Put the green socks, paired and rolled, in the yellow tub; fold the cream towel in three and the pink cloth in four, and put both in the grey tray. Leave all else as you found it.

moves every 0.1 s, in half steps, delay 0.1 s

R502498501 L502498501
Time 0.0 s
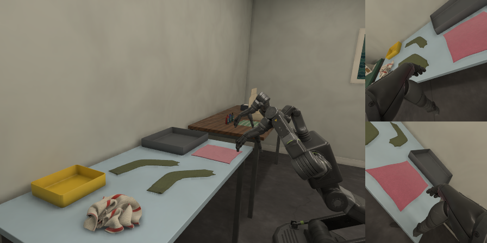C513 R606598656500600500402500521096t515488623i521606624m504606625r487607622l472604602e664581715 L590606559500600500598500479096t515512623i521394624m504394625r487393622l472396602e631596486

R504490500 L504490500
R507476499499500502500e490496497 L507476499501500503500e490496506
R510458498501500503500e488484496 L509458500e488486510
R510444498501500503500e495468493 L509444500e493470510
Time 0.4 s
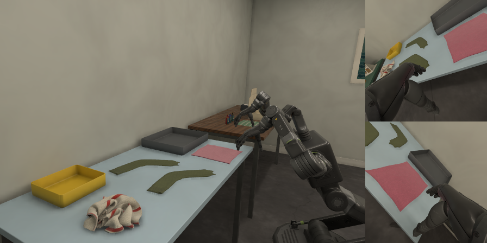C513 R607595656500600500402500521096t515488623i521606624m504606625r487607622l472604602e664580715 L591603558499600500598501479096t515512623i521394624m504394625r487393622l472396602e630596487

R507438499e498462490 L507438499e493464514
R504440502e501460489 L503438499e494462515
R500448500e505460491 L499446502499500502500e501462512
R500454500e508460493 L499454502e505462507
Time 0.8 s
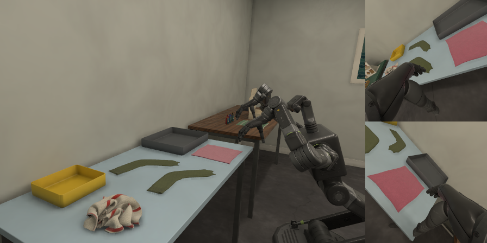C513 R608582655499600500402499521096t515488623i521606624m504606625r487607622l472604602e664571713 L592590558499600500598501479096t515512623i521394624m504394625r487393622l472396602e629587490

R502456501e510460494 L502456501e506464506
R502456501e510460494 L502456501500500500500e506464506
R499458502e510462494 L502456501e505464507
R499462502e508466493 L499462502e504468509
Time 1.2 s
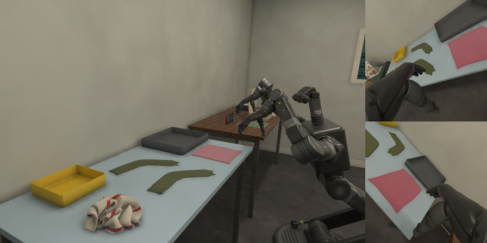C513 R608573655499600500402499521096t515488623i521606624m504606625r487607622l472604602e666562711 L592581558498600500598502479096t515512623i521394624m504394625r487393622l472396602e631579491

R499468502e507470495 L499468502e502474508
R499468502e506472494 L499468502500500500500e502476508
R500470500e505472496 L500470500e502478510
R499474502500500500500e506472497 L500472500499500497500e502480508
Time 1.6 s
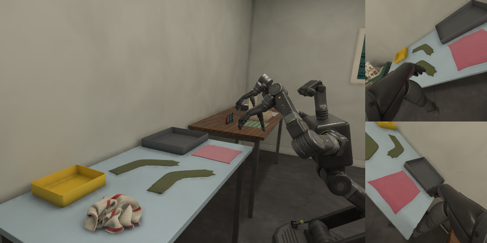C513 R607568655499600500402499521096t515488623i521606624m504606625r487607622l472604602e667558710 L591576559499600500598501479096t515512623i521394624m504394625r487393622l472396602e631575492

R499482502e505476498 L499482502e502486510
R498494504499500497500e499492497 L498494504e494504511
hold
hold
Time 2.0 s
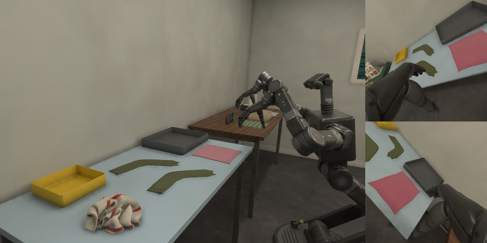C513 R607566656501600500402501521096t515488623i521606624m504606625r487607622l472604602e668554710 L591574559500600500598500479096t515512623i521394624m504394625r487393622l472396602e631574494

hold
R505494498 L505494498
hold
Lm500502500
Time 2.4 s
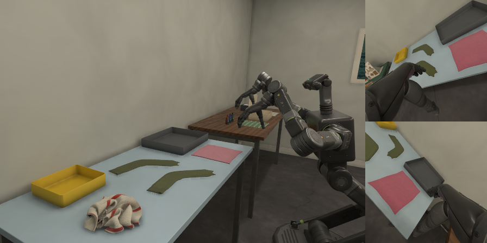C513 R607566656501600500402501521096t515488623i521606624m504606625r487607622l472604602e668554710 L591573559500600500598500479096t515512623i521394624m504394625r487393622l472396602e631574494

Li498500500m500519499r500511501l500502501
Li496500500m500544485r500542494l502524507
Li495500500m501554462r502563467l506554496
Lm502539457r503549448l507560467
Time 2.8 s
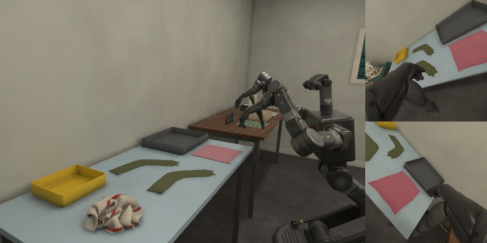C513 R606566656501600500402501521096t515488623i521606624m504606625r487607622l472604602e668554710 L590573559500600500598500479080t515512623i517394624m505441607r488440612l475426609e631574494

Li498500500m501516471l504536455
Lm501503489l501509467
Lm501501494r500500496l500499486
Lm500500495r500499495l501500495
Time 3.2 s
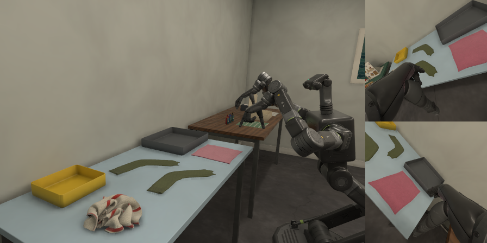C513 R606566656501600500402501521096t515488623i521606624m504606625r487607622l472604602e668554710 L590573559500600500598500479072t515512623i515395624m506456578r490461570l478462563e631574494

Rm500498500 Ll501499497
Ri498500500m500481499r500489501l500498501
Ri496500500m500456485r500458494l502476507
Ri495500500m502446462r502437467l506446496
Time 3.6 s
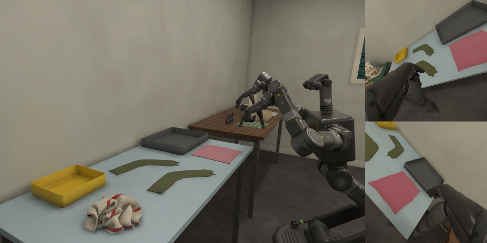C513 R606566656501600500402501521091t515488623i519605624m504582622r487588622l472596606e668554710 L590573559500600500598500479072t515512623i515394624m506457574r490460566l479461560e631574494

Rm502461457r503452448l507440467
Ri498500500m502484471l504464455
Rl501491467
Rm500499494l500501488
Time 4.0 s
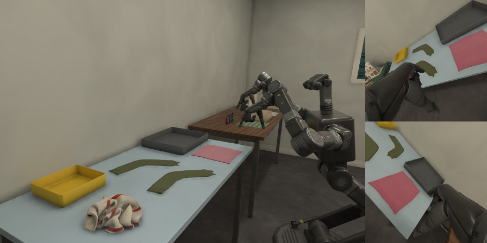C513 R606566656501600500402501521072t515488623i515605624m506543579r490540571l478538565e668554710 L590573559500600500598500479072t515512623i515394624m506457574r490460566l479461560e631574494

Rm500500495r500500495l501500495
Rl501501496 B500501499
Rr500500498l501500498 B501505498
Rr500500499l500501499 B501510496
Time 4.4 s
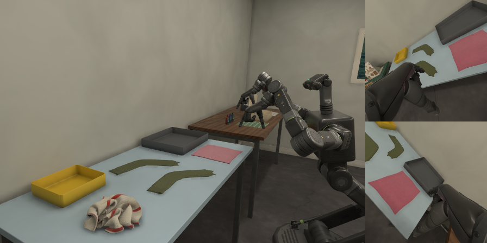C513 R607566656501600500402501521072t515488623i515606624m506543574r490540566l479539560e668554710 L590573559500600500598500478072t515512623i515394624m506457574r490460566l479461560e631574494

B502514493
B502519491
B503523489
B503528486
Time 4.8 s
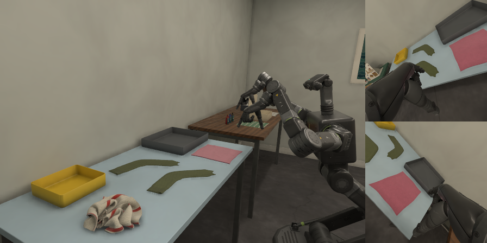C513 R605566651501600500403501524072t515488623i515606624m506543574r490540566l479539560e668554703 L587573554500600500597500476072t515512623i515394624m506457574r490460566l479461560e625574488

B504532484
B505536483
B506541481
B506544479
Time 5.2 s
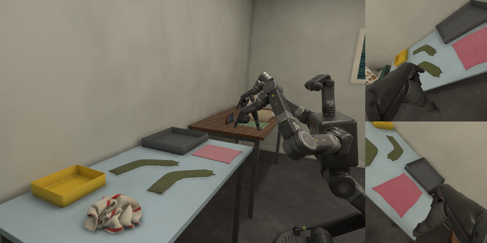C513 R603566642500600500404501529072t515488623i515606624m506543574r490540566l479539560e668554691 L579573547500600500596500471072t515512623i515394624m506457574r490460566l479461560e614574479

L501498498 B506547477
B507550476
B508554474
B508557473
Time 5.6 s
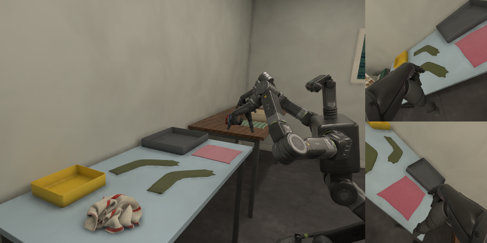C513 R599566630500600500407500536072t515488623i515606624m506543574r490540566l479539560e668554674 L568573537500600500593500464072t515512623i515394624m506457574r490460566l479461560e597574467

B508560472
B508562470
B509564469
B510566468
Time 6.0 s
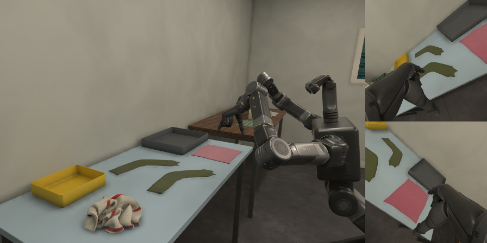C513 R594566617501600500410501543072t515488623i515606624m506543574r490540566l479539560e666554659 L555573527500600500590500456072t515512623i515394624m506457574r490460566l479461560e582574456

B510567468
B510567468
B510569467
B510570466
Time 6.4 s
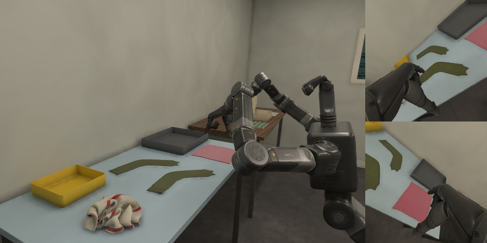C513 R584566601500600500415501553072t515488623i515606624m506543574r490540566l479539560e660554631 L536573515500600500585500447072t515512623i515394624m506457574r490460566l479461560e552574440

B510570466
B510569467
B510569467
B510568467
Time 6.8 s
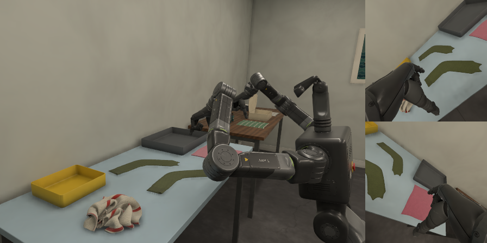C513 R574566586500600500421501562072t515488623i515606624m506543574r490540566l479539560e653554608 L517573506500600500579500438072t515512623i515394624m506457574r490460566l479461560e525574430

B510566468
B509565468
B509565469
B509563470
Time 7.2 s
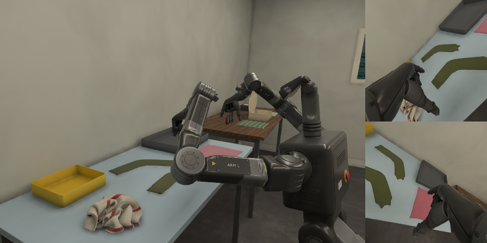C513 R563566573500600500428501569072t515488623i515606624m506543574r490540566l479539560e644554588 L499573499500600500572500431072t515512623i515394624m506457574r490460566l479461560e500574423

B509560471
B508557473
R505498503 B507554474
B507552475
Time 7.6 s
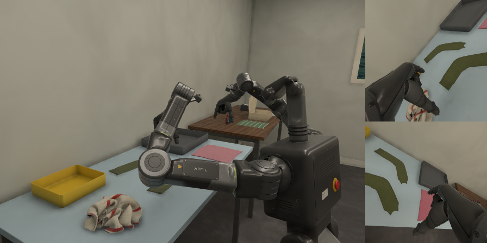C513 R553566564501600500433501574072t515488623i515606624m506543574r490540566l479539560e636554574 L484573495500600500567500426072t515512623i515394624m506457574r490460566l479461560e482574419

B507548477
B506544479
B505541480
B505537482
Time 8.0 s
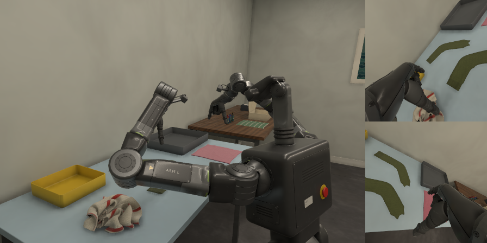C513 R543566556500600500439501579072t515488623i515606624m506543574r490540566l479539560e625554558 L469573492500600500561500421072t515512623i515394624m506457574r490460566l479461560e458574417

B504532485
B503528487
B503524488
B503519490
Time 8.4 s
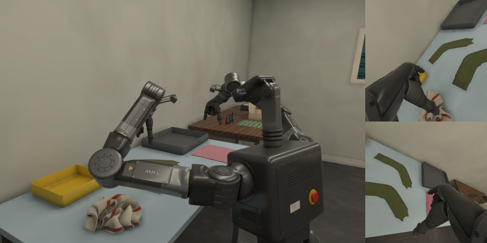C513 R538566552500600500442501582072t515488623i515606624m506543574r490540566l479539560e621554551 L461573491500600500558500418072t515512623i515394624m506457574r490460566l479461560e449574416

B502514493
B501510496
B500505498
hold
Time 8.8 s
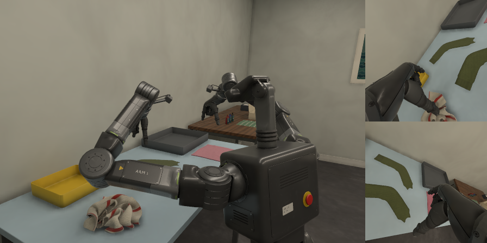C513 R535566550500600500444501583072t515488623i515606624m506543574r490540566l479539560e617554547 L457573490500600500556500417072t515512623i515394624m506457574r490460566l479461560e442573416

hold
hold
hold
hold
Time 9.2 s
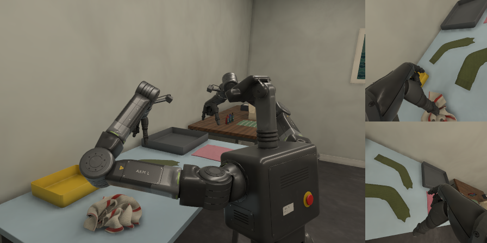C513 R536566550500600500444501583072t515488623i515606624m506543574r490540566l479539560e617554547 L457573490500600500556500417072t515512623i515394624m506457574r490460566l479461560e442574416

hold
hold
R503496499t500503501i500498501 L493510517498500504500t500497501i500502501e500496500
R503492499t500508502i500492502e505490496 L482526538499500506500t500492502i500508502e502494505
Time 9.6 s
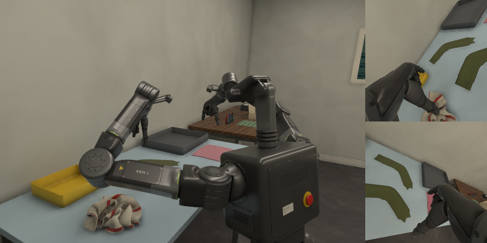C513 R536566550500600500444501583071t515488623i515605624m506543574r490540566l479539560e617554547 L457574491499600500556500417071t515512623i515395624m506457574r490460566l479461560e442573416

Rt500511501i500488501e505488496 L468546565497500510500t500489501i500512501e502504522
Rt500512500i500489500 L459558582496500512500t500488500i500511500
Rt500510500i500493499 L453566593495500513500t500490500i500507499
Rt500510500i500492500 L452570595496500516500t500489500i500508500
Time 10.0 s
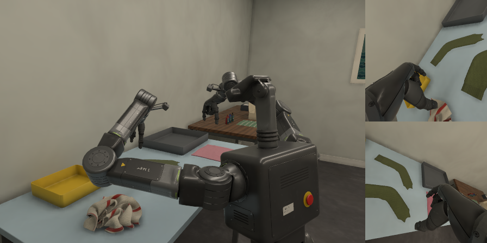C513 R536565550500600500444501583049t515503624i515590625m506543574r490540566l479539560e618552546 L448585506493600496556501417049t515497624i515410625m506457574r490460566l479461560e443575423

Rt500512500i500488500 L450568594496500516500t500488500i500512500
Rt500511500i500489500 L451566592496500516500t500489500i500511500
Rt500504500i500497500 L453566593497500514500t500496500i500503500
Rt501519497i501483497m500500498r500501498l500500498 L453568593499500515500t501481497i501517497m501500498r500500498l500500498
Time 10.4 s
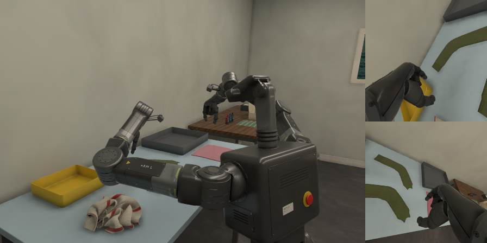C513 R536565550500600500444501583032t515515625i515578626m506543574r490540566l479539560e618552546 L439597523484598493556503417031t515485625i515421626m506457574r490460566l479461560e445579432

Rt500501500i500498500m500500501r500501500l500499500 L453568593498500517500t500499500i500502500m501500500r499500500l499500500
Rt500505499i500494499m500500501l500499500 L450568594496500516500t500493499i500508499r500499500l500501500
Rt499494501i499506501r500500501l500500501 L452568595496500516500t499507501i499494501m500500501r500500501l500500501
L452566590497500514500
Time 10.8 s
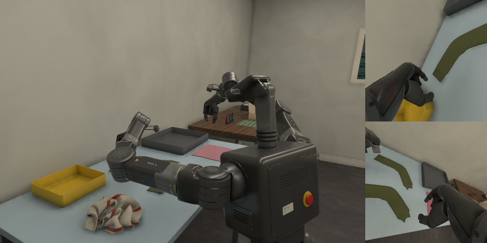C513 R536565550500600500444501583022t515521624i515572625m506543574r490541566l479539559e618552546 L428613544474596489555506417020t515478624i515429625m507457574r490460566l479461559e454584451

L463554573500500513500
Rt500498500 L472540553499500511500i500498500
L485520528
hold
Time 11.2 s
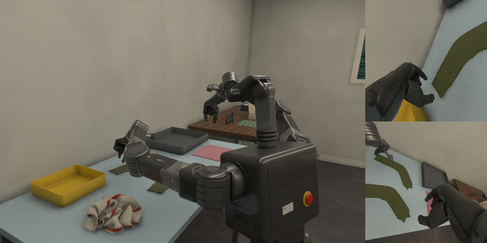C513 R536565550500600500444501583027t515518624i515576626m506543574r490541566l478539560e618552546 L421621555468594487555507417028t515483625i515424625m507457574r490460566l478461559e464586463

L500498500
hold
L501498498502500501500
hold
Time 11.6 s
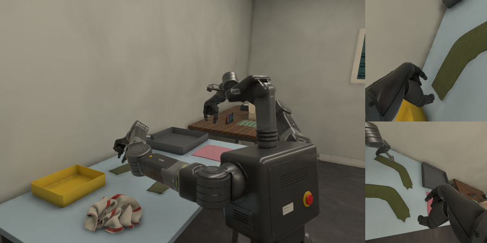C513 R536565550500600500444501583027t515517624i515576626m506543574r490541566l478539560e618552546 L421621556467594488555508417028t515483625i515424625m507457574r490460566l478461559e464586463

hold
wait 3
R502496496 L502494496
hold
hold
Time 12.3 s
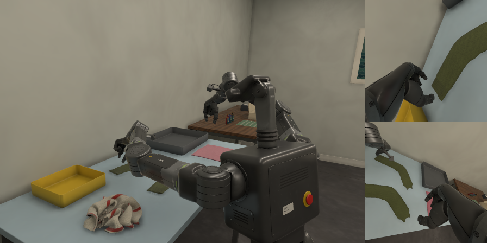C513 R536565550500600499444501583027t515517624i515576626m506543574r490541566l478539560e618552546 L421621555467594488555509417028t515483625i515424625m507457574r490460566l478461559e463586463

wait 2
R500498496499500502500
R497500494495502504500
R491502491492504507500
R486506488485504510500e500500500
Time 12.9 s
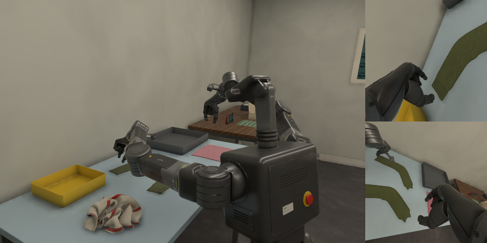C513 R535565549498600498444501583028t515517624i515576626m506543574r490541566l478539560e618553547 L421621555467594488555509417028t515483625i515424625m507457574r490460566l478461559e463586463

R479508484479506514500e500500500
R474508482474510520500e504506502
R469508477467514523500e501508503
R466506475462516525500e504506502
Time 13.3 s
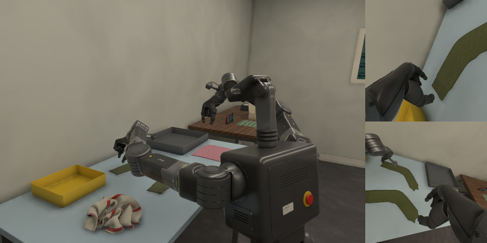C513 R530567546487598483448508585028t515517624i515576626m506543574r490541566l478539560e619553547 L421621555467594488555509417028t515483625i515424625m507457574r490460566l478461559e463586463

R463502471454520528500e505508503
R460498468447522528500e507512504
R459494467439526529500e507512504
R455486469434532531500e507512504
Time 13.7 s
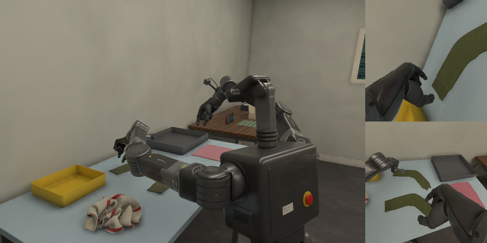C513 R522567539466583456457528586028t515517624i515576626m506543574r490541566l478539560e620555547 L421621555467594488555509417028t515483625i515424625m507457574r490460566l478461559e463586463

R452478470425536530500e505510503
R452470475419538529500e505510503 L502498496
R453462482411542527500e503512504
R455454492405544525500e503514504
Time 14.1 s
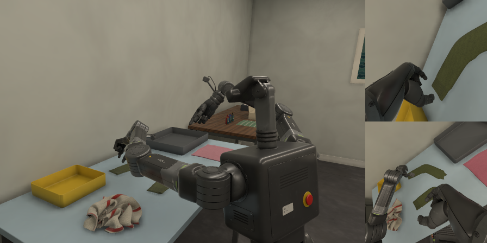C513 R511561533439544434468563571028t515517624i515576626m506543574r490541566l478539560e621557548 L421621555467594488555509417028t515483625i515424625m507457574r490460566l478461559e463586463

R457450500397546523500e502514505
R459448512392546520500e503510504
R462446525387546517500e501506503
R465450536383544513500e498506504
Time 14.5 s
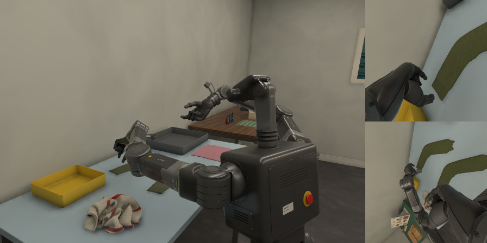C513 R502551534418495442473591531028t515517624i515576626m506543574r490541566l478539560e622558548 L421621555467594488555509417028t515483625i515424625m507457574r490460566l478461559e463585463

R467456546377542510500e494506503
R469462554375540509500e494508503
R474468558375538509500e492504502
R477478560373536510500e487502502
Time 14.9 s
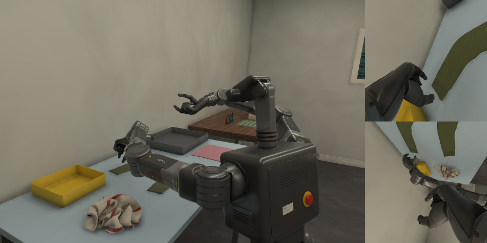C513 R495541545409459491465586462028t515517624i515576626m506543574r490541566l478539560e622559548 L421621555467594488555509417028t515483625i515424625m507457574r490460566l478461559e463586463

R478486563373532510500
R479496561372530511500
R480504559375528513500
R480510555375526518500
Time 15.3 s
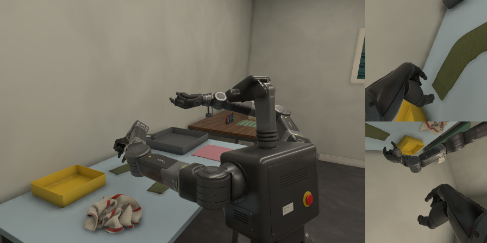C513 R490539562418475551445518419028t515517624i515576626m506543574r490541566l478539560e619557548 L421621555467594488555509417028t515483625i515424625m507457574r490460566l478461559e463586463

R477516551376526520500
R475522548377528523500e462498500
R472526549380532527500e454496498
R470530548382536530500e443500497
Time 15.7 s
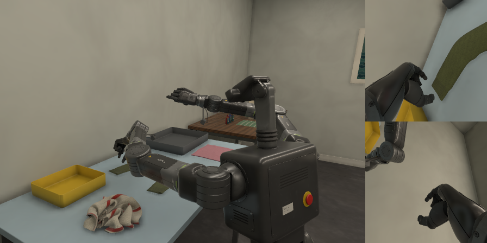C513 R485544574430518569434447447028t515517624i515576626m506543574r490541566l478539560e612556548 L421621555467594488555509417028t515483625i515424625m507457574r490460566l478461559e463586463

R468542548391540531500e437506496
R469552549402544527500e433512494
R475568548413548519500e429524494
R481578544424548512500
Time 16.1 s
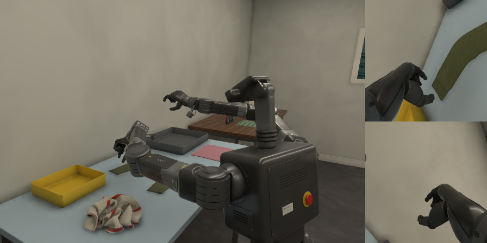C513 R480556584441555559443420517028t515517624i515576626m506543574r490541566l478539560e599559547 L421621555467594488555509417028t515483625i515424625m507457574r490460566l478461559e463586463

R488590535430546504500
R495602527436544498500
R501608516441540492500e439540488
R506610506444534486500e443544488
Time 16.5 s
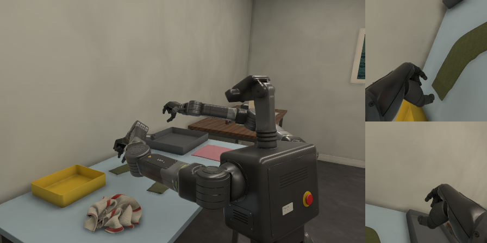C513 R478575590456579543458440568028t515517624i515576626m506543574r490541566l478539560e587565545 L421621555467594488555509417028t515483625i515424625m507457574r490460566l478461559e463586463

R510604494449528485500e452542488
R511592483456524486500e459536487
R512582477460520486500
R510568476466516487500
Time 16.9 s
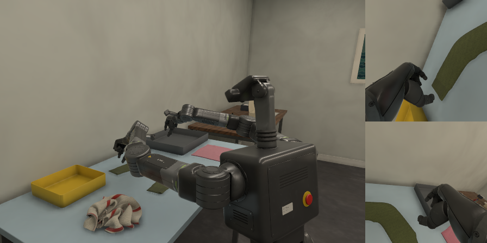C513 R480597588471594520469471590028t515517624i515576626m506543574r490541566l478539560e579572543 L421621555467594488555509417028t515483625i515424625m507457574r490460566l478461559e463586463

R509552480473510488500
R508538481480508491500
R507524488488504493500
R505510491495502497500
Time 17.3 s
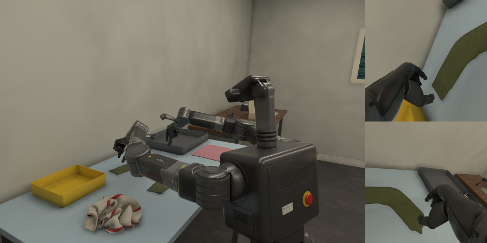C513 R482607584479598505474490596028t515517624i515576626m506543574r490541566l478539560e576575542 L421621555467594488555509417028t515483625i515424625m507457574r490460566l478461559e463586463

hold
hold
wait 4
R504496500
hold
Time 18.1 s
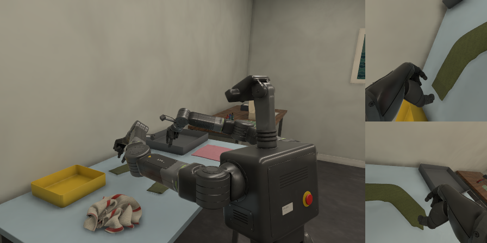C513 R482608583480598504474491596028t515517624i515576626m506543574r490541566l478539560e576575542 L421621555467594488555509417028t515483625i515424625m507457574r490460566l478461559e463586463

hold
hold
R501508498 L501502498
R503518499 L503508499
R504532497 L503516499
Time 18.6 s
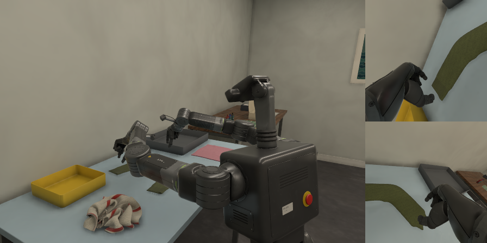C513 R482608583480598504474491596028t515517624i515576626m506543574r490541566l478539560e576575542 L421621555467594488555509417028t515483625i515424625m507457574r490460566l478461559e463586463

R504540497 L503520499
R504546497 L502524501
R504546500 L504524502
R504546500 L504524502
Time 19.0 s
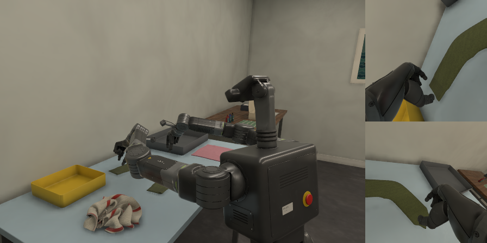C513 R482618583480598504474491596028t515517624i515576626m506543574r490541566l478539560e577581542 L421626556467594488555509417028t515483625i515424625m507457574r490460566l478461559e464589463

R505546498 L503522499
R504546497 L503524499
R504546497 L503524499
R504546497500500500500 L502524501
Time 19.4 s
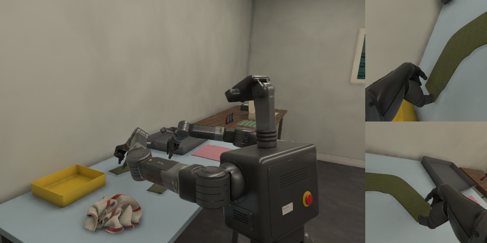C513 R483626583480598504474491596028t515517624i515576626m506543574r490541566l478539560e578585543 L421631556467594488555509417028t515483625i515424625m507457574r490460566l478461559e464591464

R504544497 L502522501
R504536497e496514498 L503518499
R503526499 L503514499
R503512499
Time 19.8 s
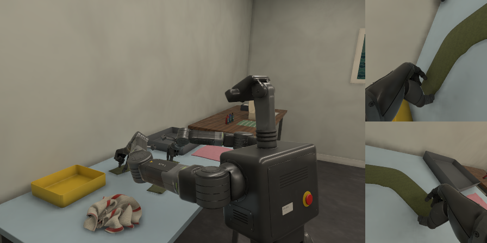C513 R483636583480598503474491596028t515517624i515576626m506543574r490541566l478539560e578590543 L421636557467594488555509417028t515483625i515424625m507457574r490460566l478461559e465593464

hold
hold
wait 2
R503504499 L503502499
R503508499 L504508497
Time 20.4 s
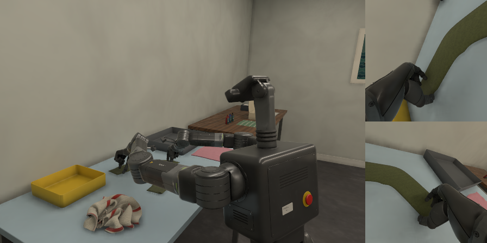C513 R483637583480598504474491596028t515517624i515576626m506543574r490541566l478539560e578590543 L421637557467594488555509417028t515483625i515424625m507457574r490460566l478461559e465594464

hold
R501508498
Lt502501500
Lt503501500
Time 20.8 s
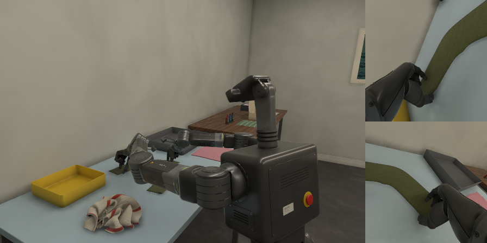C513 R483637583480598503474491596027t515518624i515576626m506543574r490541566l478539560e578591542 L422637557467594488555509417027t513482624i515424625m507457574r490460566l478461559e466594465

Lt503502500
R502508501t500505500i500495500 L498506499t502496500i500505500
R501508503 L497506501
R502508505i500494500 Li500505500
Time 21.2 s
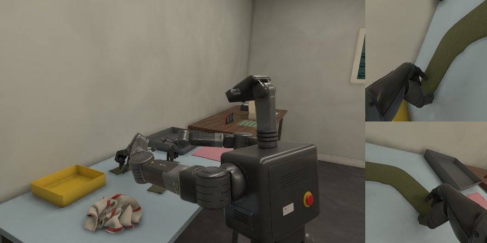C513 R483637583480598503474492596024t515519624i515572626m506543574r490541566l478539560e578591542 L422637557467594488555508417025t512482624i515427625m507457574r490460566l478461559e466594465

R501508507t500505500i500494500 L495504502t503495500i500505500
R501508507i500494500 L494504503i500505500
R501508507t500505500i500494500 Li500505500
R501508507t500505500i500494500 L498504504t502496500i500505500
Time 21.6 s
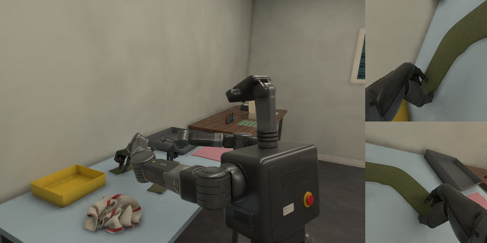C513 R483637584480598503474492596019t515520624i515566626m506543574r490541566l478539560e577591542 L421637558467594488555508417020t513480624i515433626m507457574r490460566l478461559e467593466

R501508507t500506500i500494500 L496504503i500505500
R501508507t500506500i501494500 L496504503t502495500i500506500
Rt500506500i501493500 L496504503t503495500i501506500
R502508505t500506500i501494500 L496504503t503495500i501506500
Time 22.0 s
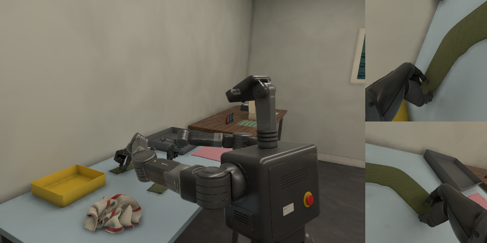C513 R482637585480598503474492596012t516524625i516558626m506543574r490541566l478539560e576591542 L420637558467594488555508417014t512477624i516440626m507457574r490460566l478461559e469593468

R501508507t499507500i500493500 L496504503t503495500i501506500
R501508507t499507500i500493499 L498504504t502495500i500506500
R502508505t499507499i501493498 L498504504t502494500i500506499
R502508505t500508499 L498504504t502494500i501507498
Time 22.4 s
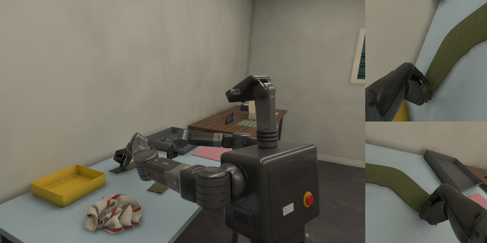C513 R482637585480598503474492596003t516529625i517550625m506543574r490541566l478539560e576591541 L420637559467594488555509417008t512474624i516446626m507457574r490460566l478461559e470593469

R502508505t499507499 L496504503t503494500i501506498
R502506505t499506500 Lt502494500i500503499
R502506505t499506500 L499504502t502494500i500501500
R501506507t499507500 L498504504t502493500
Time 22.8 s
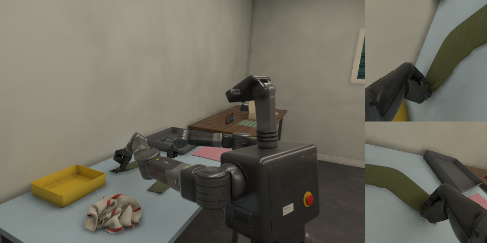C513 R482637586480598503474491596000t515534625i517549625m506543574r490541566l478539560e575591541 L419638560467594488555509417000t513468625i517451625m507457574r490460566l478461559e472592470

Rt499508499 L496504503t502493500i500502500
R503508506t500510499i500502501 L497504501t502492499
Rt500510499 Lt502491499
Rt500509499 Lt502493499
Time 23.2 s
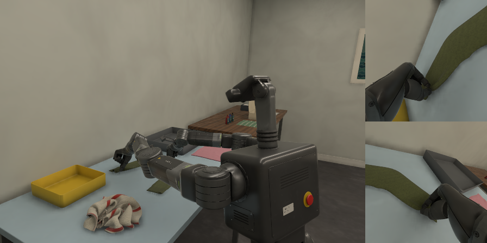C513 R482637587480598503474491596000t515539626i517552626m506543574r490541566l478539560e575591541 L419637561467594488555509417000t512466625i517451625m507457574r490460566l478461559e473591472

Rt500507497i500494498 Lt503491498i501507498r500500499
Rt501511496i502488496m500500497r500500498l501500498 Lt504486496i502511496m500500497r500500497l501500497
Rt501513495i503486495r500500497 Lt504485495i502512495
Rm500500497l501500497 Lm500500497r500500497
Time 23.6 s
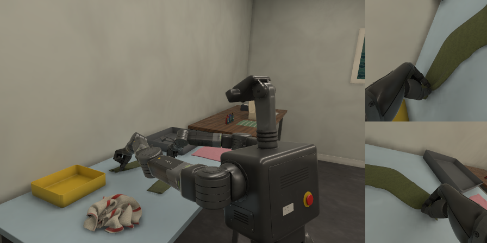C513 R482638587480598504474491596000t515542625i518552626m506543572r490541564l479539558e575591541 L419638561467594488555509417000t512465625i517451625m507456571r490460564l479461557e473591472

Rm500500497r500500497 Lm500500497r500500497l501500498
Ri500487495m500500497r500500497l501500497 Lm500500497r500500497l501499498
R503502499t501511497i500489496l500500499 Lm500500497r500500497l500500498
R504496497t500498499i498501499m500500501r500500501l500500501 Lm500500497r500500497l500500498
R506486494503500499500t500482500i498518501m500500505r499501503l500500503 Lm500500497l500500498
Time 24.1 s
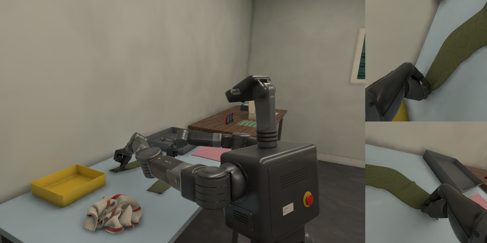C513 R482638587480598503474491596000t515542625i518552626m506543569r491540561l479539555e575591541 L419638561467594488555509417000t512465625i517451625m507456567r490460559l479461554e473591472

R506474489504500500500t501478499i498525500m500500505r499500504l500500503 Lm500500497r500499498l500499498
R504464488506500501500t500480499i498521499r500500502l500500503
R503462486505500503500r500500502 Lm500499498r500499499l500499499
R505464487504500502500m500500501 Lr500499499l500499499
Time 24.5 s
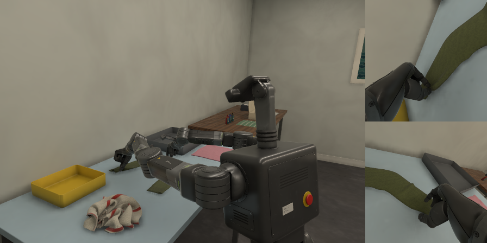C513 R482633586479598507474488596024t515520624i516575626m506543574r490540565l479539559e577589542 L419638561467594488555509417000t512465625i517451625m507456564r490459558l479460552e473591472

R505466487504500502500 Lm500499499
R504468488504500500500 Lr499499499l500499499
R504472488504500500500e504482502 Lr499499499
R504482493 Lr499499499
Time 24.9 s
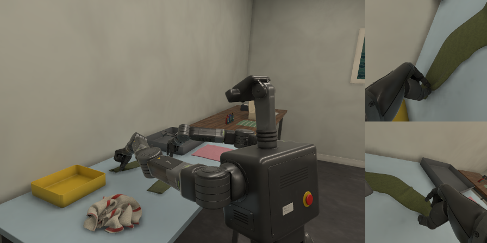C513 R483626583478597510475485596028t515517624i515576626m506543574r490541566l479539560e579585543 L419638561467594488555509417000t512465625i517451625m507455563r490458556l478458551e473591472

Lr500499499
R501496498
Lr500499500
hold
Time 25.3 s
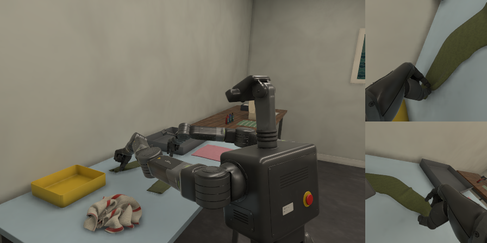C513 R483625583478597510475485596028t515517624i515576626m506543574r490541566l479539560e579585544 L419638561467594488555509417000t512465625i517451625m507455563r490457556l478458551e473591472

hold
hold
R501500498
hold
R499500497
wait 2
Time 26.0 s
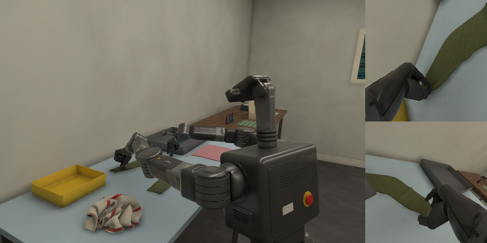C513 R483625583478597510475485596028t515517624i515576626m506543574r490541566l479539560e579585543 L419638561467594488555509417000t512465625i517451625m507455563r490457556l478458551e473591472

hold
R503510499
R503522499
R503534499
R500538500
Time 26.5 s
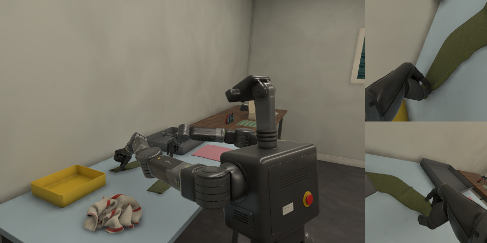C513 R483628583478597510475485595028t515517624i515576626m506543574r490541566l479539560e579587543 L419638561467594488555509417000t512465625i517451625m507455563r490457556l478458551e473591472

R501540498
R501534498
R501526498
R500518500
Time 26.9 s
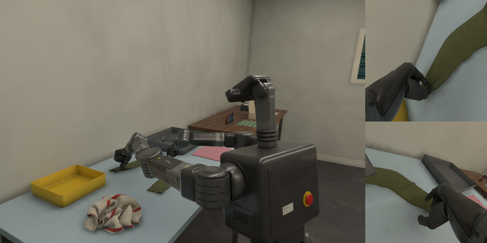C513 R483635583478597510475485596028t515517624i515576626m506543574r490541566l479539560e579590543 L419638561467594488555509417000t512465625i517451625m507455563r490457556l478458551e473591472

R501508498
R501504498
hold
hold
R502504501t500503501i500497500
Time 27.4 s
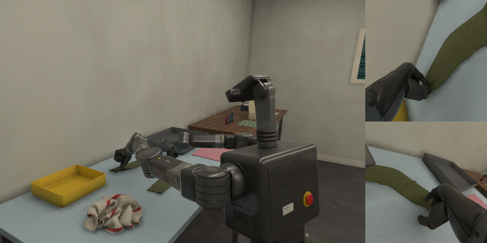C513 R483637583478597510475485596027t515518624i515576626m506543574r490541566l479539560e579591543 L419638561467594488555509417000t512464625i517451625m507455563r490457556l478458551e473591472

R501504503t500505501i500494500
R500504504t500505500
R500504504t500506500i500494500
R500504504t500505500i500494500
R500504504t500505500i500494500
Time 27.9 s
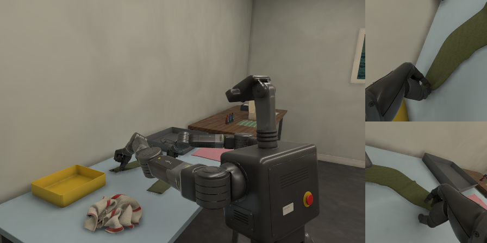C513 R482637584478597510475485596019t515522625i515569626m506543574r490541566l479539560e578591542 L419638561467594488555509417000t512464625i517451625m507455563r490457556l478458551e473591472

R500504504t500505500i500494500
R500504504t500505500i500494500
R502502505t499505500i500493500
R502502505t499505500i500493500
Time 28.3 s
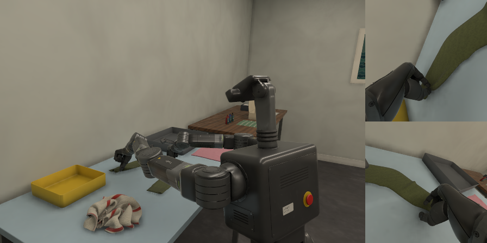C513 R482637585478597510475485596010t516528625i516561626m506543574r490541566l479539560e578591542 L419638561467594488555509417000t512464625i517451625m507455563r490457556l478458551e473591472

Rt500505500i501493500
R501502503t500505500i501493500
R500500504t500506500i501493499
R500500504t499506500i501493498
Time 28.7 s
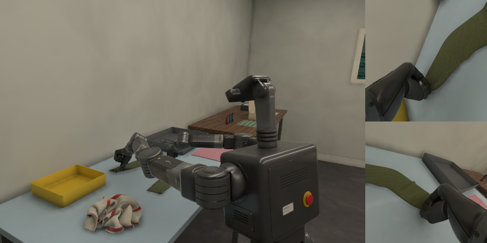C513 R482637585478597510475485596000t516534625i516553626m506543574r490541566l479539560e577592542 L419638561467594488555509417000t512464625i517451625m507455563r490457556l478458551e473591472

R500500504t500506500
R500500504t500506499
R500500504t500508499
Rt500508499
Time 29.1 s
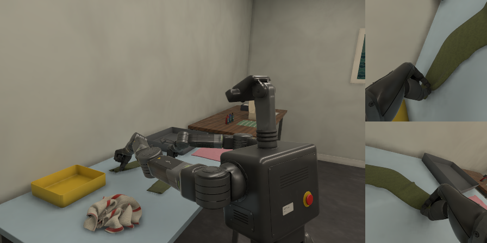C513 R482637587479597510475485596000t515539625i517550625m506543574r490541566l479539560e577592542 L419638561467594488555509417000t512464625i517451625m507455563r490457556l478458551e473591472

R501500503
R500500504i500498499
Rt500508497i501492498m500500498r500500499l500500499
Rt501512495i502488495m500500497r500500497l501500497
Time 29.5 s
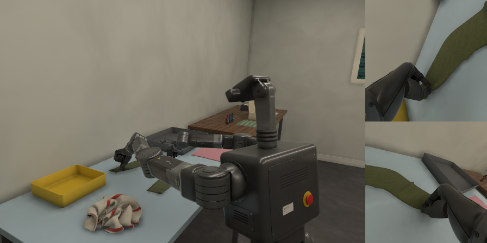C513 R482637587479597510475485596000t515541626i516552626m506543574r490541566l479539560e576592542 L419638561467594488555509417000t512464625i517451625m507455563r490457556l478458551e473591472

Rt501512495m500500497
Ri502488496m500500497r500500497l501501497
Rm500500497r500500497
R501490498t501508497i501491497r500500498l500500499
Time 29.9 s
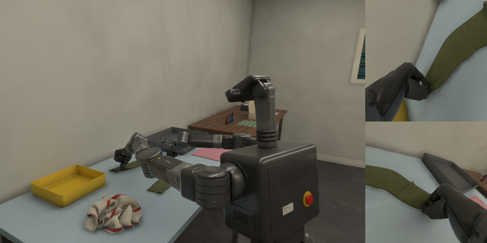C513 R482638588479597510475485596000t515542625i516552626m506543571r490541563l479539556e576592541 L419638561467594488555509417000t512465625i517451625m507455563r490457556l478458551e473591472

R501474498t501495500i500505500m500500501r500500501l501500501
R500458500t501482500i499520501m500500504r500501503l500500503e497476501
R500450504t501478500i499521500m500500505r500501504e496470500
R499448511i499520499r500500502
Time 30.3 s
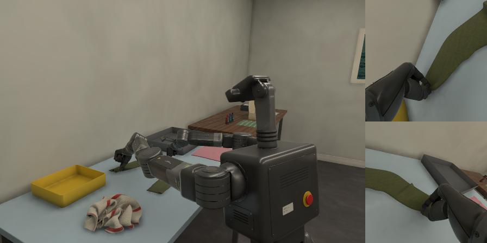C513 R481634588479597510475485596000t515535625i516557627m506543571r490541563l479540557e576590542 L419638561467594488555509417000t512465625i517451625m507455563r490457556l478458551e473591472

R497454514i499511499r500499502l500500502
R498464512
R497472510l500499501
R499482506
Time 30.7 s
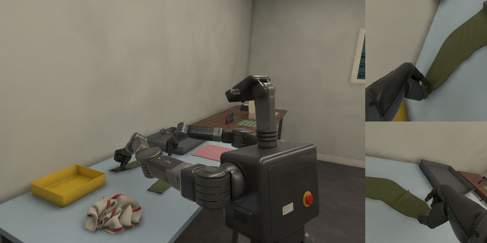C513 R481625590479597510475485596027t515518625i515576626m506543574r490540566l479540560e575584541 L419638561467594488555509417000t512465625i517451625m507455563r490457556l478458551e473591472

R501490503
hold
hold
hold
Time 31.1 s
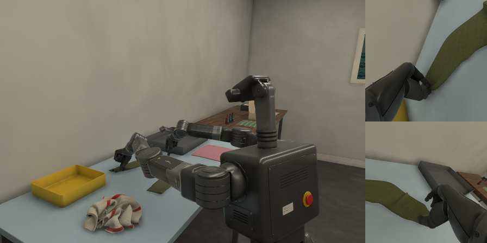C513 R481623591478597510475485596028t515517625i515576626m506543574r490540566l479539560e574584541 L419638561467594488555509417000t512465625i517451625m507455563r490457556l478458551e473591472

R502512501495498502500
R504526502490494502500
R504540505486492501500
R504546505485492503500
R504548502487494502500
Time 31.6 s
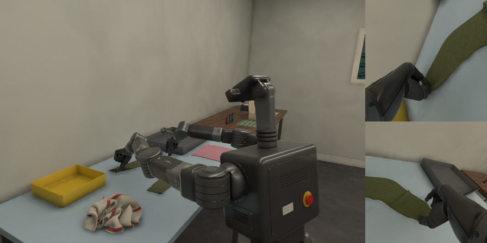C513 R481627592478597504472490595028t515517625i515576626m506543574r490540566l479539560e575586541 L419638561467594488555509417000t512465625i517451625m507455563r490457556l478458551e473591472

R503542499
R501530498
R501520498
R501510498
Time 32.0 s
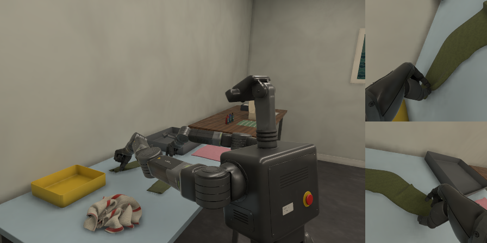C513 R481637592477597497469495595028t515517625i515576626m506543574r490540566l479539560e575591541 L419638561467594488555509417000t512465625i517451625m507455563r490457556l478458551e473591472

hold
hold
R500500500t500506500i500495500
R499500502
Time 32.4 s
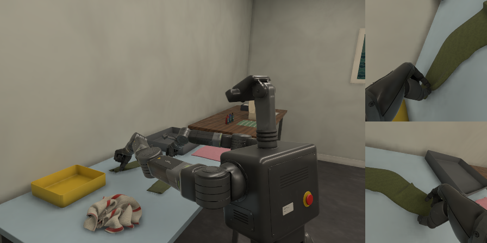C513 R481637592477597497469495595027t515518625i515575626m506543574r490540566l479539560e574591540 L419638561467594488555509417000t512464625i517451625m507455563r490457556l478458551e473591472

R501502503502500501500t500506500i500495500
R501500503504500500500t499506500i500494500
R501500503504500500500t499506500
R500502504504500502500t499506500i500494500
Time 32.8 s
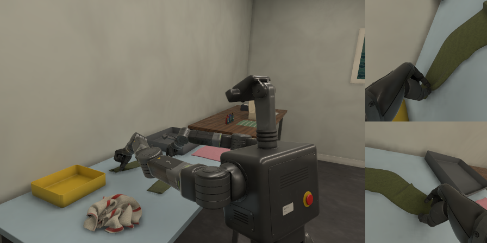C513 R481637593477597499469494595016t516525625i515568626m506543574r490540566l479539560e574592540 L419638561467594488555509417000t512464625i517451625m507455563r490457556l478458551e473591472

R500502504504500502500t499507500i500494500
R501502503504500502500t500506500i500494500
R501502503504500500500t499507499i500494500
R501502503504500500500t500507499i501494500
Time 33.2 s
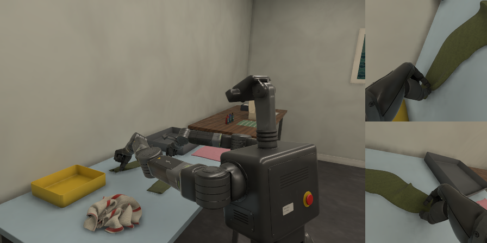C513 R480637593475597500469492595007t516530625i515562626m506543574r490540566l479539560e574592540 L419638561467594488555509417000t512464625i517451625m507455563r490457556l478458551e473591472

R499502502506500501500t500506500i501494500
R499502502t500505500i501494500
R501502503505500503500t499505500i500494500
R501502503t499506500i500493499
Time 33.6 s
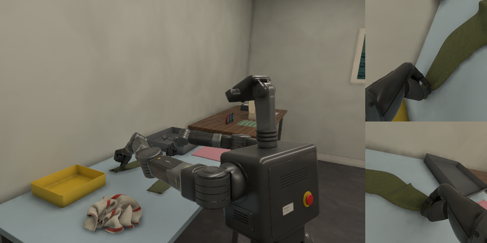C513 R480637594475597504469488594000t516538625i516555626m506543574r490540566l479539560e575592540 L419638561467594488555509417000t512464625i517451625m507455563r490457556l478458551e473591472

R501502503505500503500t499506500i501493498e499496502
R500502504506500501500t499508499i501494498e498496499
R502504505506500501500i501497499
R501502503506500501500t500507497i501495498m500500499r500500499l500500499
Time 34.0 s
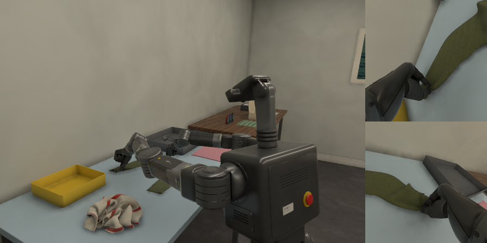C513 R480637595473596507469484594000t515541626i517551626m506543574r490540566l479539560e575592541 L419638561467594488555509417000t512464625i517451625m507455563r490457556l478458551e473591472

R501502503506500501500t501511496i502490497m500500497r500500497l501500497
R501502503t501511495i502488496
R501502503504500502500m500500497r500500497l501501497
Rm500500497r500500497l501501497
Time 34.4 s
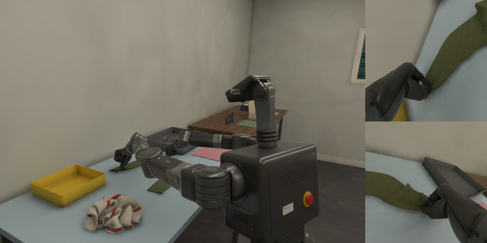C513 R479637596473596510469481593000t515541625i518550625m506543571r490540563l479539557e575592541 L419638561467594488555509417000t512464625i517451625m507455563r490457556l478458551e473591472

Rt502512496m500500497r500500497
R503502499t502513496m500500497r500500497l500500498
Rm500500497r500500497l500500498
R502492501496500498500m500500497l500500498 L500492496
R504474502488502496500i501489496m500500497r500501498l500501498 L500472496
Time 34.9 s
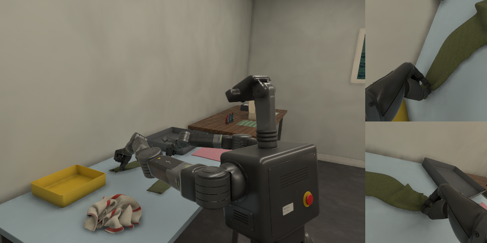C513 R479637596472596510469481593000t515541625i518550625m506544566r491540559l479540553e575592541 L419638561467594488555509417000t512464625i517451625m507455563r490457556l478458551e473591472

R501454503483500493500 L502452496t504487497i502511496
R502442501480500494500t501510497i500492497m500501498r499501499l500501499 L503440495t503490498i501508497m500500501r500500501l501500501
R502454496484500496500i501493498m500501500r499502500l500501500 L504454493t503491498i501507498m500501502r500501502l501501502
R504476497492500498500t502511497i501492497 L503474495m500501503r500501503l501501502
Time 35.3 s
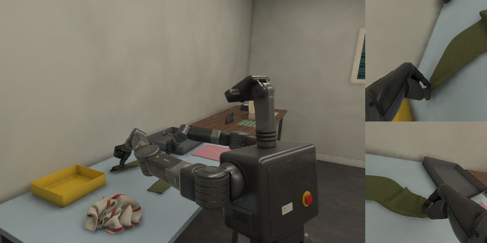C513 R479631597476597501469491595000t514540625i517550625m506544564r490541557l479541552e572587539 L418631561467594488555509417000t512465625i517451625m507455563r490457556l478458551e472588471

Rt502513497i501491497 Lm500501503l500501502
Rt502509497i501493498m500500501l500500501
Rt502508497i501494498m500500502r500500501 Lm500500502r500500501
Rt502506498i501495499m500499503r500499503l501499503 Ll501500501
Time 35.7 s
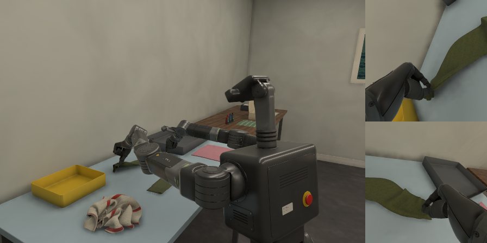C513 R479628596477597497469495595000t514541625i517551625m506544565r490542557l478541552e570586538 L418628561467594488555509417000t512464625i517451625m507456567r490458559l478459554e472587471

Rt501504499i500499500m500499505r500498504l501498504
R505498496t501505498i500498499m500499505r500499504l501498504 L503498495
Ri501496499m500500503 L506498494
R506498497t501506498i501495498
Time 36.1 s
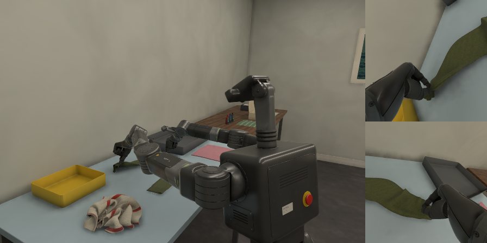C513 R479628596477597498469495595000t514541625i516552626m506543570r490541562l479539556e570586538 L418628561467594488555509417000t512464625i517451625m507456568r490458560l479459554e472587471

Rm500500499r500500499l500501499 L503498495
R504498497m500500498
hold
Rr500500499l500500499
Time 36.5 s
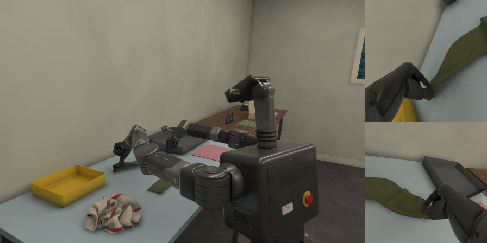C513 R480628596477597498469495595000t514541625i517552625m506543569r490541562l479540556e571586539 L419628561467594488555509417000t512464625i517451625m507456568r490458560l479459554e471587470

Rt501505498i501496499
R501498498496500503500t501497500i500503501m500500501r500500501l501500500
R501502498492502507500t501484500i499516501m500500503r500500502l501499502
R500504500485504510500t501476500i498525500m500500505r500498503l501498503
R500508500484504514500t501479500i499520499r500499503
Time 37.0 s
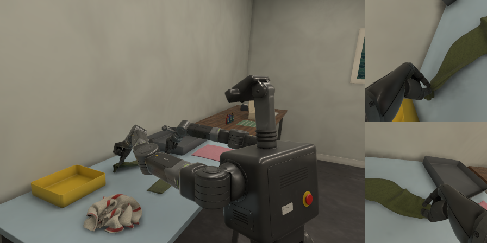C513 R479629596473596493470499596013t515528625i516567627m506543572r490540563l479539557e571586539 L419628561467594488555509417000t512464625i517451625m507456568r490458560l479459554e471587470

R498510499483504516500i499511499l500500502
R502514501484504514500t500496500r500501502
R503516499489502508500
R502520496i500499500
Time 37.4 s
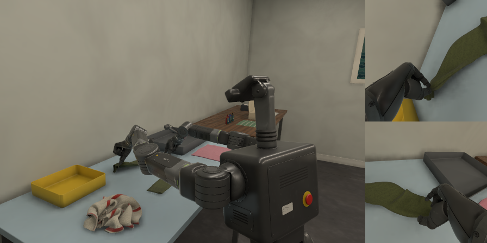C513 R479631596465592484472506596030t515516625i515578626m506543574r490540566l479538559e571588538 L419628561467594488555509417000t512464625i517451625m507456568r490458560l479459554e471587470

R500524496t500501500i500499500
R502524496
R504522497
R504516497
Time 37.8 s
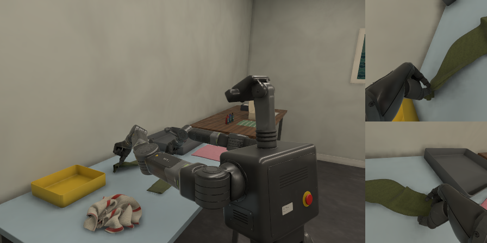C513 R478637596465592483472507596028t515517625i515577626m506543574r490540566l479539559e570591538 L419628561467594488555509417000t512464625i517451625m507456568r490458560l479459554e471587470

hold
R503504495
hold
hold
hold
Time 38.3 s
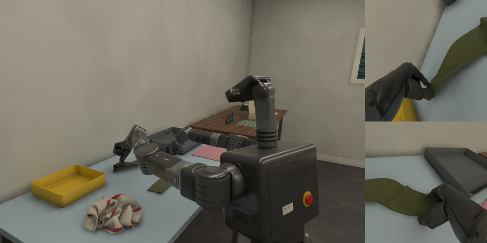C513 R478637596464592484472506596028t515517625i515576626m506543574r490540566l479539559e570592537 L419628561467594488555509417000t512464625i517451625m507456568r490458560l479459554e471587470

R504504493508500502500
R506506489515500506500
R506506492513500505500
R506504494
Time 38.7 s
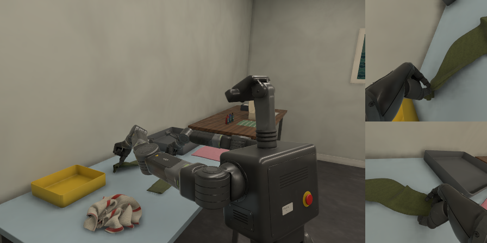C513 R478638596462592491472498596028t516517625i515577626m506543574r490540566l479539559e575594540 L419628561467594488555509417000t512464625i517451625m507456568r490458560l479459554e471587470

hold
Ri500499499
hold
Rt498499500
hold
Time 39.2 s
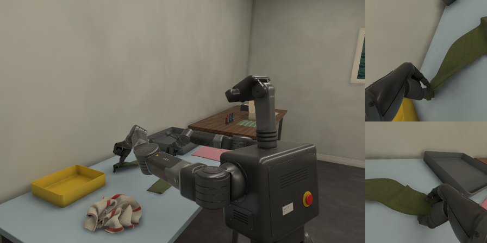C513 R478638595462592491472498596027t516518624i515576625m506543574r490540566l479539559e575594541 L419628561467594488555509417000t512464625i517451625m507456568r490458560l479459554e471587470

Rt499504500i500496501
R502504501
Rt499505500i500496500
R501504503t499505500i500494500
R501504503t499505500
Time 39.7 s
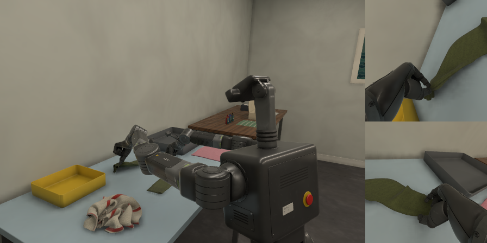C513 R478638596462592490472498596023t516520625i515572625m506543574r490540566l479539559e575594540 L419628561467594488555509417000t512464625i517451625m507456568r490458560l479459554e471587470

R501504503t499505500i500495500
R501504503t499506500i500494500
Rt499506500i500494500
R503504504t498506500i500494500
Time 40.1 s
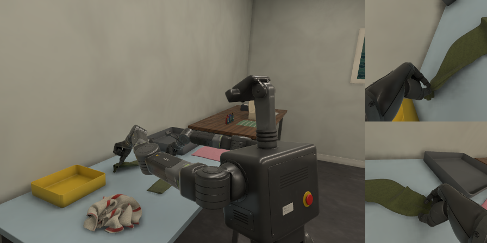C513 R478638596462592491472498596015t517524625i515565626m506543574r490540566l479539559e574594540 L419628561467594488555509417000t512464625i517451625m507456568r490458560l479459554e471587470

Rt498506500i500494500
R504504502503500499500t498507499i500494500
R504504502t499508499i501494500
R503506504t499507499i501493499
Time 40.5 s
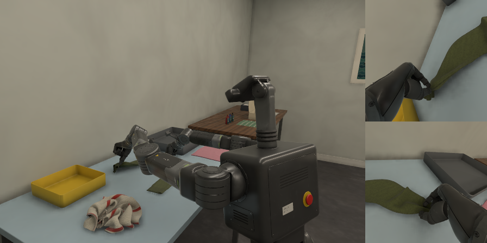C513 R478638597462592491472497596005t516531625i516558626m506543574r490540566l479539559e573594539 L419628561467594488555509417000t512464625i517451625m507456568r490458560l479459554e471587470

Rt499505500i501493500
R502504501502502501500t498505500i500494499
R504504502t498505500
R503506504t499507499i501495499
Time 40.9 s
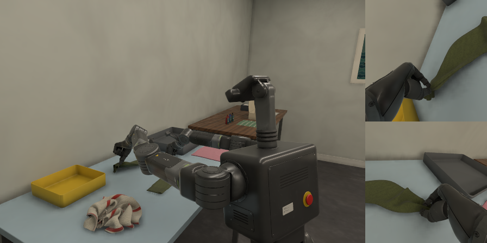C513 R477638598461592492473496596000t516535625i516552626m506543574r490540566l479539559e573594539 L419628560467594488555509417000t512464625i517451625m507456568r490458560l479459554e471587470

R503506504503500499500t499508499
R503506504t498509499
R503506504503500499500t498507498i500496499
Rt499511496i501491497m500500499r500500499l500501499
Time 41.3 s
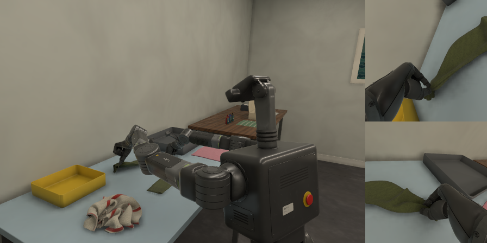C513 R477637599461592493472496596000t517537626i517552626m506543574r490540566l479539559e572594539 L419628560467594488555509417000t512464625i517451625m507456568r490458560l479459554e471587470

Rt499515494i502487495m500500497r500500497l501500497
Rl501500497
Rm500500497r500500497l501500497
Rm500500497r500500497l501500497
R504504500m500500497r500500497
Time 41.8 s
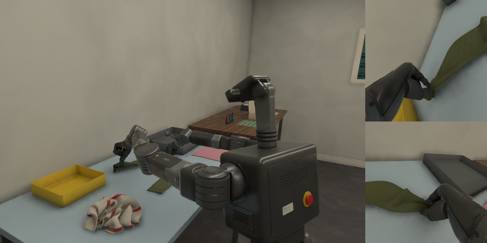C513 R477638599461592493472495596000t517536625i517551626m506543570r490540562l479539555e572594539 L419628561467594488555509417000t512464625i517451625m507456568r490458560l479459554e471587470

R504494500m500500497r500500497l500500498 L504492497
R505482498m500500497r500501497l500501498e503486504 L504486497
R506458497503500499500m500500497 L506472497e497484496
R511434492t499512497i502491497m500500497r500501498l500501499 L512460490503500499500e487480491
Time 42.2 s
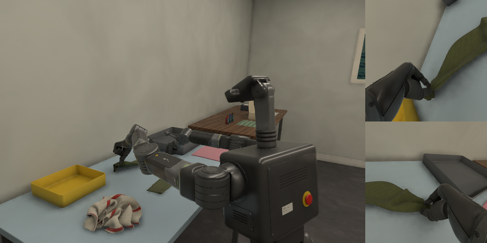C513 R477635599462592494472495596000t517537625i517551626m506544566r490541558l479540553e573591540 L419626561467594488555509417000t512464625i517451625m507456568r490458560l479459554e470586470

R521416486507496495500t499510498i501493498m500501499r499501499l500501500 L523442483506496497500
R531406480512494490500m500501501r499501500l500501501 L536430474513494493500
R537404477514492487500t499509497m500500502r500500501 L543422471515492492500
R541402474514492487500t499511496i501491497r500500501 L546422468515492492500t503490497i501508497
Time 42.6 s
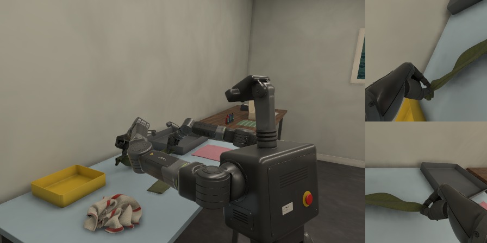C513 R483617596467594499469490595000t516537626i516552626m506544566r490542558l479541553e581583544 L425613557470595494558513420000t512464625i517451625m507456568r490458560l479459554e462583462

R542410472512492486500i502490497 L551426468514492491500t503489497i501509497m500500499r500500499l500500499
R547420471512492486500t500513496i502489496m500501499r500501499l500500499e538454513 L557434465514492491500t503488496i501510496m500500498
R554434465515492485500t500514496i502488496m500501498r500501498 L566444460516492491500t504487496i502511495m500500497r500500498l500500498e474488468
R564448461520492483500t500515495i502487495m500501498 L573458455518490491500t504485496i502511496r500499498l500499498
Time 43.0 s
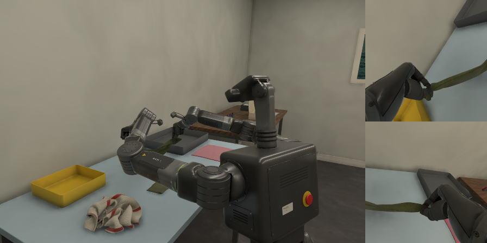C513 R492602591476597507463484591000t517537626i517552626m506545565r490542558l478541552e590574548 L436600551475597503563518425000t512465625i517453624m507456566r490458559l479459553e456581455

R572466454521492482500m500500498r500501498l500501499 L584472447521490491500i502511496m500499498r500499498
R577484453520492483500 L593488445521490491500m500499498r500499498l500499499
R567496459516494486500 L580496452518492491500
R553500469513496489500 L563500463513494493500
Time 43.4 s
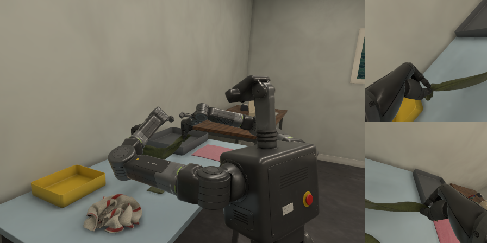C513 R505597583484597519457476587000t517538625i516552626m506545563r490543556l478542551e600572550 L451597542479597514568525431000t512465625i518452624m507455563r490457557l478458551e452582449

R529502484 L534500479506496497500
R510500494502498496500 L514500491
Rt499511497i502490497 Lt503488497i501508497
R501498498t499509498i501492498m500500501r500499501l501499501 Lt503491497i500505498m500500501r500501501l501501501
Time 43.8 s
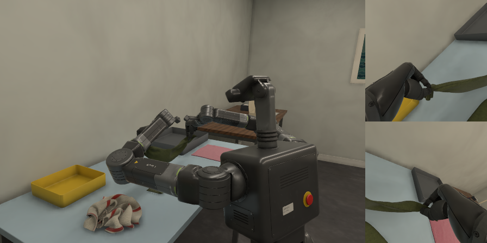C513 R510598581488597523454474585000t517538625i516552626m506545563r490543556l478542551e606571551 L457597539481596518570526434000t512465625i518452624m507455563r490457556l478458551e451585446

Rm500500503r500499502l501499502 Lm500501503r500501502l501501502
Rt499509497m500499503r500499503 Lr500501503
Rm500499503l500499502 Lm500500503l500501502
R498498499 L501498503m500500502
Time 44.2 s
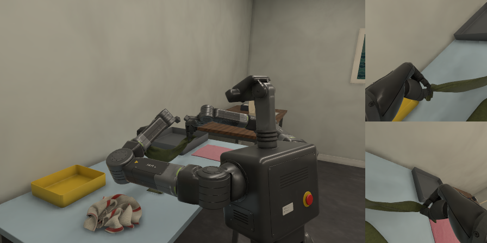C513 R510598581488597523454474585000t516537626i517552626m506544566r490542559l479541553e606571551 L457597539481597518570526434000t512466625i517453624m507456566r490458559l479459553e451585446

hold
Rr500500501
hold
Lr500500501
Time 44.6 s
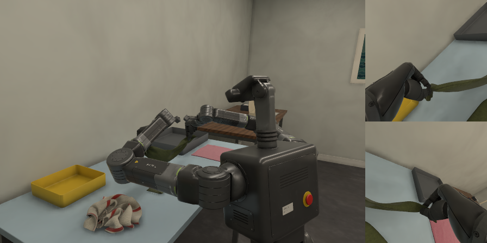C513 R510598581488597522454475585000t516537626i517551626m506544567r490542560l478540554e606571551 L457597539481597518570526434000t512466625i517453624m507456567r490458560l478460554e451585447

hold
hold
hold
hold
hold
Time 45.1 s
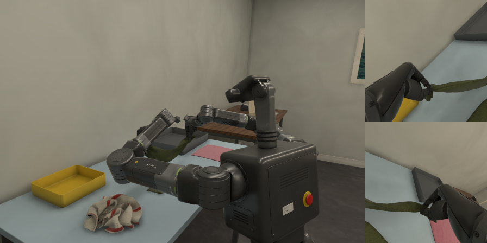C513 R510598581488597522454475585000t516537626i517551626m506544567r490542560l478540554e606571551 L457597539481597518570526434000t512466625i517453624m507456567r490458560l478460554e451585447

hold
R505508496e504498500 L505510496
R508522493 L508524493
R514538487 L514540487e495518488
R519550481 L519548481
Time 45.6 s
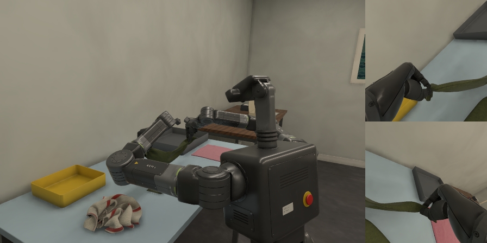C513 R510601580488597523454474585000t516537626i517551626m506544567r490542560l478540554e606571551 L458600538481597518570526434000t512466625i517453624m507456567r490458560l478460554e451586446

R527554471496500498500 L525552470497500496500
R530550464495500497500 L529550463496500495500
R533548459493500496500 L531550458494500494500
R531546458495500497500 L533548459494500494500
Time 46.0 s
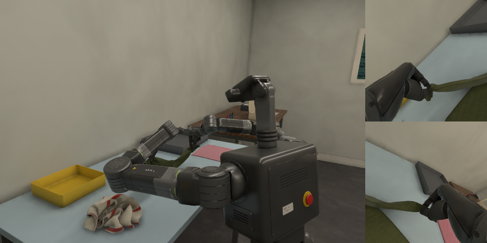C513 R516613573489597520454477586000t516537626i517551626m506544567r490542560l478540554e612578552 L463612532483597516571523433000t512466625i517453624m507456567r490458560l478460554e450593442

R531546458495500497500 L531546458497500494500
R531546458493500496500e520514501 L531546458496500495500
R534544457 L532542456e494518481
R534540457 L532538456
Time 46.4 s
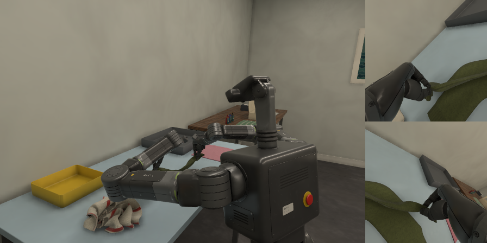C513 R522621566491598516454481587000t516537626i517551626m506544567r490542560l478540554e616581552 L469621524486598513571519433000t512466625i517453624m507456567r490458560l478460554e449597439

R532536456 L532536456
R532536456 L534536457
R531534458 L531534458
R530534461 L529532463
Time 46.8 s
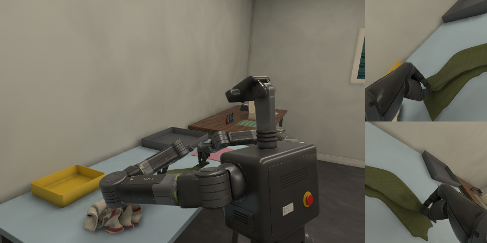C513 R528629558491598516454482587000t516537626i517551626m506544567r490542560l478540554e620584552 L475628516486598513571519433000t512466625i517453624m507456567r490458560l478460554e448601435

R519528472 L521528473498500499500
R513520484 L513520484
R506510494 L505510491
R502502496 L502504496
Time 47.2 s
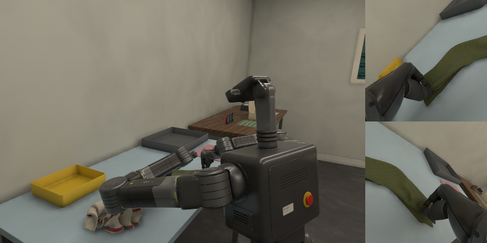C513 R532634553491598516454482587000t516537626i517551626m506544567r490542560l478540554e622588552 L479634511486598512572518433000t512466625i517453624m507456567r490458560l478460554e448605433

hold
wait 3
Rt499507498i501496499m500500501r500499501l501500501 Lt503491498i500502499m500500501l500500501
Rt498496499i499508501m500500503r500500502 L501496498t503497499i499494501m500500503r500500502l500500502
Rt498483499i498524501m500500506r500500502l500499504 Lt503504499i498482502m500500506r500502504l501501504
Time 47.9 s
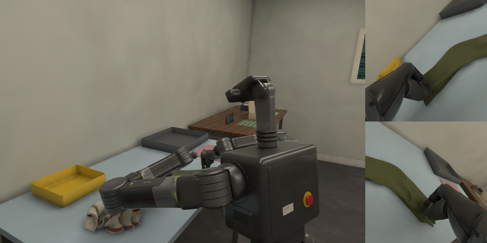C513 R532634553491598516454482587000t516536625i517552626m506544569r490541561l479540555e622588552 L479634511486598512572518433000t512466625i517453624m507456569r490458561l478460555e448605433

Rt499479499i498526500m500500506r500500502l500499504 Lt503507499i498480501l501501504
Ri499519498r500500502l500499504 Lm500500503r500501503
Ri500508498m500500501r500500502 Lt500504500i499494499
Ll500500501
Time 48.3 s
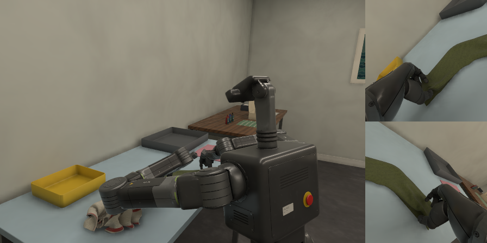C513 R532634553491598516454482587029t515517624i515577626m506544574r490541564l479539559e622588552 L479634511486598512572518433012t515472624i515434625m507456574r490460565l479461559e448605433

Rr500499501
Rr500499501
hold
Rr500500501
R501496498
L501496498
hold
R501496498
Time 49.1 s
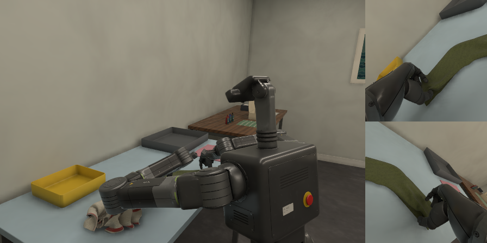C513 R532634553491598516454482587031t515515624i515578625m506543574r490541566l479539560e622588552 L479634511486598512572518433013t515473624i515434625m507456574r490460566l479461560e448605433

L501496498
R505494496 L503494495
R511492488e503490499 L509492487
R518482478 L517482477
R523470469 L522470471e498486504
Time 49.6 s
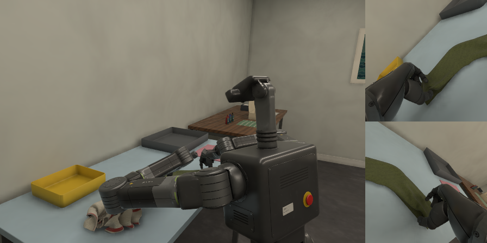C513 R533633551491598516454482587031t515515624i515578625m506543574r490541566l479539560e623586552 L480633510486598512571518433013t515473624i515434625m507456574r490460566l479461560e448604433

R525454475 L519452476e495474509
R525438486500498500500 L512432490500502500500e493448514
R544440507500490500500 L496422516496518498500e487432502
R575458526499476497500 L481418549493544496500e483434482
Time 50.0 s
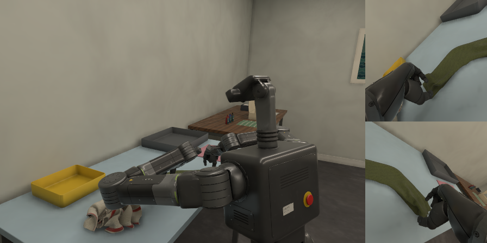C513 R538624548491598516453481586031t515515624i515578625m506543574r490541566l479539560e629581551 L483622507487598513570519431013t515473624i515434625m507456574r490460566l479461560e447595434

R603480541497466496500 L468416574491564495500e487456477
R617488548498460499500 L463414587492574494500e495472493
R619492549498460499500 L464424581494568494500e502480510
R621492550498460499500 L470440566496556495500
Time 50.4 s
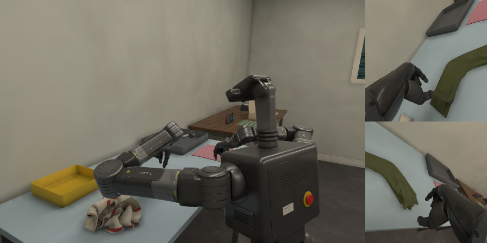C513 R558620556489599513434483573031t515515624i515578625m506543574r490541566l479539560e662581537 L477607521495599510537511408013t515473624i515434625m507456574r490460566l479461560e446588433

R620490552498460499500 L478458542499536497500
R621492550498460499500 L491482518501518498500
R619492549499460497500 L496494503
R619492549499460497500
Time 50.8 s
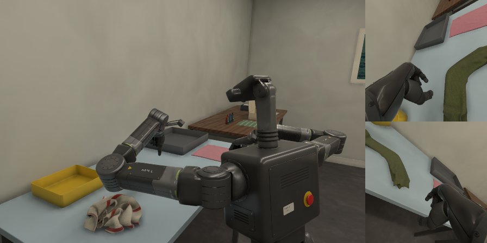C513 R582619566487599508417485553031t515515624i515578625m506543574r490541566l479539560e682582518 L474600528499600509515509402013t515473624i515434625m507456574r490460566l479461560e446586435

R605492542501462498500
R582494532500470500500
R553494519498480499500
R523496508
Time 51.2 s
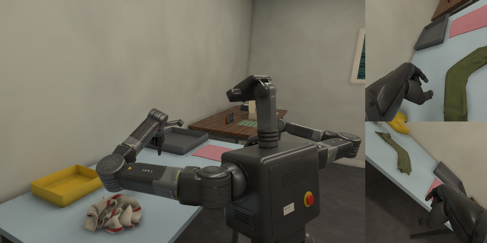C513 R601618574486599505407485533031t515515624i515578625m506543574r490541566l479539560e686581512 L474600529499600509515509402013t515473624i515434625m507456574r490460566l479461560e446586435

R504496500501496498500
hold
hold
hold
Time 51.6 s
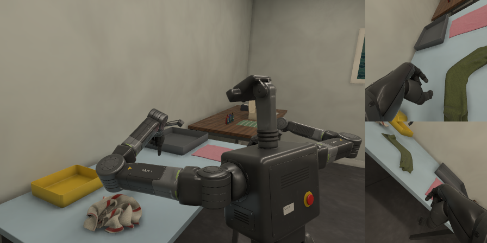C513 R603617575487599504406486531031t515515624i515578625m506543574r490541566l479539560e686581512 L474600528499600509516509402013t515473624i515434625m507456574r490460566l479461560e446586435

hold
R497498496 L499498497
L497498496
hold
R499498497
hold
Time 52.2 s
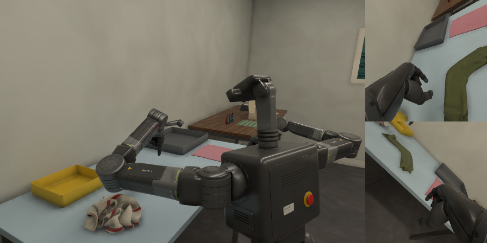C513 R602618575487599504406486531031t515515624i515578625m506543574r490541566l479539560e686581513 L474600528499600509516509402013t515473624i515434625m507456574r490460566l479461560e446586435

hold
B499500504
B497500514
B494501529
L500498496500500500500 B492502543
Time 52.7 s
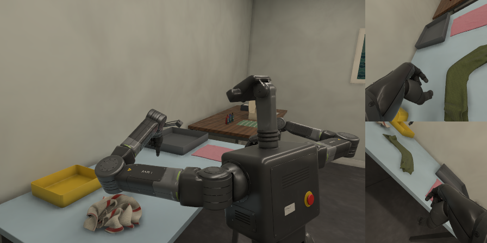C513 R597618575486599504405486526031t515515624i515578625m506543574r490541566l479539560e682581516 L470600523498600509520509402013t515473624i515434625m507456574r490460566l479461560e446586428

L498498495 B490502555
B488502564
B486502570
B486502571
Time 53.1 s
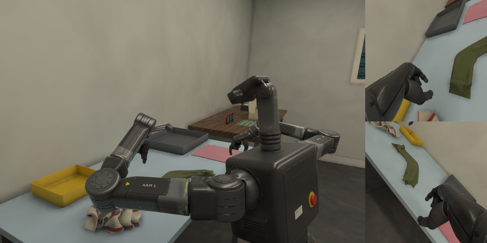C513 R574618572486599502402486511031t515515624i515578625m506543574r490541566l479539560e671581526 L457600500497600508535509407013t515473624i515434625m507456574r490460566l479461560e449586407

B486501569
B487501563
B489502555
B492502543
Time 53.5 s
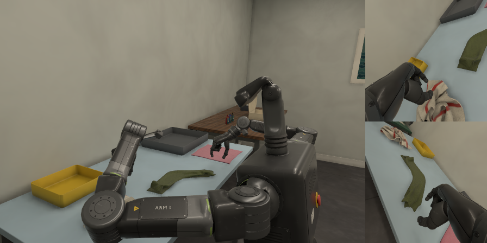C513 R548618563486599499401486491031t515515624i515578625m506543574r490541566l479539560e651581538 L448600469495600508553509416013t515473624i515434625m507456574r490460566l479461560e459586375

B494501531
B497500515
hold
hold
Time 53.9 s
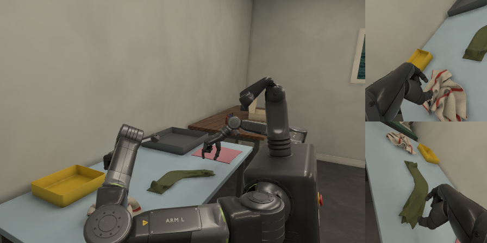C513 R538618558486599498402486483031t515515624i515578625m506543574r490541566l479539560e641581542 L446600457495600507560509420013t515473624i515434625m507456574r490460566l479461560e465586362

hold
hold
hold
hold
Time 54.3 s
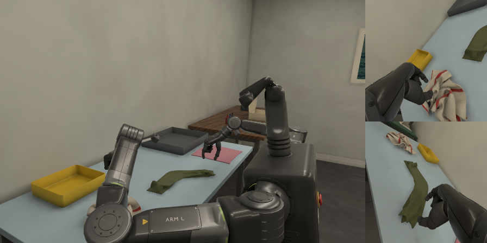C513 R538618558486599498402486483031t515515624i515578625m506543574r490541566l479539560e641581542 L446600457495600507560509420013t515473624i515434625m507456574r490460566l479461560e465586362

hold
R502510496
R503522495501500498500
R505540491500500496500
R506550492
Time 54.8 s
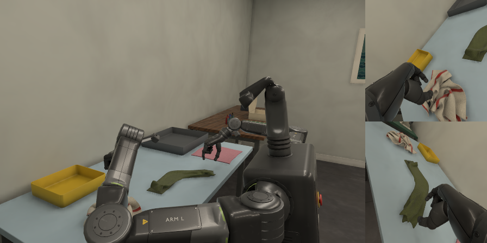C513 R539620558487599498402486483031t515515624i515578625m506543574r490541566l479539560e641581541 L446600457495600507560509420013t515473624i515434625m507456574r490460566l479461560e465586362

R506554492502500496500
R506552494502500496500
R504544493
R503538495
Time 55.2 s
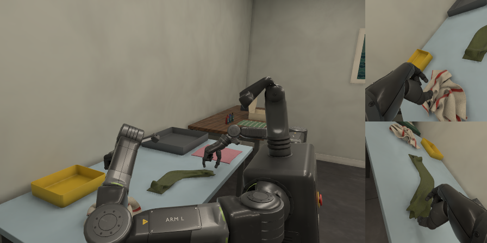C513 R540632557490599498402490483031t515515624i515578625m506543574r490541566l479539560e642581541 L446600457495600507560509420013t515473624i515434625m507456574r490460566l479461560e465586362

R500526496
R499520497
hold
R501502498
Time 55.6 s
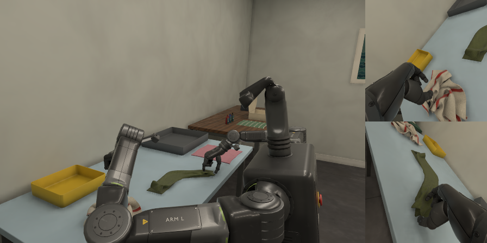C513 R540637557490599498402490483031t515515624i515578625m506543574r490541566l479539560e641581542 L446600457495600507559509420013t515473624i515434625m507456574r490460566l479461560e465586362

hold
hold
R499502497t500505500i500495500
R497502496499500502500
R496502498500500504500
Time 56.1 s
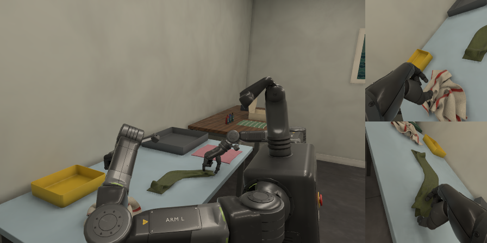C513 R540637557490599498402490483028t515516624i515575625m506543574r490541566l479539560e641581542 L446600457495600507559509420013t515473624i515434625m507456574r490460566l479461560e465586362

R495502497499500506500t500505500i500496500
R495504497499500506500i500496500
R495504497499500506500t500505500i500496500
R496504498499500506500t500505500i500496500
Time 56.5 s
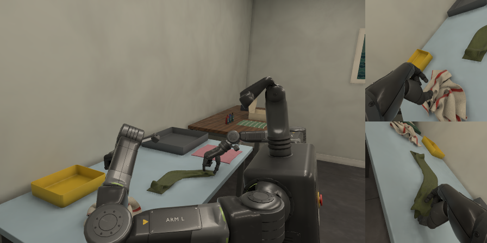C513 R539637556487599498402487483025t515517624i515571625m506543574r490541566l479539560e641581542 L446600457495600507559509420013t515473624i515434625m507456574r490460566l479461560e465586362

R497506496498500508500i500496500
R496506495498500508500t500505500i500496500
R496506495498500508500t500506500i500496500
R495508497498500508500i500496500
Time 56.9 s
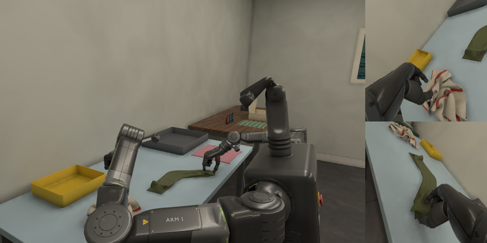C513 R538637556483598497403482484019t515521625i515566625m506543574r490541566l479539560e642581541 L446600457495600507559509420013t515473624i515434625m507456574r490460566l479461560e465586362

R495508497500500509500t500506500i500496500
R495508497499500511500t500505500i500496500
R496508495499498511500t500505500i500495500
R496508495497498510500t500505500i500495500
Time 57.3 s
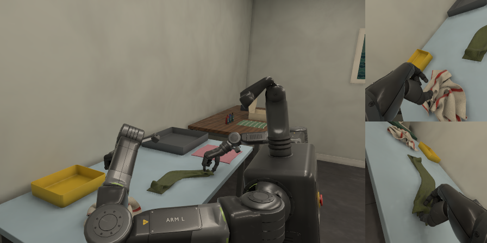C513 R537637556477597496404477484010t515527624i515561625m506543574r490541566l479539560e642581541 L446600457495600507559509420013t515473624i515434625m507456574r490460566l479461560e465586362

R495508497497500510500t500504500i501495500
R495508497499500511500t500503500i500495500
R495506497499500511500t500503500i501495500
R496506495499500511500i501495500
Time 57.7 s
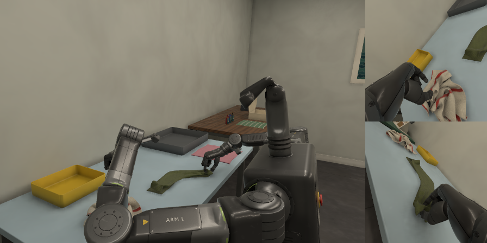C513 R536637556472596495406471484001t515533624i516556626m506543574r490541566l479539560e643582541 L446600457495600507560509420013t515473624i515434625m507456574r490460566l479461560e465586362

R496506495497500510500t500502501i501494499
Ri501494498
Rt500502501i501494498
Rt500499500i500497499
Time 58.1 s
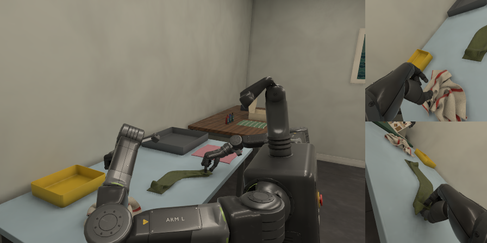C513 R535637556467594494407466484000t515536624i517552626m506543574r490541566l479539560e643582540 L446600457495600507560509420013t515473624i515434625m507456574r490460566l479461560e465586362

Rt501504499i501493498m500500499r500500499l500501499
Rt501508497i502488496m500500497r500500497l501500497
Rt501509497i502487495l501500497
Rm500500497r500500497l501500497
R496496495501498494500m500500497r500500497l501500497
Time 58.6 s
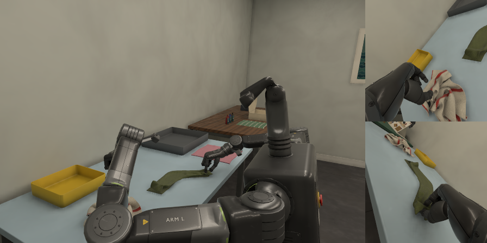C513 R535637556467594494407466484000t515536624i517551626m506543571r490541563l479539557e643582540 L446600457495600507560509420013t515473624i515434625m507456574r490460566l479461560e465586362

R491482495503498481500m500500497
R483468493507498465500m500500497r499500497l500500498
R476460494509500448500m500500497l500500498
R469462495513502437500m500500497r500501497l500501498
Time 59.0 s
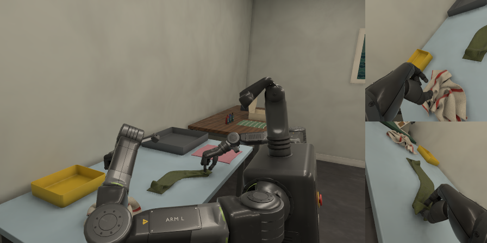C513 R533634555483598496403482482000t515536624i517551625m506544567r490540560l479539554e636582544 L446600457495600507560509420013t515473624i515434625m507456574r490460566l479461560e465586362

R462468498513502432500i502489496m500500497l500501498
R459476496514502431500r500501498e352492544
R456482493514500431500m500501498l500501499
R452488493514500431500r499501499
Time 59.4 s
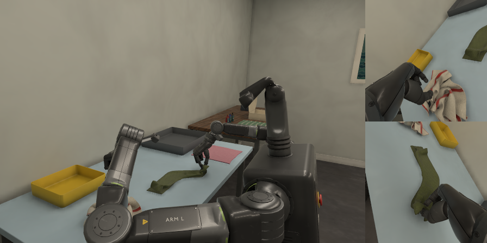C513 R528629555528596504405528484000t515536624i517551625m506544564r490541557l479540552e609581553 L446600457495600507560509420013t515473624i515434625m507456574r490460566l479461560e465587362

R447500490512500430500m500501499l500501499
R447508490510500438500r500501499l500501499
R451514490510498451500r500501499
R466512491508498468500
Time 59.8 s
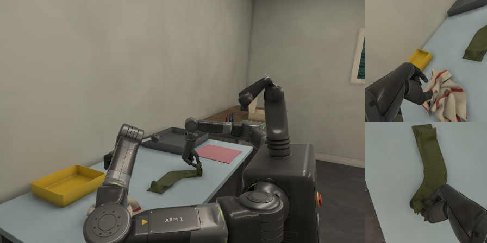C513 R519629554566574510427567488000t515536624i517551625m506545563r490542556l478542551e578579551 L446600457495600507560509420013t515473624i515434625m507456574r490460566l479461560e465586362

R485508494
R499502497500500496500
R503498499
hold
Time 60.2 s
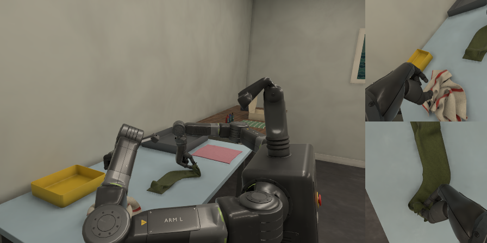C513 R516630554573567512434574489000t515536624i517551625m506545563r490543556l478542551e573579549 L446600457495600507560509420013t515473624i515434625m507456574r490460566l479461560e465586362

hold
hold
hold
Rt500503499i500498499m500499502r500499502l500499501
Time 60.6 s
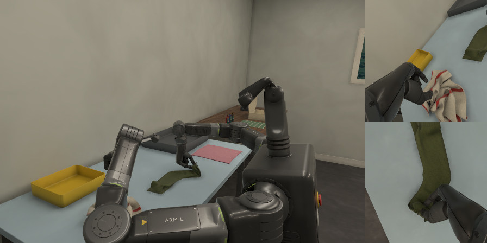C513 R516630554573567512434574488000t515536624i517551625m506545563r490543556l478542551e573579549 L446600457495600507560509420013t515473624i515434625m507456574r490460566l479461560e465586362

Rt500490500i499514501m500500506r500498506l501498505
Rt500482500i498525500m500499510r500497507l500499506
Rt500482501i498524500r500499507l501499507
Ri499514499m500500505
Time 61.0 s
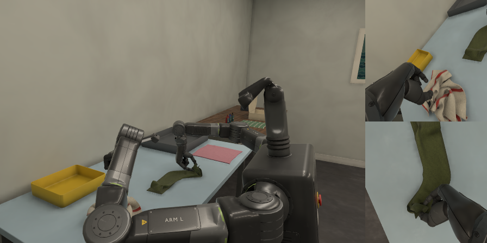C513 R516630554573567512434574488023t515520624i515573626m506544572r490540563l478540557e573579549 L446600457495600507560509420013t515473624i515434625m507456574r490460566l479461560e465586362

Rt500496500m500500502r500500502
Rr500500501
Rr500500501
hold
hold
R501496498
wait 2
R502496496
hold
R501494498
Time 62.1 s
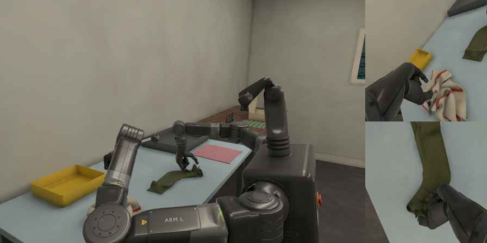C513 R516630554573567512434574488029t515517624i515577625m506544574r490540566l479539560e573579549 L446600457495600507560509420013t515473624i515434625m507456574r490460566l479461560e465586362

R490494497
R480492494
R466486491
R457476491501500503500
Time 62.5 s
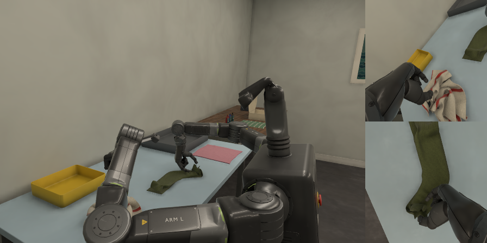C513 R514629553573567512434574488029t515517624i515577625m506544574r490540566l479539560e571579548 L446600457495600507560509420013t515473624i515434625m507456574r490460566l479461560e465586362

R455462490500500513500
R468452492497500528500e508478502
R490446497492500550500
R514446503488500570500
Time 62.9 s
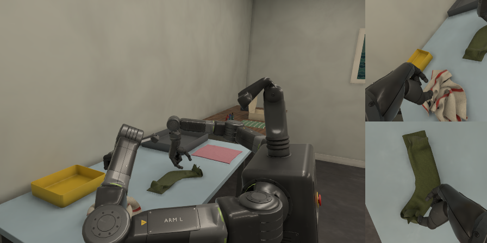C513 R505623552568573511428568488029t515517624i515577625m506544574r490540566l479539560e567576547 L446600457495600507560509420013t515473624i515434625m507456574r490460566l479461560e465586362

R539464507485500580500
R556484509486500583500
R565502510486500583500
R566508508485500580500
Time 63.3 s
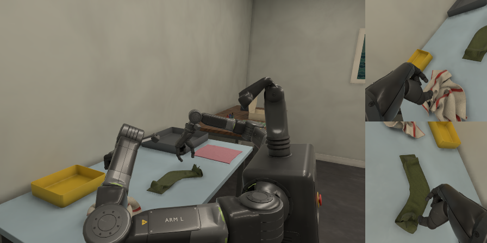C513 R509617553524597504404524483029t515516624i515578625m506544574r490540566l479539560e596579553 L446600457495600507559509420013t515473624i515434625m507456574r490460566l479461560e465586362

R558508506487500568500
R543508505491500552500
R523504503496502529500
hold
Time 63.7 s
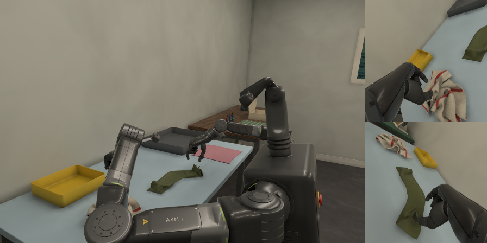C513 R518619554478597496404477483029t515516624i515578625m506544574r490540566l479539560e627583548 L446600457495600507559509420013t515473624i515434625m507456574r490460566l479461560e465586362

R502498496499500502500
R502500496
hold
hold
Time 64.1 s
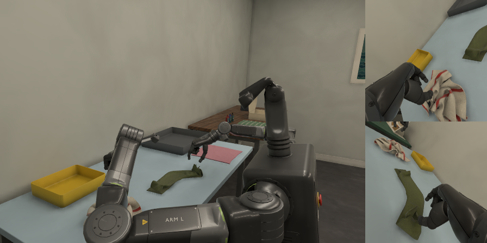C513 R519619554473596495405472484029t515516624i515578625m506544574r490540566l479539560e630583547 L446600457495600507560509420013t515473624i515434625m507456574r490460566l479461560e465587362

hold
R507510499
R515526501
R523544503
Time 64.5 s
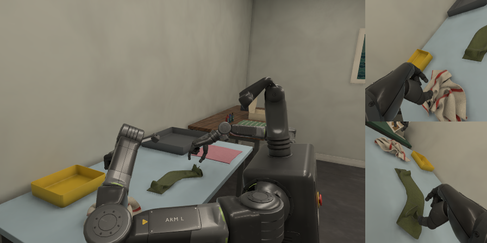C513 R520621554473596495405472484029t515516624i515578625m506544574r490540566l479539560e631582547 L446600457495600507559509420013t515473624i515434625m507456574r490460566l479461560e465586362

R527554505
R522556505
R513550500
R505536498
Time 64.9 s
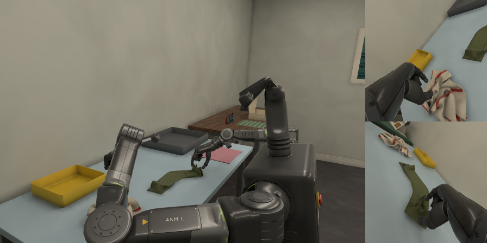C513 R524630555473596495405472484029t515516624i515578625m506544574r490540566l479539560e634582545 L446600457495600507559509420013t515473624i515434625m507456574r490460566l479461560e465586362

R504526497
R501512498
hold
hold
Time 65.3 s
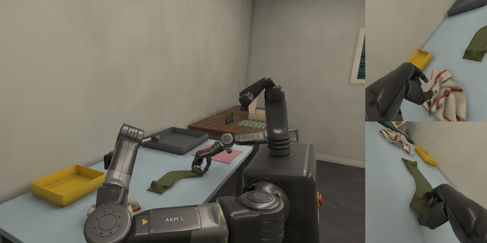C513 R525636556473596495405472484029t515517624i515578625m506544574r490540566l479539560e634583546 L446600457495600507559509420013t515473624i515434625m507456574r490460566l479461560e465586362

hold
hold
Rt500504500i500495500
hold
Ri501495500
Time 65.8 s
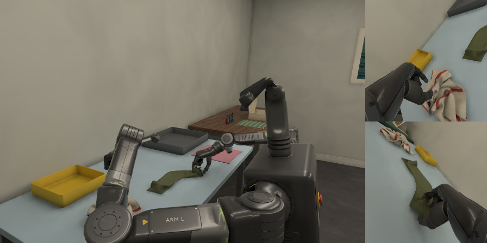C513 R525636556473596495405473484026t515519624i515575625m506544574r490540566l479539560e634583546 L446600457495600507559509420013t515473624i515434625m507456574r490460566l479461560e465587362

Rt499503500i500495500
Rt500503500
Ri500496500
Rt500503500i500495500
hold
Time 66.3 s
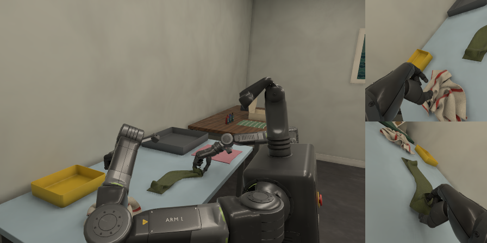C513 R524636556473596495405472484018t515523624i515570625m506544574r490540566l479539560e634583546 L446600457495600507559509420013t515473624i515434625m507456574r490460566l479461560e465587362

Rt500503501i500495500
Rt500503501i500495500
Rt500503500i501495500
Rt500505500i501494500
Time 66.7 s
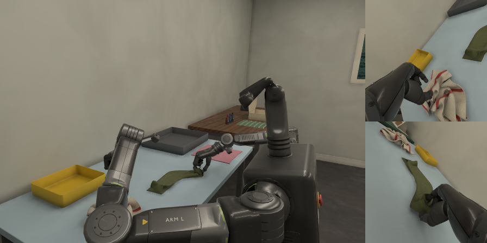C513 R524636556473596495405472484012t515527625i515564626m507544574r490540566l479539560e634583546 L446600457495600507560509420013t515473624i515434625m507456574r490460566l479461560e465586362

Rt500505500i501494500
Rt500505500i501494500
Rt500505500i501493500
Rt500506500i501492499
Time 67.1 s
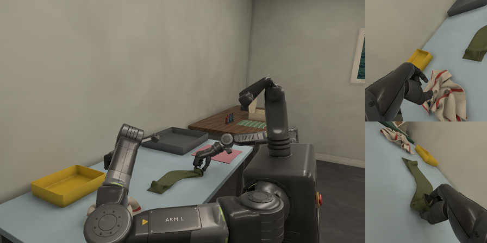C513 R524636556473596495405472484005t515532625i516559627m506544574r490540566l479539560e634583546 L446600457495600507560509420013t515473624i515434625m507456574r490460566l479461560e465586362

Rt500506499i501491498
Rt500507500i501491498
Rt500507499i500496499
Rt500508499i500497499
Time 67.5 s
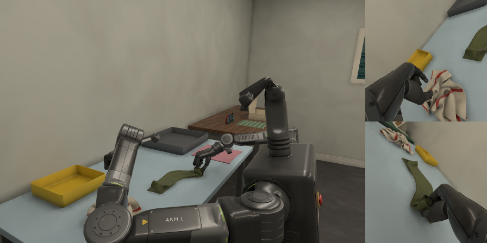C513 R524636556473596495405472484000t515535625i517555626m506544574r490540566l479539560e634583546 L446600457495600507560509420013t515473624i515434625m507456574r490460566l479461560e465586362

Ri501493498
Rt501510496i502488496m500500498r500500498l500500499
Rt502514495i503484494m500500497r500500497l500500497
Rm500500497r500500497
Ri502485495m500500497r500500497l501500497
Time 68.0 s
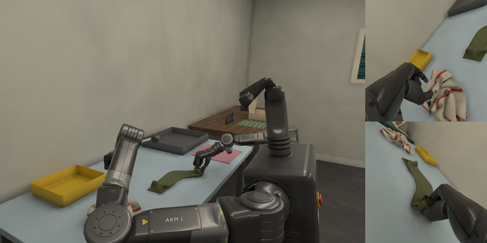C513 R524636556473596495405472484000t515537625i517554626m506544571r490540563l479539557e634583546 L446600457495600507560509420013t515473624i515434625m507456574r490460566l479461560e465586362

Rm500500497r500500497
Rm500500497r500500497l501501498
Rm500500497r500500497l500500498
Rm500500497l500500498
R499496497501500498500m500500497r500501497l500500498
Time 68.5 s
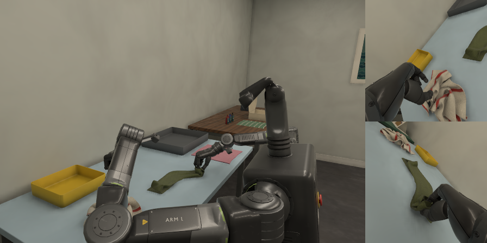C513 R524636556473596495405472484000t515536625i517553626m507544567r490540559l479540554e634583546 L446600457495600507560509420013t515473624i515434625m507456574r490460566l479461560e465586362

R494486494502498488500m500500497l500501498
R486474493504496475500
R469460490507494461500m500501498r500501499l500501499
R453452486511492449500l500501499e388502536
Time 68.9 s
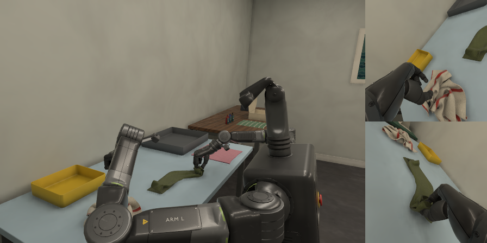C513 R523634555484599496403483481000t515536625i517552626m507544564r490541557l478541552e631583547 L446600457495600507559509420013t515473624i515434625m507456574r490460566l479461560e465586362

R439450483515490442500r499502499
R432454480517488441500
R429466476517486441500
R431478477517486441500
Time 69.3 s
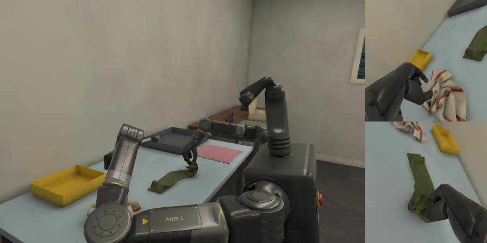C513 R512625552521598506406522475000t515535625i517552626m507545563r490543556l478542551e605583553 L446600457495600507560509420013t515473624i515434625m507456574r490460566l479461560e465586362

R432490475520486441500
R430502474521486443500
R428512473519486451500
R432520475516488461500
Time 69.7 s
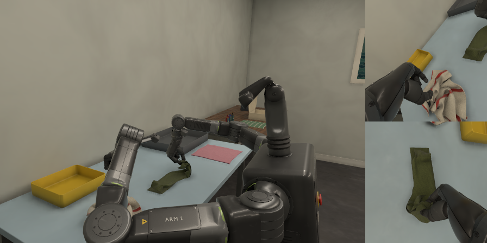C513 R500624549556581520424559472000t515535626i517552626m507545563r490543556l478542551e571578548 L446600457495600507560509420013t515473624i515434625m507456574r490460566l479461560e465586362

R446522478512490473500
R463520485508492481500
R481510492505496491500
hold
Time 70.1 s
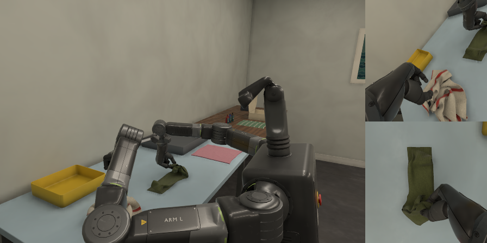C513 R490628546568567529439574473000t515535626i517552626m507545563r490543556l478542551e548578535 L446600457495600507560509420013t515473624i515434625m507456574r490460566l479461560e465586362

R501500498
hold
hold
hold
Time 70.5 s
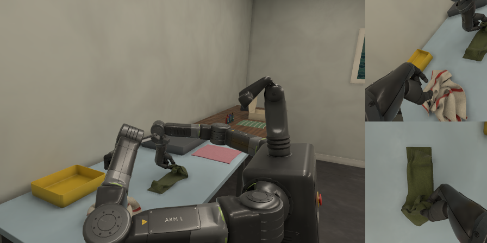C513 R490628546568567530438574473000t515535626i517552626m507545563r490543556l478542551e547578535 L446600457495600507560509420013t515473624i515434625m507456574r490460566l479461560e465586361

hold
R503498499
hold
R502498501
hold
R503498499
hold
Rt501512496i501492497m500500501r500500501l500500501
Rt500499499i499506501m500499505r500499502l501498502
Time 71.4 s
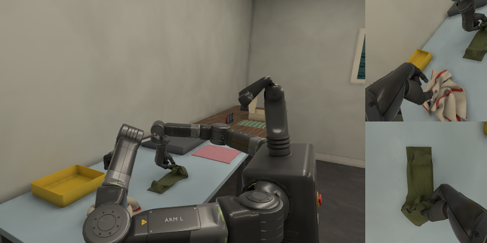C513 R490628546568567530438574473000t515535626i517552626m507545563r490543556l478542551e548578535 L446600457495600507560509420013t515473624i515434625m507456574r490460566l479461560e465586362

R503496499t500485499i498522501m500499509r500498505l500499504
Rt501481499i499524500m500501507r500498508l500499505
Rt500482499i499523498m500500506l500499503
Rt500491499i500512498m500500502r500500504l501500502
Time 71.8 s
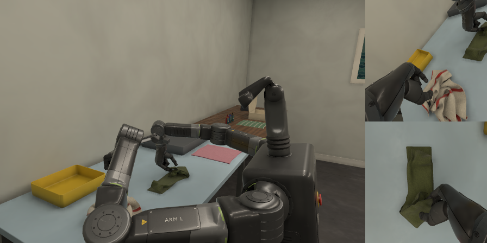C513 R490628546568567530438574473019t515523625i515568627m507544571r490540561l478540555e548578535 L446600457495600507560509420013t515473624i515434625m507456574r490460566l479461560e465586362

Rt500497500i500505500m500499502r500500502l501500502
R501498498
Rl500500502
hold
Rl500499501
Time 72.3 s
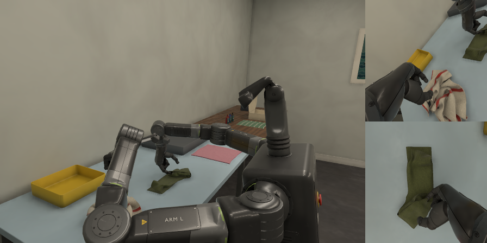C513 R490628546568567530438574473033t515514625i515580626m507543574r490540566l478540559e548578535 L446600457495600507560509420013t515473624i515434625m507456574r490460566l479461560e465586362

R503496499
hold
Rl501500500
R503496499
hold
R497494496
R487494491
R473488486
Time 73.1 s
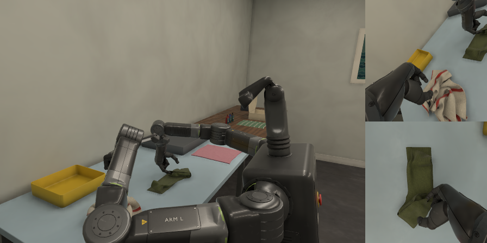C513 R489627546568567530438574473033t515514625i515580626m507543574r490540566l479539559e547578535 L446600457495600507560509420013t515473624i515434625m507456574r490460566l479461560e465586362

R462480482
R458466480496500507500
R465452481491500520500e492474489
R484448492484500539500e545476539
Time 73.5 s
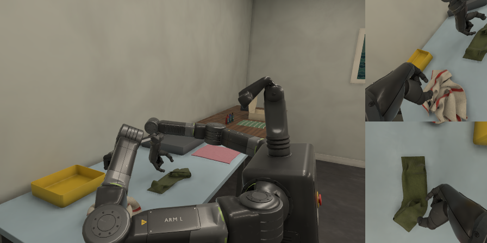C513 R481623542566570528436572472033t515514625i515580626m507543574r490540566l479539559e540577529 L446600457495600507560509420013t515473624i515434625m507456574r490460566l479461560e465586362

R512450507479504557500
R536460517475508568500
R558478526475514573500
R575498533476520575500
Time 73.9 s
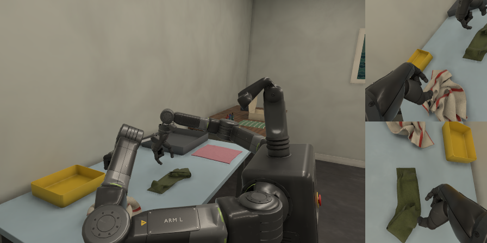C513 R482615543535592516414538466033t515514625i515579626m507543574r490540566l479539559e557575542 L446600457495600507559509420013t515473624i515434625m507456574r490460566l479461560e465586362

R589512538474524579500
R590516536475522577500
R577516529480518564500
R555512520485514546500
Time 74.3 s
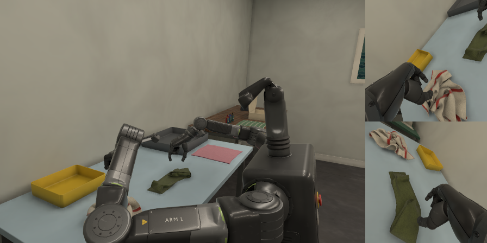C513 R496618549485599499404485478033t515514625i515579626m507543574r490540566l479539559e598586553 L446600457495600507559509420013t515473624i515434625m507456574r490460566l479461560e465587362

R529506509491508525500
hold
hold
hold
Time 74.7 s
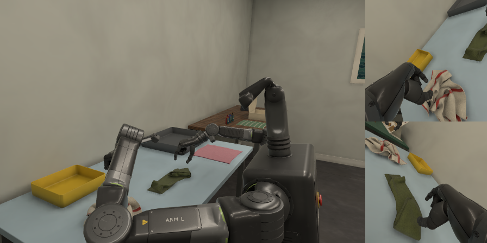C513 R501619551469595495406469484033t515514625i515579626m507543574r490540566l479539559e615587552 L446600457495600507560509420013t515473624i515434625m507456574r490460566l479461560e465587362

R503500499
R510510498502500496500
R517524498501500494500
R525544495501500489500
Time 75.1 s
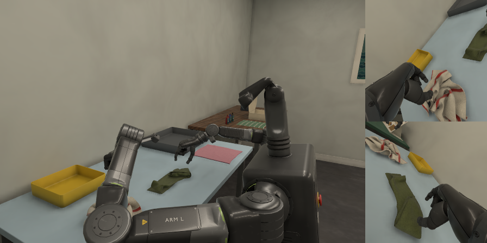C513 R503622551471596495406471483033t515514625i515579626m507543574r490540566l479539559e616588551 L446600457495600507560509420013t515473624i515434625m507456574r490460566l479461560e465587362

R530556495502500488500
R523556494503500490500
R516550495501500494500
R508538498
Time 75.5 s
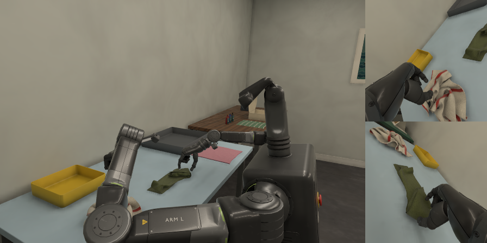C513 R507632551477597496404477483033t515514625i515579626m507543574r490540566l479539559e618588551 L446600457495600507559509420013t515473624i515434625m507456574r490460566l479461560e465587362

R503528499
R501512498
Re497494501
hold
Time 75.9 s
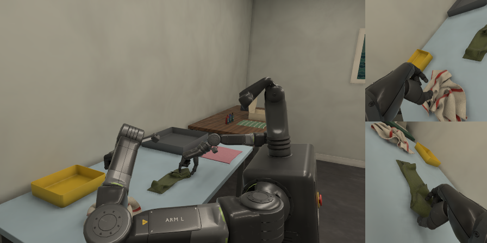C513 R508636551478597496404478483032t515514624i515579626m507543574r490540566l479539559e618589551 L446600457495600507559509420013t515473624i515434625m507456574r490460566l479461560e465586362

R499504497
hold
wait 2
Rt500505500i499495500
Ri500495500
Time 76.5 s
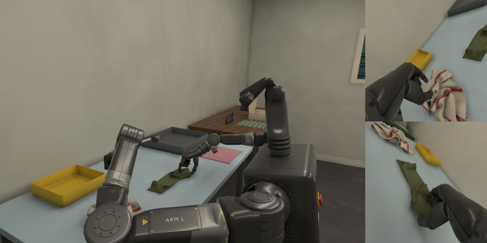C513 R508636551478598496404478483032t515514624i515578626m507543574r490540566l479539559e618588551 L446600457495600507559509420013t515473624i515434625m507456574r490460566l479461560e465586362

Ri500494500
Rt500504500i500494500
Rt500504500i500494500
Rt500504500i500493500
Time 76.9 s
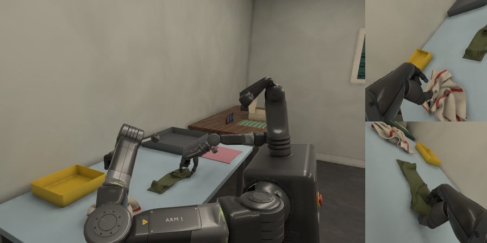C513 R508636551478598496404478483024t515519624i515572626m507543574r490540566l479539559e618588551 L446600457495600507560509420013t515473624i515434625m507456574r490460566l479461560e465586362

Rt500504500i500493500
Rt500504500i500493499
Rt500504500i500493499
Rt500504500i501494500
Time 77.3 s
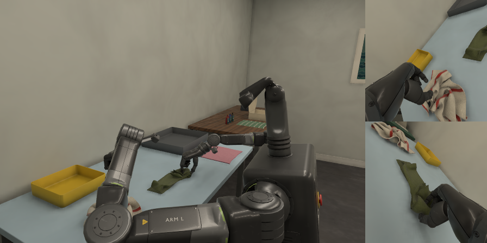C513 R508636551478598496404478483016t515523624i515564626m507543574r490540566l479539559e618588551 L446600457495600507560509420013t515473624i515434625m507456574r490460566l479461560e465586362

Rt500504500
Rt500505500i501494500
Rt500505500i501493500
Rt500505500i501493499
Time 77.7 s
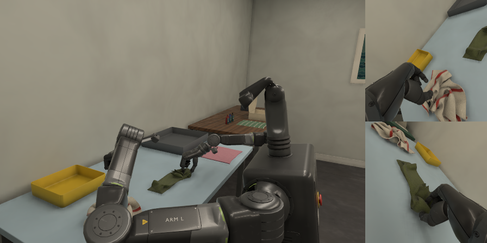C513 R507637551478597496404478483008t515528624i516558627m507543574r490540566l479539559e618588551 L446600457495600507560509420013t515473624i515434625m507456574r490460566l479461560e465586362

Rt500505500i501492499
Rt500505500i501492498
Rt500506500i501492498
Rt500507500i500496499
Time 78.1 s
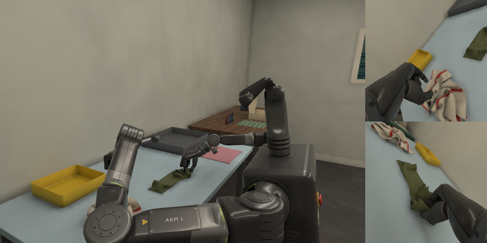C513 R507636551478597496404477483003t515531625i517552626m507543574r490540566l479539559e618588551 L446600457495600507560509420013t515473624i515434625m507456574r490460566l479461560e465586362

Rt501507499i501495499
Rt501511497i502490497m500500498r500500498l500500499
Rt501514495i502485494m500500497r500500497l500500497
Rm500500497r500500497l501500497
Rm500500497r500500497
Rm500500497r500500497l501501498
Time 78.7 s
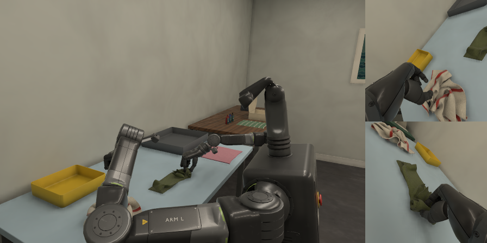C513 R508637551478597496404477483000t515533625i516552626m507543571r490540563l479539557e618588551 L446600457495600507560509420013t515473624i515434625m507456574r490460566l479461560e465586362

Rm500500497r500500497l500500498
Rm500500497r500500497l500500498
Rm500500497r500501497l500500498
R501496498m500500497l500501498
R497484496501496494500m500500497r500501498l500501498
R491470491504490484500m500501498r500501498
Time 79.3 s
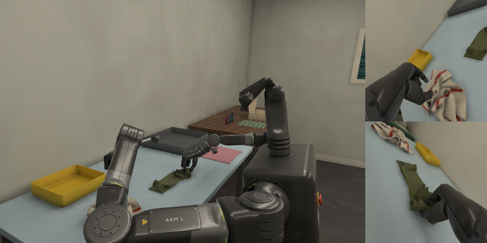C513 R508636551478598496404478483000t515533625i516552626m507544565r490541558l478540553e617588551 L446600457495600507560509420013t515473624i515434625m507456574r490460566l479461560e465586362

R478456482510478473500l500501499
R468448474514468465500m500501499r500501499
R460446468518462457500r499502499l500501499
R459450467520460454500
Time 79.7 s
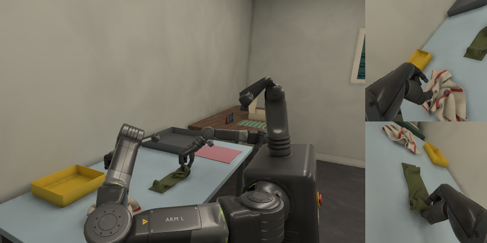C513 R505630548494600499405494470000t515533625i516552626m507545563r490541556l478541551e607588553 L446600457495600507560509420013t515473624i515434625m507456574r490460566l479461560e465586362

R461460466523458456500
R462470464524458459500
R463482462530456461500
R464490461532458465500e388464463
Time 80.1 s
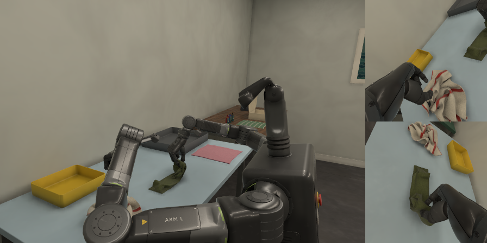C513 R497622542524595519423530444000t515533625i516552626m507545563r490543556l478542551e575582550 L446600457495600507560509420013t515473624i515434625m507456574r490460566l479461560e465586362

R464498461535456464500
R464504461534458466500
R462518457533458472500
R462526457532460478500
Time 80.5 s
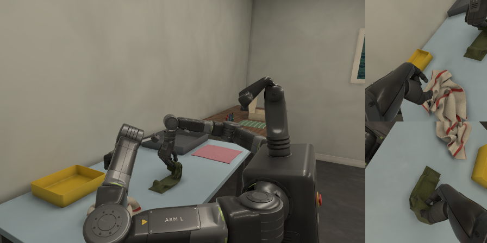C513 R490622536535580548452560436000t515533625i516552626m507545563r490543556l478542551e555577541 L446600457495600507560509420013t515473624i515434625m507456574r490460566l479461560e465586362

R468528463526466484500
R476524473517476489500
R486514484510486494500
R497506494
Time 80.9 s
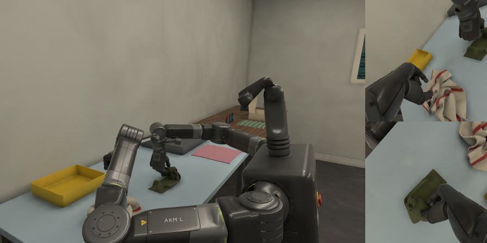C513 R484626531531568566471573438000t515533625i516552626m507545563r490543556l478542551e547577535 L446600457495600507560509420013t515473624i515434625m507456574r490460566l479461560e465586362

hold
R502498501499500502500
hold
hold
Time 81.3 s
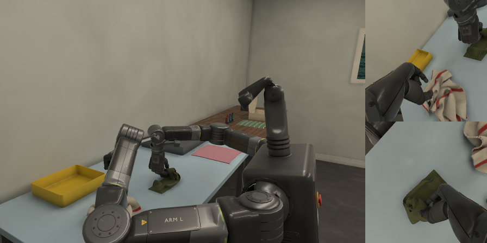C513 R483627530530567568473574439000t515533625i516552626m507545563r490543556l478542551e545578534 L446600457495600507559509420013t515473624i515434625m507456574r490460566l479461560e465586362

R503498499
Rt501510497i502490497m500500501r500500501l500500501
Rt500498499i500505500m500499505r500500503l501499504
Rt500485500i499522501m500499509r500498507l501498506
Rt500481500i499526500m500501507r500498508l501498506
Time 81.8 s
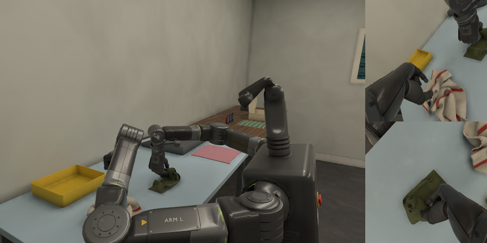C513 R483627530530567568473574439003t515531624i517554626m507544566r490543558l478541553e546578534 L446600457495600507560509420013t515473624i515434625m507456574r490460566l479461560e465586362

Rt500484500i499524498m500500506l500499502
Rt500492500i499512498r500499503l500500502
Ri499504499
hold
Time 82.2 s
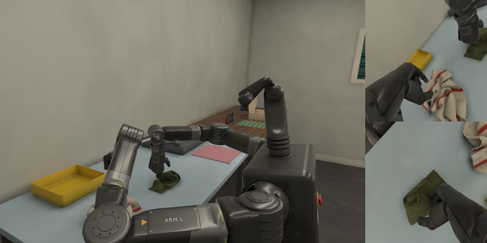C513 R483627530530567568473574439035t515513625i515581625m507544574r490540566l478540558e546578534 L446600457495600507560509420013t515473624i515434625m507456574r490460566l479461560e465586362

Rl501500501
hold
hold
R503496499
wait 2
R502496501
hold
R498494495
R495494484
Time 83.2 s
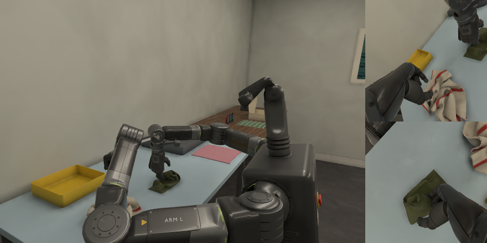C513 R483627530530567568473574439035t515513625i515581625m507544574r490540566l479540559e546578534 L446600457495600507560509420013t515473624i515434625m507456574r490460566l479461560e465586362

R490488472
R485482460
R484468458494500503500
R487456461480500508500e493482492
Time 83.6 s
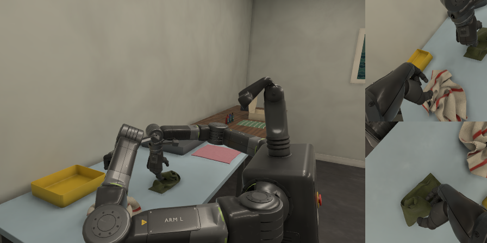C513 R481625525530567568473574439035t515513625i515581625m507544574r490540566l479540559e543577531 L446600457495600507560509420013t515473624i515434625m507456574r490460566l479461560e465586362

R494446481462500516500e518486517
R507444508441500526500e553504546
R521460541427500531500e581530565
R534484568420500535500e595552568
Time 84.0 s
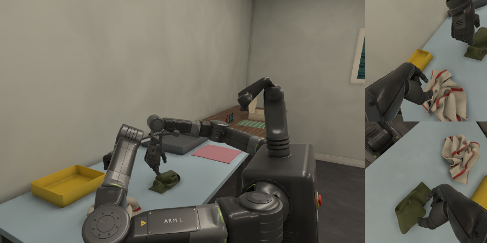C513 R478616520522584550467555423035t515513625i515581625m507544574r490540566l479540559e546575534 L446600457495600508560509420013t515473624i515434625m507456574r490460566l479461560e465586362

R543508586420502535500
R547520595420502535500
R543524586430500531500
R534522568446500526500
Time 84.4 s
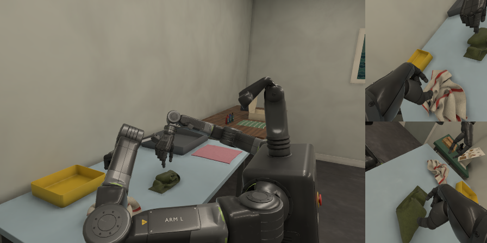C513 R485616533500600499460499408035t515513625i515581625m507544574r490540566l479540559e564586546 L446600457495600507559509420013t515473624i515434625m507456574r490460566l479461560e465586362

R523514542464500517500
R511506517
hold
hold
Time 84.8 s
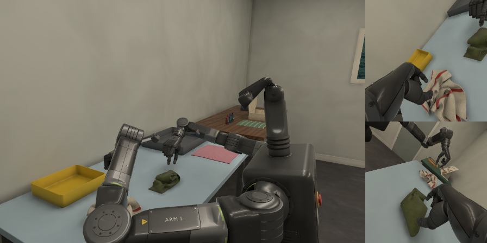C513 R489619542487595471462469413035t515513625i515581625m507544574r490540566l479540559e569594547 L446600457495600507560509420013t515473624i515434625m507456574r490460566l479461560e465586362

hold
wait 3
R502496496
hold
hold
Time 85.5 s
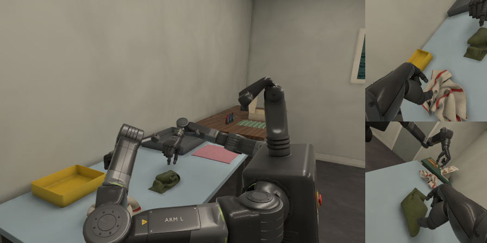C513 R489619542488595472462469413035t515513625i515581625m507544574r490540566l479540559e569594547 L446600457495600507560509420013t515473624i515434625m507456574r490460566l479461560e465586362

hold
R502504496500508500500
R503510495501514498500
R506520494501524498500
R506526492503530499500e553514515
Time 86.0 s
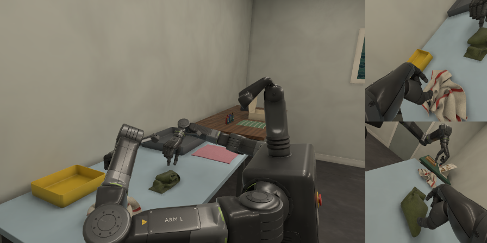C513 R489621541487595473456470415035t515513625i515581625m507544574r490540566l479540559e572595548 L446600457495600507560509420013t515473624i515434625m507456574r490460566l479461560e465586362

R506530492503534499500e561512514
R505530491503534499500
R505532491503534499500
R505530491502530501500
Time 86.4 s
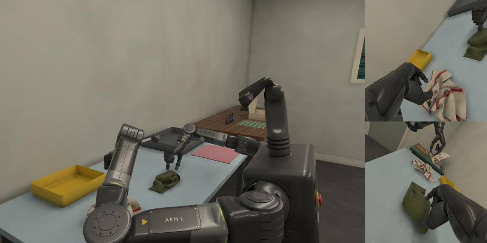C513 R490628540482596479436472429035t515513625i515581625m507544574r490540566l479540559e585598551 L446600457495600507560509420013t515473624i515434625m507456574r490460566l479461560e465586362

R504532493500518500500
R502532496500508500500
R501530498
R501520498
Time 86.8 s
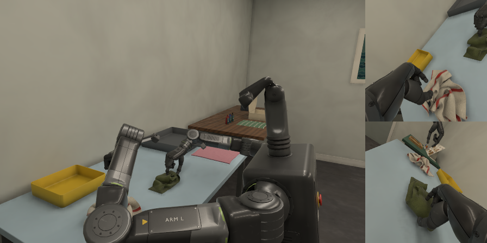C513 R490635540480596481430472434035t515513625i515581625m507544574r490540566l479540559e589600551 L446600457495600507560509420013t515473624i515434625m507456574r490460566l479461560e465586362

R501510498
hold
hold
Ri501499501
hold
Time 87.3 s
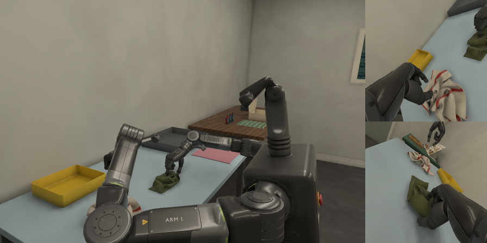C513 R490635540480596481430473434034t515513625i515580626m507544574r490540566l479540559e589601551 L446600457495600507559509420013t515473624i515434625m507456574r490460566l479461560e465586362

hold
Rt499500500i500499500
Rt500502500i500497500
Rt500505500i500494500
hold
Rt500505500i500493499
Rt500504500i500493499
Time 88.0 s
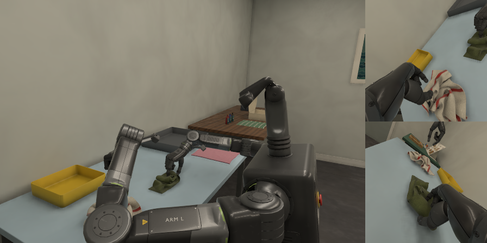C513 R490636540480596481430473434028t515517625i515575626m507544574r490540566l479540559e589601551 L446600457495600507560509420013t515473624i515434625m507456574r490460566l479461560e465586362

Rt500504500i500494500
Rt500504500i500495500
Rt500504500i500495500
Rt500505500i500493500
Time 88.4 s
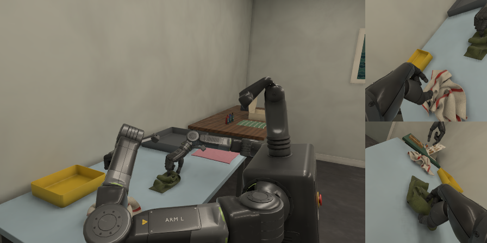C513 R490636540480596481430472434021t515521624i515570626m507544574r490540566l479540559e589601551 L446600457495600507560509420013t515473624i515434625m507456574r490460566l479461560e465586362

Rt500505500
Rt500505500i501492500
Rt500505500i501491499
Rt500505500i501490499
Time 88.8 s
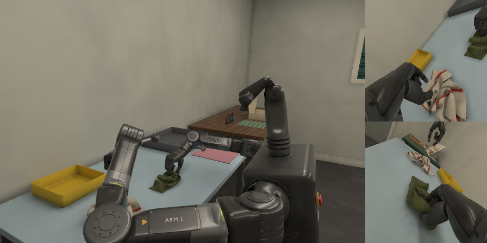C513 R490636540479596481430472435014t515526625i515566627m507544574r490540566l479540559e589601551 L446600457495600507560509420013t515473624i515434625m507456574r490460566l479461560e465586362

Rt499506500i500496499
Rt499506500
Rt500507499
Rt500508499
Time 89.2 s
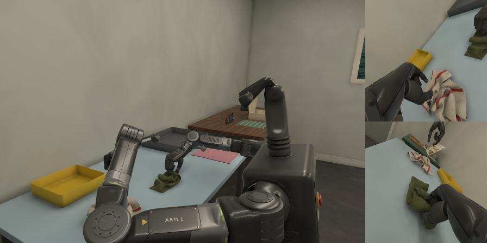C513 R490636540479596481430472435010t515530625i515564627m507544574r490540566l479540559e589601551 L446600457495600507560509420013t515473624i515434625m507456574r490460566l479461560e465586362

Rt501508499
hold
Rt501507499
Rt500504499i501493498
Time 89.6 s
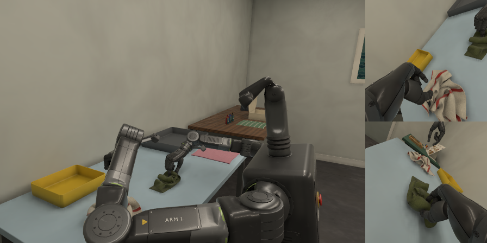C513 R490636540479596481430472435004t515535625i515564626m507544574r490540566l479540559e589601551 L446600457495600507560509420013t515473624i515434625m507456574r490460566l479461560e465586362

Rt501508498i502488497m500500499r500500499l500500499
Rt501512496i502484496m500500497r500500497l500500497
hold
Rm500500497r500500497l501501498
Ri502486496m500500497r500500497l501501498
Rm500500497l501501498
Rm500500497r500500497l500500498
Rm500500497l500500498
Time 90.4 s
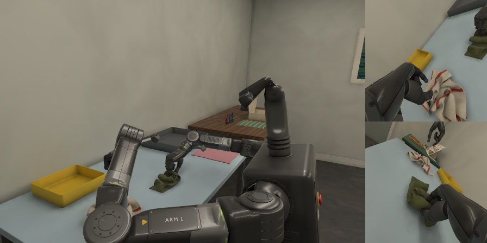C513 R490636540479596481430472435002t515537624i515562626m507544568r490540560l479541554e589601551 L446600457495600507560509420013t515473624i515434625m507456574r490460566l479461560e465586362

Rm500500497r500501497l500500498
Rm500500497l500501498
Rm500500497r500501498
Rm500501498r500501499l500501499
hold
Rr500502499
hold
R499490493506498492500
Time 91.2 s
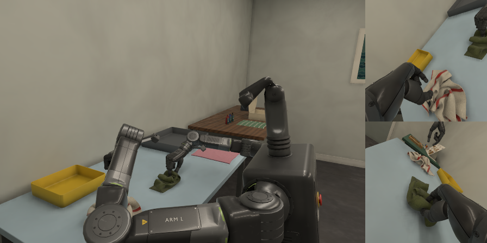C513 R490636540479596481430472435002t515537624i515562626m507545563r490542556l478542551e589601551 L446600457495600507560509420013t515473624i515434625m507456574r490460566l479461560e465586362

R495474488516494483500
R487456473527488474500
R479442459538482466500
R473438449545478463500e397430482
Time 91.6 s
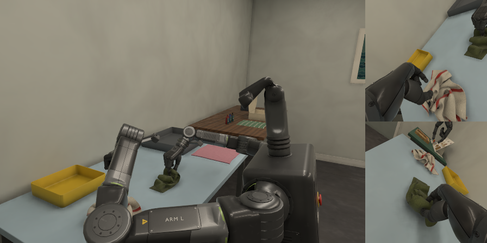C513 R489631537492599492431489428002t515537624i515561626m507545563r490543556l478542551e584597551 L446600457495600507560509420013t515473624i515434625m507456574r490460566l479461560e465586362

R472442447547478462500e389426471
R473456445548476464500
R474472446549476467500
R475488444551474468500
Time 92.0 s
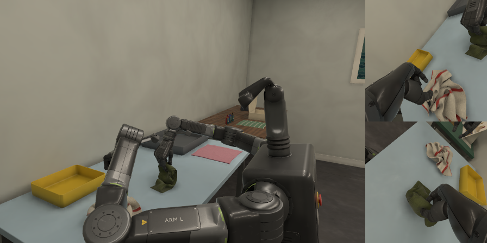C513 R484621528516596525446529421002t515536624i515561626m507545563r490543556l478542551e564584546 L446600457495600507560509420013t515473624i515434625m507456574r490460566l479461560e465586362

R475498444550476470500
R474512441548476473500
R473522440543478479500
R478528448533480486500
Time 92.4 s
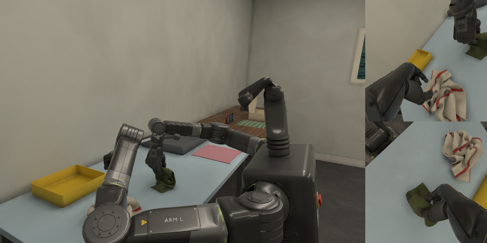C513 R479622518526577558467563430002t516536624i515560626m507545563r490543556l478542551e545577534 L446600457495600507560509420013t515473624i515434625m507456574r490460566l479461560e465586362

R485526460521486491500e458498455
R493518478512492495500
R498506492
hold
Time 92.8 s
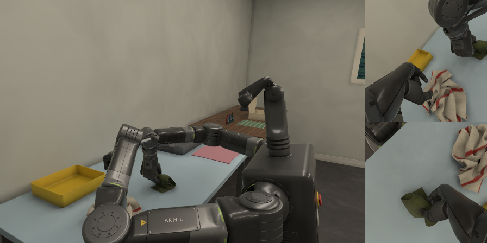C513 R475626512525567570477575437002t516536624i515560626m507545563r490543556l478542551e536576524 L446600457495600507559509420013t515473624i515434625m507456574r490460566l479461560e465586362

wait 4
R504498502
hold
hold
Rt500509497i502490497
Rt500498499i501500499m499499503r500499502l500499501
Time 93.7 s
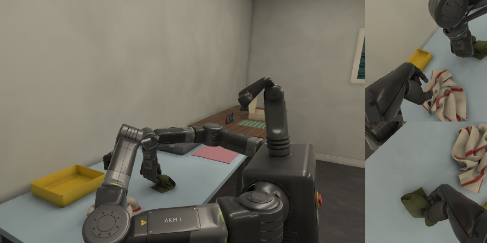C513 R475626512525567570477574437002t516536624i515560626m507545563r490543556l478542551e536577524 L446600457495600507560509420013t515473624i515434625m507456574r490460566l479461560e465586362

Rt500483500i500515500m499499504r500498507l501499504
Rt499476500i499521500m500499506r500498505l501498505
Rt499478500i499520499r500499503l500499503
Rt500489499i500509499m500500506r500500502l500500502
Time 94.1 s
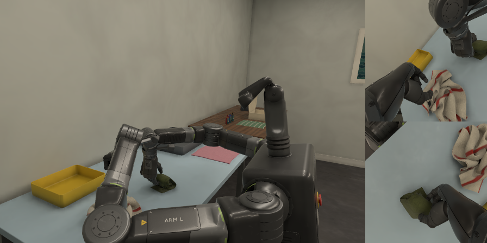C513 R475626512525567570477574437029t515517625i515577626m506544569r490541562l479540555e536577524 L446600457495600507560509420013t515473624i515434625m507456574r490460566l479461560e465586362

Rt500497500m500500505r500500502l500500502
Rr500500502
Ri500499500r500500502l500500502
Rr500500502
Rl500500501
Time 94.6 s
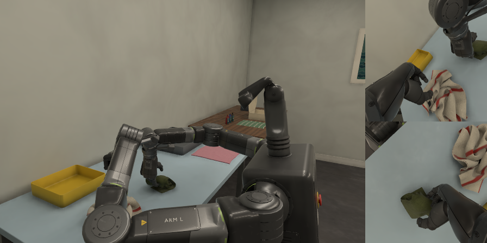C513 R475626512525567570477574437037t515511625i515582625m507544574r490540565l478540558e536577524 L446600457495600507560509420013t515473624i515434625m507456574r490460566l479461560e465586362

Rl501499501
R504496500
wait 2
R502496501
R500496496
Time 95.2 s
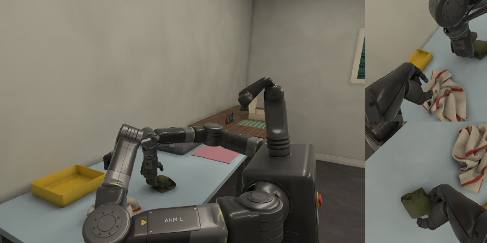C513 R476626512525567570477574437037t515511625i515582625m507544574r490540566l479539559e537576524 L446600457495600507560509420013t515473624i515434625m507456574r490460566l479461560e465586362

R498494487
R493490474
R488482462
R485472456495500502500
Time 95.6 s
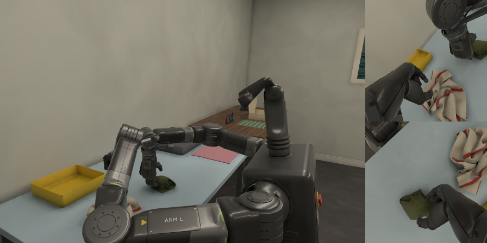C513 R474624508525567570477574437037t515511625i515582625m507544574r490540566l479539559e534576521 L446600457495600507560509420013t515473624i515434625m507456574r490460566l479461560e465586362

R488458459483500507500
R494448477466500514500
R504444505443500522500
R516454533427502527500
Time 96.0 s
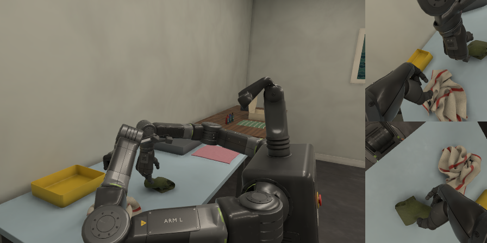C513 R472617502521579558473562426037t515511625i515582625m507544574r490540566l479539559e534574521 L446600456495600508560509420013t515473624i515434625m507456574r490460566l479461560e465586362

R526478561421504530500e592550592
R533502579420506532500e604568586
R537518588420508532500
R537524585426508529500
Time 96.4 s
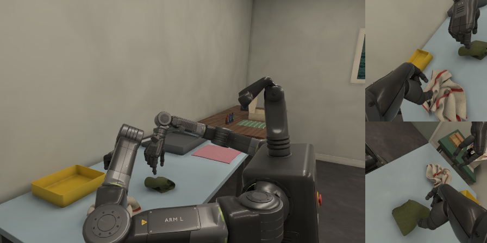C513 R476614511503600509464510407037t515511625i515582625m507544574r490540566l479539559e551583538 L446600457495600507559509420013t515473624i515434625m507456574r490460566l479461560e465586362

R531522570440506523500
R521516550459504517500
R511506522479502509500
hold
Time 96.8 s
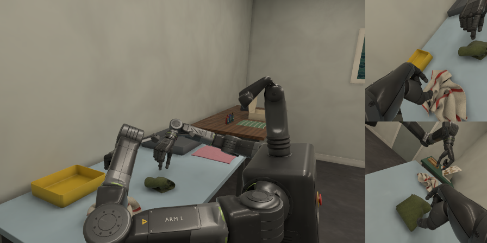C513 R480618523487595472462469413037t515511625i515582625m507544574r490540566l479539559e566597545 L446600457495600507560509420013t515473624i515434625m507456574r490460566l479461560e465586362

R502498496
hold
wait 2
R501498498
R500498496
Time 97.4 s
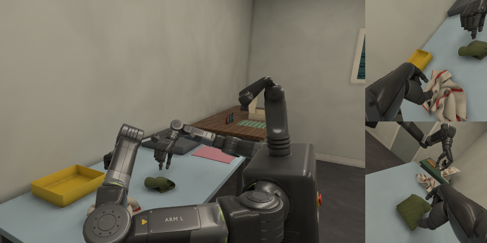C513 R480618523487595472462469413037t515511625i515582625m507544574r490540566l479539559e566597545 L446600457495600507560509420013t515473624i515434625m507456574r490460566l479461560e465586362

hold
hold
hold
R502498496501502498500t500495500i500505500
R501498494504504497500t500490500i500511500
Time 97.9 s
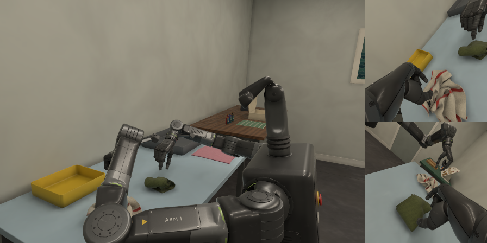C513 R480618523487595472462469413037t515511625i515582625m507544574r490540566l479539559e566597545 L446600457495600507560509420013t515473624i515434625m507456574r490460566l479461560e465586362

R498500490507508495500t500485500i500515500
R498500487509508496500t500484499i500516499
R498502487510510494500t500487498i500512498
R498502487510510494500
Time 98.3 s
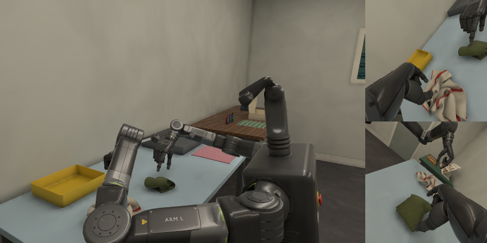C513 R480619521489597477457474414065t515493624i515602625m507544574r490540566l479539559e566597545 L446600457495600507560509420013t515473624i515434625m507456574r490460566l479461560e465586362

R498502487510512494500
R498500487510510494500i500501500
R498500487510510494500
R498502487510510494500
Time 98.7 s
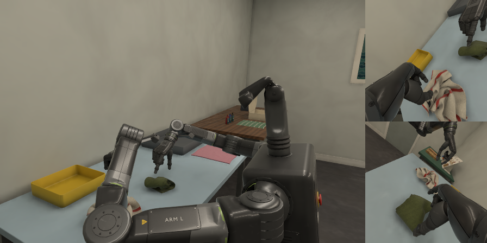C513 R479620519492598484449483416072t515488623i515606623m507544574r490540566l479539559e566595545 L446600457495600507560509420013t515473624i515434625m507456574r490460566l479461560e465586362

R499502486510510494500e499488502
R498502487510510494500e497486501
R498502487510510494500e496488500
R496502486507510495500
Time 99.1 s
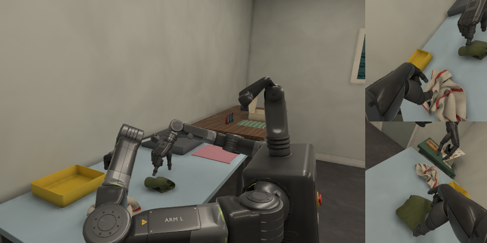C513 R478621517496600492443491419072t515488623i515606624m507544574r490540566l479539559e566593546 L446600457495600507560509420013t515473624i515434625m507456574r490460566l479461560e465586362

R496504486509510496500
R498504487510510494500
R498504487510510494500
R498506487510512494500
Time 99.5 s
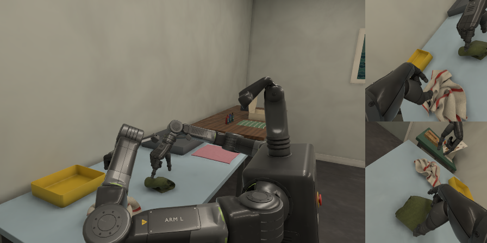C513 R478622515500600498437498422072t515488623i515606624m507544574r490540566l479539559e565591545 L446600457495600507560509420013t515473624i515434625m507456574r490460566l479461560e465586362

R498508487510512494500
R498510490510510494500
R500514491
R501520494504504497500
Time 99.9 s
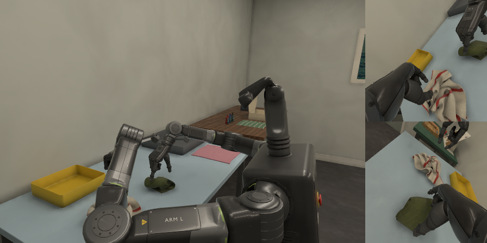C513 R477624514504600504432505427072t515488623i515606624m507544574r490540566l479539559e564591545 L446600457495600507560509420013t515473624i515434625m507456574r490460566l479461560e465586362

R504528497500502500500
R505534503496500503500
R508538506491500509500
R510534507486500513500
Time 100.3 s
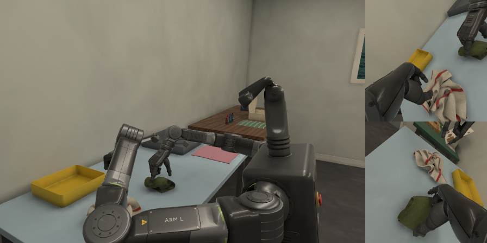C513 R477630513504600503431505428072t515488623i515606624m507544574r490540566l479539559e566595545 L446600457495600507560509420013t515473624i515434625m507456574r490460566l479461560e465586362

R508526506488500514500
R507518504490500511500
hold
R503502499
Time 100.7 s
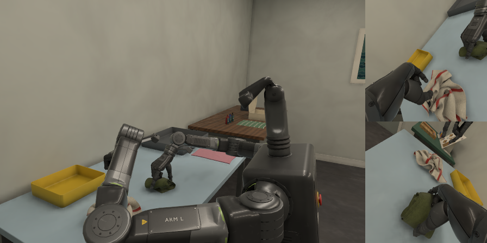C513 R478635514496600496431494428072t515488623i515606624m507544574r490540566l479539559e570599546 L446600457495600507559509420013t515473624i515434625m507456574r490460566l479461560e465586362

hold
hold
Rt500511502i500495502
Rt500516502i500489502
Rt500515501i500489501
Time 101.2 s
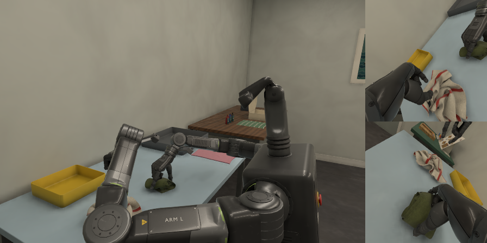C513 R478636514495600495431493428064t515494624i515603625m507544574r490540566l479539559e571599546 L446600457495600507560509420013t515473624i515434625m507456574r490460566l479461560e465586362

R501498498t500511500i500488500
Rt500510500i500489500
Rt500513500i500488500
Rt500512500i500488500
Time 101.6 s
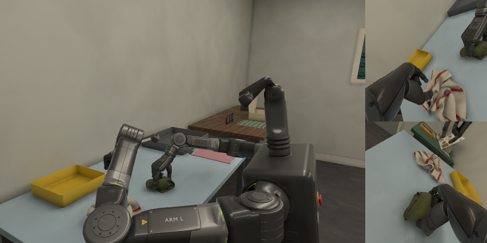C513 R478636514495600495431493428044t515507625i515588625m507544574r490540566l479539559e571599546 L446600457495600507560509420013t515473624i515434625m507456574r490460566l479461560e465586362

Rt500510500i500488500
Rt500500499i500496500
Rt500503499i500495499m500500499l500500499
Rt501508499i501491499m500500497r500500497l500500497
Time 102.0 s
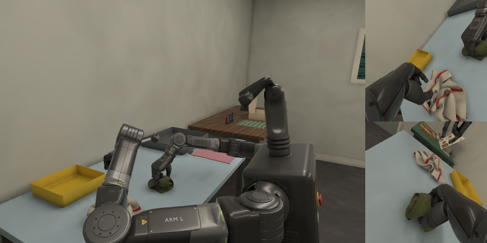C513 R478636514495600495431493428029t515517624i515577626m507544574r490540566l479539559e571599546 L446600457495600507560509420013t515473624i515434625m507456574r490460566l479461560e465586362

Rt501509499m500500497
Rt501508499i501492499m500500497r500500497l501500497
Rt500507499i500493499m500500497r500500497
Rt500507499m500500497l501501498
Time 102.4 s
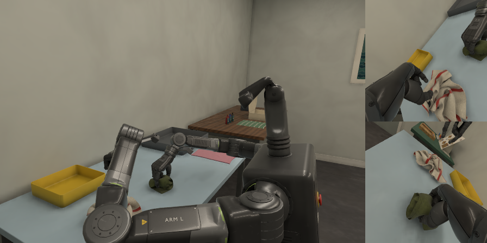C513 R478636514495600495431493428018t516524624i516569625m507544570r490540562l479539556e571599546 L446600457495600507560509420013t515473624i515434625m507456574r490460566l479461560e465586362

Ri500494499m500500497r500500497l500500498
Rt500506499m500500497l500500498
Rt500503500i501497500m500500497r499501497l500500498
Rt500502500i500499500m500501499r499501499l500501499
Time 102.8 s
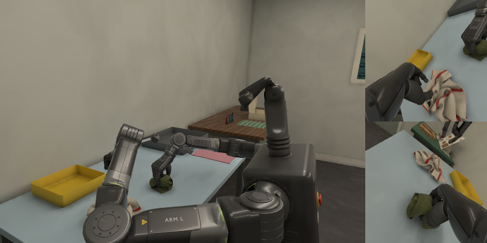C513 R478636514495600495431493428014t516527623i515566624m507544566r491540559l479540553e571599546 L446600457495600507560509420013t515473624i515434625m507456574r490460566l479461560e465586362

Rt500501500m500500501r499501500l500501501
Ri500499500m500500503r500501502l500500502
Rt500501500i500499500m500499503r500500503l500499502
Rm500500503r500500503l500499502
Rt500501500i500499500m500500503l501500502
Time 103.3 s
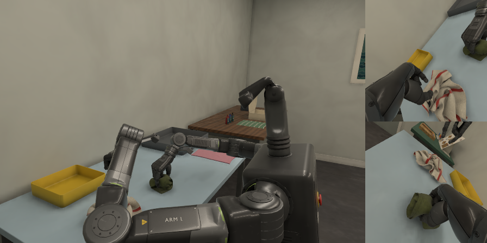C513 R478636514495600495431493428016t516525624i515568625m507544567r490541560l478540554e571599546 L446600457495600507560509420013t515473624i515434625m507456574r490460566l479461560e465586362

Rt500501500m500500503r500500502l501500502
Ri500499500
Ri500499500m500500502r500499502l500500501
Rl500500501
hold
Rm499500501
hold
Rt500501500m500500501
hold
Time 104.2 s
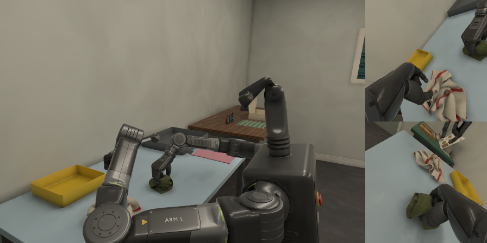C513 R478636514495600495431493428017t515524624i515569625m507543572r490540564l479540558e571599546 L446600457495600507560509420013t515473624i515434625m507456574r490460566l479461560e465586362

Rl500500501
R501494498 L501496494
R501482498 L503490477502498501500
R501466498e495482502 L504482454504496502500
R499446497e492472502 L503474429504494505500
R496430495499504502500 L504468412506492506500
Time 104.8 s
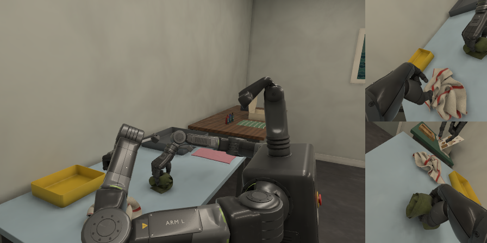C513 R478632514495600495431493428017t515524624i515569626m507543572r490540564l478540559e571598547 L446598451494599509561511421013t515473624i515434625m507456574r490460566l479461560e466586358

R485422490495516509500 L503466404506490506500
R474418484491530513500 L503468409506492506500
R463414480488542519500 L504474425504494505500
R456416477486548522500 L503480447504496502500
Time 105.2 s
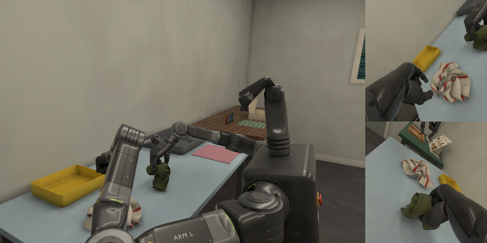C513 R474617512489599492422486439017t515524624i515569626m507543572r490540564l478540559e570593547 L446592434489599513565517426013t515473624i515434625m507456574r490460566l479461560e471585341

R452424475486552527500 L502488474
R452432475486554527500e496478500
R453444473490554528500
R452454470494552528500m500500501
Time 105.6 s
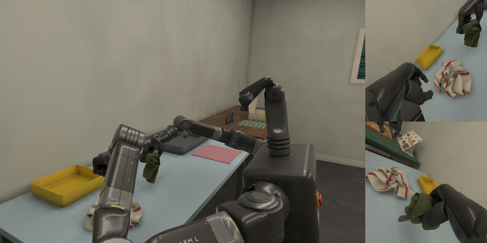C513 R462601507466594492409465476017t515524624i515569626m507543572r490540564l478540559e569587547 L446590429488598514566518427013t515473624i515434625m507456574r490460566l479461560e474585335

R452466466496552529500
R453472469498550529500
R463480476499542524500
R474484484498530517500
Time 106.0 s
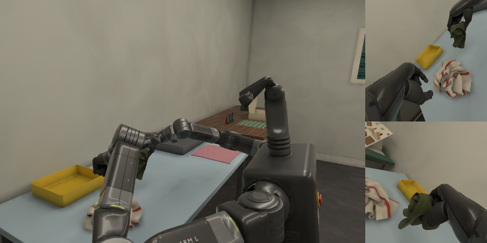C513 R452595501449586504414449505017t515524624i515569625m507543572r490540564l478540559e559590543 L446591429489598513566518427013t515473624i515434625m507456574r490460566l479461560e474585335

R489490492499516511500
hold
hold
hold
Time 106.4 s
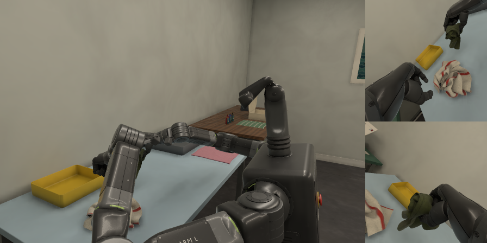C513 R450594500446584508417445512017t515524624i515569625m507543572r490540564l478540559e557591541 L446591429488598513566518427013t515473624i515434625m507456574r490460566l479461560e474585335

hold
hold
R503498504 L504498502
hold
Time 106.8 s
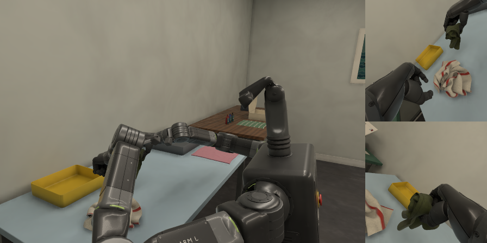C513 R450594500446584508417445512017t515524624i515569625m507543572r490540564l478540559e557591541 L446591429488598513566518427013t515473624i515434625m507456574r490460566l479461560e474585335

hold
hold
hold
hold
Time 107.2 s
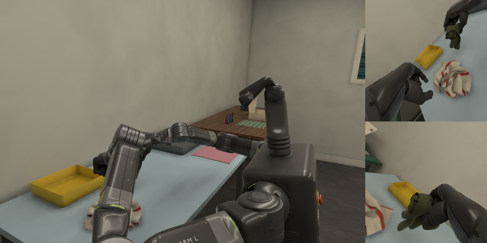C513 R450594501446584508417445512017t515524624i515569625m507543572r490540564l478540559e557591541 L446591429488598513566518427013t515473624i515434625m507456574r490460566l479461560e473585335

L502496501
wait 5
B501502500
B503503500
B504504500
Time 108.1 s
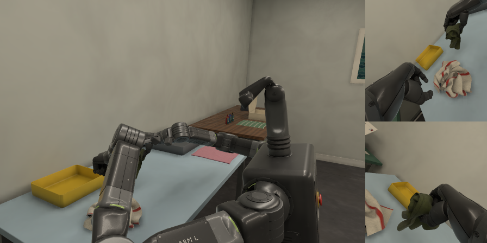C513 R450594500446584507417445512017t515524624i515569625m507543572r490540564l478540559e557591541 L446590429488598513566518427013t515473624i515434625m507456574r490460566l479461560e473585335

B504505500
B505507500
B505507500
B506508500
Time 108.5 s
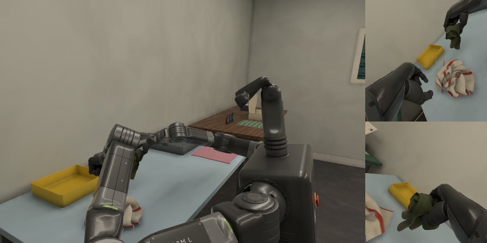C513 R447594499446584507417445512017t515524624i515569625m507543572r490540564l478540559e554591540 L443590428488598513566518427013t515473624i515434625m507456574r490460566l479461560e470585334

B506508500
B506508500
B506508500
B506507500
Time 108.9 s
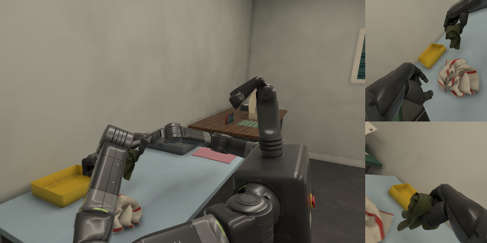C513 R443594497446584508417445512017t515524624i515569625m507543572r490540564l478540559e549591538 L438590425488598513566518427013t515473624i515434625m507456574r490460566l479461560e466585332

B506507500
B505507500
B504506500
B503504500
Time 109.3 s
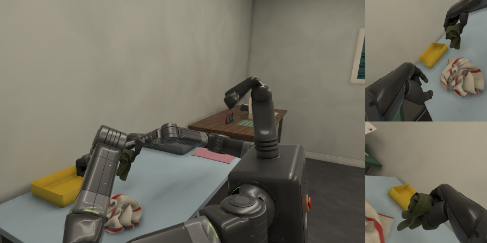C513 R439595496446584508417445512017t515524624i515569625m507543572r490540564l478540559e546591536 L435591424489598513566518427013t515473624i515434625m507456574r490460566l479461560e463585331

B503503500
hold
R504498502 B501502500
B506509500
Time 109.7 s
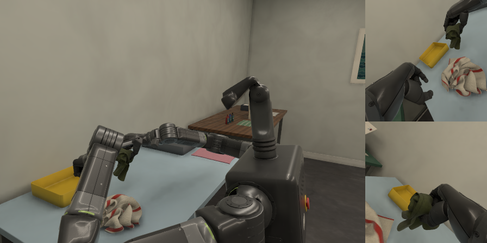C513 R438594495446584508417445512017t515524624i515569625m507543572r490540564l478540559e544591536 L434590424488598513566518427013t515473624i515434625m507456574r490460566l479461560e461585330

L503498499 B516520500
B525531500
B530538500
B530539500
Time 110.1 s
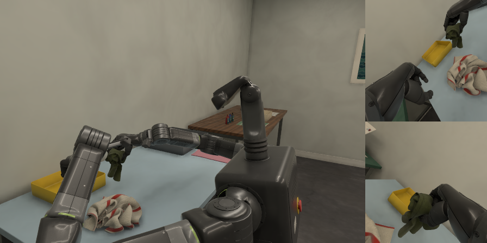C513 R427594490446584507417445512017t515524624i515568625m507543572r490540564l478540559e536591532 L423590419488598513566518427013t515473624i515434625m507456574r490460566l479461560e452585326

B525533500
L512492502499500502500 B516521500
B506508500
hold
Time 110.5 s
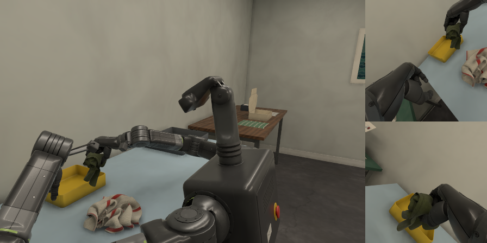C513 R412595483446584508417446511017t515524624i515568625m507543572r490540564l478540559e520591525 L408591411489598513566518427013t515473624i515434625m507456574r490460566l479461560e435584319

L509494505
hold
hold
hold
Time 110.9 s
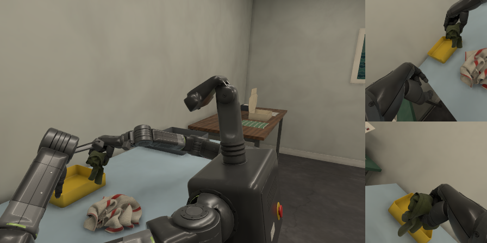C513 R414594484446584507417445512017t515524624i515568625m507543572r490540564l478540559e520591524 L409590412488598513566518427013t515473624i515434625m507456574r490460566l479461560e436585319

hold
hold
hold
hold
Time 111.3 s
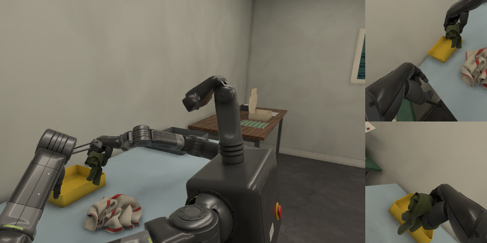C513 R413594484446584508417445512017t515524624i515568625m507543572r490540564l478540559e519591524 L409590412488598513566518427013t515473624i515434625m507456574r490460566l479461560e436585319

hold
hold
hold
hold
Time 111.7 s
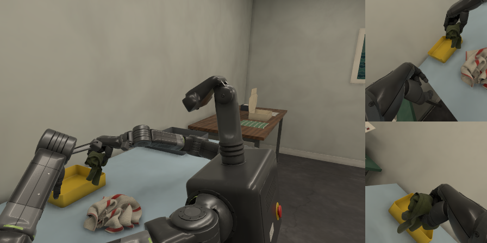C513 R413594484446584508417445512017t515524624i515568625m507543572r490540564l478540559e519591524 L409591412488598513566518427013t515473624i515434625m507456574r490460566l479461560e436585319

hold
hold
hold
hold
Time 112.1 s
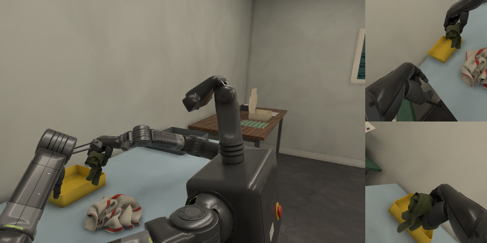C513 R413594484446584508417445512017t515524624i515568625m507543572r490540564l478540559e519591524 L409590412488598513566518427013t515473624i515434625m507456574r490460566l479461560e436585319

hold
hold
hold
hold
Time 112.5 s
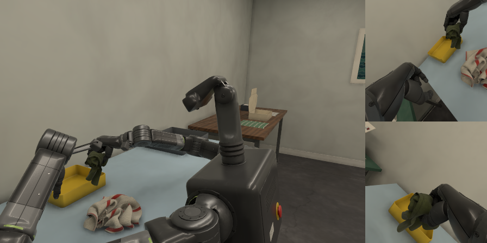C513 R413594484446584508417445512017t515524624i515568625m507543572r490540564l478540559e519591524 L409590412488598513566518427013t515473624i515434625m507456574r490460566l479461560e436585319

hold
hold
hold
hold
R484500509
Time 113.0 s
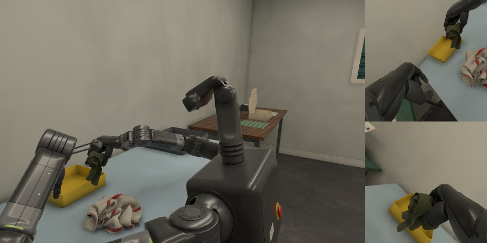C513 R413594484446584508417445512017t515524624i515568625m507543572r490540564l478540559e519591524 L409590412488598513566518427013t515473624i515434625m507456574r490460566l479461560e436585319

R461502522
R433508537
R417512546
R415518545e457496470
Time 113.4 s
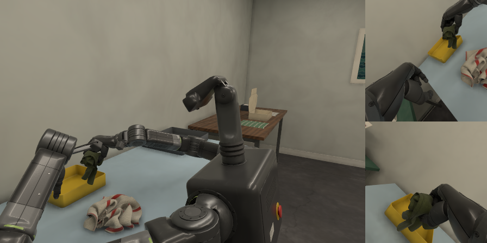C513 R403596489446584507417446512017t515524624i515568625m507543572r490540564l478540559e514591521 L409590412488598513566518427013t515473624i515434625m507456574r490460566l479461560e436585319

R419522543e456494468
R423526539
R427530536
R430532533
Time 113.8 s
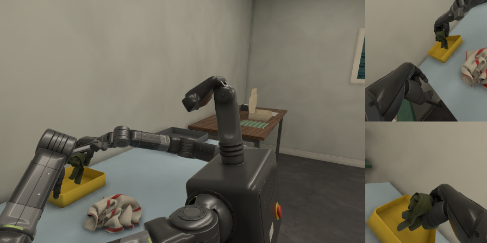C513 R387601497446584507417446512017t515524624i515568625m507543572r490540564l478540559e505591514 L409590412488598513566518427013t515473624i515434625m507456574r490460566l479461560e436585319

R433536532
R443538526
R455542521
R475546514
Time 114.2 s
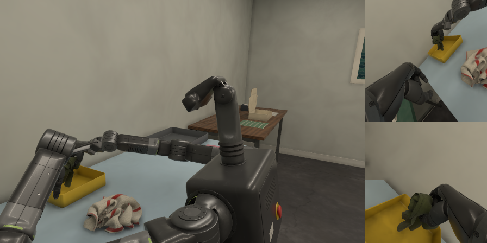C513 R375608502446584507417446511017t515524624i515568625m507543572r490540564l478540559e499591507 L409591412488598513566518427013t515473624i515434625m507456574r490460566l479461560e436585319

R492548507500502500500
R508550502498500495500
R518548500499500488500
R525546500498500478500
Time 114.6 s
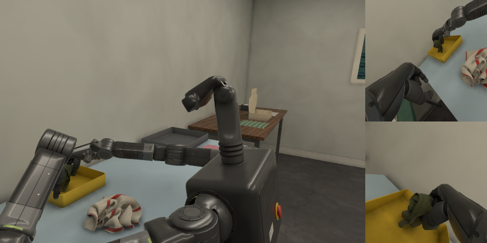C513 R372619504448585507416448512017t515524624i515568625m507543572r490540564l478540559e496595503 L409590412488598513566518427013t515473624i515434625m507456574r490460566l479461560e436585319

R530542495496500473500
R530538495495500475500e498492499
R530536495498500478500
R523530499
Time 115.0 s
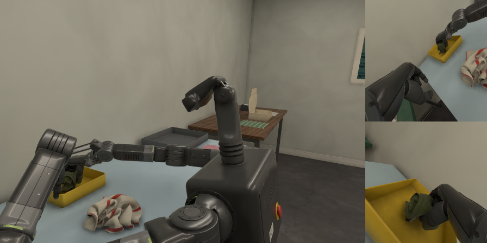C513 R377628503463593505408462513017t515524624i515568625m507543572r490540564l478540559e497595503 L409590412488598513566518427013t515473624i515434625m507456574r490460566l479461560e436585319

R515520497498500495500
R507510499
hold
hold
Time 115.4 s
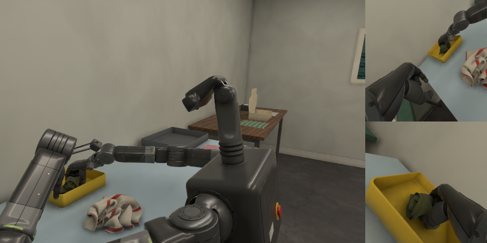C513 R380632503467594505407466513017t515524624i515568625m507543572r490540564l478540559e497596504 L409591412488598513566517427013t515473624i515434625m507456574r490460566l479461560e436585319

hold
R504496500
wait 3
Rt499500500i500501500
Rt500493500i500508500m500501501r500500501
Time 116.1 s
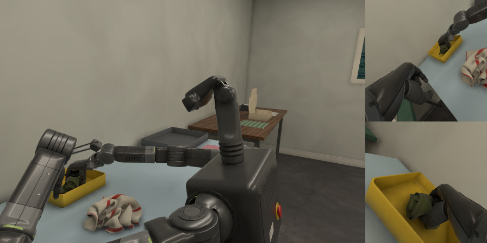C513 R380632503467594505407466513017t515524624i515569626m507543572r490540564l478540559e497596504 L409590412488598513566518427013t515473624i515434625m507456574r490460566l479461560e436585319

Rt500486500i500515500m500501502l501499501
Rt500485500i500515500r500500502
Rr500500501
hold
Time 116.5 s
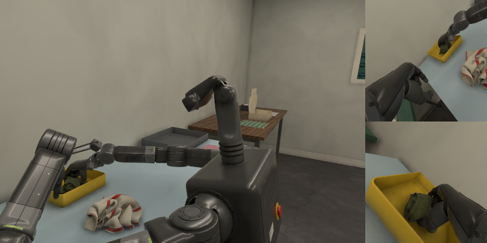C513 R380632503467594505407466513040t515510625i515584626m507544574r490540566l479539560e497596504 L409590412488598513566518427013t515473624i515434625m507456574r490460566l479461560e436585319

hold
hold
R502490501
R502478501
R503460499
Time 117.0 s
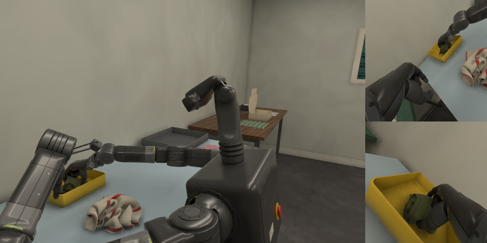C513 R380631503467594505407466513044t515507625i515586626m507544574r490540566l479539560e497596504 L409591412488598513566518427013t515473624i515434625m507456574r490460566l479461560e436585319

R504446500
R504434500
R504430500
R509432500
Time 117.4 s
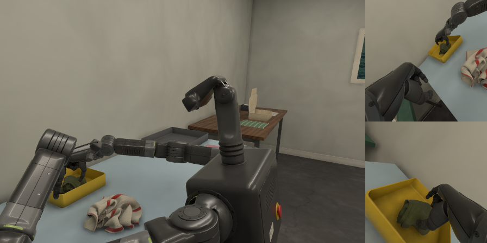C513 R380621503466594505407466513044t515507625i515586626m507544574r490540566l479539560e497591505 L409590412488598513566518427013t515473624i515434625m507456574r490460566l479461560e436585319

R516438499
R530446498501500498500e516470522
R551454493499502493500
R576466488498502487500
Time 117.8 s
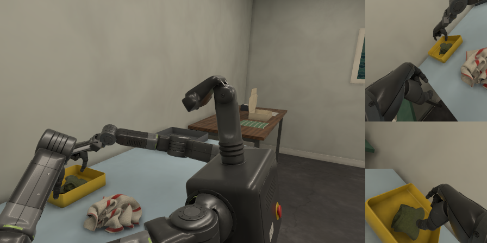C513 R384609502467594505407467513044t515507625i515586626m507544574r490540566l479539560e499586507 L409590412488598513566518427013t515473624i515434625m507456574r490460566l479461560e436585319

R601480485497504485500
R617488485497504485500
R625490482497504485500e569492557
R625492482496502482500e569488550
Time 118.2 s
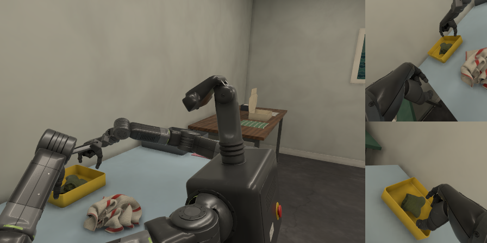C513 R407605499477597504404477517044t515507625i515586626m507544574r490540566l479539560e513583521 L409591412488598513566517427013t515473624i515434625m507456574r490460566l479461560e436585319

R623492481496502482500e564486541
R621492480496504482500e563488535
R623492481496504482500e562488533
R622492483496504482500e562488528 L515512515496498495500
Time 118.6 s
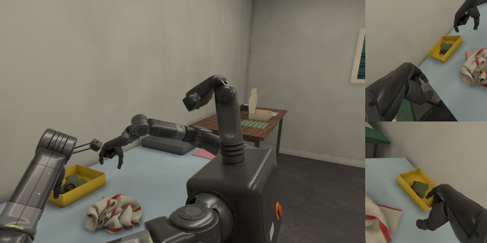C513 R431604495488599503403488519044t515507625i515586626m507544574r490540566l479539560e526581529 L409591412488598513566518427013t515473624i515434625m507456574r490460566l479461560e436585319

R622490483496502482500 L536532539489492490500
R610492484495502484500 L556552561483488484500
R588496488496502486500 L563560569482486483500
R558496492498502490500 L551548554484488487500
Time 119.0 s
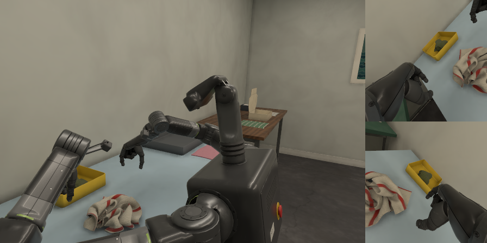C513 R451603492496600501402496521044t515507625i515586626m507544574r490540566l479539560e536579532 L416598420496600505571507429013t515473624i515434625m507456574r490460566l479461560e432585327

R528496494 L528524528
hold
L502498496
hold
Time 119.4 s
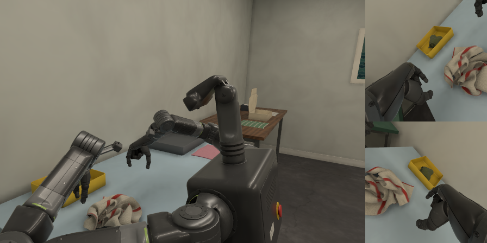C513 R456603492500600500402500522044t515507625i515586626m507544574r490540566l479539560e539578533 L421603425500600500574500432013t515473624i515434625m507456574r490460566l479461560e429586337

R503498499
hold
R490504497500498500500t500505500i500495500 L504504502504496497500t500504500i500496500
R468512492500492500500t500511500i500490500 L505514507509490491500
R439526486500486500500t500511500i500489500 L509530514518480487500
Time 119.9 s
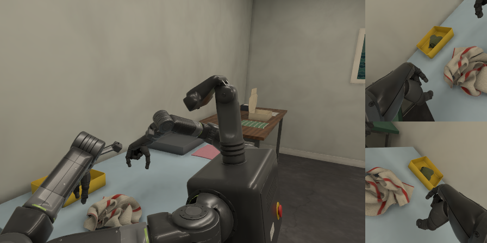C513 R455604491500600500402500521039t515510625i515583626m507544574r490540566l479539560e539579533 L422604426501600501575500434016t515475624i515432625m507456574r490460566l479461560e429586337

R413540481499482502500t500505500i500498500 L512544520525470482500
R397552477499478502500t500503499i500496499m500500499r500500499l500501499e429524472 L516554525532464478500
R393558475501478503500t500499500i500497500m499500500r500501500l500501500 L518554525535462480500
R406554477500480504500t500503500i500496500 L519548524533466484500
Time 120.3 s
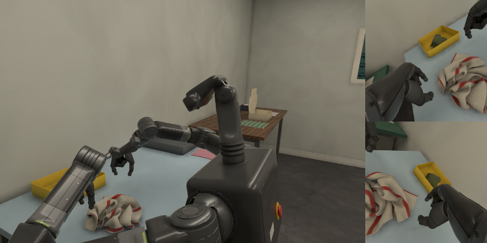C513 R437612488500600500400500508027t515518624i515575625m507544574r490540566l479539559e527582529 L424613431511597520587500450019t515477624i515430625m507456574r490460566l479461560e430593335

R425544483500484504500i500498500 L517538518527472487500
R453526491501490503500t501508499i501493499m500500498r500500498l500500498 L512524511518482491500e507522495
R480512496t501500500i500499500m501500500r500499500l500499500
R496502498t500504499i500496499m501500500r500499500l500499500
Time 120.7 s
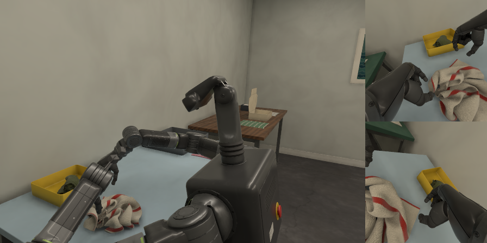C513 R423620485499600500400499498019t515523624i516570625m506544573r490540565l479539559e516587523 L427620435514591538594500466019t515477624i515430625m507456574r490460566l479461560e433602333

Rt500498500i499502500m500500501r500500501l500500501
R503498499499500502500 L502498501
hold
hold
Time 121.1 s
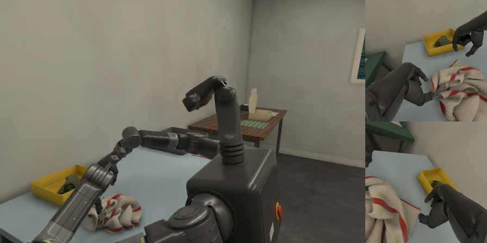C513 R423621485498600500400498498022t515521624i515572625m506544574r490540566l478539560e516587523 L427620435514591538594500466019t515477624i515430625m507456574r490460566l479461560e433602333

hold
R503496499
R501494498
hold
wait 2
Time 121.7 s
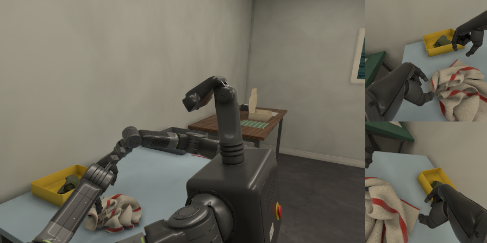C513 R423620485498600499400498498022t515521624i515572625m506544574r490540566l478539560e516587523 L427620435514591538594500466019t515477624i515430625m507456574r490460566l479461560e433602333

R502512501 L503512499
R502528501 L503528499
R503550499 L503548499
R501558498 L500558500
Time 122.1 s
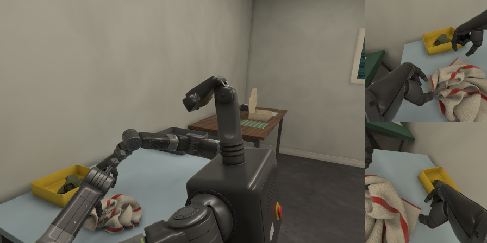C513 R423625485498600499400498498022t515521624i515572625m506544574r490540566l478539560e517590523 L427625435514591538594500466019t515477624i515430625m507456574r490460566l479461560e434604332

R503560499e504524500 L503560499
R502550501 L503550499
R502536501 L503536499
R503524499 L502524501
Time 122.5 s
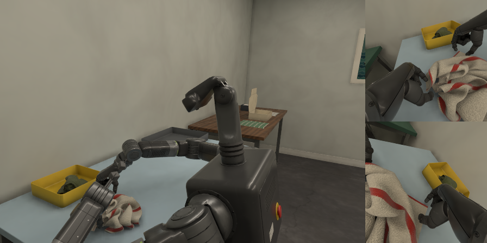C513 R423636485499600500400499498022t515521624i515572625m506544574r490540566l478539560e518594523 L427635435514591538594500466019t515477624i515430625m507456574r490460566l479461560e436610331

R503510499 L501512498
R503502499
Rt500500501
L502498501
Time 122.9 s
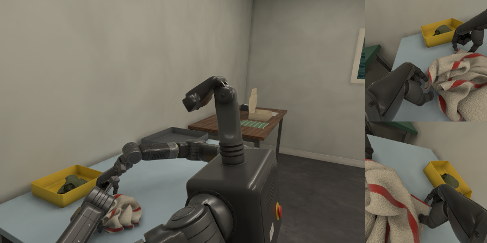C513 R423637485498600499400498498021t515522624i515572625m506544574r490540566l478539560e518595523 L427637435514591538594500466019t515477624i515430625m507456574r490460566l479461560e436610330

Li500500501
Rt500505500i500496500 Lt500494500i500503500
R503502499 Lt500495500i500504500
R504502500501500498500t500506500 Lt500495500i500505500
R506502501t500505500i500496500 Lt500496500i500505500
R506502501499500497500t500505500 Lt500496500i500505500
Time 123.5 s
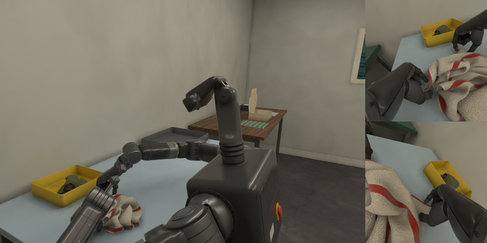C513 R423637485499600500400499498015t515526625i515568625m506544574r490540566l478539560e518595523 L427637435514591538594500466011t515471624i515434626m507456574r490460566l479461560e436610330

R507502499499500497500t500505499i500496500 Lt500496500i500505500
R504502500500500496500t500505499i500496500 Lt500496500i501505500
R504502500t500505500i500496500 Lt500496500i501506500
R504500500502500496500i500496500 Lt500496500i501506500
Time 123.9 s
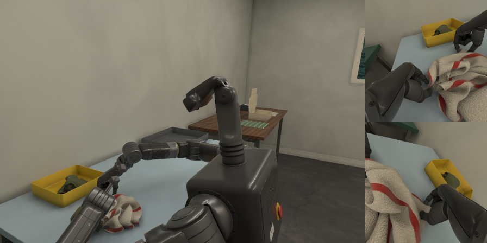C513 R424637485502600499400502498008t515531624i515564625m506544574r490540566l478539560e517595523 L427637435514591538594500466003t515466624i516440626m507456574r490460566l479461560e436611330

R507500499500500496500t500504500i500496500 Lt500496500i500506500
R507502499500500496500t500505500i500495500 Lt500496500i501506500
R507502499500500496500i500495500 Lt500495500i501507499
R506500501501500494500t500505500i500495500 Lt500494500i501508498
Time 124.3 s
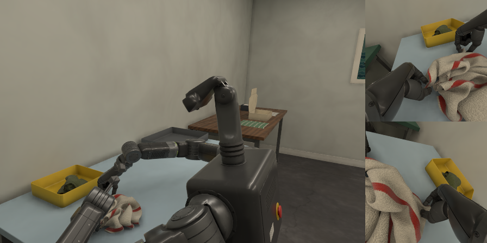C513 R425637485504600500400504498001t515535625i516559626m506544574r490540566l478539560e517594522 L427637435514591538594500466000t515463625i516445626m507456574r490460566l479461560e436610330

R506502501499500493500t501505500i501494500 Lt500493500
R506502501499500493500t500506500i501493500 Lt501493498
R507502499501500494500t500508499i500497499 Lt501488496i502512496m500500498r500500499l500500498
R507504499501500494500t500509499 Lt502485495i503515495m500500497r500500497
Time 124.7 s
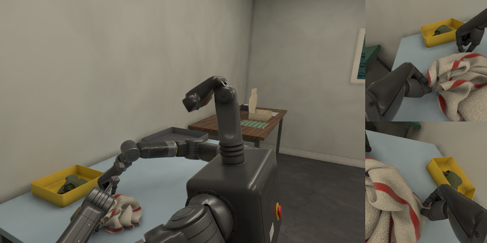C513 R426637485508600499400508498000t515537626i516556627m506544574r490540566l478539560e516593522 L427637435514591538594500466000t515463626i516446626m507456574r490460566l479461560e436610330

Rt500506498i501494498 Lm500500497l501500497
Rt501510497i502489497m500500499r500500499l501500499 Li502514495m500500497r500500497
Rt501515495i503485495m500500497r500500497l501500497 Lm500500497r500500497l501499497
Lm500500497r500500497
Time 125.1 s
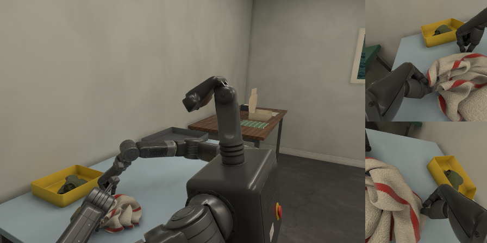C513 R426637485510599500401510498000t515538626i517554626m506544573r490540565l479539559e515593522 L427637435514591538594500466000t516464626i518448626m507456570r491460562l479461556e436611330

Ri502485495m500500497r500500497l501500497 Lm500500497r500500497l500500498
Rt500515495m500500497r500500497 Lt501484495m500500497r500500497l500500498
R503502499m500500497r500500497l500500498 L502496501m500500497l500500498
R502492501m500500497r500500497l500500498 L502486501m500500497r499499498l500499498
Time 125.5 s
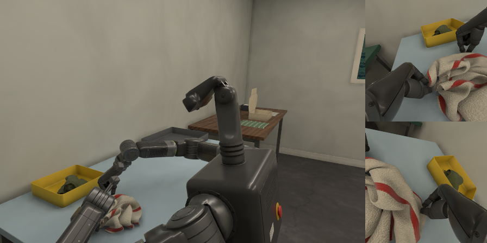C513 R426637485510599500401510498000t516538626i517554626m506544570r490540562l479539556e515593522 L427637435514591538594500466000t515464626i517448626m507456566r491460559l479460554e436610330

R504478502m500500497r500500497l500500498 L502474501m500499498
R502458501m500500497l500501498 L500458500r500499499l500499499
R503442499501500503500m500500497r500501498l500501498 L501444498499500502500m500499499r500498499l500499499e486468509
R504426500502502508500 L497426501498502508500
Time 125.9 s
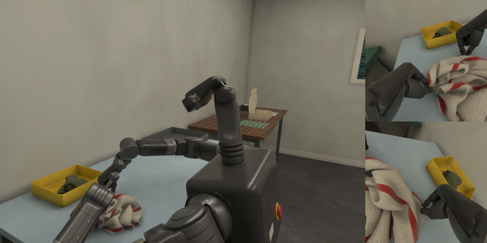C513 R426634485511599500401511498000t515538626i517554626m506544566r491540558l479540553e515591522 L427633435514591538594500466000t515464626i517448626m507455563r490459557l479459552e435609331

R507416504503506515500m500501498l500501499 L495416502496504516500
R508404506503508520500r499501499l500501499e518460514 L491404504495506522500r500499500
R510398507504510522500e520458513 L487398502493506526500
R510394507506510523500r499501499e519458512 L485396503493506526500
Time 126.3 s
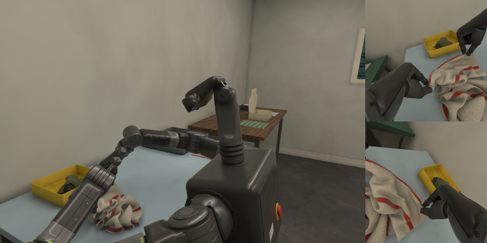C513 R427618485502600501400502502000t515539626i517554626m506545563r490541557l478541551e517585524 L425617435506593536593508464000t515464626i517448626m507455563r490458556l478459551e432601335

R511394506505510525500r500502499e518464509 L485396503493508526500
R511396506505510525500e516466508 L485396503492508528500
R510396507505510525500e515464506 L485394503494506528500
R510398507506510523500e513466505 L486396501495506527500
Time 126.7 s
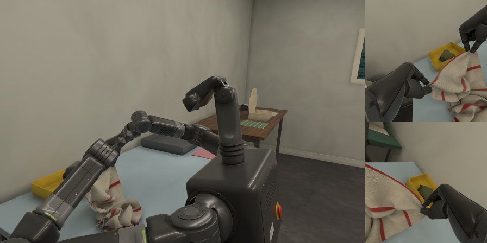C513 R428595487483598506402483509000t515539626i517554626m506545563r490543556l478541551e522575526 L421594436489594531587525458000t515463626i517448626m507455563r490457556l478459551e428586341

R510396507506510523500e509462500 L485396503496506525500
R510396507507510522500 L483398502497504523500
R510396507506510519500 L483396502499502520500
R508394506507508517500 L483396502500502518500
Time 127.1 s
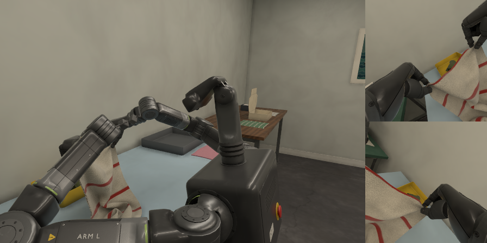C513 R429574489469594511407467515000t515539626i517554626m506545563r490543556l478541551e523568526 L416574436474592529581537454000t515463626i517448626m507455563r490457556l478459551e428576345

R508396506508508515500 L481396501500500518500e505444516
R508396506508508515500 L481398501501500519500
R510398507507508517500 L481398501501500519500
R509398509505508516500e503454486 L480398503501502519500e502474513
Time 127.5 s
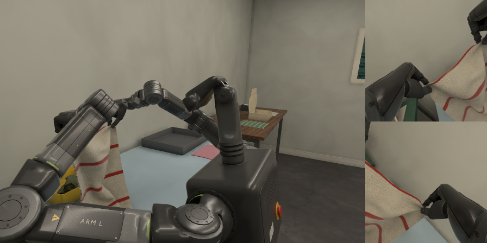C513 R430556491461590517411458518000t515539626i517554626m506545563r490543556l478541551e523561524 L412556437465589529576545454000t515463626i517448626m507455563r490457556l478459551e429567348

R509398509505508516500 L480396503500502518500e510452519
R508396506507508517500 L480396503500500518500e514444516
R510396507507508517500 L481396501500500521500
R510394507507508517500 L481398501500500521500
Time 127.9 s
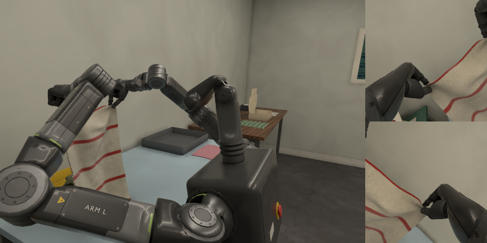C513 R431534493451584523418446521000t515539626i517554626m506545563r490543556l478541551e523550520 L407534438454584529569555453000t516463626i517448626m507455563r490457556l478459551e432555352

R508402506507508517500 L479402500501500519500
R506418506506508514500 L483418502501500514500
R505438503504504509500 L488438501501502512500
R505464503502502505500 L496464500
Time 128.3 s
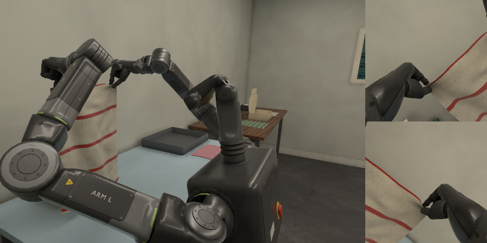C513 R431517495445578529425438522000t515539626i517554626m506545563r490543556l478541551e523544516 L403517438445578529563562453000t516463626i517448626m507455563r490457556l478459551e434548356

hold
hold
hold
hold
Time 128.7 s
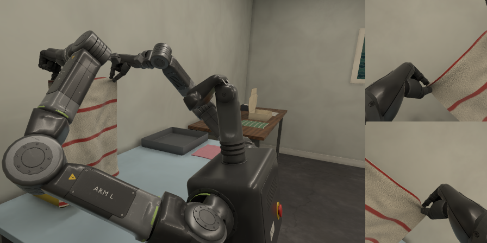C513 R432513495443577530426437523000t515539626i517554626m506545563r490543556l478541551e523542515 L402513438443577530561563452000t516463626i517448626m507455563r490457556l478459551e435547357

hold
hold
hold
hold
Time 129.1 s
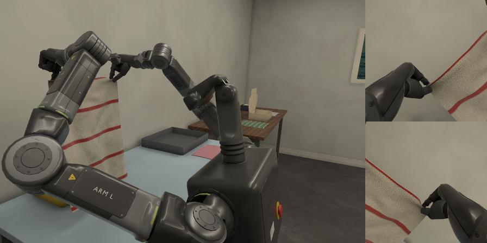C513 R432513495443577530426436523000t515539626i517554626m506545563r490543556l478541551e523542515 L402513438443577530561563452000t516463626i517448626m507455563r490457556l478459551e435547357

hold
R502498496
hold
hold
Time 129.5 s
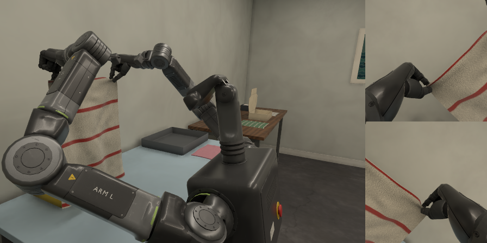C513 R432513495443577530426437523000t515539626i517554626m506545563r490543556l478541551e522542515 L402513438443577530561563452000t516463626i517448626m507455563r490457556l478459551e435547357

R503498499
hold
hold
hold
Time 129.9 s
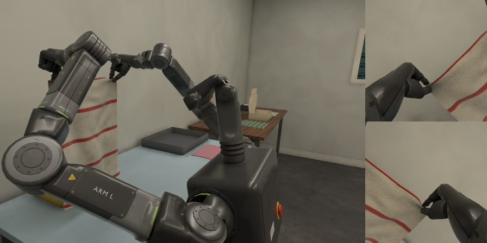C513 R432513495443577530426437523000t515539626i517554626m506545563r490543556l478541551e522542515 L402513438443577530561563452000t516463626i517448626m507455563r490457556l478459551e435547357

hold
hold
hold
hold
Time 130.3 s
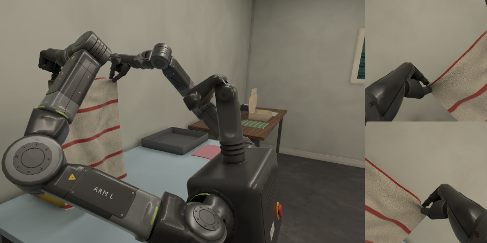C513 R432513495443577530426437523000t515539626i517554626m506545563r490543556l478541551e522542515 L402513438443577530561563452000t516463626i517448626m507455563r490457556l478459551e435547357

hold
hold
hold
hold
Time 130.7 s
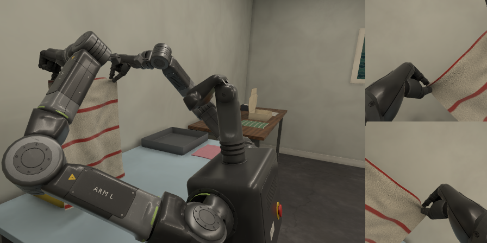C513 R432513495443577530426437523000t515539626i517554626m506545563r490543556l478541551e522542515 L402513438443577530561563452000t516463626i517448626m507455563r490457556l478459551e435547357

hold
hold
hold
hold
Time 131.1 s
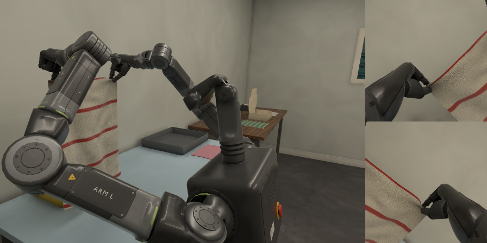C513 R432513495443577530426437523000t515539626i517554626m506545563r490543556l478541551e522542515 L402513438443577530561563452000t516463626i517448626m507455563r490457556l478459551e435547357

hold
hold
hold
hold
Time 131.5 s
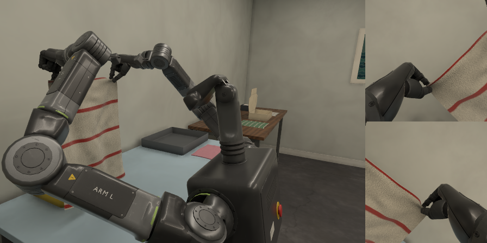C513 R432513495443577530426437523000t515539626i517554626m506545563r490543556l478541551e522542515 L402513438443577530561563452000t516463626i517448626m507455563r490457556l478459551e435547357

hold
hold
hold
hold
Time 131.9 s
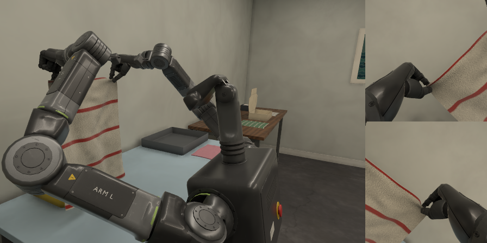C513 R432513495443577530426437523000t515539626i517554626m506545563r490543556l478541551e522542515 L402513438443577530561563452000t516463626i517448626m507455563r490457556l478459551e435547357

B500498500
B500493500
B500488500
B500483500
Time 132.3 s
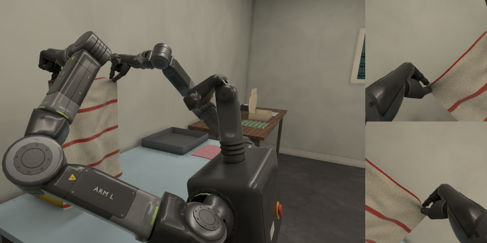C513 R432513496443577530426437522000t515539626i517554626m506545563r490543556l478541551e524542518 L403513439443577530561563452000t516463626i517448626m507455563r490457556l478459551e436547359

B500478499
B500473499
B501469499
B501465499
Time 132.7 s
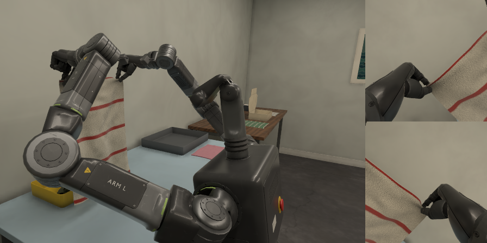C513 R437513504443577530426437523000t515539626i517554626m506545563r490543556l478541551e528542525 L407513448443577530561563452000t516463626i517448626m507455563r490457556l478459551e440547366

B500460499
B500456499
B500452499
B501449499
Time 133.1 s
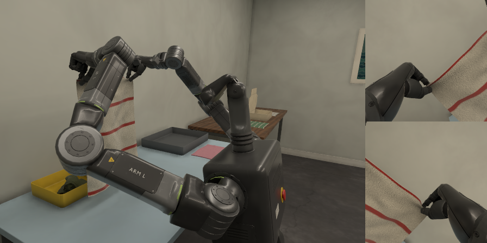C513 R445513519443577530426437523000t515539626i517554626m506545563r490543556l478541551e536542540 L415513463444577530561563452000t516463626i517448626m507455563r490457556l478459551e447547382

B501445499
B501443499
B500440499
B500437499
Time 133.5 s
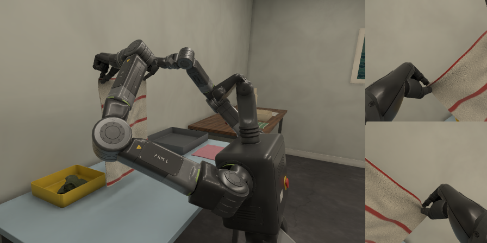C513 R456513541443577530426437523000t515539626i517554626m506545563r490543556l478541551e547542561 L426513485444577530560563452000t516463626i517448626m507455563r490457556l478459551e458547403

B500435499
B501433498
B501431498
B501430498
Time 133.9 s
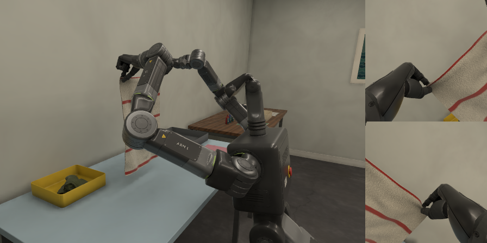C513 R470513566443577530426436523000t515539626i517554626m506545563r490543556l478541551e561542586 L440513510444577531560563452000t516463626i517448626m507455563r490457556l478459551e471547428

B500430499
B500429499
B501430499
B501429498
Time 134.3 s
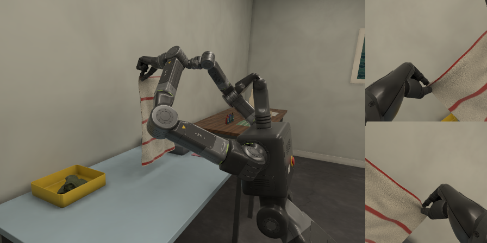C513 R487513598444577531427437524000t515539626i517554626m506545563r490543556l478541551e580542620 L457513542444577531560563451000t516463626i517448626m507455563r490457556l478459551e490547463

B500430498
B500431498
B501432499
B501434499
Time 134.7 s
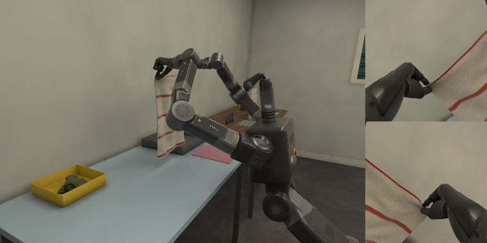C513 R503513626444577531427437524000t515539626i517554626m506545563r490543556l478541551e595542647 L472513570444577531560563451000t516463626i517448626m507455563r490457556l478459551e504547491

B501435499
B500438498
B500441499
B501443499
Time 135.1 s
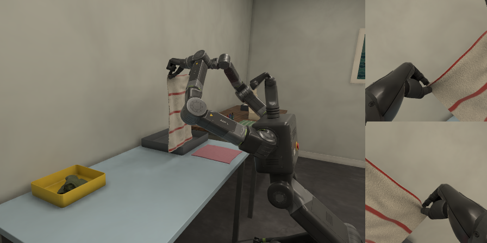C513 R516513651444577531427437525000t515539626i517554626m506545563r490543556l478541551e609542671 L485513595444577531560563450000t516463626i517448626m507455563r490457556l478459551e517547515

B501446499
B500450499
B500454499
B500458499
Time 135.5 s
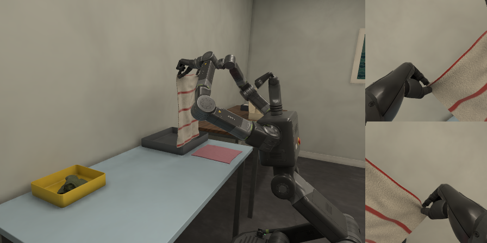C513 R528513672444577531427437525000t515539626i517554626m506545563r490543556l478541551e620542691 L497513616444577531559563450000t516463626i517448626m507455563r490457556l478459551e528547535

B500461499
B500466499
B501470499
B501475499
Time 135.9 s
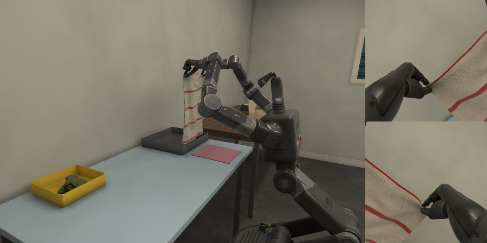C513 R536513685444577531427436525000t515539626i517554626m506545563r490543556l478541551e627542702 L504513629444577531559563450000t516463626i517448626m507455563r490457556l478459551e534547546

B500479500
B500484500
B500489500
B500494500
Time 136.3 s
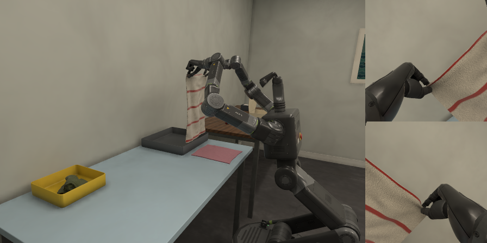C513 R541513694444577531427436525000t515539626i517554626m506545563r490543556l478541551e632542711 L509513638444577531559563450000t516463626i517448626m507455563r490457556l478459551e539547555

hold
hold
hold
hold
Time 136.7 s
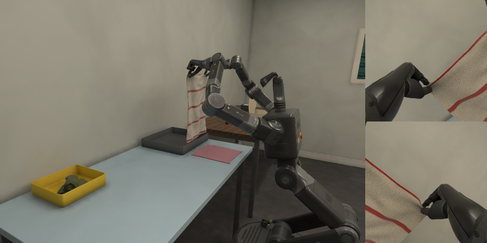C513 R541513694444577531427437525000t515539626i517554626m506545563r490543556l478541551e632542711 L509513638444577532559563450000t516463626i517448626m507455563r490457556l478459551e539547556

hold
hold
hold
hold
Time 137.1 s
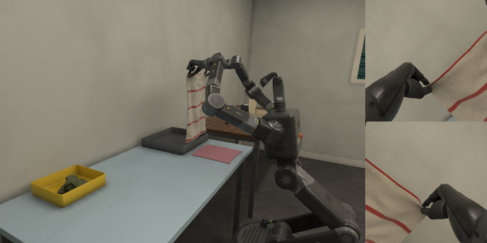C513 R541513694444577531427437525000t515539626i517554626m506545563r490543556l478541551e632542711 L510513638444577532559563450000t516463626i517448626m507455563r490457556l478459551e539547556

hold
hold
hold
hold
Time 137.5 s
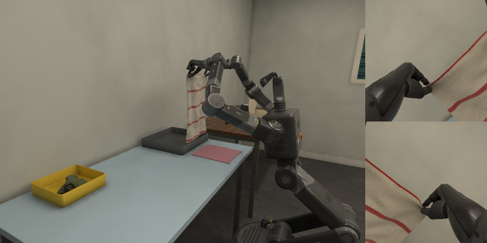C513 R541513694444577531427437525000t515539626i517554626m506545563r490543556l478541551e632542711 L509513638444577532559563450000t516463626i517448626m507455563r490457556l478459551e539547556

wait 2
R486498509 L487498507
R467496519500498500500 L468496517500498500500
R444496534 L446496530
R430498542500498500500 L435498538500496500500
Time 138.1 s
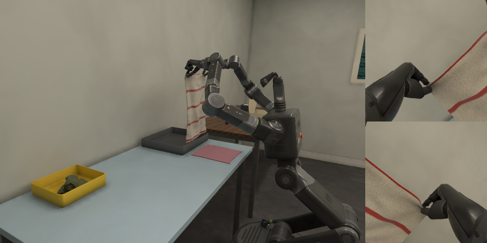C513 R536513696444577531427437525000t515539626i517554626m506545563r490543556l478541551e631543711 L505513641444577531560563450000t516463626i517448626m507455563r490457556l478459551e539547557

R436506541 L439506534501496503500
R452518531501498503500 L457518525
R479534514 L481534510
R503544499e512526524 L503544499
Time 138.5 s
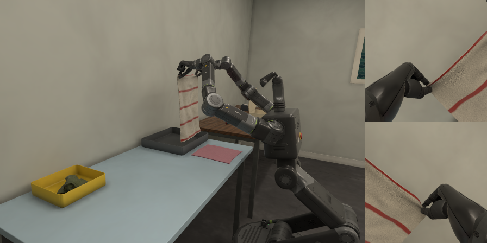C513 R524517704444577530426437524000t515539626i517554626m506545563r490543556l478541551e624546708 L494517647443577530560563452000t516463626i517448626m507455563r490457556l478459551e539549563

R522542489e519526528 L520542488
R536532483e524518527 L535532480
R544520476 L545520474e494510469
R551512473 L551512473
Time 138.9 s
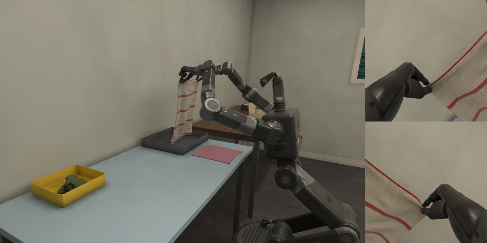C513 R530524701443576530427436524000t515539626i517554626m506545563r490543556l478541551e630550714 L499524644443576530560564452000t516463626i517448626m507455563r490457556l478459551e536554557

R554506470 L553506472
R552506473 L551506473
R533514484 L533514484499500497500
R507522495499500497500 L509524496
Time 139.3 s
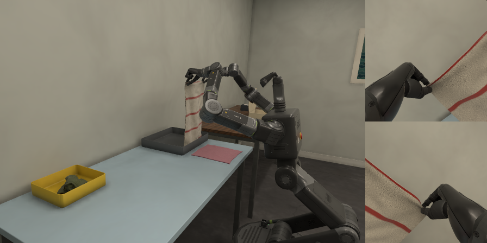C513 R539526696443576530427436523000t515539626i517554626m506545563r490543556l478541551e634551717 L509526639443576531560564452000t516463626i517448626m507455563r490457556l478459551e536555553

R481534510497500496500 L481534510497500496500
R462542521498500495500 L462542521497500496500
R453546525 L453544525
R450546526499500497500 L450546526499500497500
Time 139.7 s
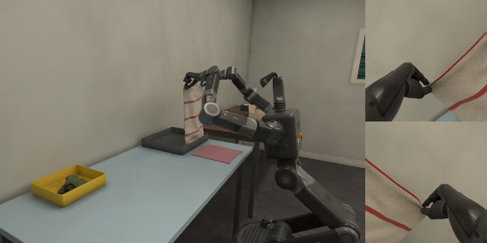C513 R534533699445578530425438524000t515539626i517554626m506545563r490543556l478541551e633554717 L503533642445578529561562451000t516463626i517448626m507455563r490457556l478459551e535558554

R450546526499500497500 L450546526499500497500e494522511
R449546527497500496500 L449546527499500497500
R448546529e479518493 L448546527499500497500
R447546528498500499500 L448548527499500497500
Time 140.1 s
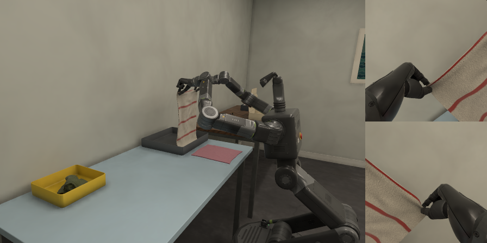C513 R522544705447580528424441525000t515539626i517554626m506545563r490543556l478541551e627560716 L492544648447580528563560451000t516463626i517448626m507455563r490457556l478459551e533564556

R448546527499500497500 L448546527499500497500
R448548527499500497500 L448548529499500497500
R449548527499500497500 L448548529499500497500
R455548526498500499500 L453548525497500496500
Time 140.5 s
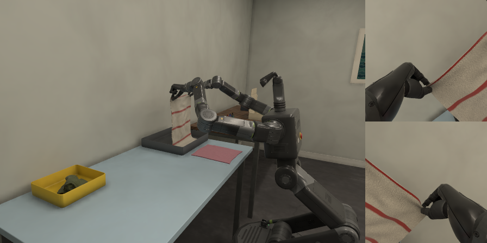C513 R511554711449581528422443526000t515539626i517554626m506545563r490543556l478541551e622564714 L481554654449581528565558450000t516463626i517448626m507455563r490457556l478459551e533569561

R477548513497500496500 L478548511497500496500
R506546497497500494500 L506546497498500495500
R533546484497500494500 L534546482497500494500
R547546475497500494500e530520525 L548546473495500493500e494520468
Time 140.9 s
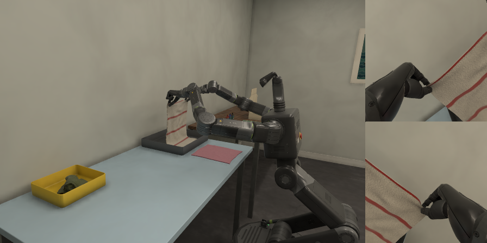C513 R510564712452584526420446527000t515539626i517554626m506545563r490543556l478541551e622569715 L480564655452584526567554449000t516463626i517448626m507455563r490457556l478459551e532574560

R553550472496500491500 L553548472496500491500
R553550472494500490500 L552550471496500491500
R553550472494500490500 L551552473494500490500
R553552472494500490500 L553550472494500490500
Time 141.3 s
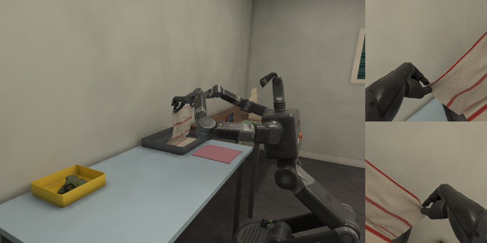C513 R521575706457587523417451528000t515539626i517554626m506545563r490543556l478541551e629573720 L490575649456587523570549447000t516463626i517448626m507455562r490457556l478459551e532579553

R553550472494500490500 L553550472494500490500
R553550472494500490500 L553548472494500490500
R553548472496500491500e527514514 L553550472494500490500e502516474
R551548473497500489500 L552550471494500490500
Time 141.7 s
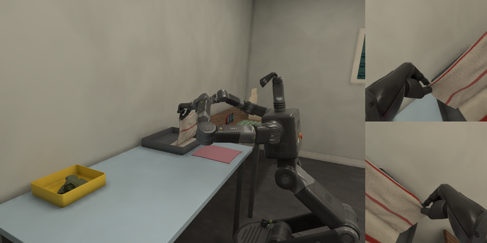C513 R531585700462590520415457530000t515539626i517554626m506545563r490543556l478541551e635578723 L501585643462590520573542446000t516463626i517448626m507455563r490457556l478459551e532583547

R551548473495500488500 L553550472496500491500
R551550473494500490500 L551550473496500491500
R542552477495500493500 L541550479496500491500
R527548487498500495500 L525548486
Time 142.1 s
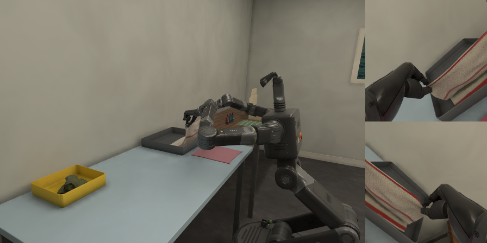C513 R541596695468593517412464531000t515539626i517554626m506545563r490543556l478541551e639581726 L510596638467593517575537445000t516463626i517448626m507455562r490457556l478459551e532587543

R497548501500500500500 L496546503500500500500
R471546516503500504500 L471548516502500505500
R456546524505500507500e489526494 L456546524503500506500e503524504
R452546527506500510500e488524493 L453546525504500509500e503524504
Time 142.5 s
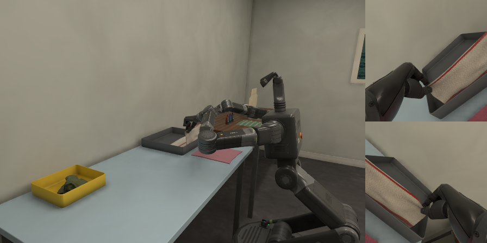C513 R537606698466592518413462531000t515539626i517554626m506545563r490543556l478541551e639587725 L506606641466592518574538445000t516463626i517448626m507455562r490457556l478459551e533593542

R453544525506500510500 L453544525506500510500e503526506
R453546525504498509500 L453544525506500510500
R452544527504500509500 L452544527506500510500
R452546527506500510500 L450546526506500510500
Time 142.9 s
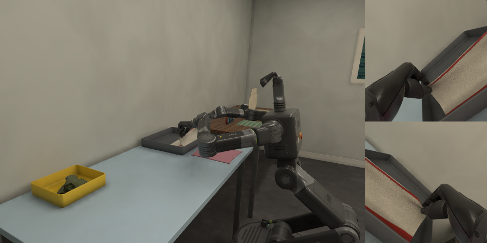C513 R527615703461590521415456529000t515539626i517554626m506545563r490543556l478541551e636592723 L496615646460589521572545446000t516463626i517448626m507455562r490457556l478459551e534598544

R451546524505500512500 L452546527506500510500
R453544525505500512500 L453546525506500510500
R459544521504500509500 L459544521504500509500
R468540517503500506500 L469542515503500506500
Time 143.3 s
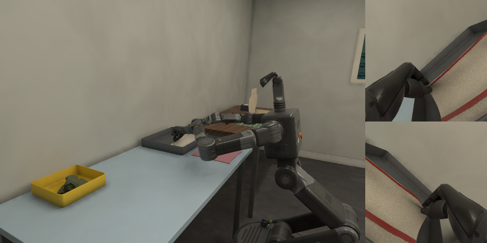C513 R517624708455586524418450528000t515539626i517554626m506545563r490543556l478541551e632599720 L486624651455586524569550448000t516463626i517448626m507455562r490457556l478459551e535604548

R482532509 L482532509
R494520503501500503500 L494520503501500503500e503508504
R500510500 L500508500e499500502
Re498498499
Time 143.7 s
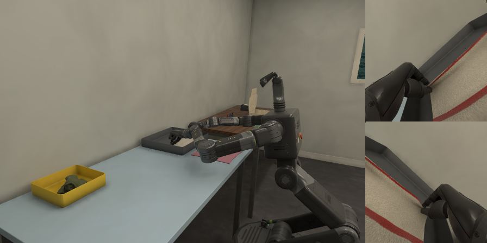C513 R514630710454585525419448527000t515539626i517554626m506545563r490543556l478541551e631602719 L484629653453585525568552448000t516463626i517448626m507455562r490457556l478459551e536606549

hold
hold
hold
Rt501512496i501487496m500500501r500500501 Lt500487495i501511496m500500501
Rt501503497i500497498m500499505r500499502l500499501 Lt500495497i500501498m500501505r499500503l500501501
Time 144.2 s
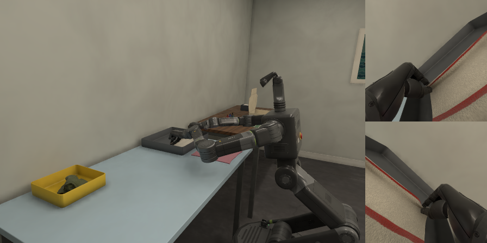C513 R514630709454585525419448527000t515539626i517554626m506545563r490543556l478541551e631601719 L484630653453585524568552448000t516463626i517448626m507455563r490457556l478459551e536606549

Rt501493499i499508500m500499509r500498505l501498505 Lt500505498i498489500m500502510r500503506l501502505
Rt500491499i498515501m500501507r500498508l501498508 Lt500508499i498486500m500500508r500502505l501502508
Rt501491499i499514498m500500506 Lt500509500i498487500m500500506
R503498499t500495500i500506499m500500502r500499505 Li499495500r500500502
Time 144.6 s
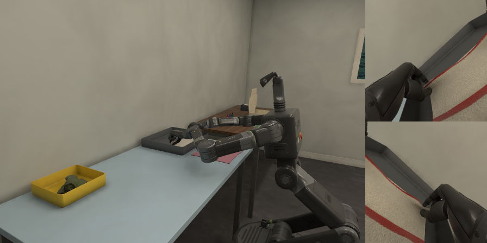C513 R514630710454585525419448527008t515531624i515563627m506545571r490541563l479539557e631601719 L484630653453585524568552448008t515469624i515437626m507456572r490459562l479461557e536606549

Rm500499501r500500502 Lt500501500r500500502
Ri500499500m500499501r500500501 Li500501500r500500502l500500501
R497494501 L496494503r500500502
R488488505m500500501 L487490507r500500502
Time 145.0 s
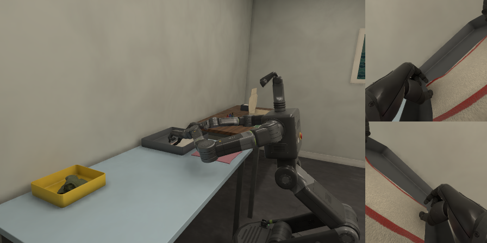C513 R514630710454585525419448527012t515528624i515566625m506544574r490540566l479539559e631601719 L484630653453585524568552448012t515472624i515434626m507456574r490459564l479461559e536606549

R476480512 L477480513
R467472519 L468472517
R469456515 L471456516501500498500
R481436510497500496500 L481436510498500495500
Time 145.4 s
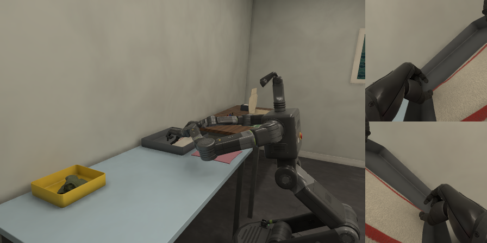C513 R510627712454585525419448527012t515528625i516565625m506543574r490540566l479539559e628600718 L479627655453585524568552448011t515472624i515435626m507456574r490459566l479461560e535604552

R504420502494500490500e486442504 L500420496496500491500
R529412493492500485500e501434512 L522412480491500486500e488440496
R555416486490500481500e517436518 L545416463490500481500e490440481
R579422479488500476500 L562422447488500476500e492442468
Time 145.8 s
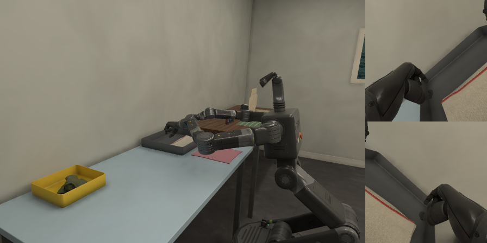C513 R511611712460589521415455529012t515528625i516565625m506543574r490540566l479539559e627586719 L479611654460589521572545447011t515472624i515435626m507456574r490459566l479461560e532592553

R596430476487500473500 L573430435485500472500
R604432474485500472500 L579432428484500471500
R596440476484500474500 L573440435484502474500
R577454479489500478500 L559454448488502480500
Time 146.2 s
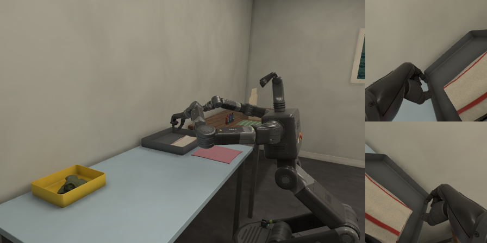C513 R530598707476596513409473533012t515528625i516565625m506543574r490540566l479539559e635577724 L494598641476596513578527443011t515472624i515435626m507456574r490459566l479461560e532583545

R549470488492500485500 L539470464491500486500
R524486493
hold
hold
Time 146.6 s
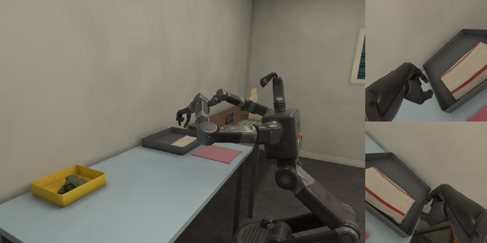C513 R538593705484598508408482534012t515528625i516565625m506543574r490540566l479539559e637575724 L501593635484598508579518442011t515472624i515435626m507456574r490459566l479461560e532581544

hold
B499500500
B493501501
B481502502
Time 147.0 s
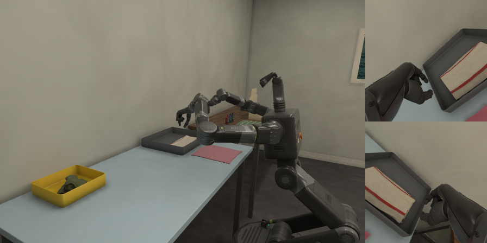C513 R538593705485598508407483534012t515528625i516565625m506543574r490540566l479539559e637575724 L501593635484598508580518442011t515472624i515435626m507456574r490459566l479461560e532581544

B467502502
B455503503
B446504504
B441505504
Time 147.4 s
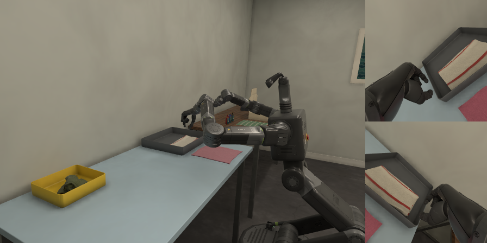C513 R548593697485598508407483533012t515528625i516565625m506543574r490540566l479539559e647575717 L511593627484598508580517442011t515472624i515435626m507456574r490459566l479461560e543580535

L498500499501500498500 B440505504
B441505505
B447504505
B456504503
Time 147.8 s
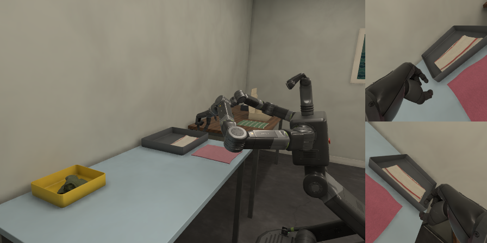C513 R569593680484598508407483532012t515528625i516565625m506543574r490540566l479539559e667575702 L533593610485598508581517444011t515472624i515435626m507456574r490459566l479461560e566581519

B465503502
B478502501
L499500502
hold
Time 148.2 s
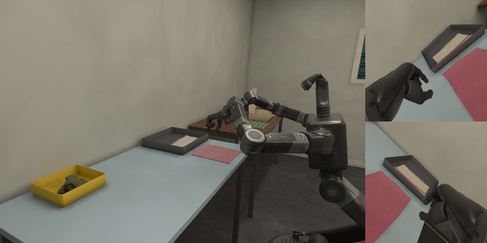C513 R582593670484598508407482531012t515528625i516565625m506543574r490540566l479539559e679575693 L546592599484598508581518444011t515472624i515435626m507456574r490459566l479461560e579581510

hold
hold
hold
hold
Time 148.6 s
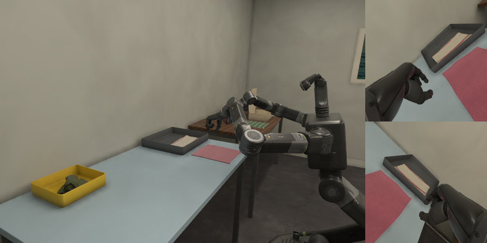C513 R580593671484599507407483531012t515528625i516565625m506543574r490540566l479539559e679575693 L545593600485599508581517444011t515472624i515435626m507456574r490459566l479461560e579581510

hold
hold
L500500500
hold
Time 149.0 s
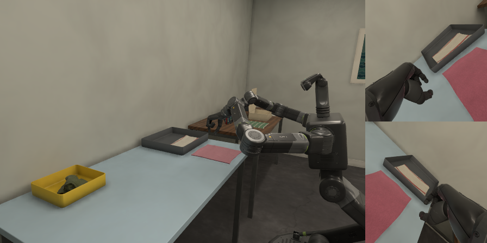C513 R581593671484598508407483531012t515528625i516565625m506543574r490540566l479539559e679575693 L545593600485598508581517444011t515472624i515435626m507456574r490459566l479461560e579581510

hold
R481516501499502497500t500496500i499504500 L492510511499500497500t500503500i500497500
R457538504497504494500t500495500i499505500 L478528529497500494500t500506500i500495500
R428566507493506487500 L459550548494502490500i500495500
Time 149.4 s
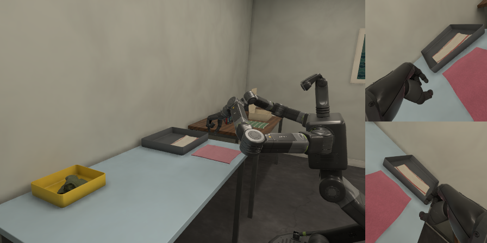C513 R580594671485599507407483532013t515527625i515566625m506544574r490540566l479539559e678575693 L545593601485599508581517444012t515472624i515434626m507456574r490459566l479461560e579581510

R409580510492508485500i500502500 L448562561494502490500t500503500
R399592512491510482500 L445568566494502490500
R401590511492510485500 L445570566492502489500
R419574507493508487500 L445568566493502487500
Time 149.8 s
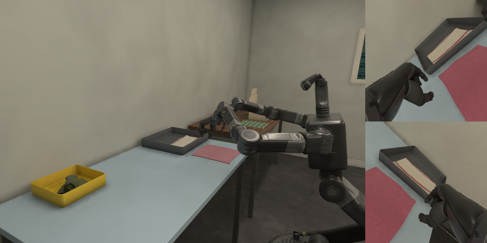C513 R561612673498600501407497538019t515523624i515570625m506544575r490540566l479539559e658581680 L534607613494600503581507442019t515477624i515429626m507456574r490459566l479461560e579585527

R441554505496506491500 L447566567495502488500
R469528504 L457554556496502491500
L469540542496502495500
L483518523
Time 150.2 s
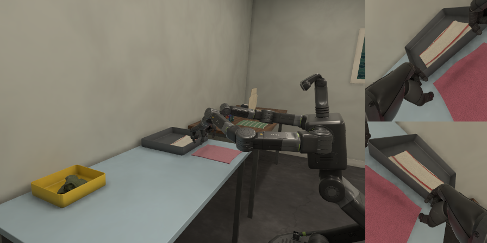C513 R550622674504600498409504541019t515523624i515570625m506544575r490540566l479539559e650583671 L524620625503600498581497441020t515477624i515429626m507456574r490459566l479461560e582586546

R504496497 L496504507
hold
hold
hold
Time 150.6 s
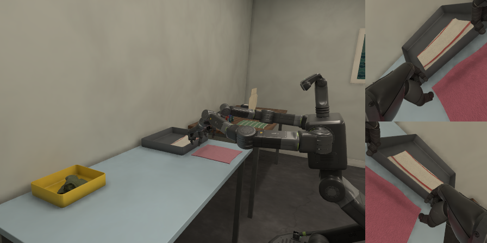C513 R550622674503600499409503541019t515523624i515570625m506544575r490540566l479539559e650583671 L523622627503600497580496441020t515477624i515429626m507456574r490459566l479461560e583586548

hold
R503510499 L503510499
R503526499 L503526499
R503544499e500518500 L500546500
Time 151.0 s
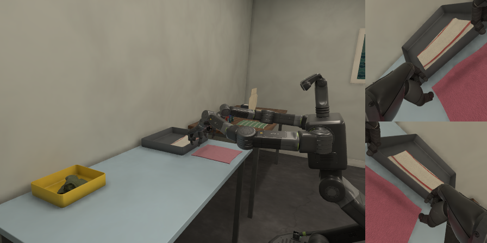C513 R550623674503600499409503541019t515523624i515570625m506544575r490540566l479539559e650583671 L523623627502600498580497441020t515477624i515429626m507456574r490459566l479461560e583586547

R503554499 L500554500e503522504
R503554499 L500554500
R503544499 L501544498
R503532499 L504532497
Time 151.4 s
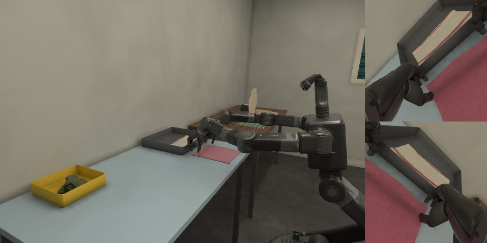C513 R550634674503600499409503541019t515523624i515570625m506544575r490540566l479539559e650587671 L522634627503600498580497441020t515477624i515429626m507456574r490459566l479461560e583591547

R503522499 L504522497
L503510499
R504504497
hold
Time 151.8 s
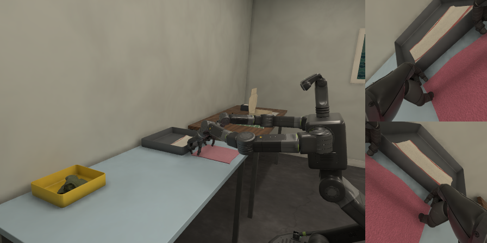C513 R550637674503600499409503541019t515523624i515570625m506544575r490540566l479539559e651590671 L522638627502600498580497441020t515477624i515429625m507456574r490459566l479461560e584593547

Ri500501500
hold
Rt500505500i500496500 Lt500495500i500505500
R504500497498500499500i500497500 L504500497
Rt500505500i500496500 L506502497499500497500t500495500i500506500
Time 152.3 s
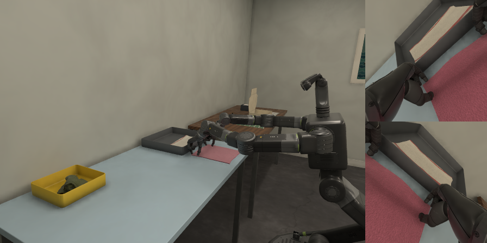C513 R551638674503600498409503541015t515526624i515568625m506544574r490540566l479539559e651590671 L523637627502600498580497441015t515475624i515433626m507456574r490459566l479461560e584593547

R506500497499500497500t501505500i500496500 L507502495t500495500i500506500
R506502497499500497500t501505500 L506502497497500496500i500506500
R506502497499500497500t500505500i500496500 L505502496t501495500i501506500
R506502497497500496500t500505500i500496500 L506502497497500496500t501495500i501507500
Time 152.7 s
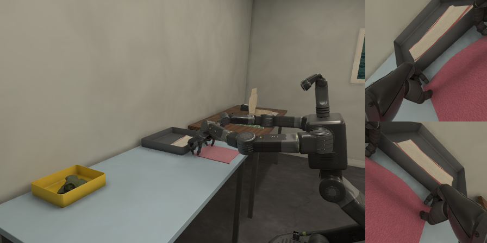C513 R551638674504600498409505541008t515531625i515564625m506544574r490540566l479539559e651590671 L523637627504600497580495441008t515470625i515439626m507456574r490459566l479461560e584593548

R506502497498500495500t500505500 L507502495497500496500t500495500i501507500
R505502498498500495500t500505500i500496501 L507502495496500495500t500495500i501507500
R505502498498500495500t500506499i500496500 L505504496496500495500t500494500i501509499
R506502497498500495500t501506500i501494500 L505504496496500495500t500493500i502510498
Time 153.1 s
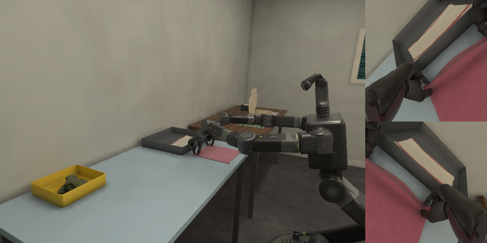C513 R552637673507600497409508541003t514535625i515561626m506544574r490540566l479539559e650590670 L524637627506600495580492441002t515467625i516442627m507456574r490459566l479461560e584593548

R508504498498500495500t501506500i501493500 L506504494496500495500t499493499i501508497
R508504498497500494500t501506500 L507504495496500495500t500495498
R508504498498500492500t500508499i500496499 L507504495497498494500t500489497i501511497m500500498r500500499l500500498
Rt501509499i500498499 Lt500485495i502514495m500500497r500500497l501500497
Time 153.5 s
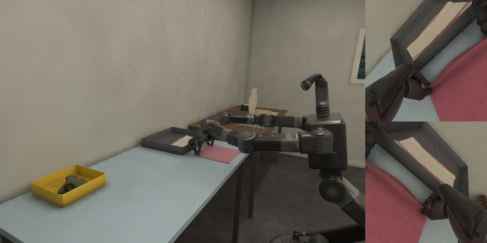C513 R553637673511599495409512540000t514538626i516557627m506544574r490540566l479539559e649589669 L525638626510599493580488441000t516466625i516448626m507456574r490459565l479461559e584592550

Rt501507498i501492498m500500499 L504502497497500496500m500500497
Rt502511496i502486496m500500497r500500498l500500498 L502502496t501486496m500500497r500500497l501499497
Rt502515495i503481495r500500497 Lm500500497r500500497
Rm500500497r500500497l501500497 Lm500500497l500500498
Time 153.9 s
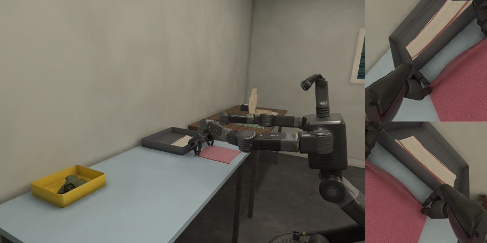C513 R553637673512599495409513540000t514538626i516555627m506544572r490540564l479539558e648589669 L525637626511599492580486441000t515464625i516447626m507456569r490459561l479460555e585591551

R505502498m500500497r500500497 L503500495501500503500m500500497r500500497l500500498
R511490497504502509500m500500497r500500497l501501498 L508488493506500510500m500500497l500500498
R520476492509502521500m500500497r500500497l500500498 L515474488513500518500m500500497r500499497l500499498
R530458486514500533500m500500497r500500497l500500498 L525456482521500529500m500500497l500499498
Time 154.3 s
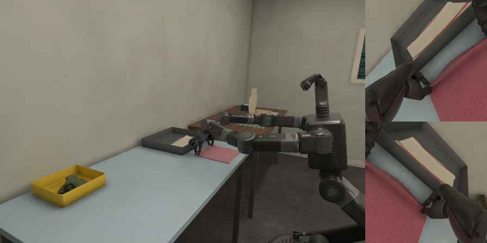C513 R554636672506600497409506541000t514538626i516555627m506544568r490540560l479540555e653589674 L526636625505600496580493441000t515464625i516447626m507456565r490459558l479460553e582593544

R537444481518500539500m500500497l500500498 L535444478527500535500m500499498
R545444474516500538500m500500497r500501497l500501498e564496554 L544444471526500532500m500499498r499499499l500499499e488510403
R552450471512500529500m500500497l500501498 L553450469521500525500l500499499e493504419
R558456467510498523500m500501498 L560456464515500519500r500499499
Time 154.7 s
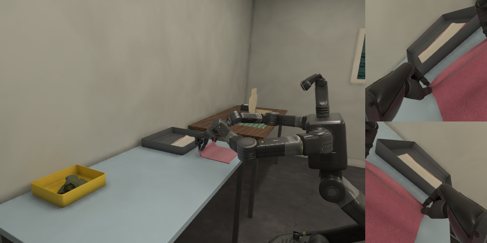C513 R560626669483598508411482541000t514539626i516556627m506544565r491541558l479540553e663589683 L532626622485598510579518442000t516464625i516447626m507455563r490458557l478459551e580595529

R562462465509500518500r499501499l500501499 L563464463512500515500r500499499
R565472462507500517500m500501499 L564472461512500515500
R568484461509500518500r499502499l500501499 L564482459511500517500
R568500461509500518500e540516519 L567500459511500517500
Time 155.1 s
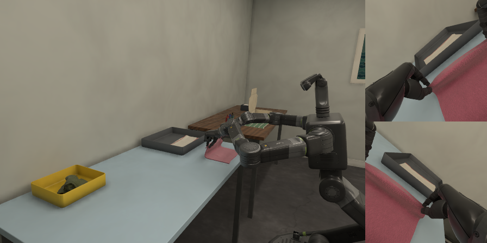C513 R573619661468594514415465539000t514539626i516556627m506545563r490542556l478542551e675590691 L545619614472594520576535445000t516464625i516447626m507455563r490457556l478458551e580598512

R569514460510500519500e537522515 L568514457511500517500
R569524460510500519500e535530512 L568526457513500518500
R568532461509500518500e532538508 L567530459513500518500
R564536464507500517500e528540503 L565534462512500515500
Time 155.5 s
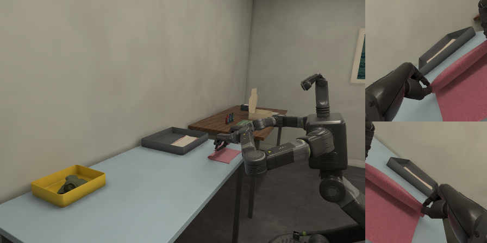C513 R585622654457588519420453536000t514539626i516556627m506545563r490543556l478542551e680594693 L557623607461588528571547448000t516464625i516447626m507455563r490457556l478458551e583603503

R560542464506500514500e524542501 L562540465510500512500
R552542471505500512500 L550542470507500508500
R539534478504500509500 L537536477505500507500
R523522487 L523524487
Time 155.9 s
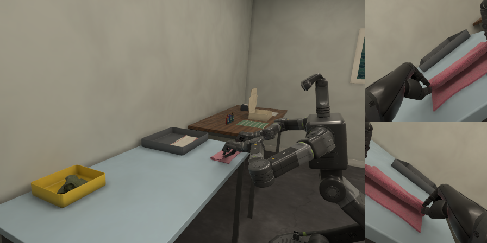C513 R596631648448582523425443534000t514539626i516557627m506545563r490543556l478542551e686604693 L568631600454582533567557451000t516464625i516447626m507455563r490457556l478458551e589612494

R510510494 L512510495
R503502499
hold
L501498498
Rt502514495i503484495 L501498498i502513495
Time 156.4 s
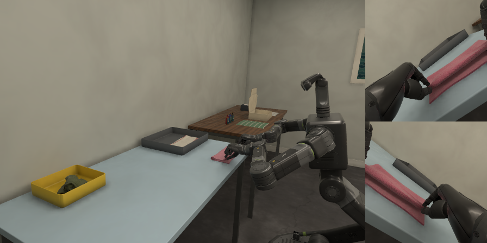C513 R597633647448582523425443534000t514539626i516557627m506545563r490543556l478542551e686605693 L569632599454582534566557452000t516464625i516447626m507455563r490457556l478458551e589613494

Rt502503498i501495498m500500502r500499502l500499501 Lt500493497i501507497m500501503r500501502l500501501
Rt501484500i499513500m500499506r500498506l501499503 Lt500502498i500496499m500502507r500502506l501502506
Rt500475499i498525499m500499510r501497507l501498507 Lt500507499i499490499m500501507r500503506l500501505
Rt500474498i499528497m500499508r500499507l500499505 Lt500508500i499490499r500501507l500501504
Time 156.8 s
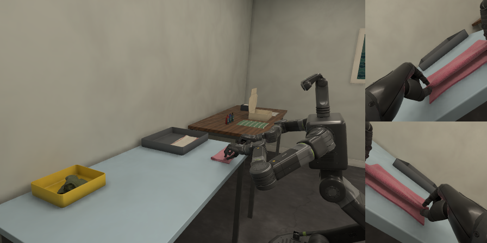C513 R597633647448582523425443534015t515525626i515567627m506544569r490540561l479540554e686605693 L569632599454582534566557452001t515466624i516442625m507457569r490460561l478460556e589613494

Rt500485498i500516498m500499504 Li499492500m500500502
Rt500495499m500500502r500500502l500500502 Lt500502500i500497500m499500502l500500502
Rt500498500r500500501 Lm499500502r500500501
Ri500499500r500500501 Li500501500m500500502l501500502
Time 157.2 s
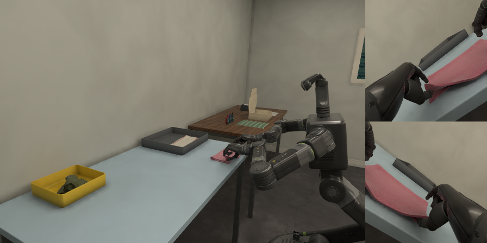C513 R597632647448582523425443534037t515512624i515583625m506543574r490540565l478540558e686605693 L569632599454582534566557452010t515471624i515435625m506457571r490460565l478460558e589613494

Rl501500501 Lm500500502
Lm500500502
R503496499l500499501 Ll500501501
L503496499
Rt500498501
L500494500
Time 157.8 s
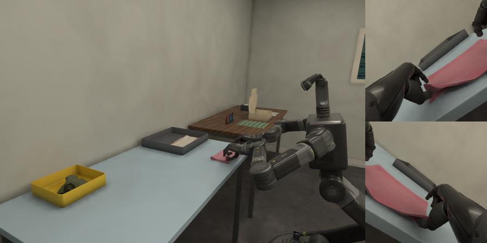C513 R597632647448582523425443534037t515511624i515582625m506544574r490540566l478539560e687605693 L569632599454582534566557452010t515471624i516436625m506457574r490460566l478461560e589613494

R500496500
R503496499t500499500 L503496499
R512494495 L511494492e497492496
R521490491 L521490486
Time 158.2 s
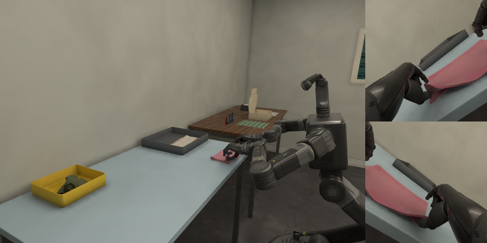C513 R597632647448582523425443534038t515511625i515582625m506544574r490540566l478539560e687605693 L570632599454582534566557452010t515471624i516436625m506457574r490460566l478461560e589612494

R533478486t500500499 L530478477
R538466484499500497500e500482504 L533466477497500496500
R531448485491500482500t500501500 L525446479489500483500
R515436488486496466500 L509432482477502470500
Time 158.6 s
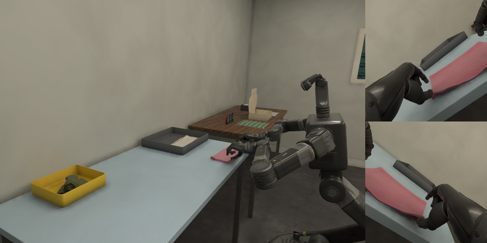C513 R604627644449583523424444534038t515511624i515582625m506544574r490540566l478539560e686601694 L575627595455583533567555451010t515471624i516436625m506457574r490460566l478461560e588608492

R491434484492478460500 L480428474472508467500
R471444478502458462500 L451434460471516469500
R454454471510438469500 L424440446477522474500
R445466467515428476500 L410444439482524479500
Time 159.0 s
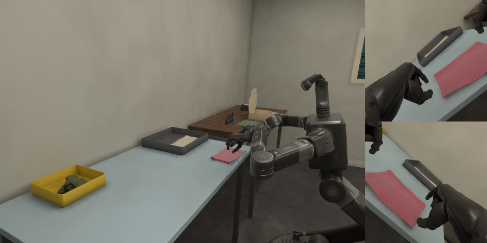C513 R602617641467593514410465524037t515511625i515582625m506544574r490540566l478539560e683592695 L571616590473594520573533440010t515471624i516436625m506457574r490460566l478461560e586597490

R441478466515422481500e480462494 L403448435483526482500
R439492466517422484500e468468488 L407452440484526483500
R438506467520420488500 L424462451488522485500
R441522466523420494500 L446472465492516489500
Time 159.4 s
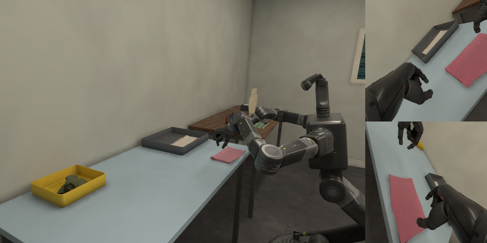C513 R590613634477597510408481467037t515511625i515582625m506544574r490540566l478539560e676582692 L551605576491599510564514424010t515471624i516436625m506457574r490460566l478461560e589587481

R443532467524420497500 L472484481
R447540467523426499500 L494492494498504499500
R456536472519438499500
R469524481513454500500
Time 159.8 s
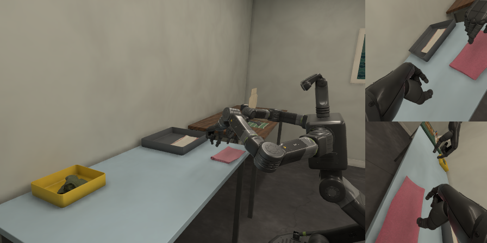C513 R579618628474596513433492426037t515511625i515582625m506544574r490540566l478539560e668583687 L546603572495600508560509420010t515471624i516436625m506457574r490460566l478461560e588586481

R485512490509474500500
hold
hold
hold
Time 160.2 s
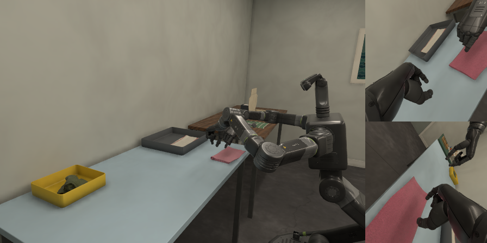C513 R575622625472595513450498413037t515511625i515582625m506544574r490540566l478539560e662585683 L546603572495600508559509420010t515471624i516436625m506457574r490460566l478461560e588586481

hold
hold
R501498503
R503498504
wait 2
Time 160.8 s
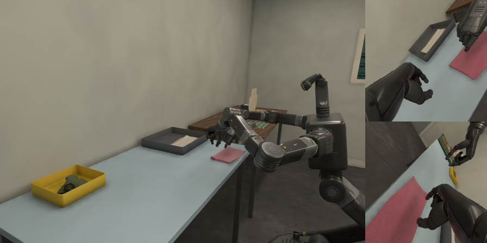C513 R574622625472595514450498414037t515511625i515582625m506544574r490540566l478539560e662585683 L546603573495600508559509420010t515471624i516436625m506457574r490460566l478461560e588586481

hold
R504510500500504500500
R509524500500506500500
R513540500500510500500
R515548501500510500500
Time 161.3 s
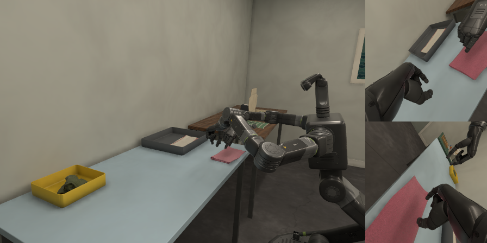C513 R575625625472595514448498415037t515511625i515582625m506544574r490540566l478539560e663587684 L546603572495600508559509420010t515471624i516436625m506457574r490460566l478461560e588586481

R511550501e509520505
R506542501499504502500e505516503
R504532500
R504522500500500500500
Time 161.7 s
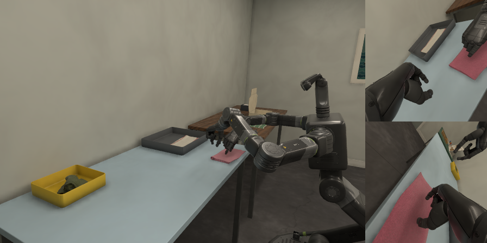C513 R577635626473595515444497417037t515511625i515582625m506544574r490540566l478539560e665591685 L546603573495600508559509420010t515471624i516436625m506457574r490460566l478461560e588587481

hold
hold
R502502501
Ri500500501
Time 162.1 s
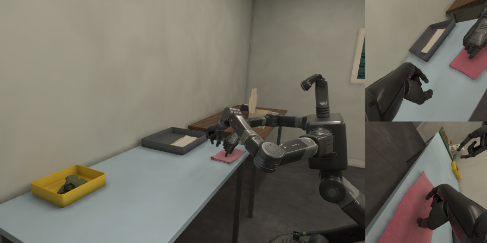C513 R577637625473595516444498417037t515511625i515582625m506544574r490540566l478539560e665591684 L546603572495600508559509420010t515471624i516436625m506457574r490460566l478461560e588586481

L502498501
Rt501504500i500495500
Ri500496500
Ri500495500
Rt500504500i500495500
Rt500504500i500494500
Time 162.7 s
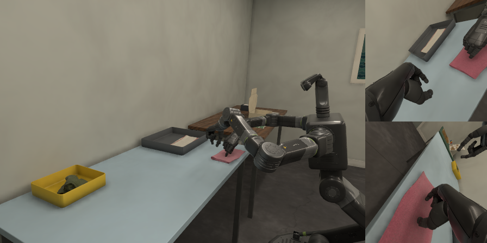C513 R577637626473595516444498417033t515513624i515578626m506544574r490540566l478539560e665591684 L546603572495600508559509420010t515471624i516436625m506457574r490460566l478461560e588586482

Rt501504500i500494500
Rt501505500i500494500
Ri500494500
Rt501505500i500493500
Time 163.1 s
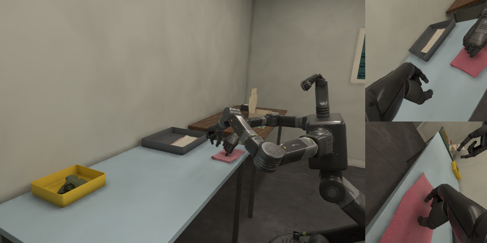C513 R577637626473595516444498417028t514516624i515573626m506544574r490540566l478539560e665591684 L546603572495600508559509420010t515471624i516436625m506457574r490460566l478461560e588587482

Rt501505500i500493500
Rt501505500i500493500
Rt501505500i501492500
Rt501506500i501492500
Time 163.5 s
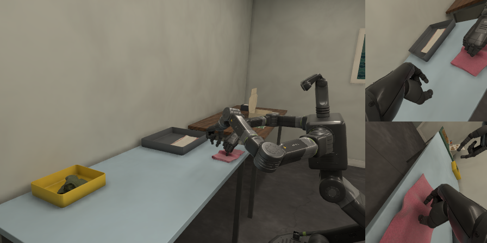C513 R577637625473595516444498417020t514520625i515566626m506544574r490540566l478539560e665591684 L546603572495600508559509420010t515471624i516436625m506457574r490460566l478461560e588586482

Rt501506500i501491499
Rt501506500i501491499
Rt501507500i501492499
Rt501507500i501492499
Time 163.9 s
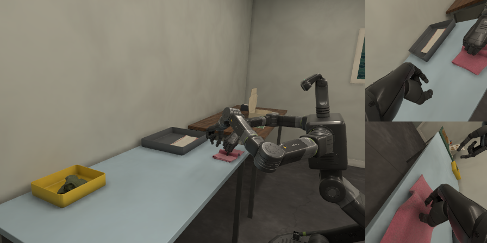C513 R577637625473595515444497417011t514524625i516557626m506544574r490540566l478539560e665591684 L546603572495600508559509420010t515471624i516436625m506457574r490460566l478461560e588586482

Rt501509499
Ri501491497
Rt502514497i502487496m500500497r500500497l501501498
Rt503517496i502486495l501501497
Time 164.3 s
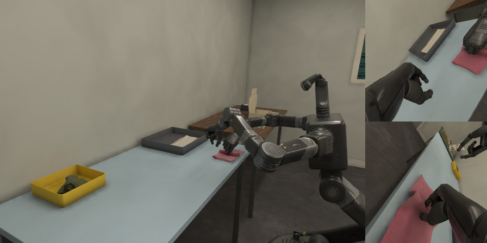C513 R577637625473595515444497417008t513525625i516553626m506544574r490540566l478539560e665591684 L546603572495600508559509420010t515471624i516436625m506457574r490460566l478461560e588586482

Rt504517496i502488496m500500497r500500497
Rm500500497r500500497l501500498
Rm500500497r500500497l501500498
Rt504517496m500500497r500500497l500500498
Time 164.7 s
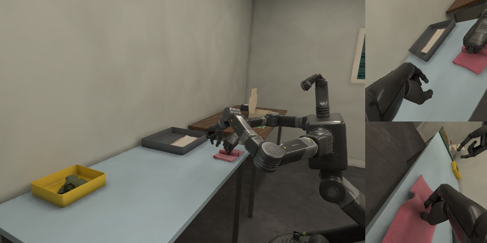C513 R577637625473595515444497417004t512528625i517549625m506544569r490540562l479540556e665591684 L546603572495600508559509420010t515471624i516436625m506457574r490460566l478461560e588586482

Rm500500497r500500497l500500498
Rm500500497l500500498
R504498502i502489495m500500497r500501497l500501498 L505496503
R504488502m500500497l500501498 L518486514499500502500
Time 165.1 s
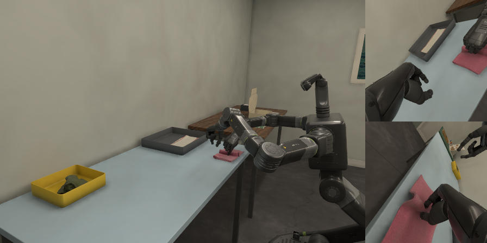C513 R577637626473595516444497417004t512528625i517549625m507544566r490540559l479540553e665591684 L546603572495600508559509420010t515471624i516436625m506457574r490460566l478461560e588586482

R504476502m500501498 L532474528501502503500e493486514
R503458499r500501499l500501499 L556456548504506505500
R503444499m500501499l500501499 L572446561506508506500
R503434499r500501499 L579442569507510504500
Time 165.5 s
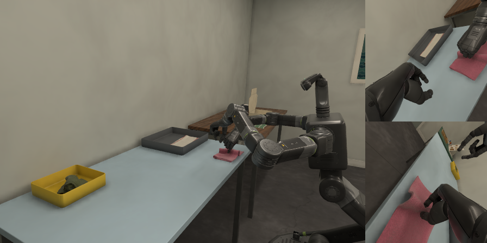C513 R577630626473595515444498417004t512529625i517550625m506545563r490541557l478541551e665588685 L555596581493599510557512419010t515471624i516436625m506457574r490460566l478461560e586583486

R502424501r499502499 L577442568507508504500
R502414501 L567450558505506503500
R504408505 L550462542505504503500
R510414515500502500500e504456502 L529478522504504502500
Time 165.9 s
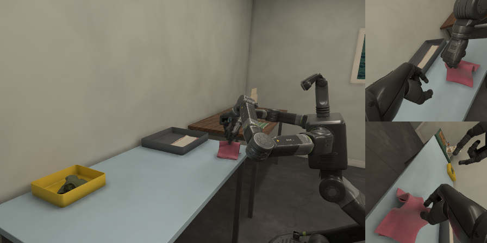C513 R577616626473595515444497417004t512529625i517550625m506545562r490543556l478542551e664583684 L567587592491599514553516417010t515471624i516436625m506457574r490460566l478461560e583580494

R517424527499504502500e517462511
R524438544498508504500e535472523
R534452556499514506500
R539462568499518506500
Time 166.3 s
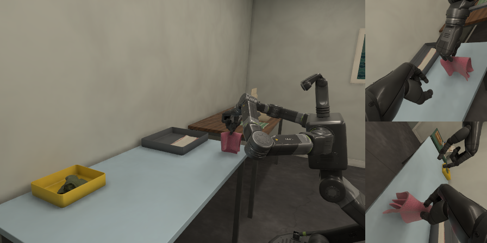C513 R580603632472595516441496419004t512529625i517550625m506545562r490543556l478542551e667575687 L569585593491598515552518416010t515471624i516436625m506457574r490460566l478461560e582579497

R543470577498518508500
R546474581498518508500
R546476583499518506500
R546476581499518506500e576496527
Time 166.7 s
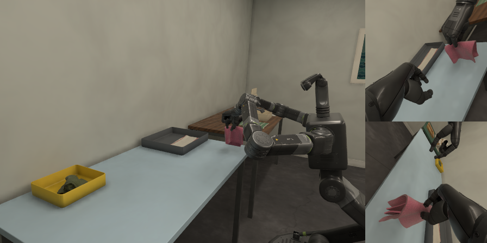C513 R590596650469593519430491429003t511529625i517550625m506545562r490543556l478542551e684575695 L569585594491598515552518416010t515471624i516436625m506457574r490460566l478461560e582579496

R546478581499518506500
R546480583498518508500
R546482583498518508500
R545482582499518506500
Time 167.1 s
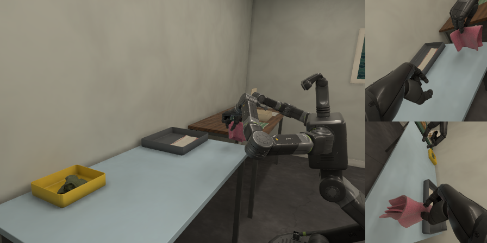C513 R598592666466592522423486438003t511529625i517550625m506545562r490543556l478542551e700576700 L569585594491598515552518416010t515471624i516436625m506457574r490460566l478461560e582579496

R546482581501518507500
R546486581501520507500
R547486582501520507500
R546488583501520507500
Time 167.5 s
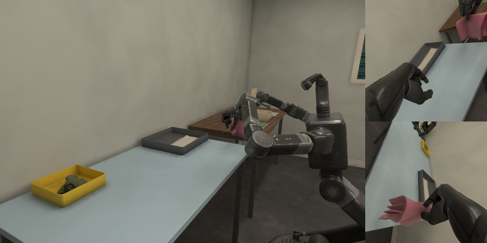C513 R606590681465590526417483447003t510529625i517549625m506545562r490543556l478542551e710577701 L569585594491598515552518416010t515471624i516436625m506457574r490460566l478461560e582579496

R546488583501520507500
R546490583501520507500
R547490582502518508500
R546490581502518508500
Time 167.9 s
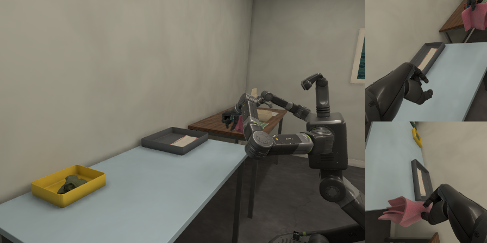C513 R615588698464588530411478459003t510529625i517549625m506545562r490543556l478542551e723578700 L569585594491598515552518416010t515471624i516436625m506457574r490460566l478461560e582579496

R544492580502518505500
R538492565502516505500
R528492549502512505500
R516494525501508503500
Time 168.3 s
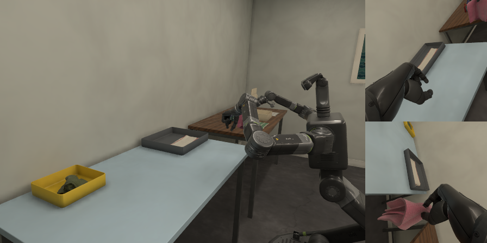C513 R623587714464586536408474469003t510530625i517549625m506545562r490543556l478542551e734579698 L569585594491598515552518416010t515471624i516436625m506457574r490460566l478461560e582579496

hold
hold
hold
hold
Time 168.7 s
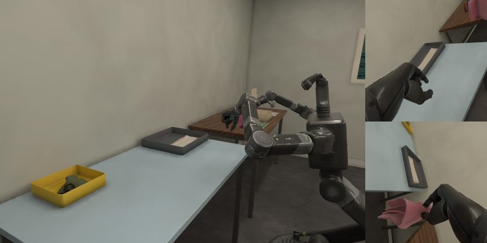C513 R624587715464586536408474471003t509530625i517549625m506545562r490543556l478542551e734579698 L569585594491598515552518416010t515471624i516436625m506457574r490460566l478461560e582579496

hold
R498496495 L500498496
hold
hold
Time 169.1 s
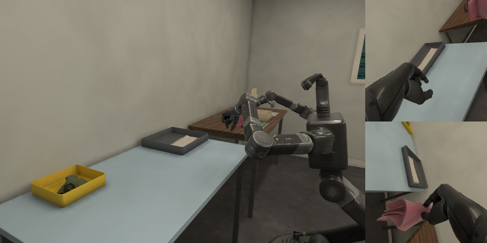C513 R624587715464586536408474471003t509530625i517549625m506545562r490543556l478542551e734579698 L569585594491598515552518416010t515471624i516436625m506457574r490460566l478461560e582579496

R502498496
R502498496
hold
hold
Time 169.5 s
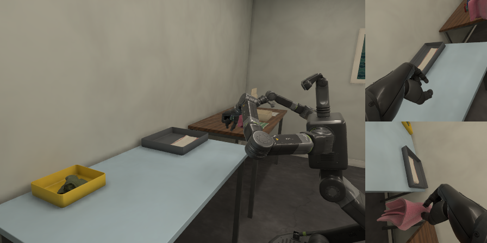C513 R624587715464586536408474471003t509530625i517549625m506545562r490543556l478542551e734579698 L569585594491598515552518416010t515471624i516436625m506457574r490460566l478461560e582579496

hold
hold
hold
hold
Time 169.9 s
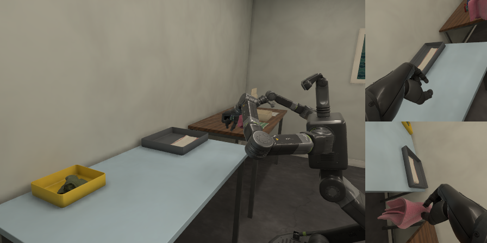C513 R624587715464586536408474471003t509530625i517549625m506545562r490543556l478542551e734579698 L569585594491598515552518416010t515471624i516436625m506457574r490460566l478461560e582579496

hold
hold
hold
hold
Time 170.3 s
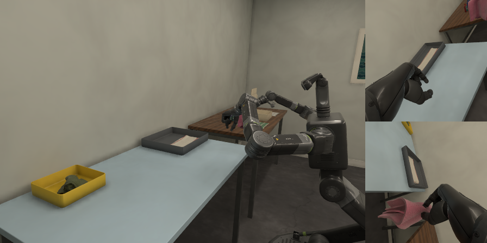C513 R624587715464586536408474471003t509530625i517549625m506545562r490543556l478542551e734579698 L569585594491598515552518416010t515471624i516436625m506457574r490460566l478461560e582579496

hold
hold
hold
hold
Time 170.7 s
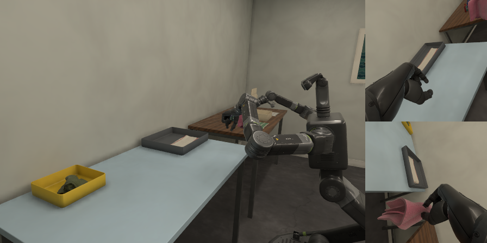C513 R624587715464586536408474471003t509530625i517549625m506545562r490543556l478542551e734579698 L569585594491598515552518416010t515471624i516436625m506457574r490460566l478461560e582579496

hold
hold
hold
hold
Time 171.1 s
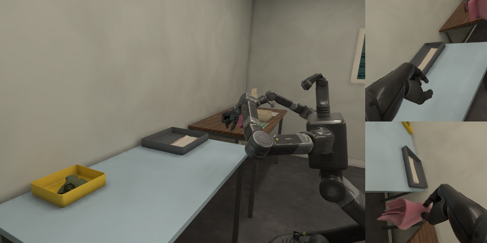C513 R624587715464586536408474471003t509530625i517549625m506545562r490543556l478542551e734579698 L569585594491598515552518416010t515471624i516436625m506457574r490460566l478461560e582579496

B500500501
B503499507
B509497518
B515495530
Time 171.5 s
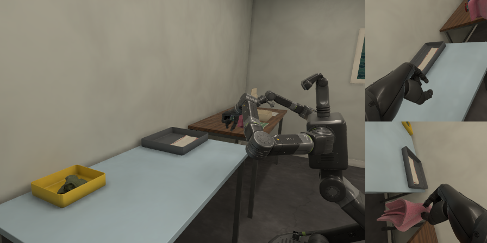C513 R622586714464586536408474469003t510530625i517549625m506545562r490543556l478542551e733579699 L568585592490598515553518417010t515471624i516436625m506457574r490460566l478461560e582579496

B521494542
B526493551
B530492560
B533491567
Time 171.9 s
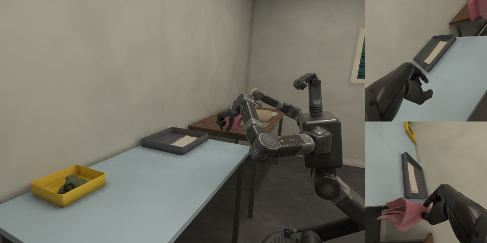C513 R589587708458586529414474455003t510530625i517549625m506545562r490543556l478542551e700579711 L556585579488598513566518427010t515471624i516436625m506457574r490460566l478461560e586579485

B536490572
B538490575
B538490577
B537490575
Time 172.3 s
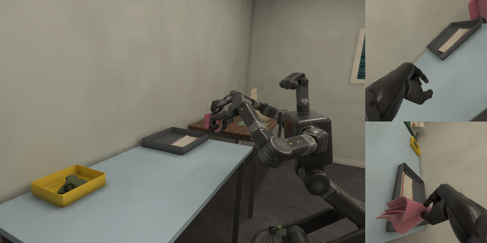C513 R546587690453586519427474437003t511530625i517550625m506545562r490543556l478542551e654579718 L543586557486598510580517443010t515471624i516436625m506457574r490460566l478461560e593579472

B537490574
B534491569
B530492562
B527493554
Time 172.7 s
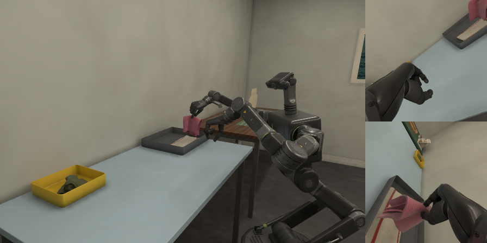C513 R511587665450586509441474423003t511530625i517550625m506545562r490543556l478542551e611579715 L536586534484598507591517461010t515471624i516436625m506457574r490460566l478461560e603579462

B523494545
B517495534
B510496522
B504498510
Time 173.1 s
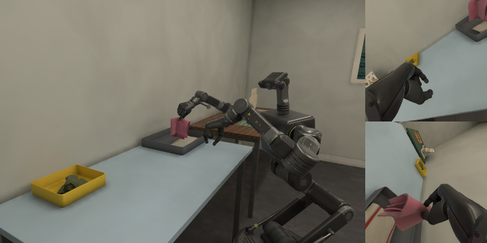C513 R495587649450586504450474417003t512530625i517551625m506545562r490543556l478542551e589579710 L534586522483598505594518472010t515471624i516436625m506457574r490460566l478461560e609579458

hold
hold
hold
hold
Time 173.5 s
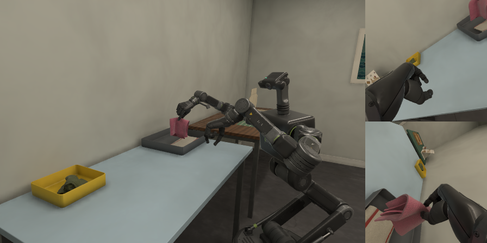C513 R495587649449586503451474417003t512530625i517551625m506545562r490543556l478542551e588579709 L535585522483598505594518472010t515471624i516436625m506457574r490460566l478461560e609579458

hold
L503498499
hold
hold
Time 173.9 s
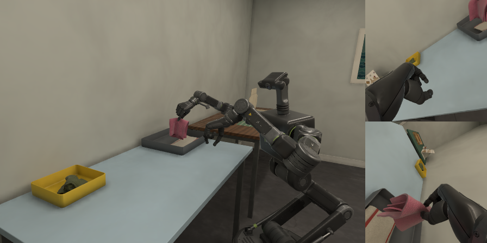C513 R495587648449586503451474417003t512530625i517551625m506545562r490543556l478542551e588579709 L535585522483598505594518472010t515471624i516436625m506457574r490460566l478461560e609579458

hold
hold
hold
hold
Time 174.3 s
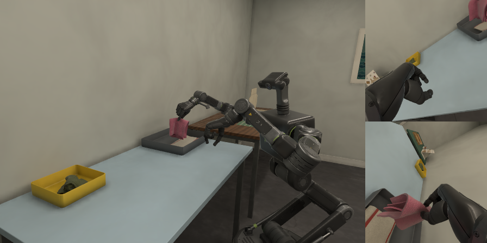C513 R495587649449586503451474417003t512530625i517551625m506545562r490543556l478542551e588579709 L535585522483598505594518472010t515471624i516436625m506457574r490460566l478461560e609579458

hold
hold
hold
hold
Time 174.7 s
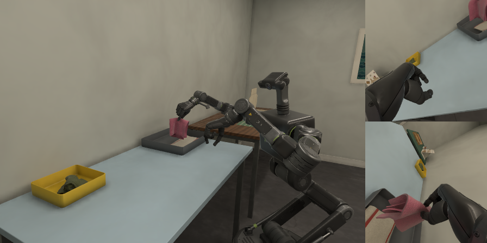C513 R495587649449586503451474417003t512530625i517551625m506545562r490543556l478542551e588579709 L535585522483598505594518472010t515471624i516436625m506457574r490460566l478461560e609579458

hold
hold
hold
hold
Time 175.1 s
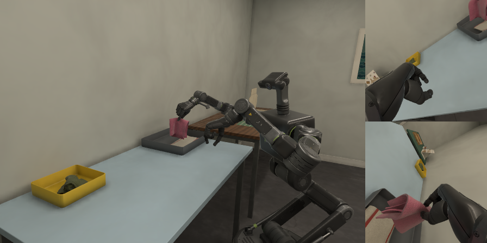C513 R495587648449586503451474417003t512530625i517551625m506545562r490543556l478542551e588579709 L535585522483598505594518472010t515471624i516436625m506457574r490460566l478461560e609579458

hold
hold
hold
hold
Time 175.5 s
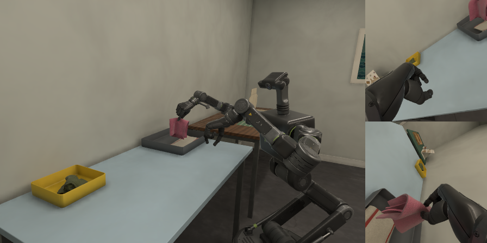C513 R495587648449586503451474417003t512530625i517551625m506545562r490543556l478542551e588579709 L535585522483598505594518472010t515471624i516436625m506457574r490460566l478461560e609579458

R487500511
R469502524
R444506541500502500500
R427508552
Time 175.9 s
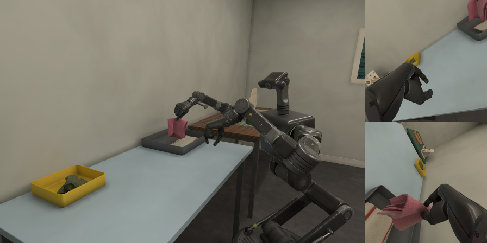C513 R489588653449586504450474417003t512530625i517551625m506545562r490543556l478542551e586580708 L535585522483598505594518472010t515471624i516436625m506457574r490460566l478461560e609579458

R421510560
R420510562502502501500
R420510562501504503500
R424510557
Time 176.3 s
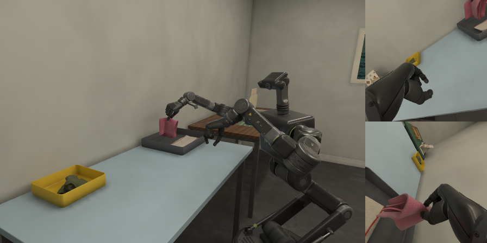C513 R472590665450586504449474418003t512530625i517551625m506545562r490543556l478542551e577581702 L535585522483598505594518472010t515471624i516436625m506457574r490460566l478461560e609579458

R437520542
R454530523499502502500
R469544506498502504500
R484552496e497518496
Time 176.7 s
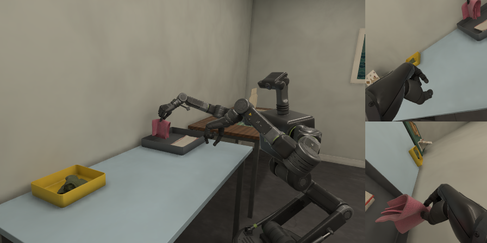C513 R462596671449586504448473419003t512530625i517551625m506545562r490543556l478542551e571582697 L535585522483598505594518472010t515471624i516436625m506457574r490460566l478461560e609579458

R495552497496500503500e507516504
R506546506495500504500
R517540523495500504500
R525536538495500504500
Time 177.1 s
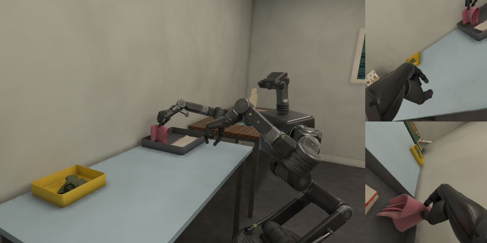C513 R462607673447585502449470419003t512530625i517551625m506545562r490543556l478542551e573586699 L535585522483598505594518472010t515471624i516436625m506457574r490460566l478461560e609579458

R529530552494500503500
R534532556494500503500
R534536556494500503500
R533540554494500503500
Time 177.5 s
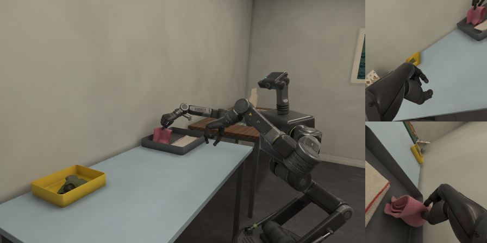C513 R467613682445584499449466421003t511530625i517551625m506545562r490543556l478542551e579588703 L535585522483598505594518472010t515471624i516436625m506457574r490460566l478461560e609579458

R530542550494500503500
R530544550494500503500
R530544550494500503500
R530536550495500504500
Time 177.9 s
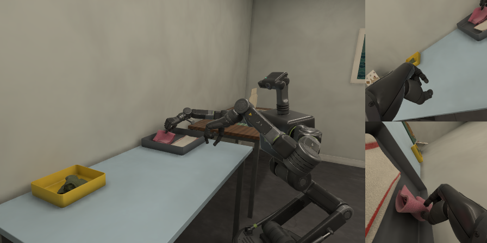C513 R472622692443582495450461422003t511530625i517551625m506545562r490543556l478542551e585591707 L535585522483598505594518472010t515471624i516436625m506457574r490460566l478461560e609579458

R529528547496500503500
R529522547
R528518546
R528514546499500502500
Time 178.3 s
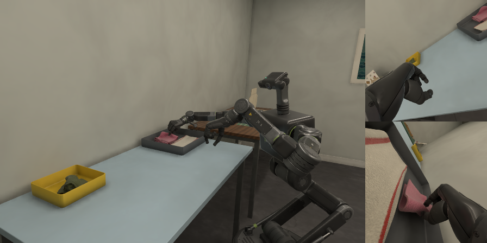C513 R478629703442581494451459423003t511531625i517551625m506545562r490543556l478542551e590592710 L535585522483598505594518472010t515471624i516436625m506457574r490460566l478461560e609579458

R522510539
R519508528
hold
R505498503
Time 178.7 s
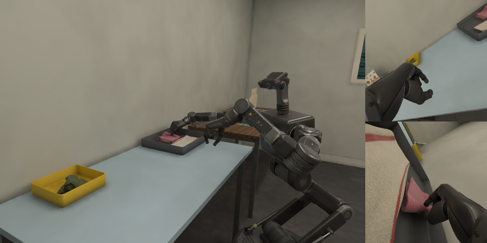C513 R482631710441581493451458424003t511531625i517551625m506545562r490543556l478542551e592592711 L535585522483598505594518472010t515471624i516436625m506457574r490460566l478461560e609579458

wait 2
Rt505512497i502490496m500500501r500500501l500500501
Rt504503499i500503500m500499505r500499502
Rt504492500i498518501m500498510r500498505l501499504
Rt504489500i498522500m500500508r500498508l501498505
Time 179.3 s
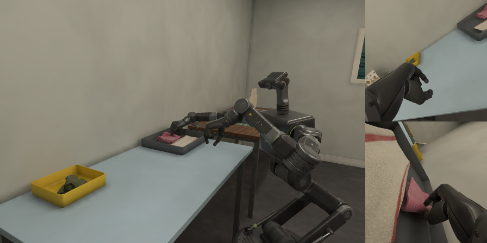C513 R482631710442581493451458423007t513529624i517558626m507544568r490542558l478541553e592592711 L535585522483598505594518472010t515471624i516436625m506457574r490460566l478461560e609579458

Rt502489500i498520498m500500506
Rt500494500i499509499r500499505
Rt500498500i500502500r500500502l500500502
hold
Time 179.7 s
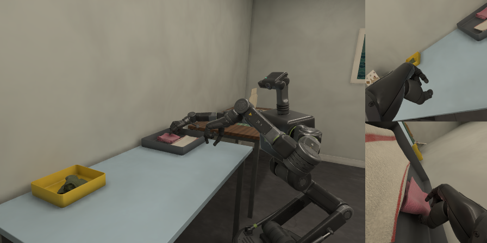C513 R482631710442581493451458423026t515518624i515575625m507544574r490540566l478540558e592592710 L535585522483598505594518472010t515471624i516436625m506457574r490460566l478461560e609579458

R505494503t500501500l500500502
R509488509i500499500
R513480518
R516472525l501499501
R520458526
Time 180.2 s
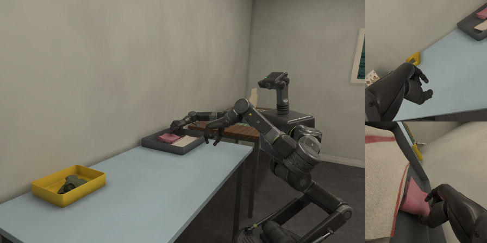C513 R483630711441581493451458423025t515519624i515575625m507544574r490540566l478540559e593591711 L535585522483598505594518472010t515471624i516436625m506457574r490460566l478461560e609579458

R519442519
R520428506
R522416493
R533412477498504495500
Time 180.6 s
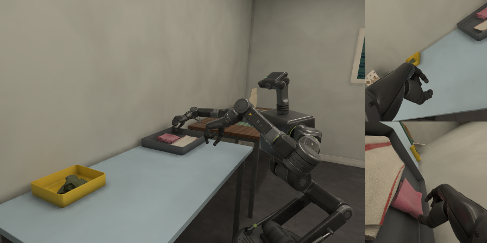C513 R486618715441581493451458423025t515519624i515574625m507544574r490540566l479539560e597585713 L535585522483598505594518472010t515471624i516436625m506457574r490460566l478461560e609579458

R546418456499514486500
R562426438498524474500
R574434424498528470500e575432512
R580438418497530467500e568434504
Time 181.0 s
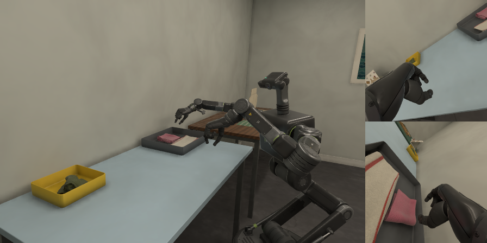C513 R494604708449586498441463428025t515519624i515574625m507544574r490540566l479539560e607576716 L535585522483598505594518472010t515471624i516436625m506457574r490460566l478461560e609579458

R582442417497530467500e559426495
R574448424496528469500
R557460440497522476500
R537472461497516485500
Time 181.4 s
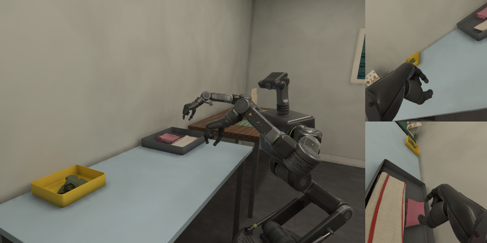C513 R511594693469595505421478443025t515519624i515574625m507544574r490540566l479539560e619561716 L535585522483598505594518472010t515471624i516436625m506457574r490460566l478461560e609580458

R519486481
R508494493499502497500
hold
hold
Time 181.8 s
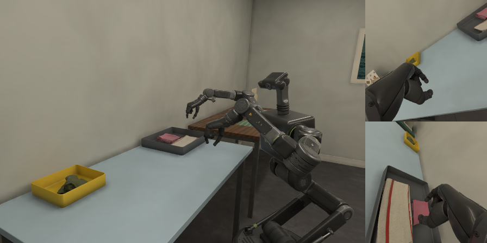C513 R516591688476597506416483449025t515519624i515574625m507544574r490540566l479539560e622556714 L535585522483598505594518472010t515471624i516436625m506457574r490460566l478461560e609580458

hold
hold
hold
hold
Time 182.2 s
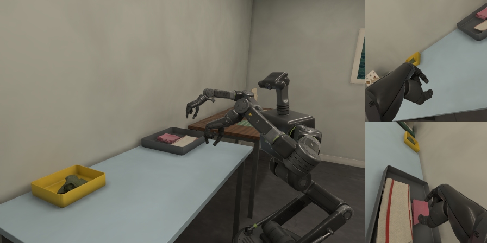C513 R516591688476597506416483448025t515519624i515574625m507544574r490540566l479539560e622556714 L535585522483598505594518472010t515471624i516436625m506457574r490460566l478461560e609580458

hold
hold
hold
hold
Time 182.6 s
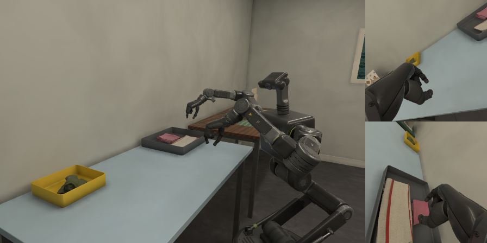C513 R516591688476597506416483448025t515519624i515574625m507544574r490540566l479539560e622556714 L535585522483598505594518472010t515471624i516436625m506457574r490460566l478461560e609580458

done
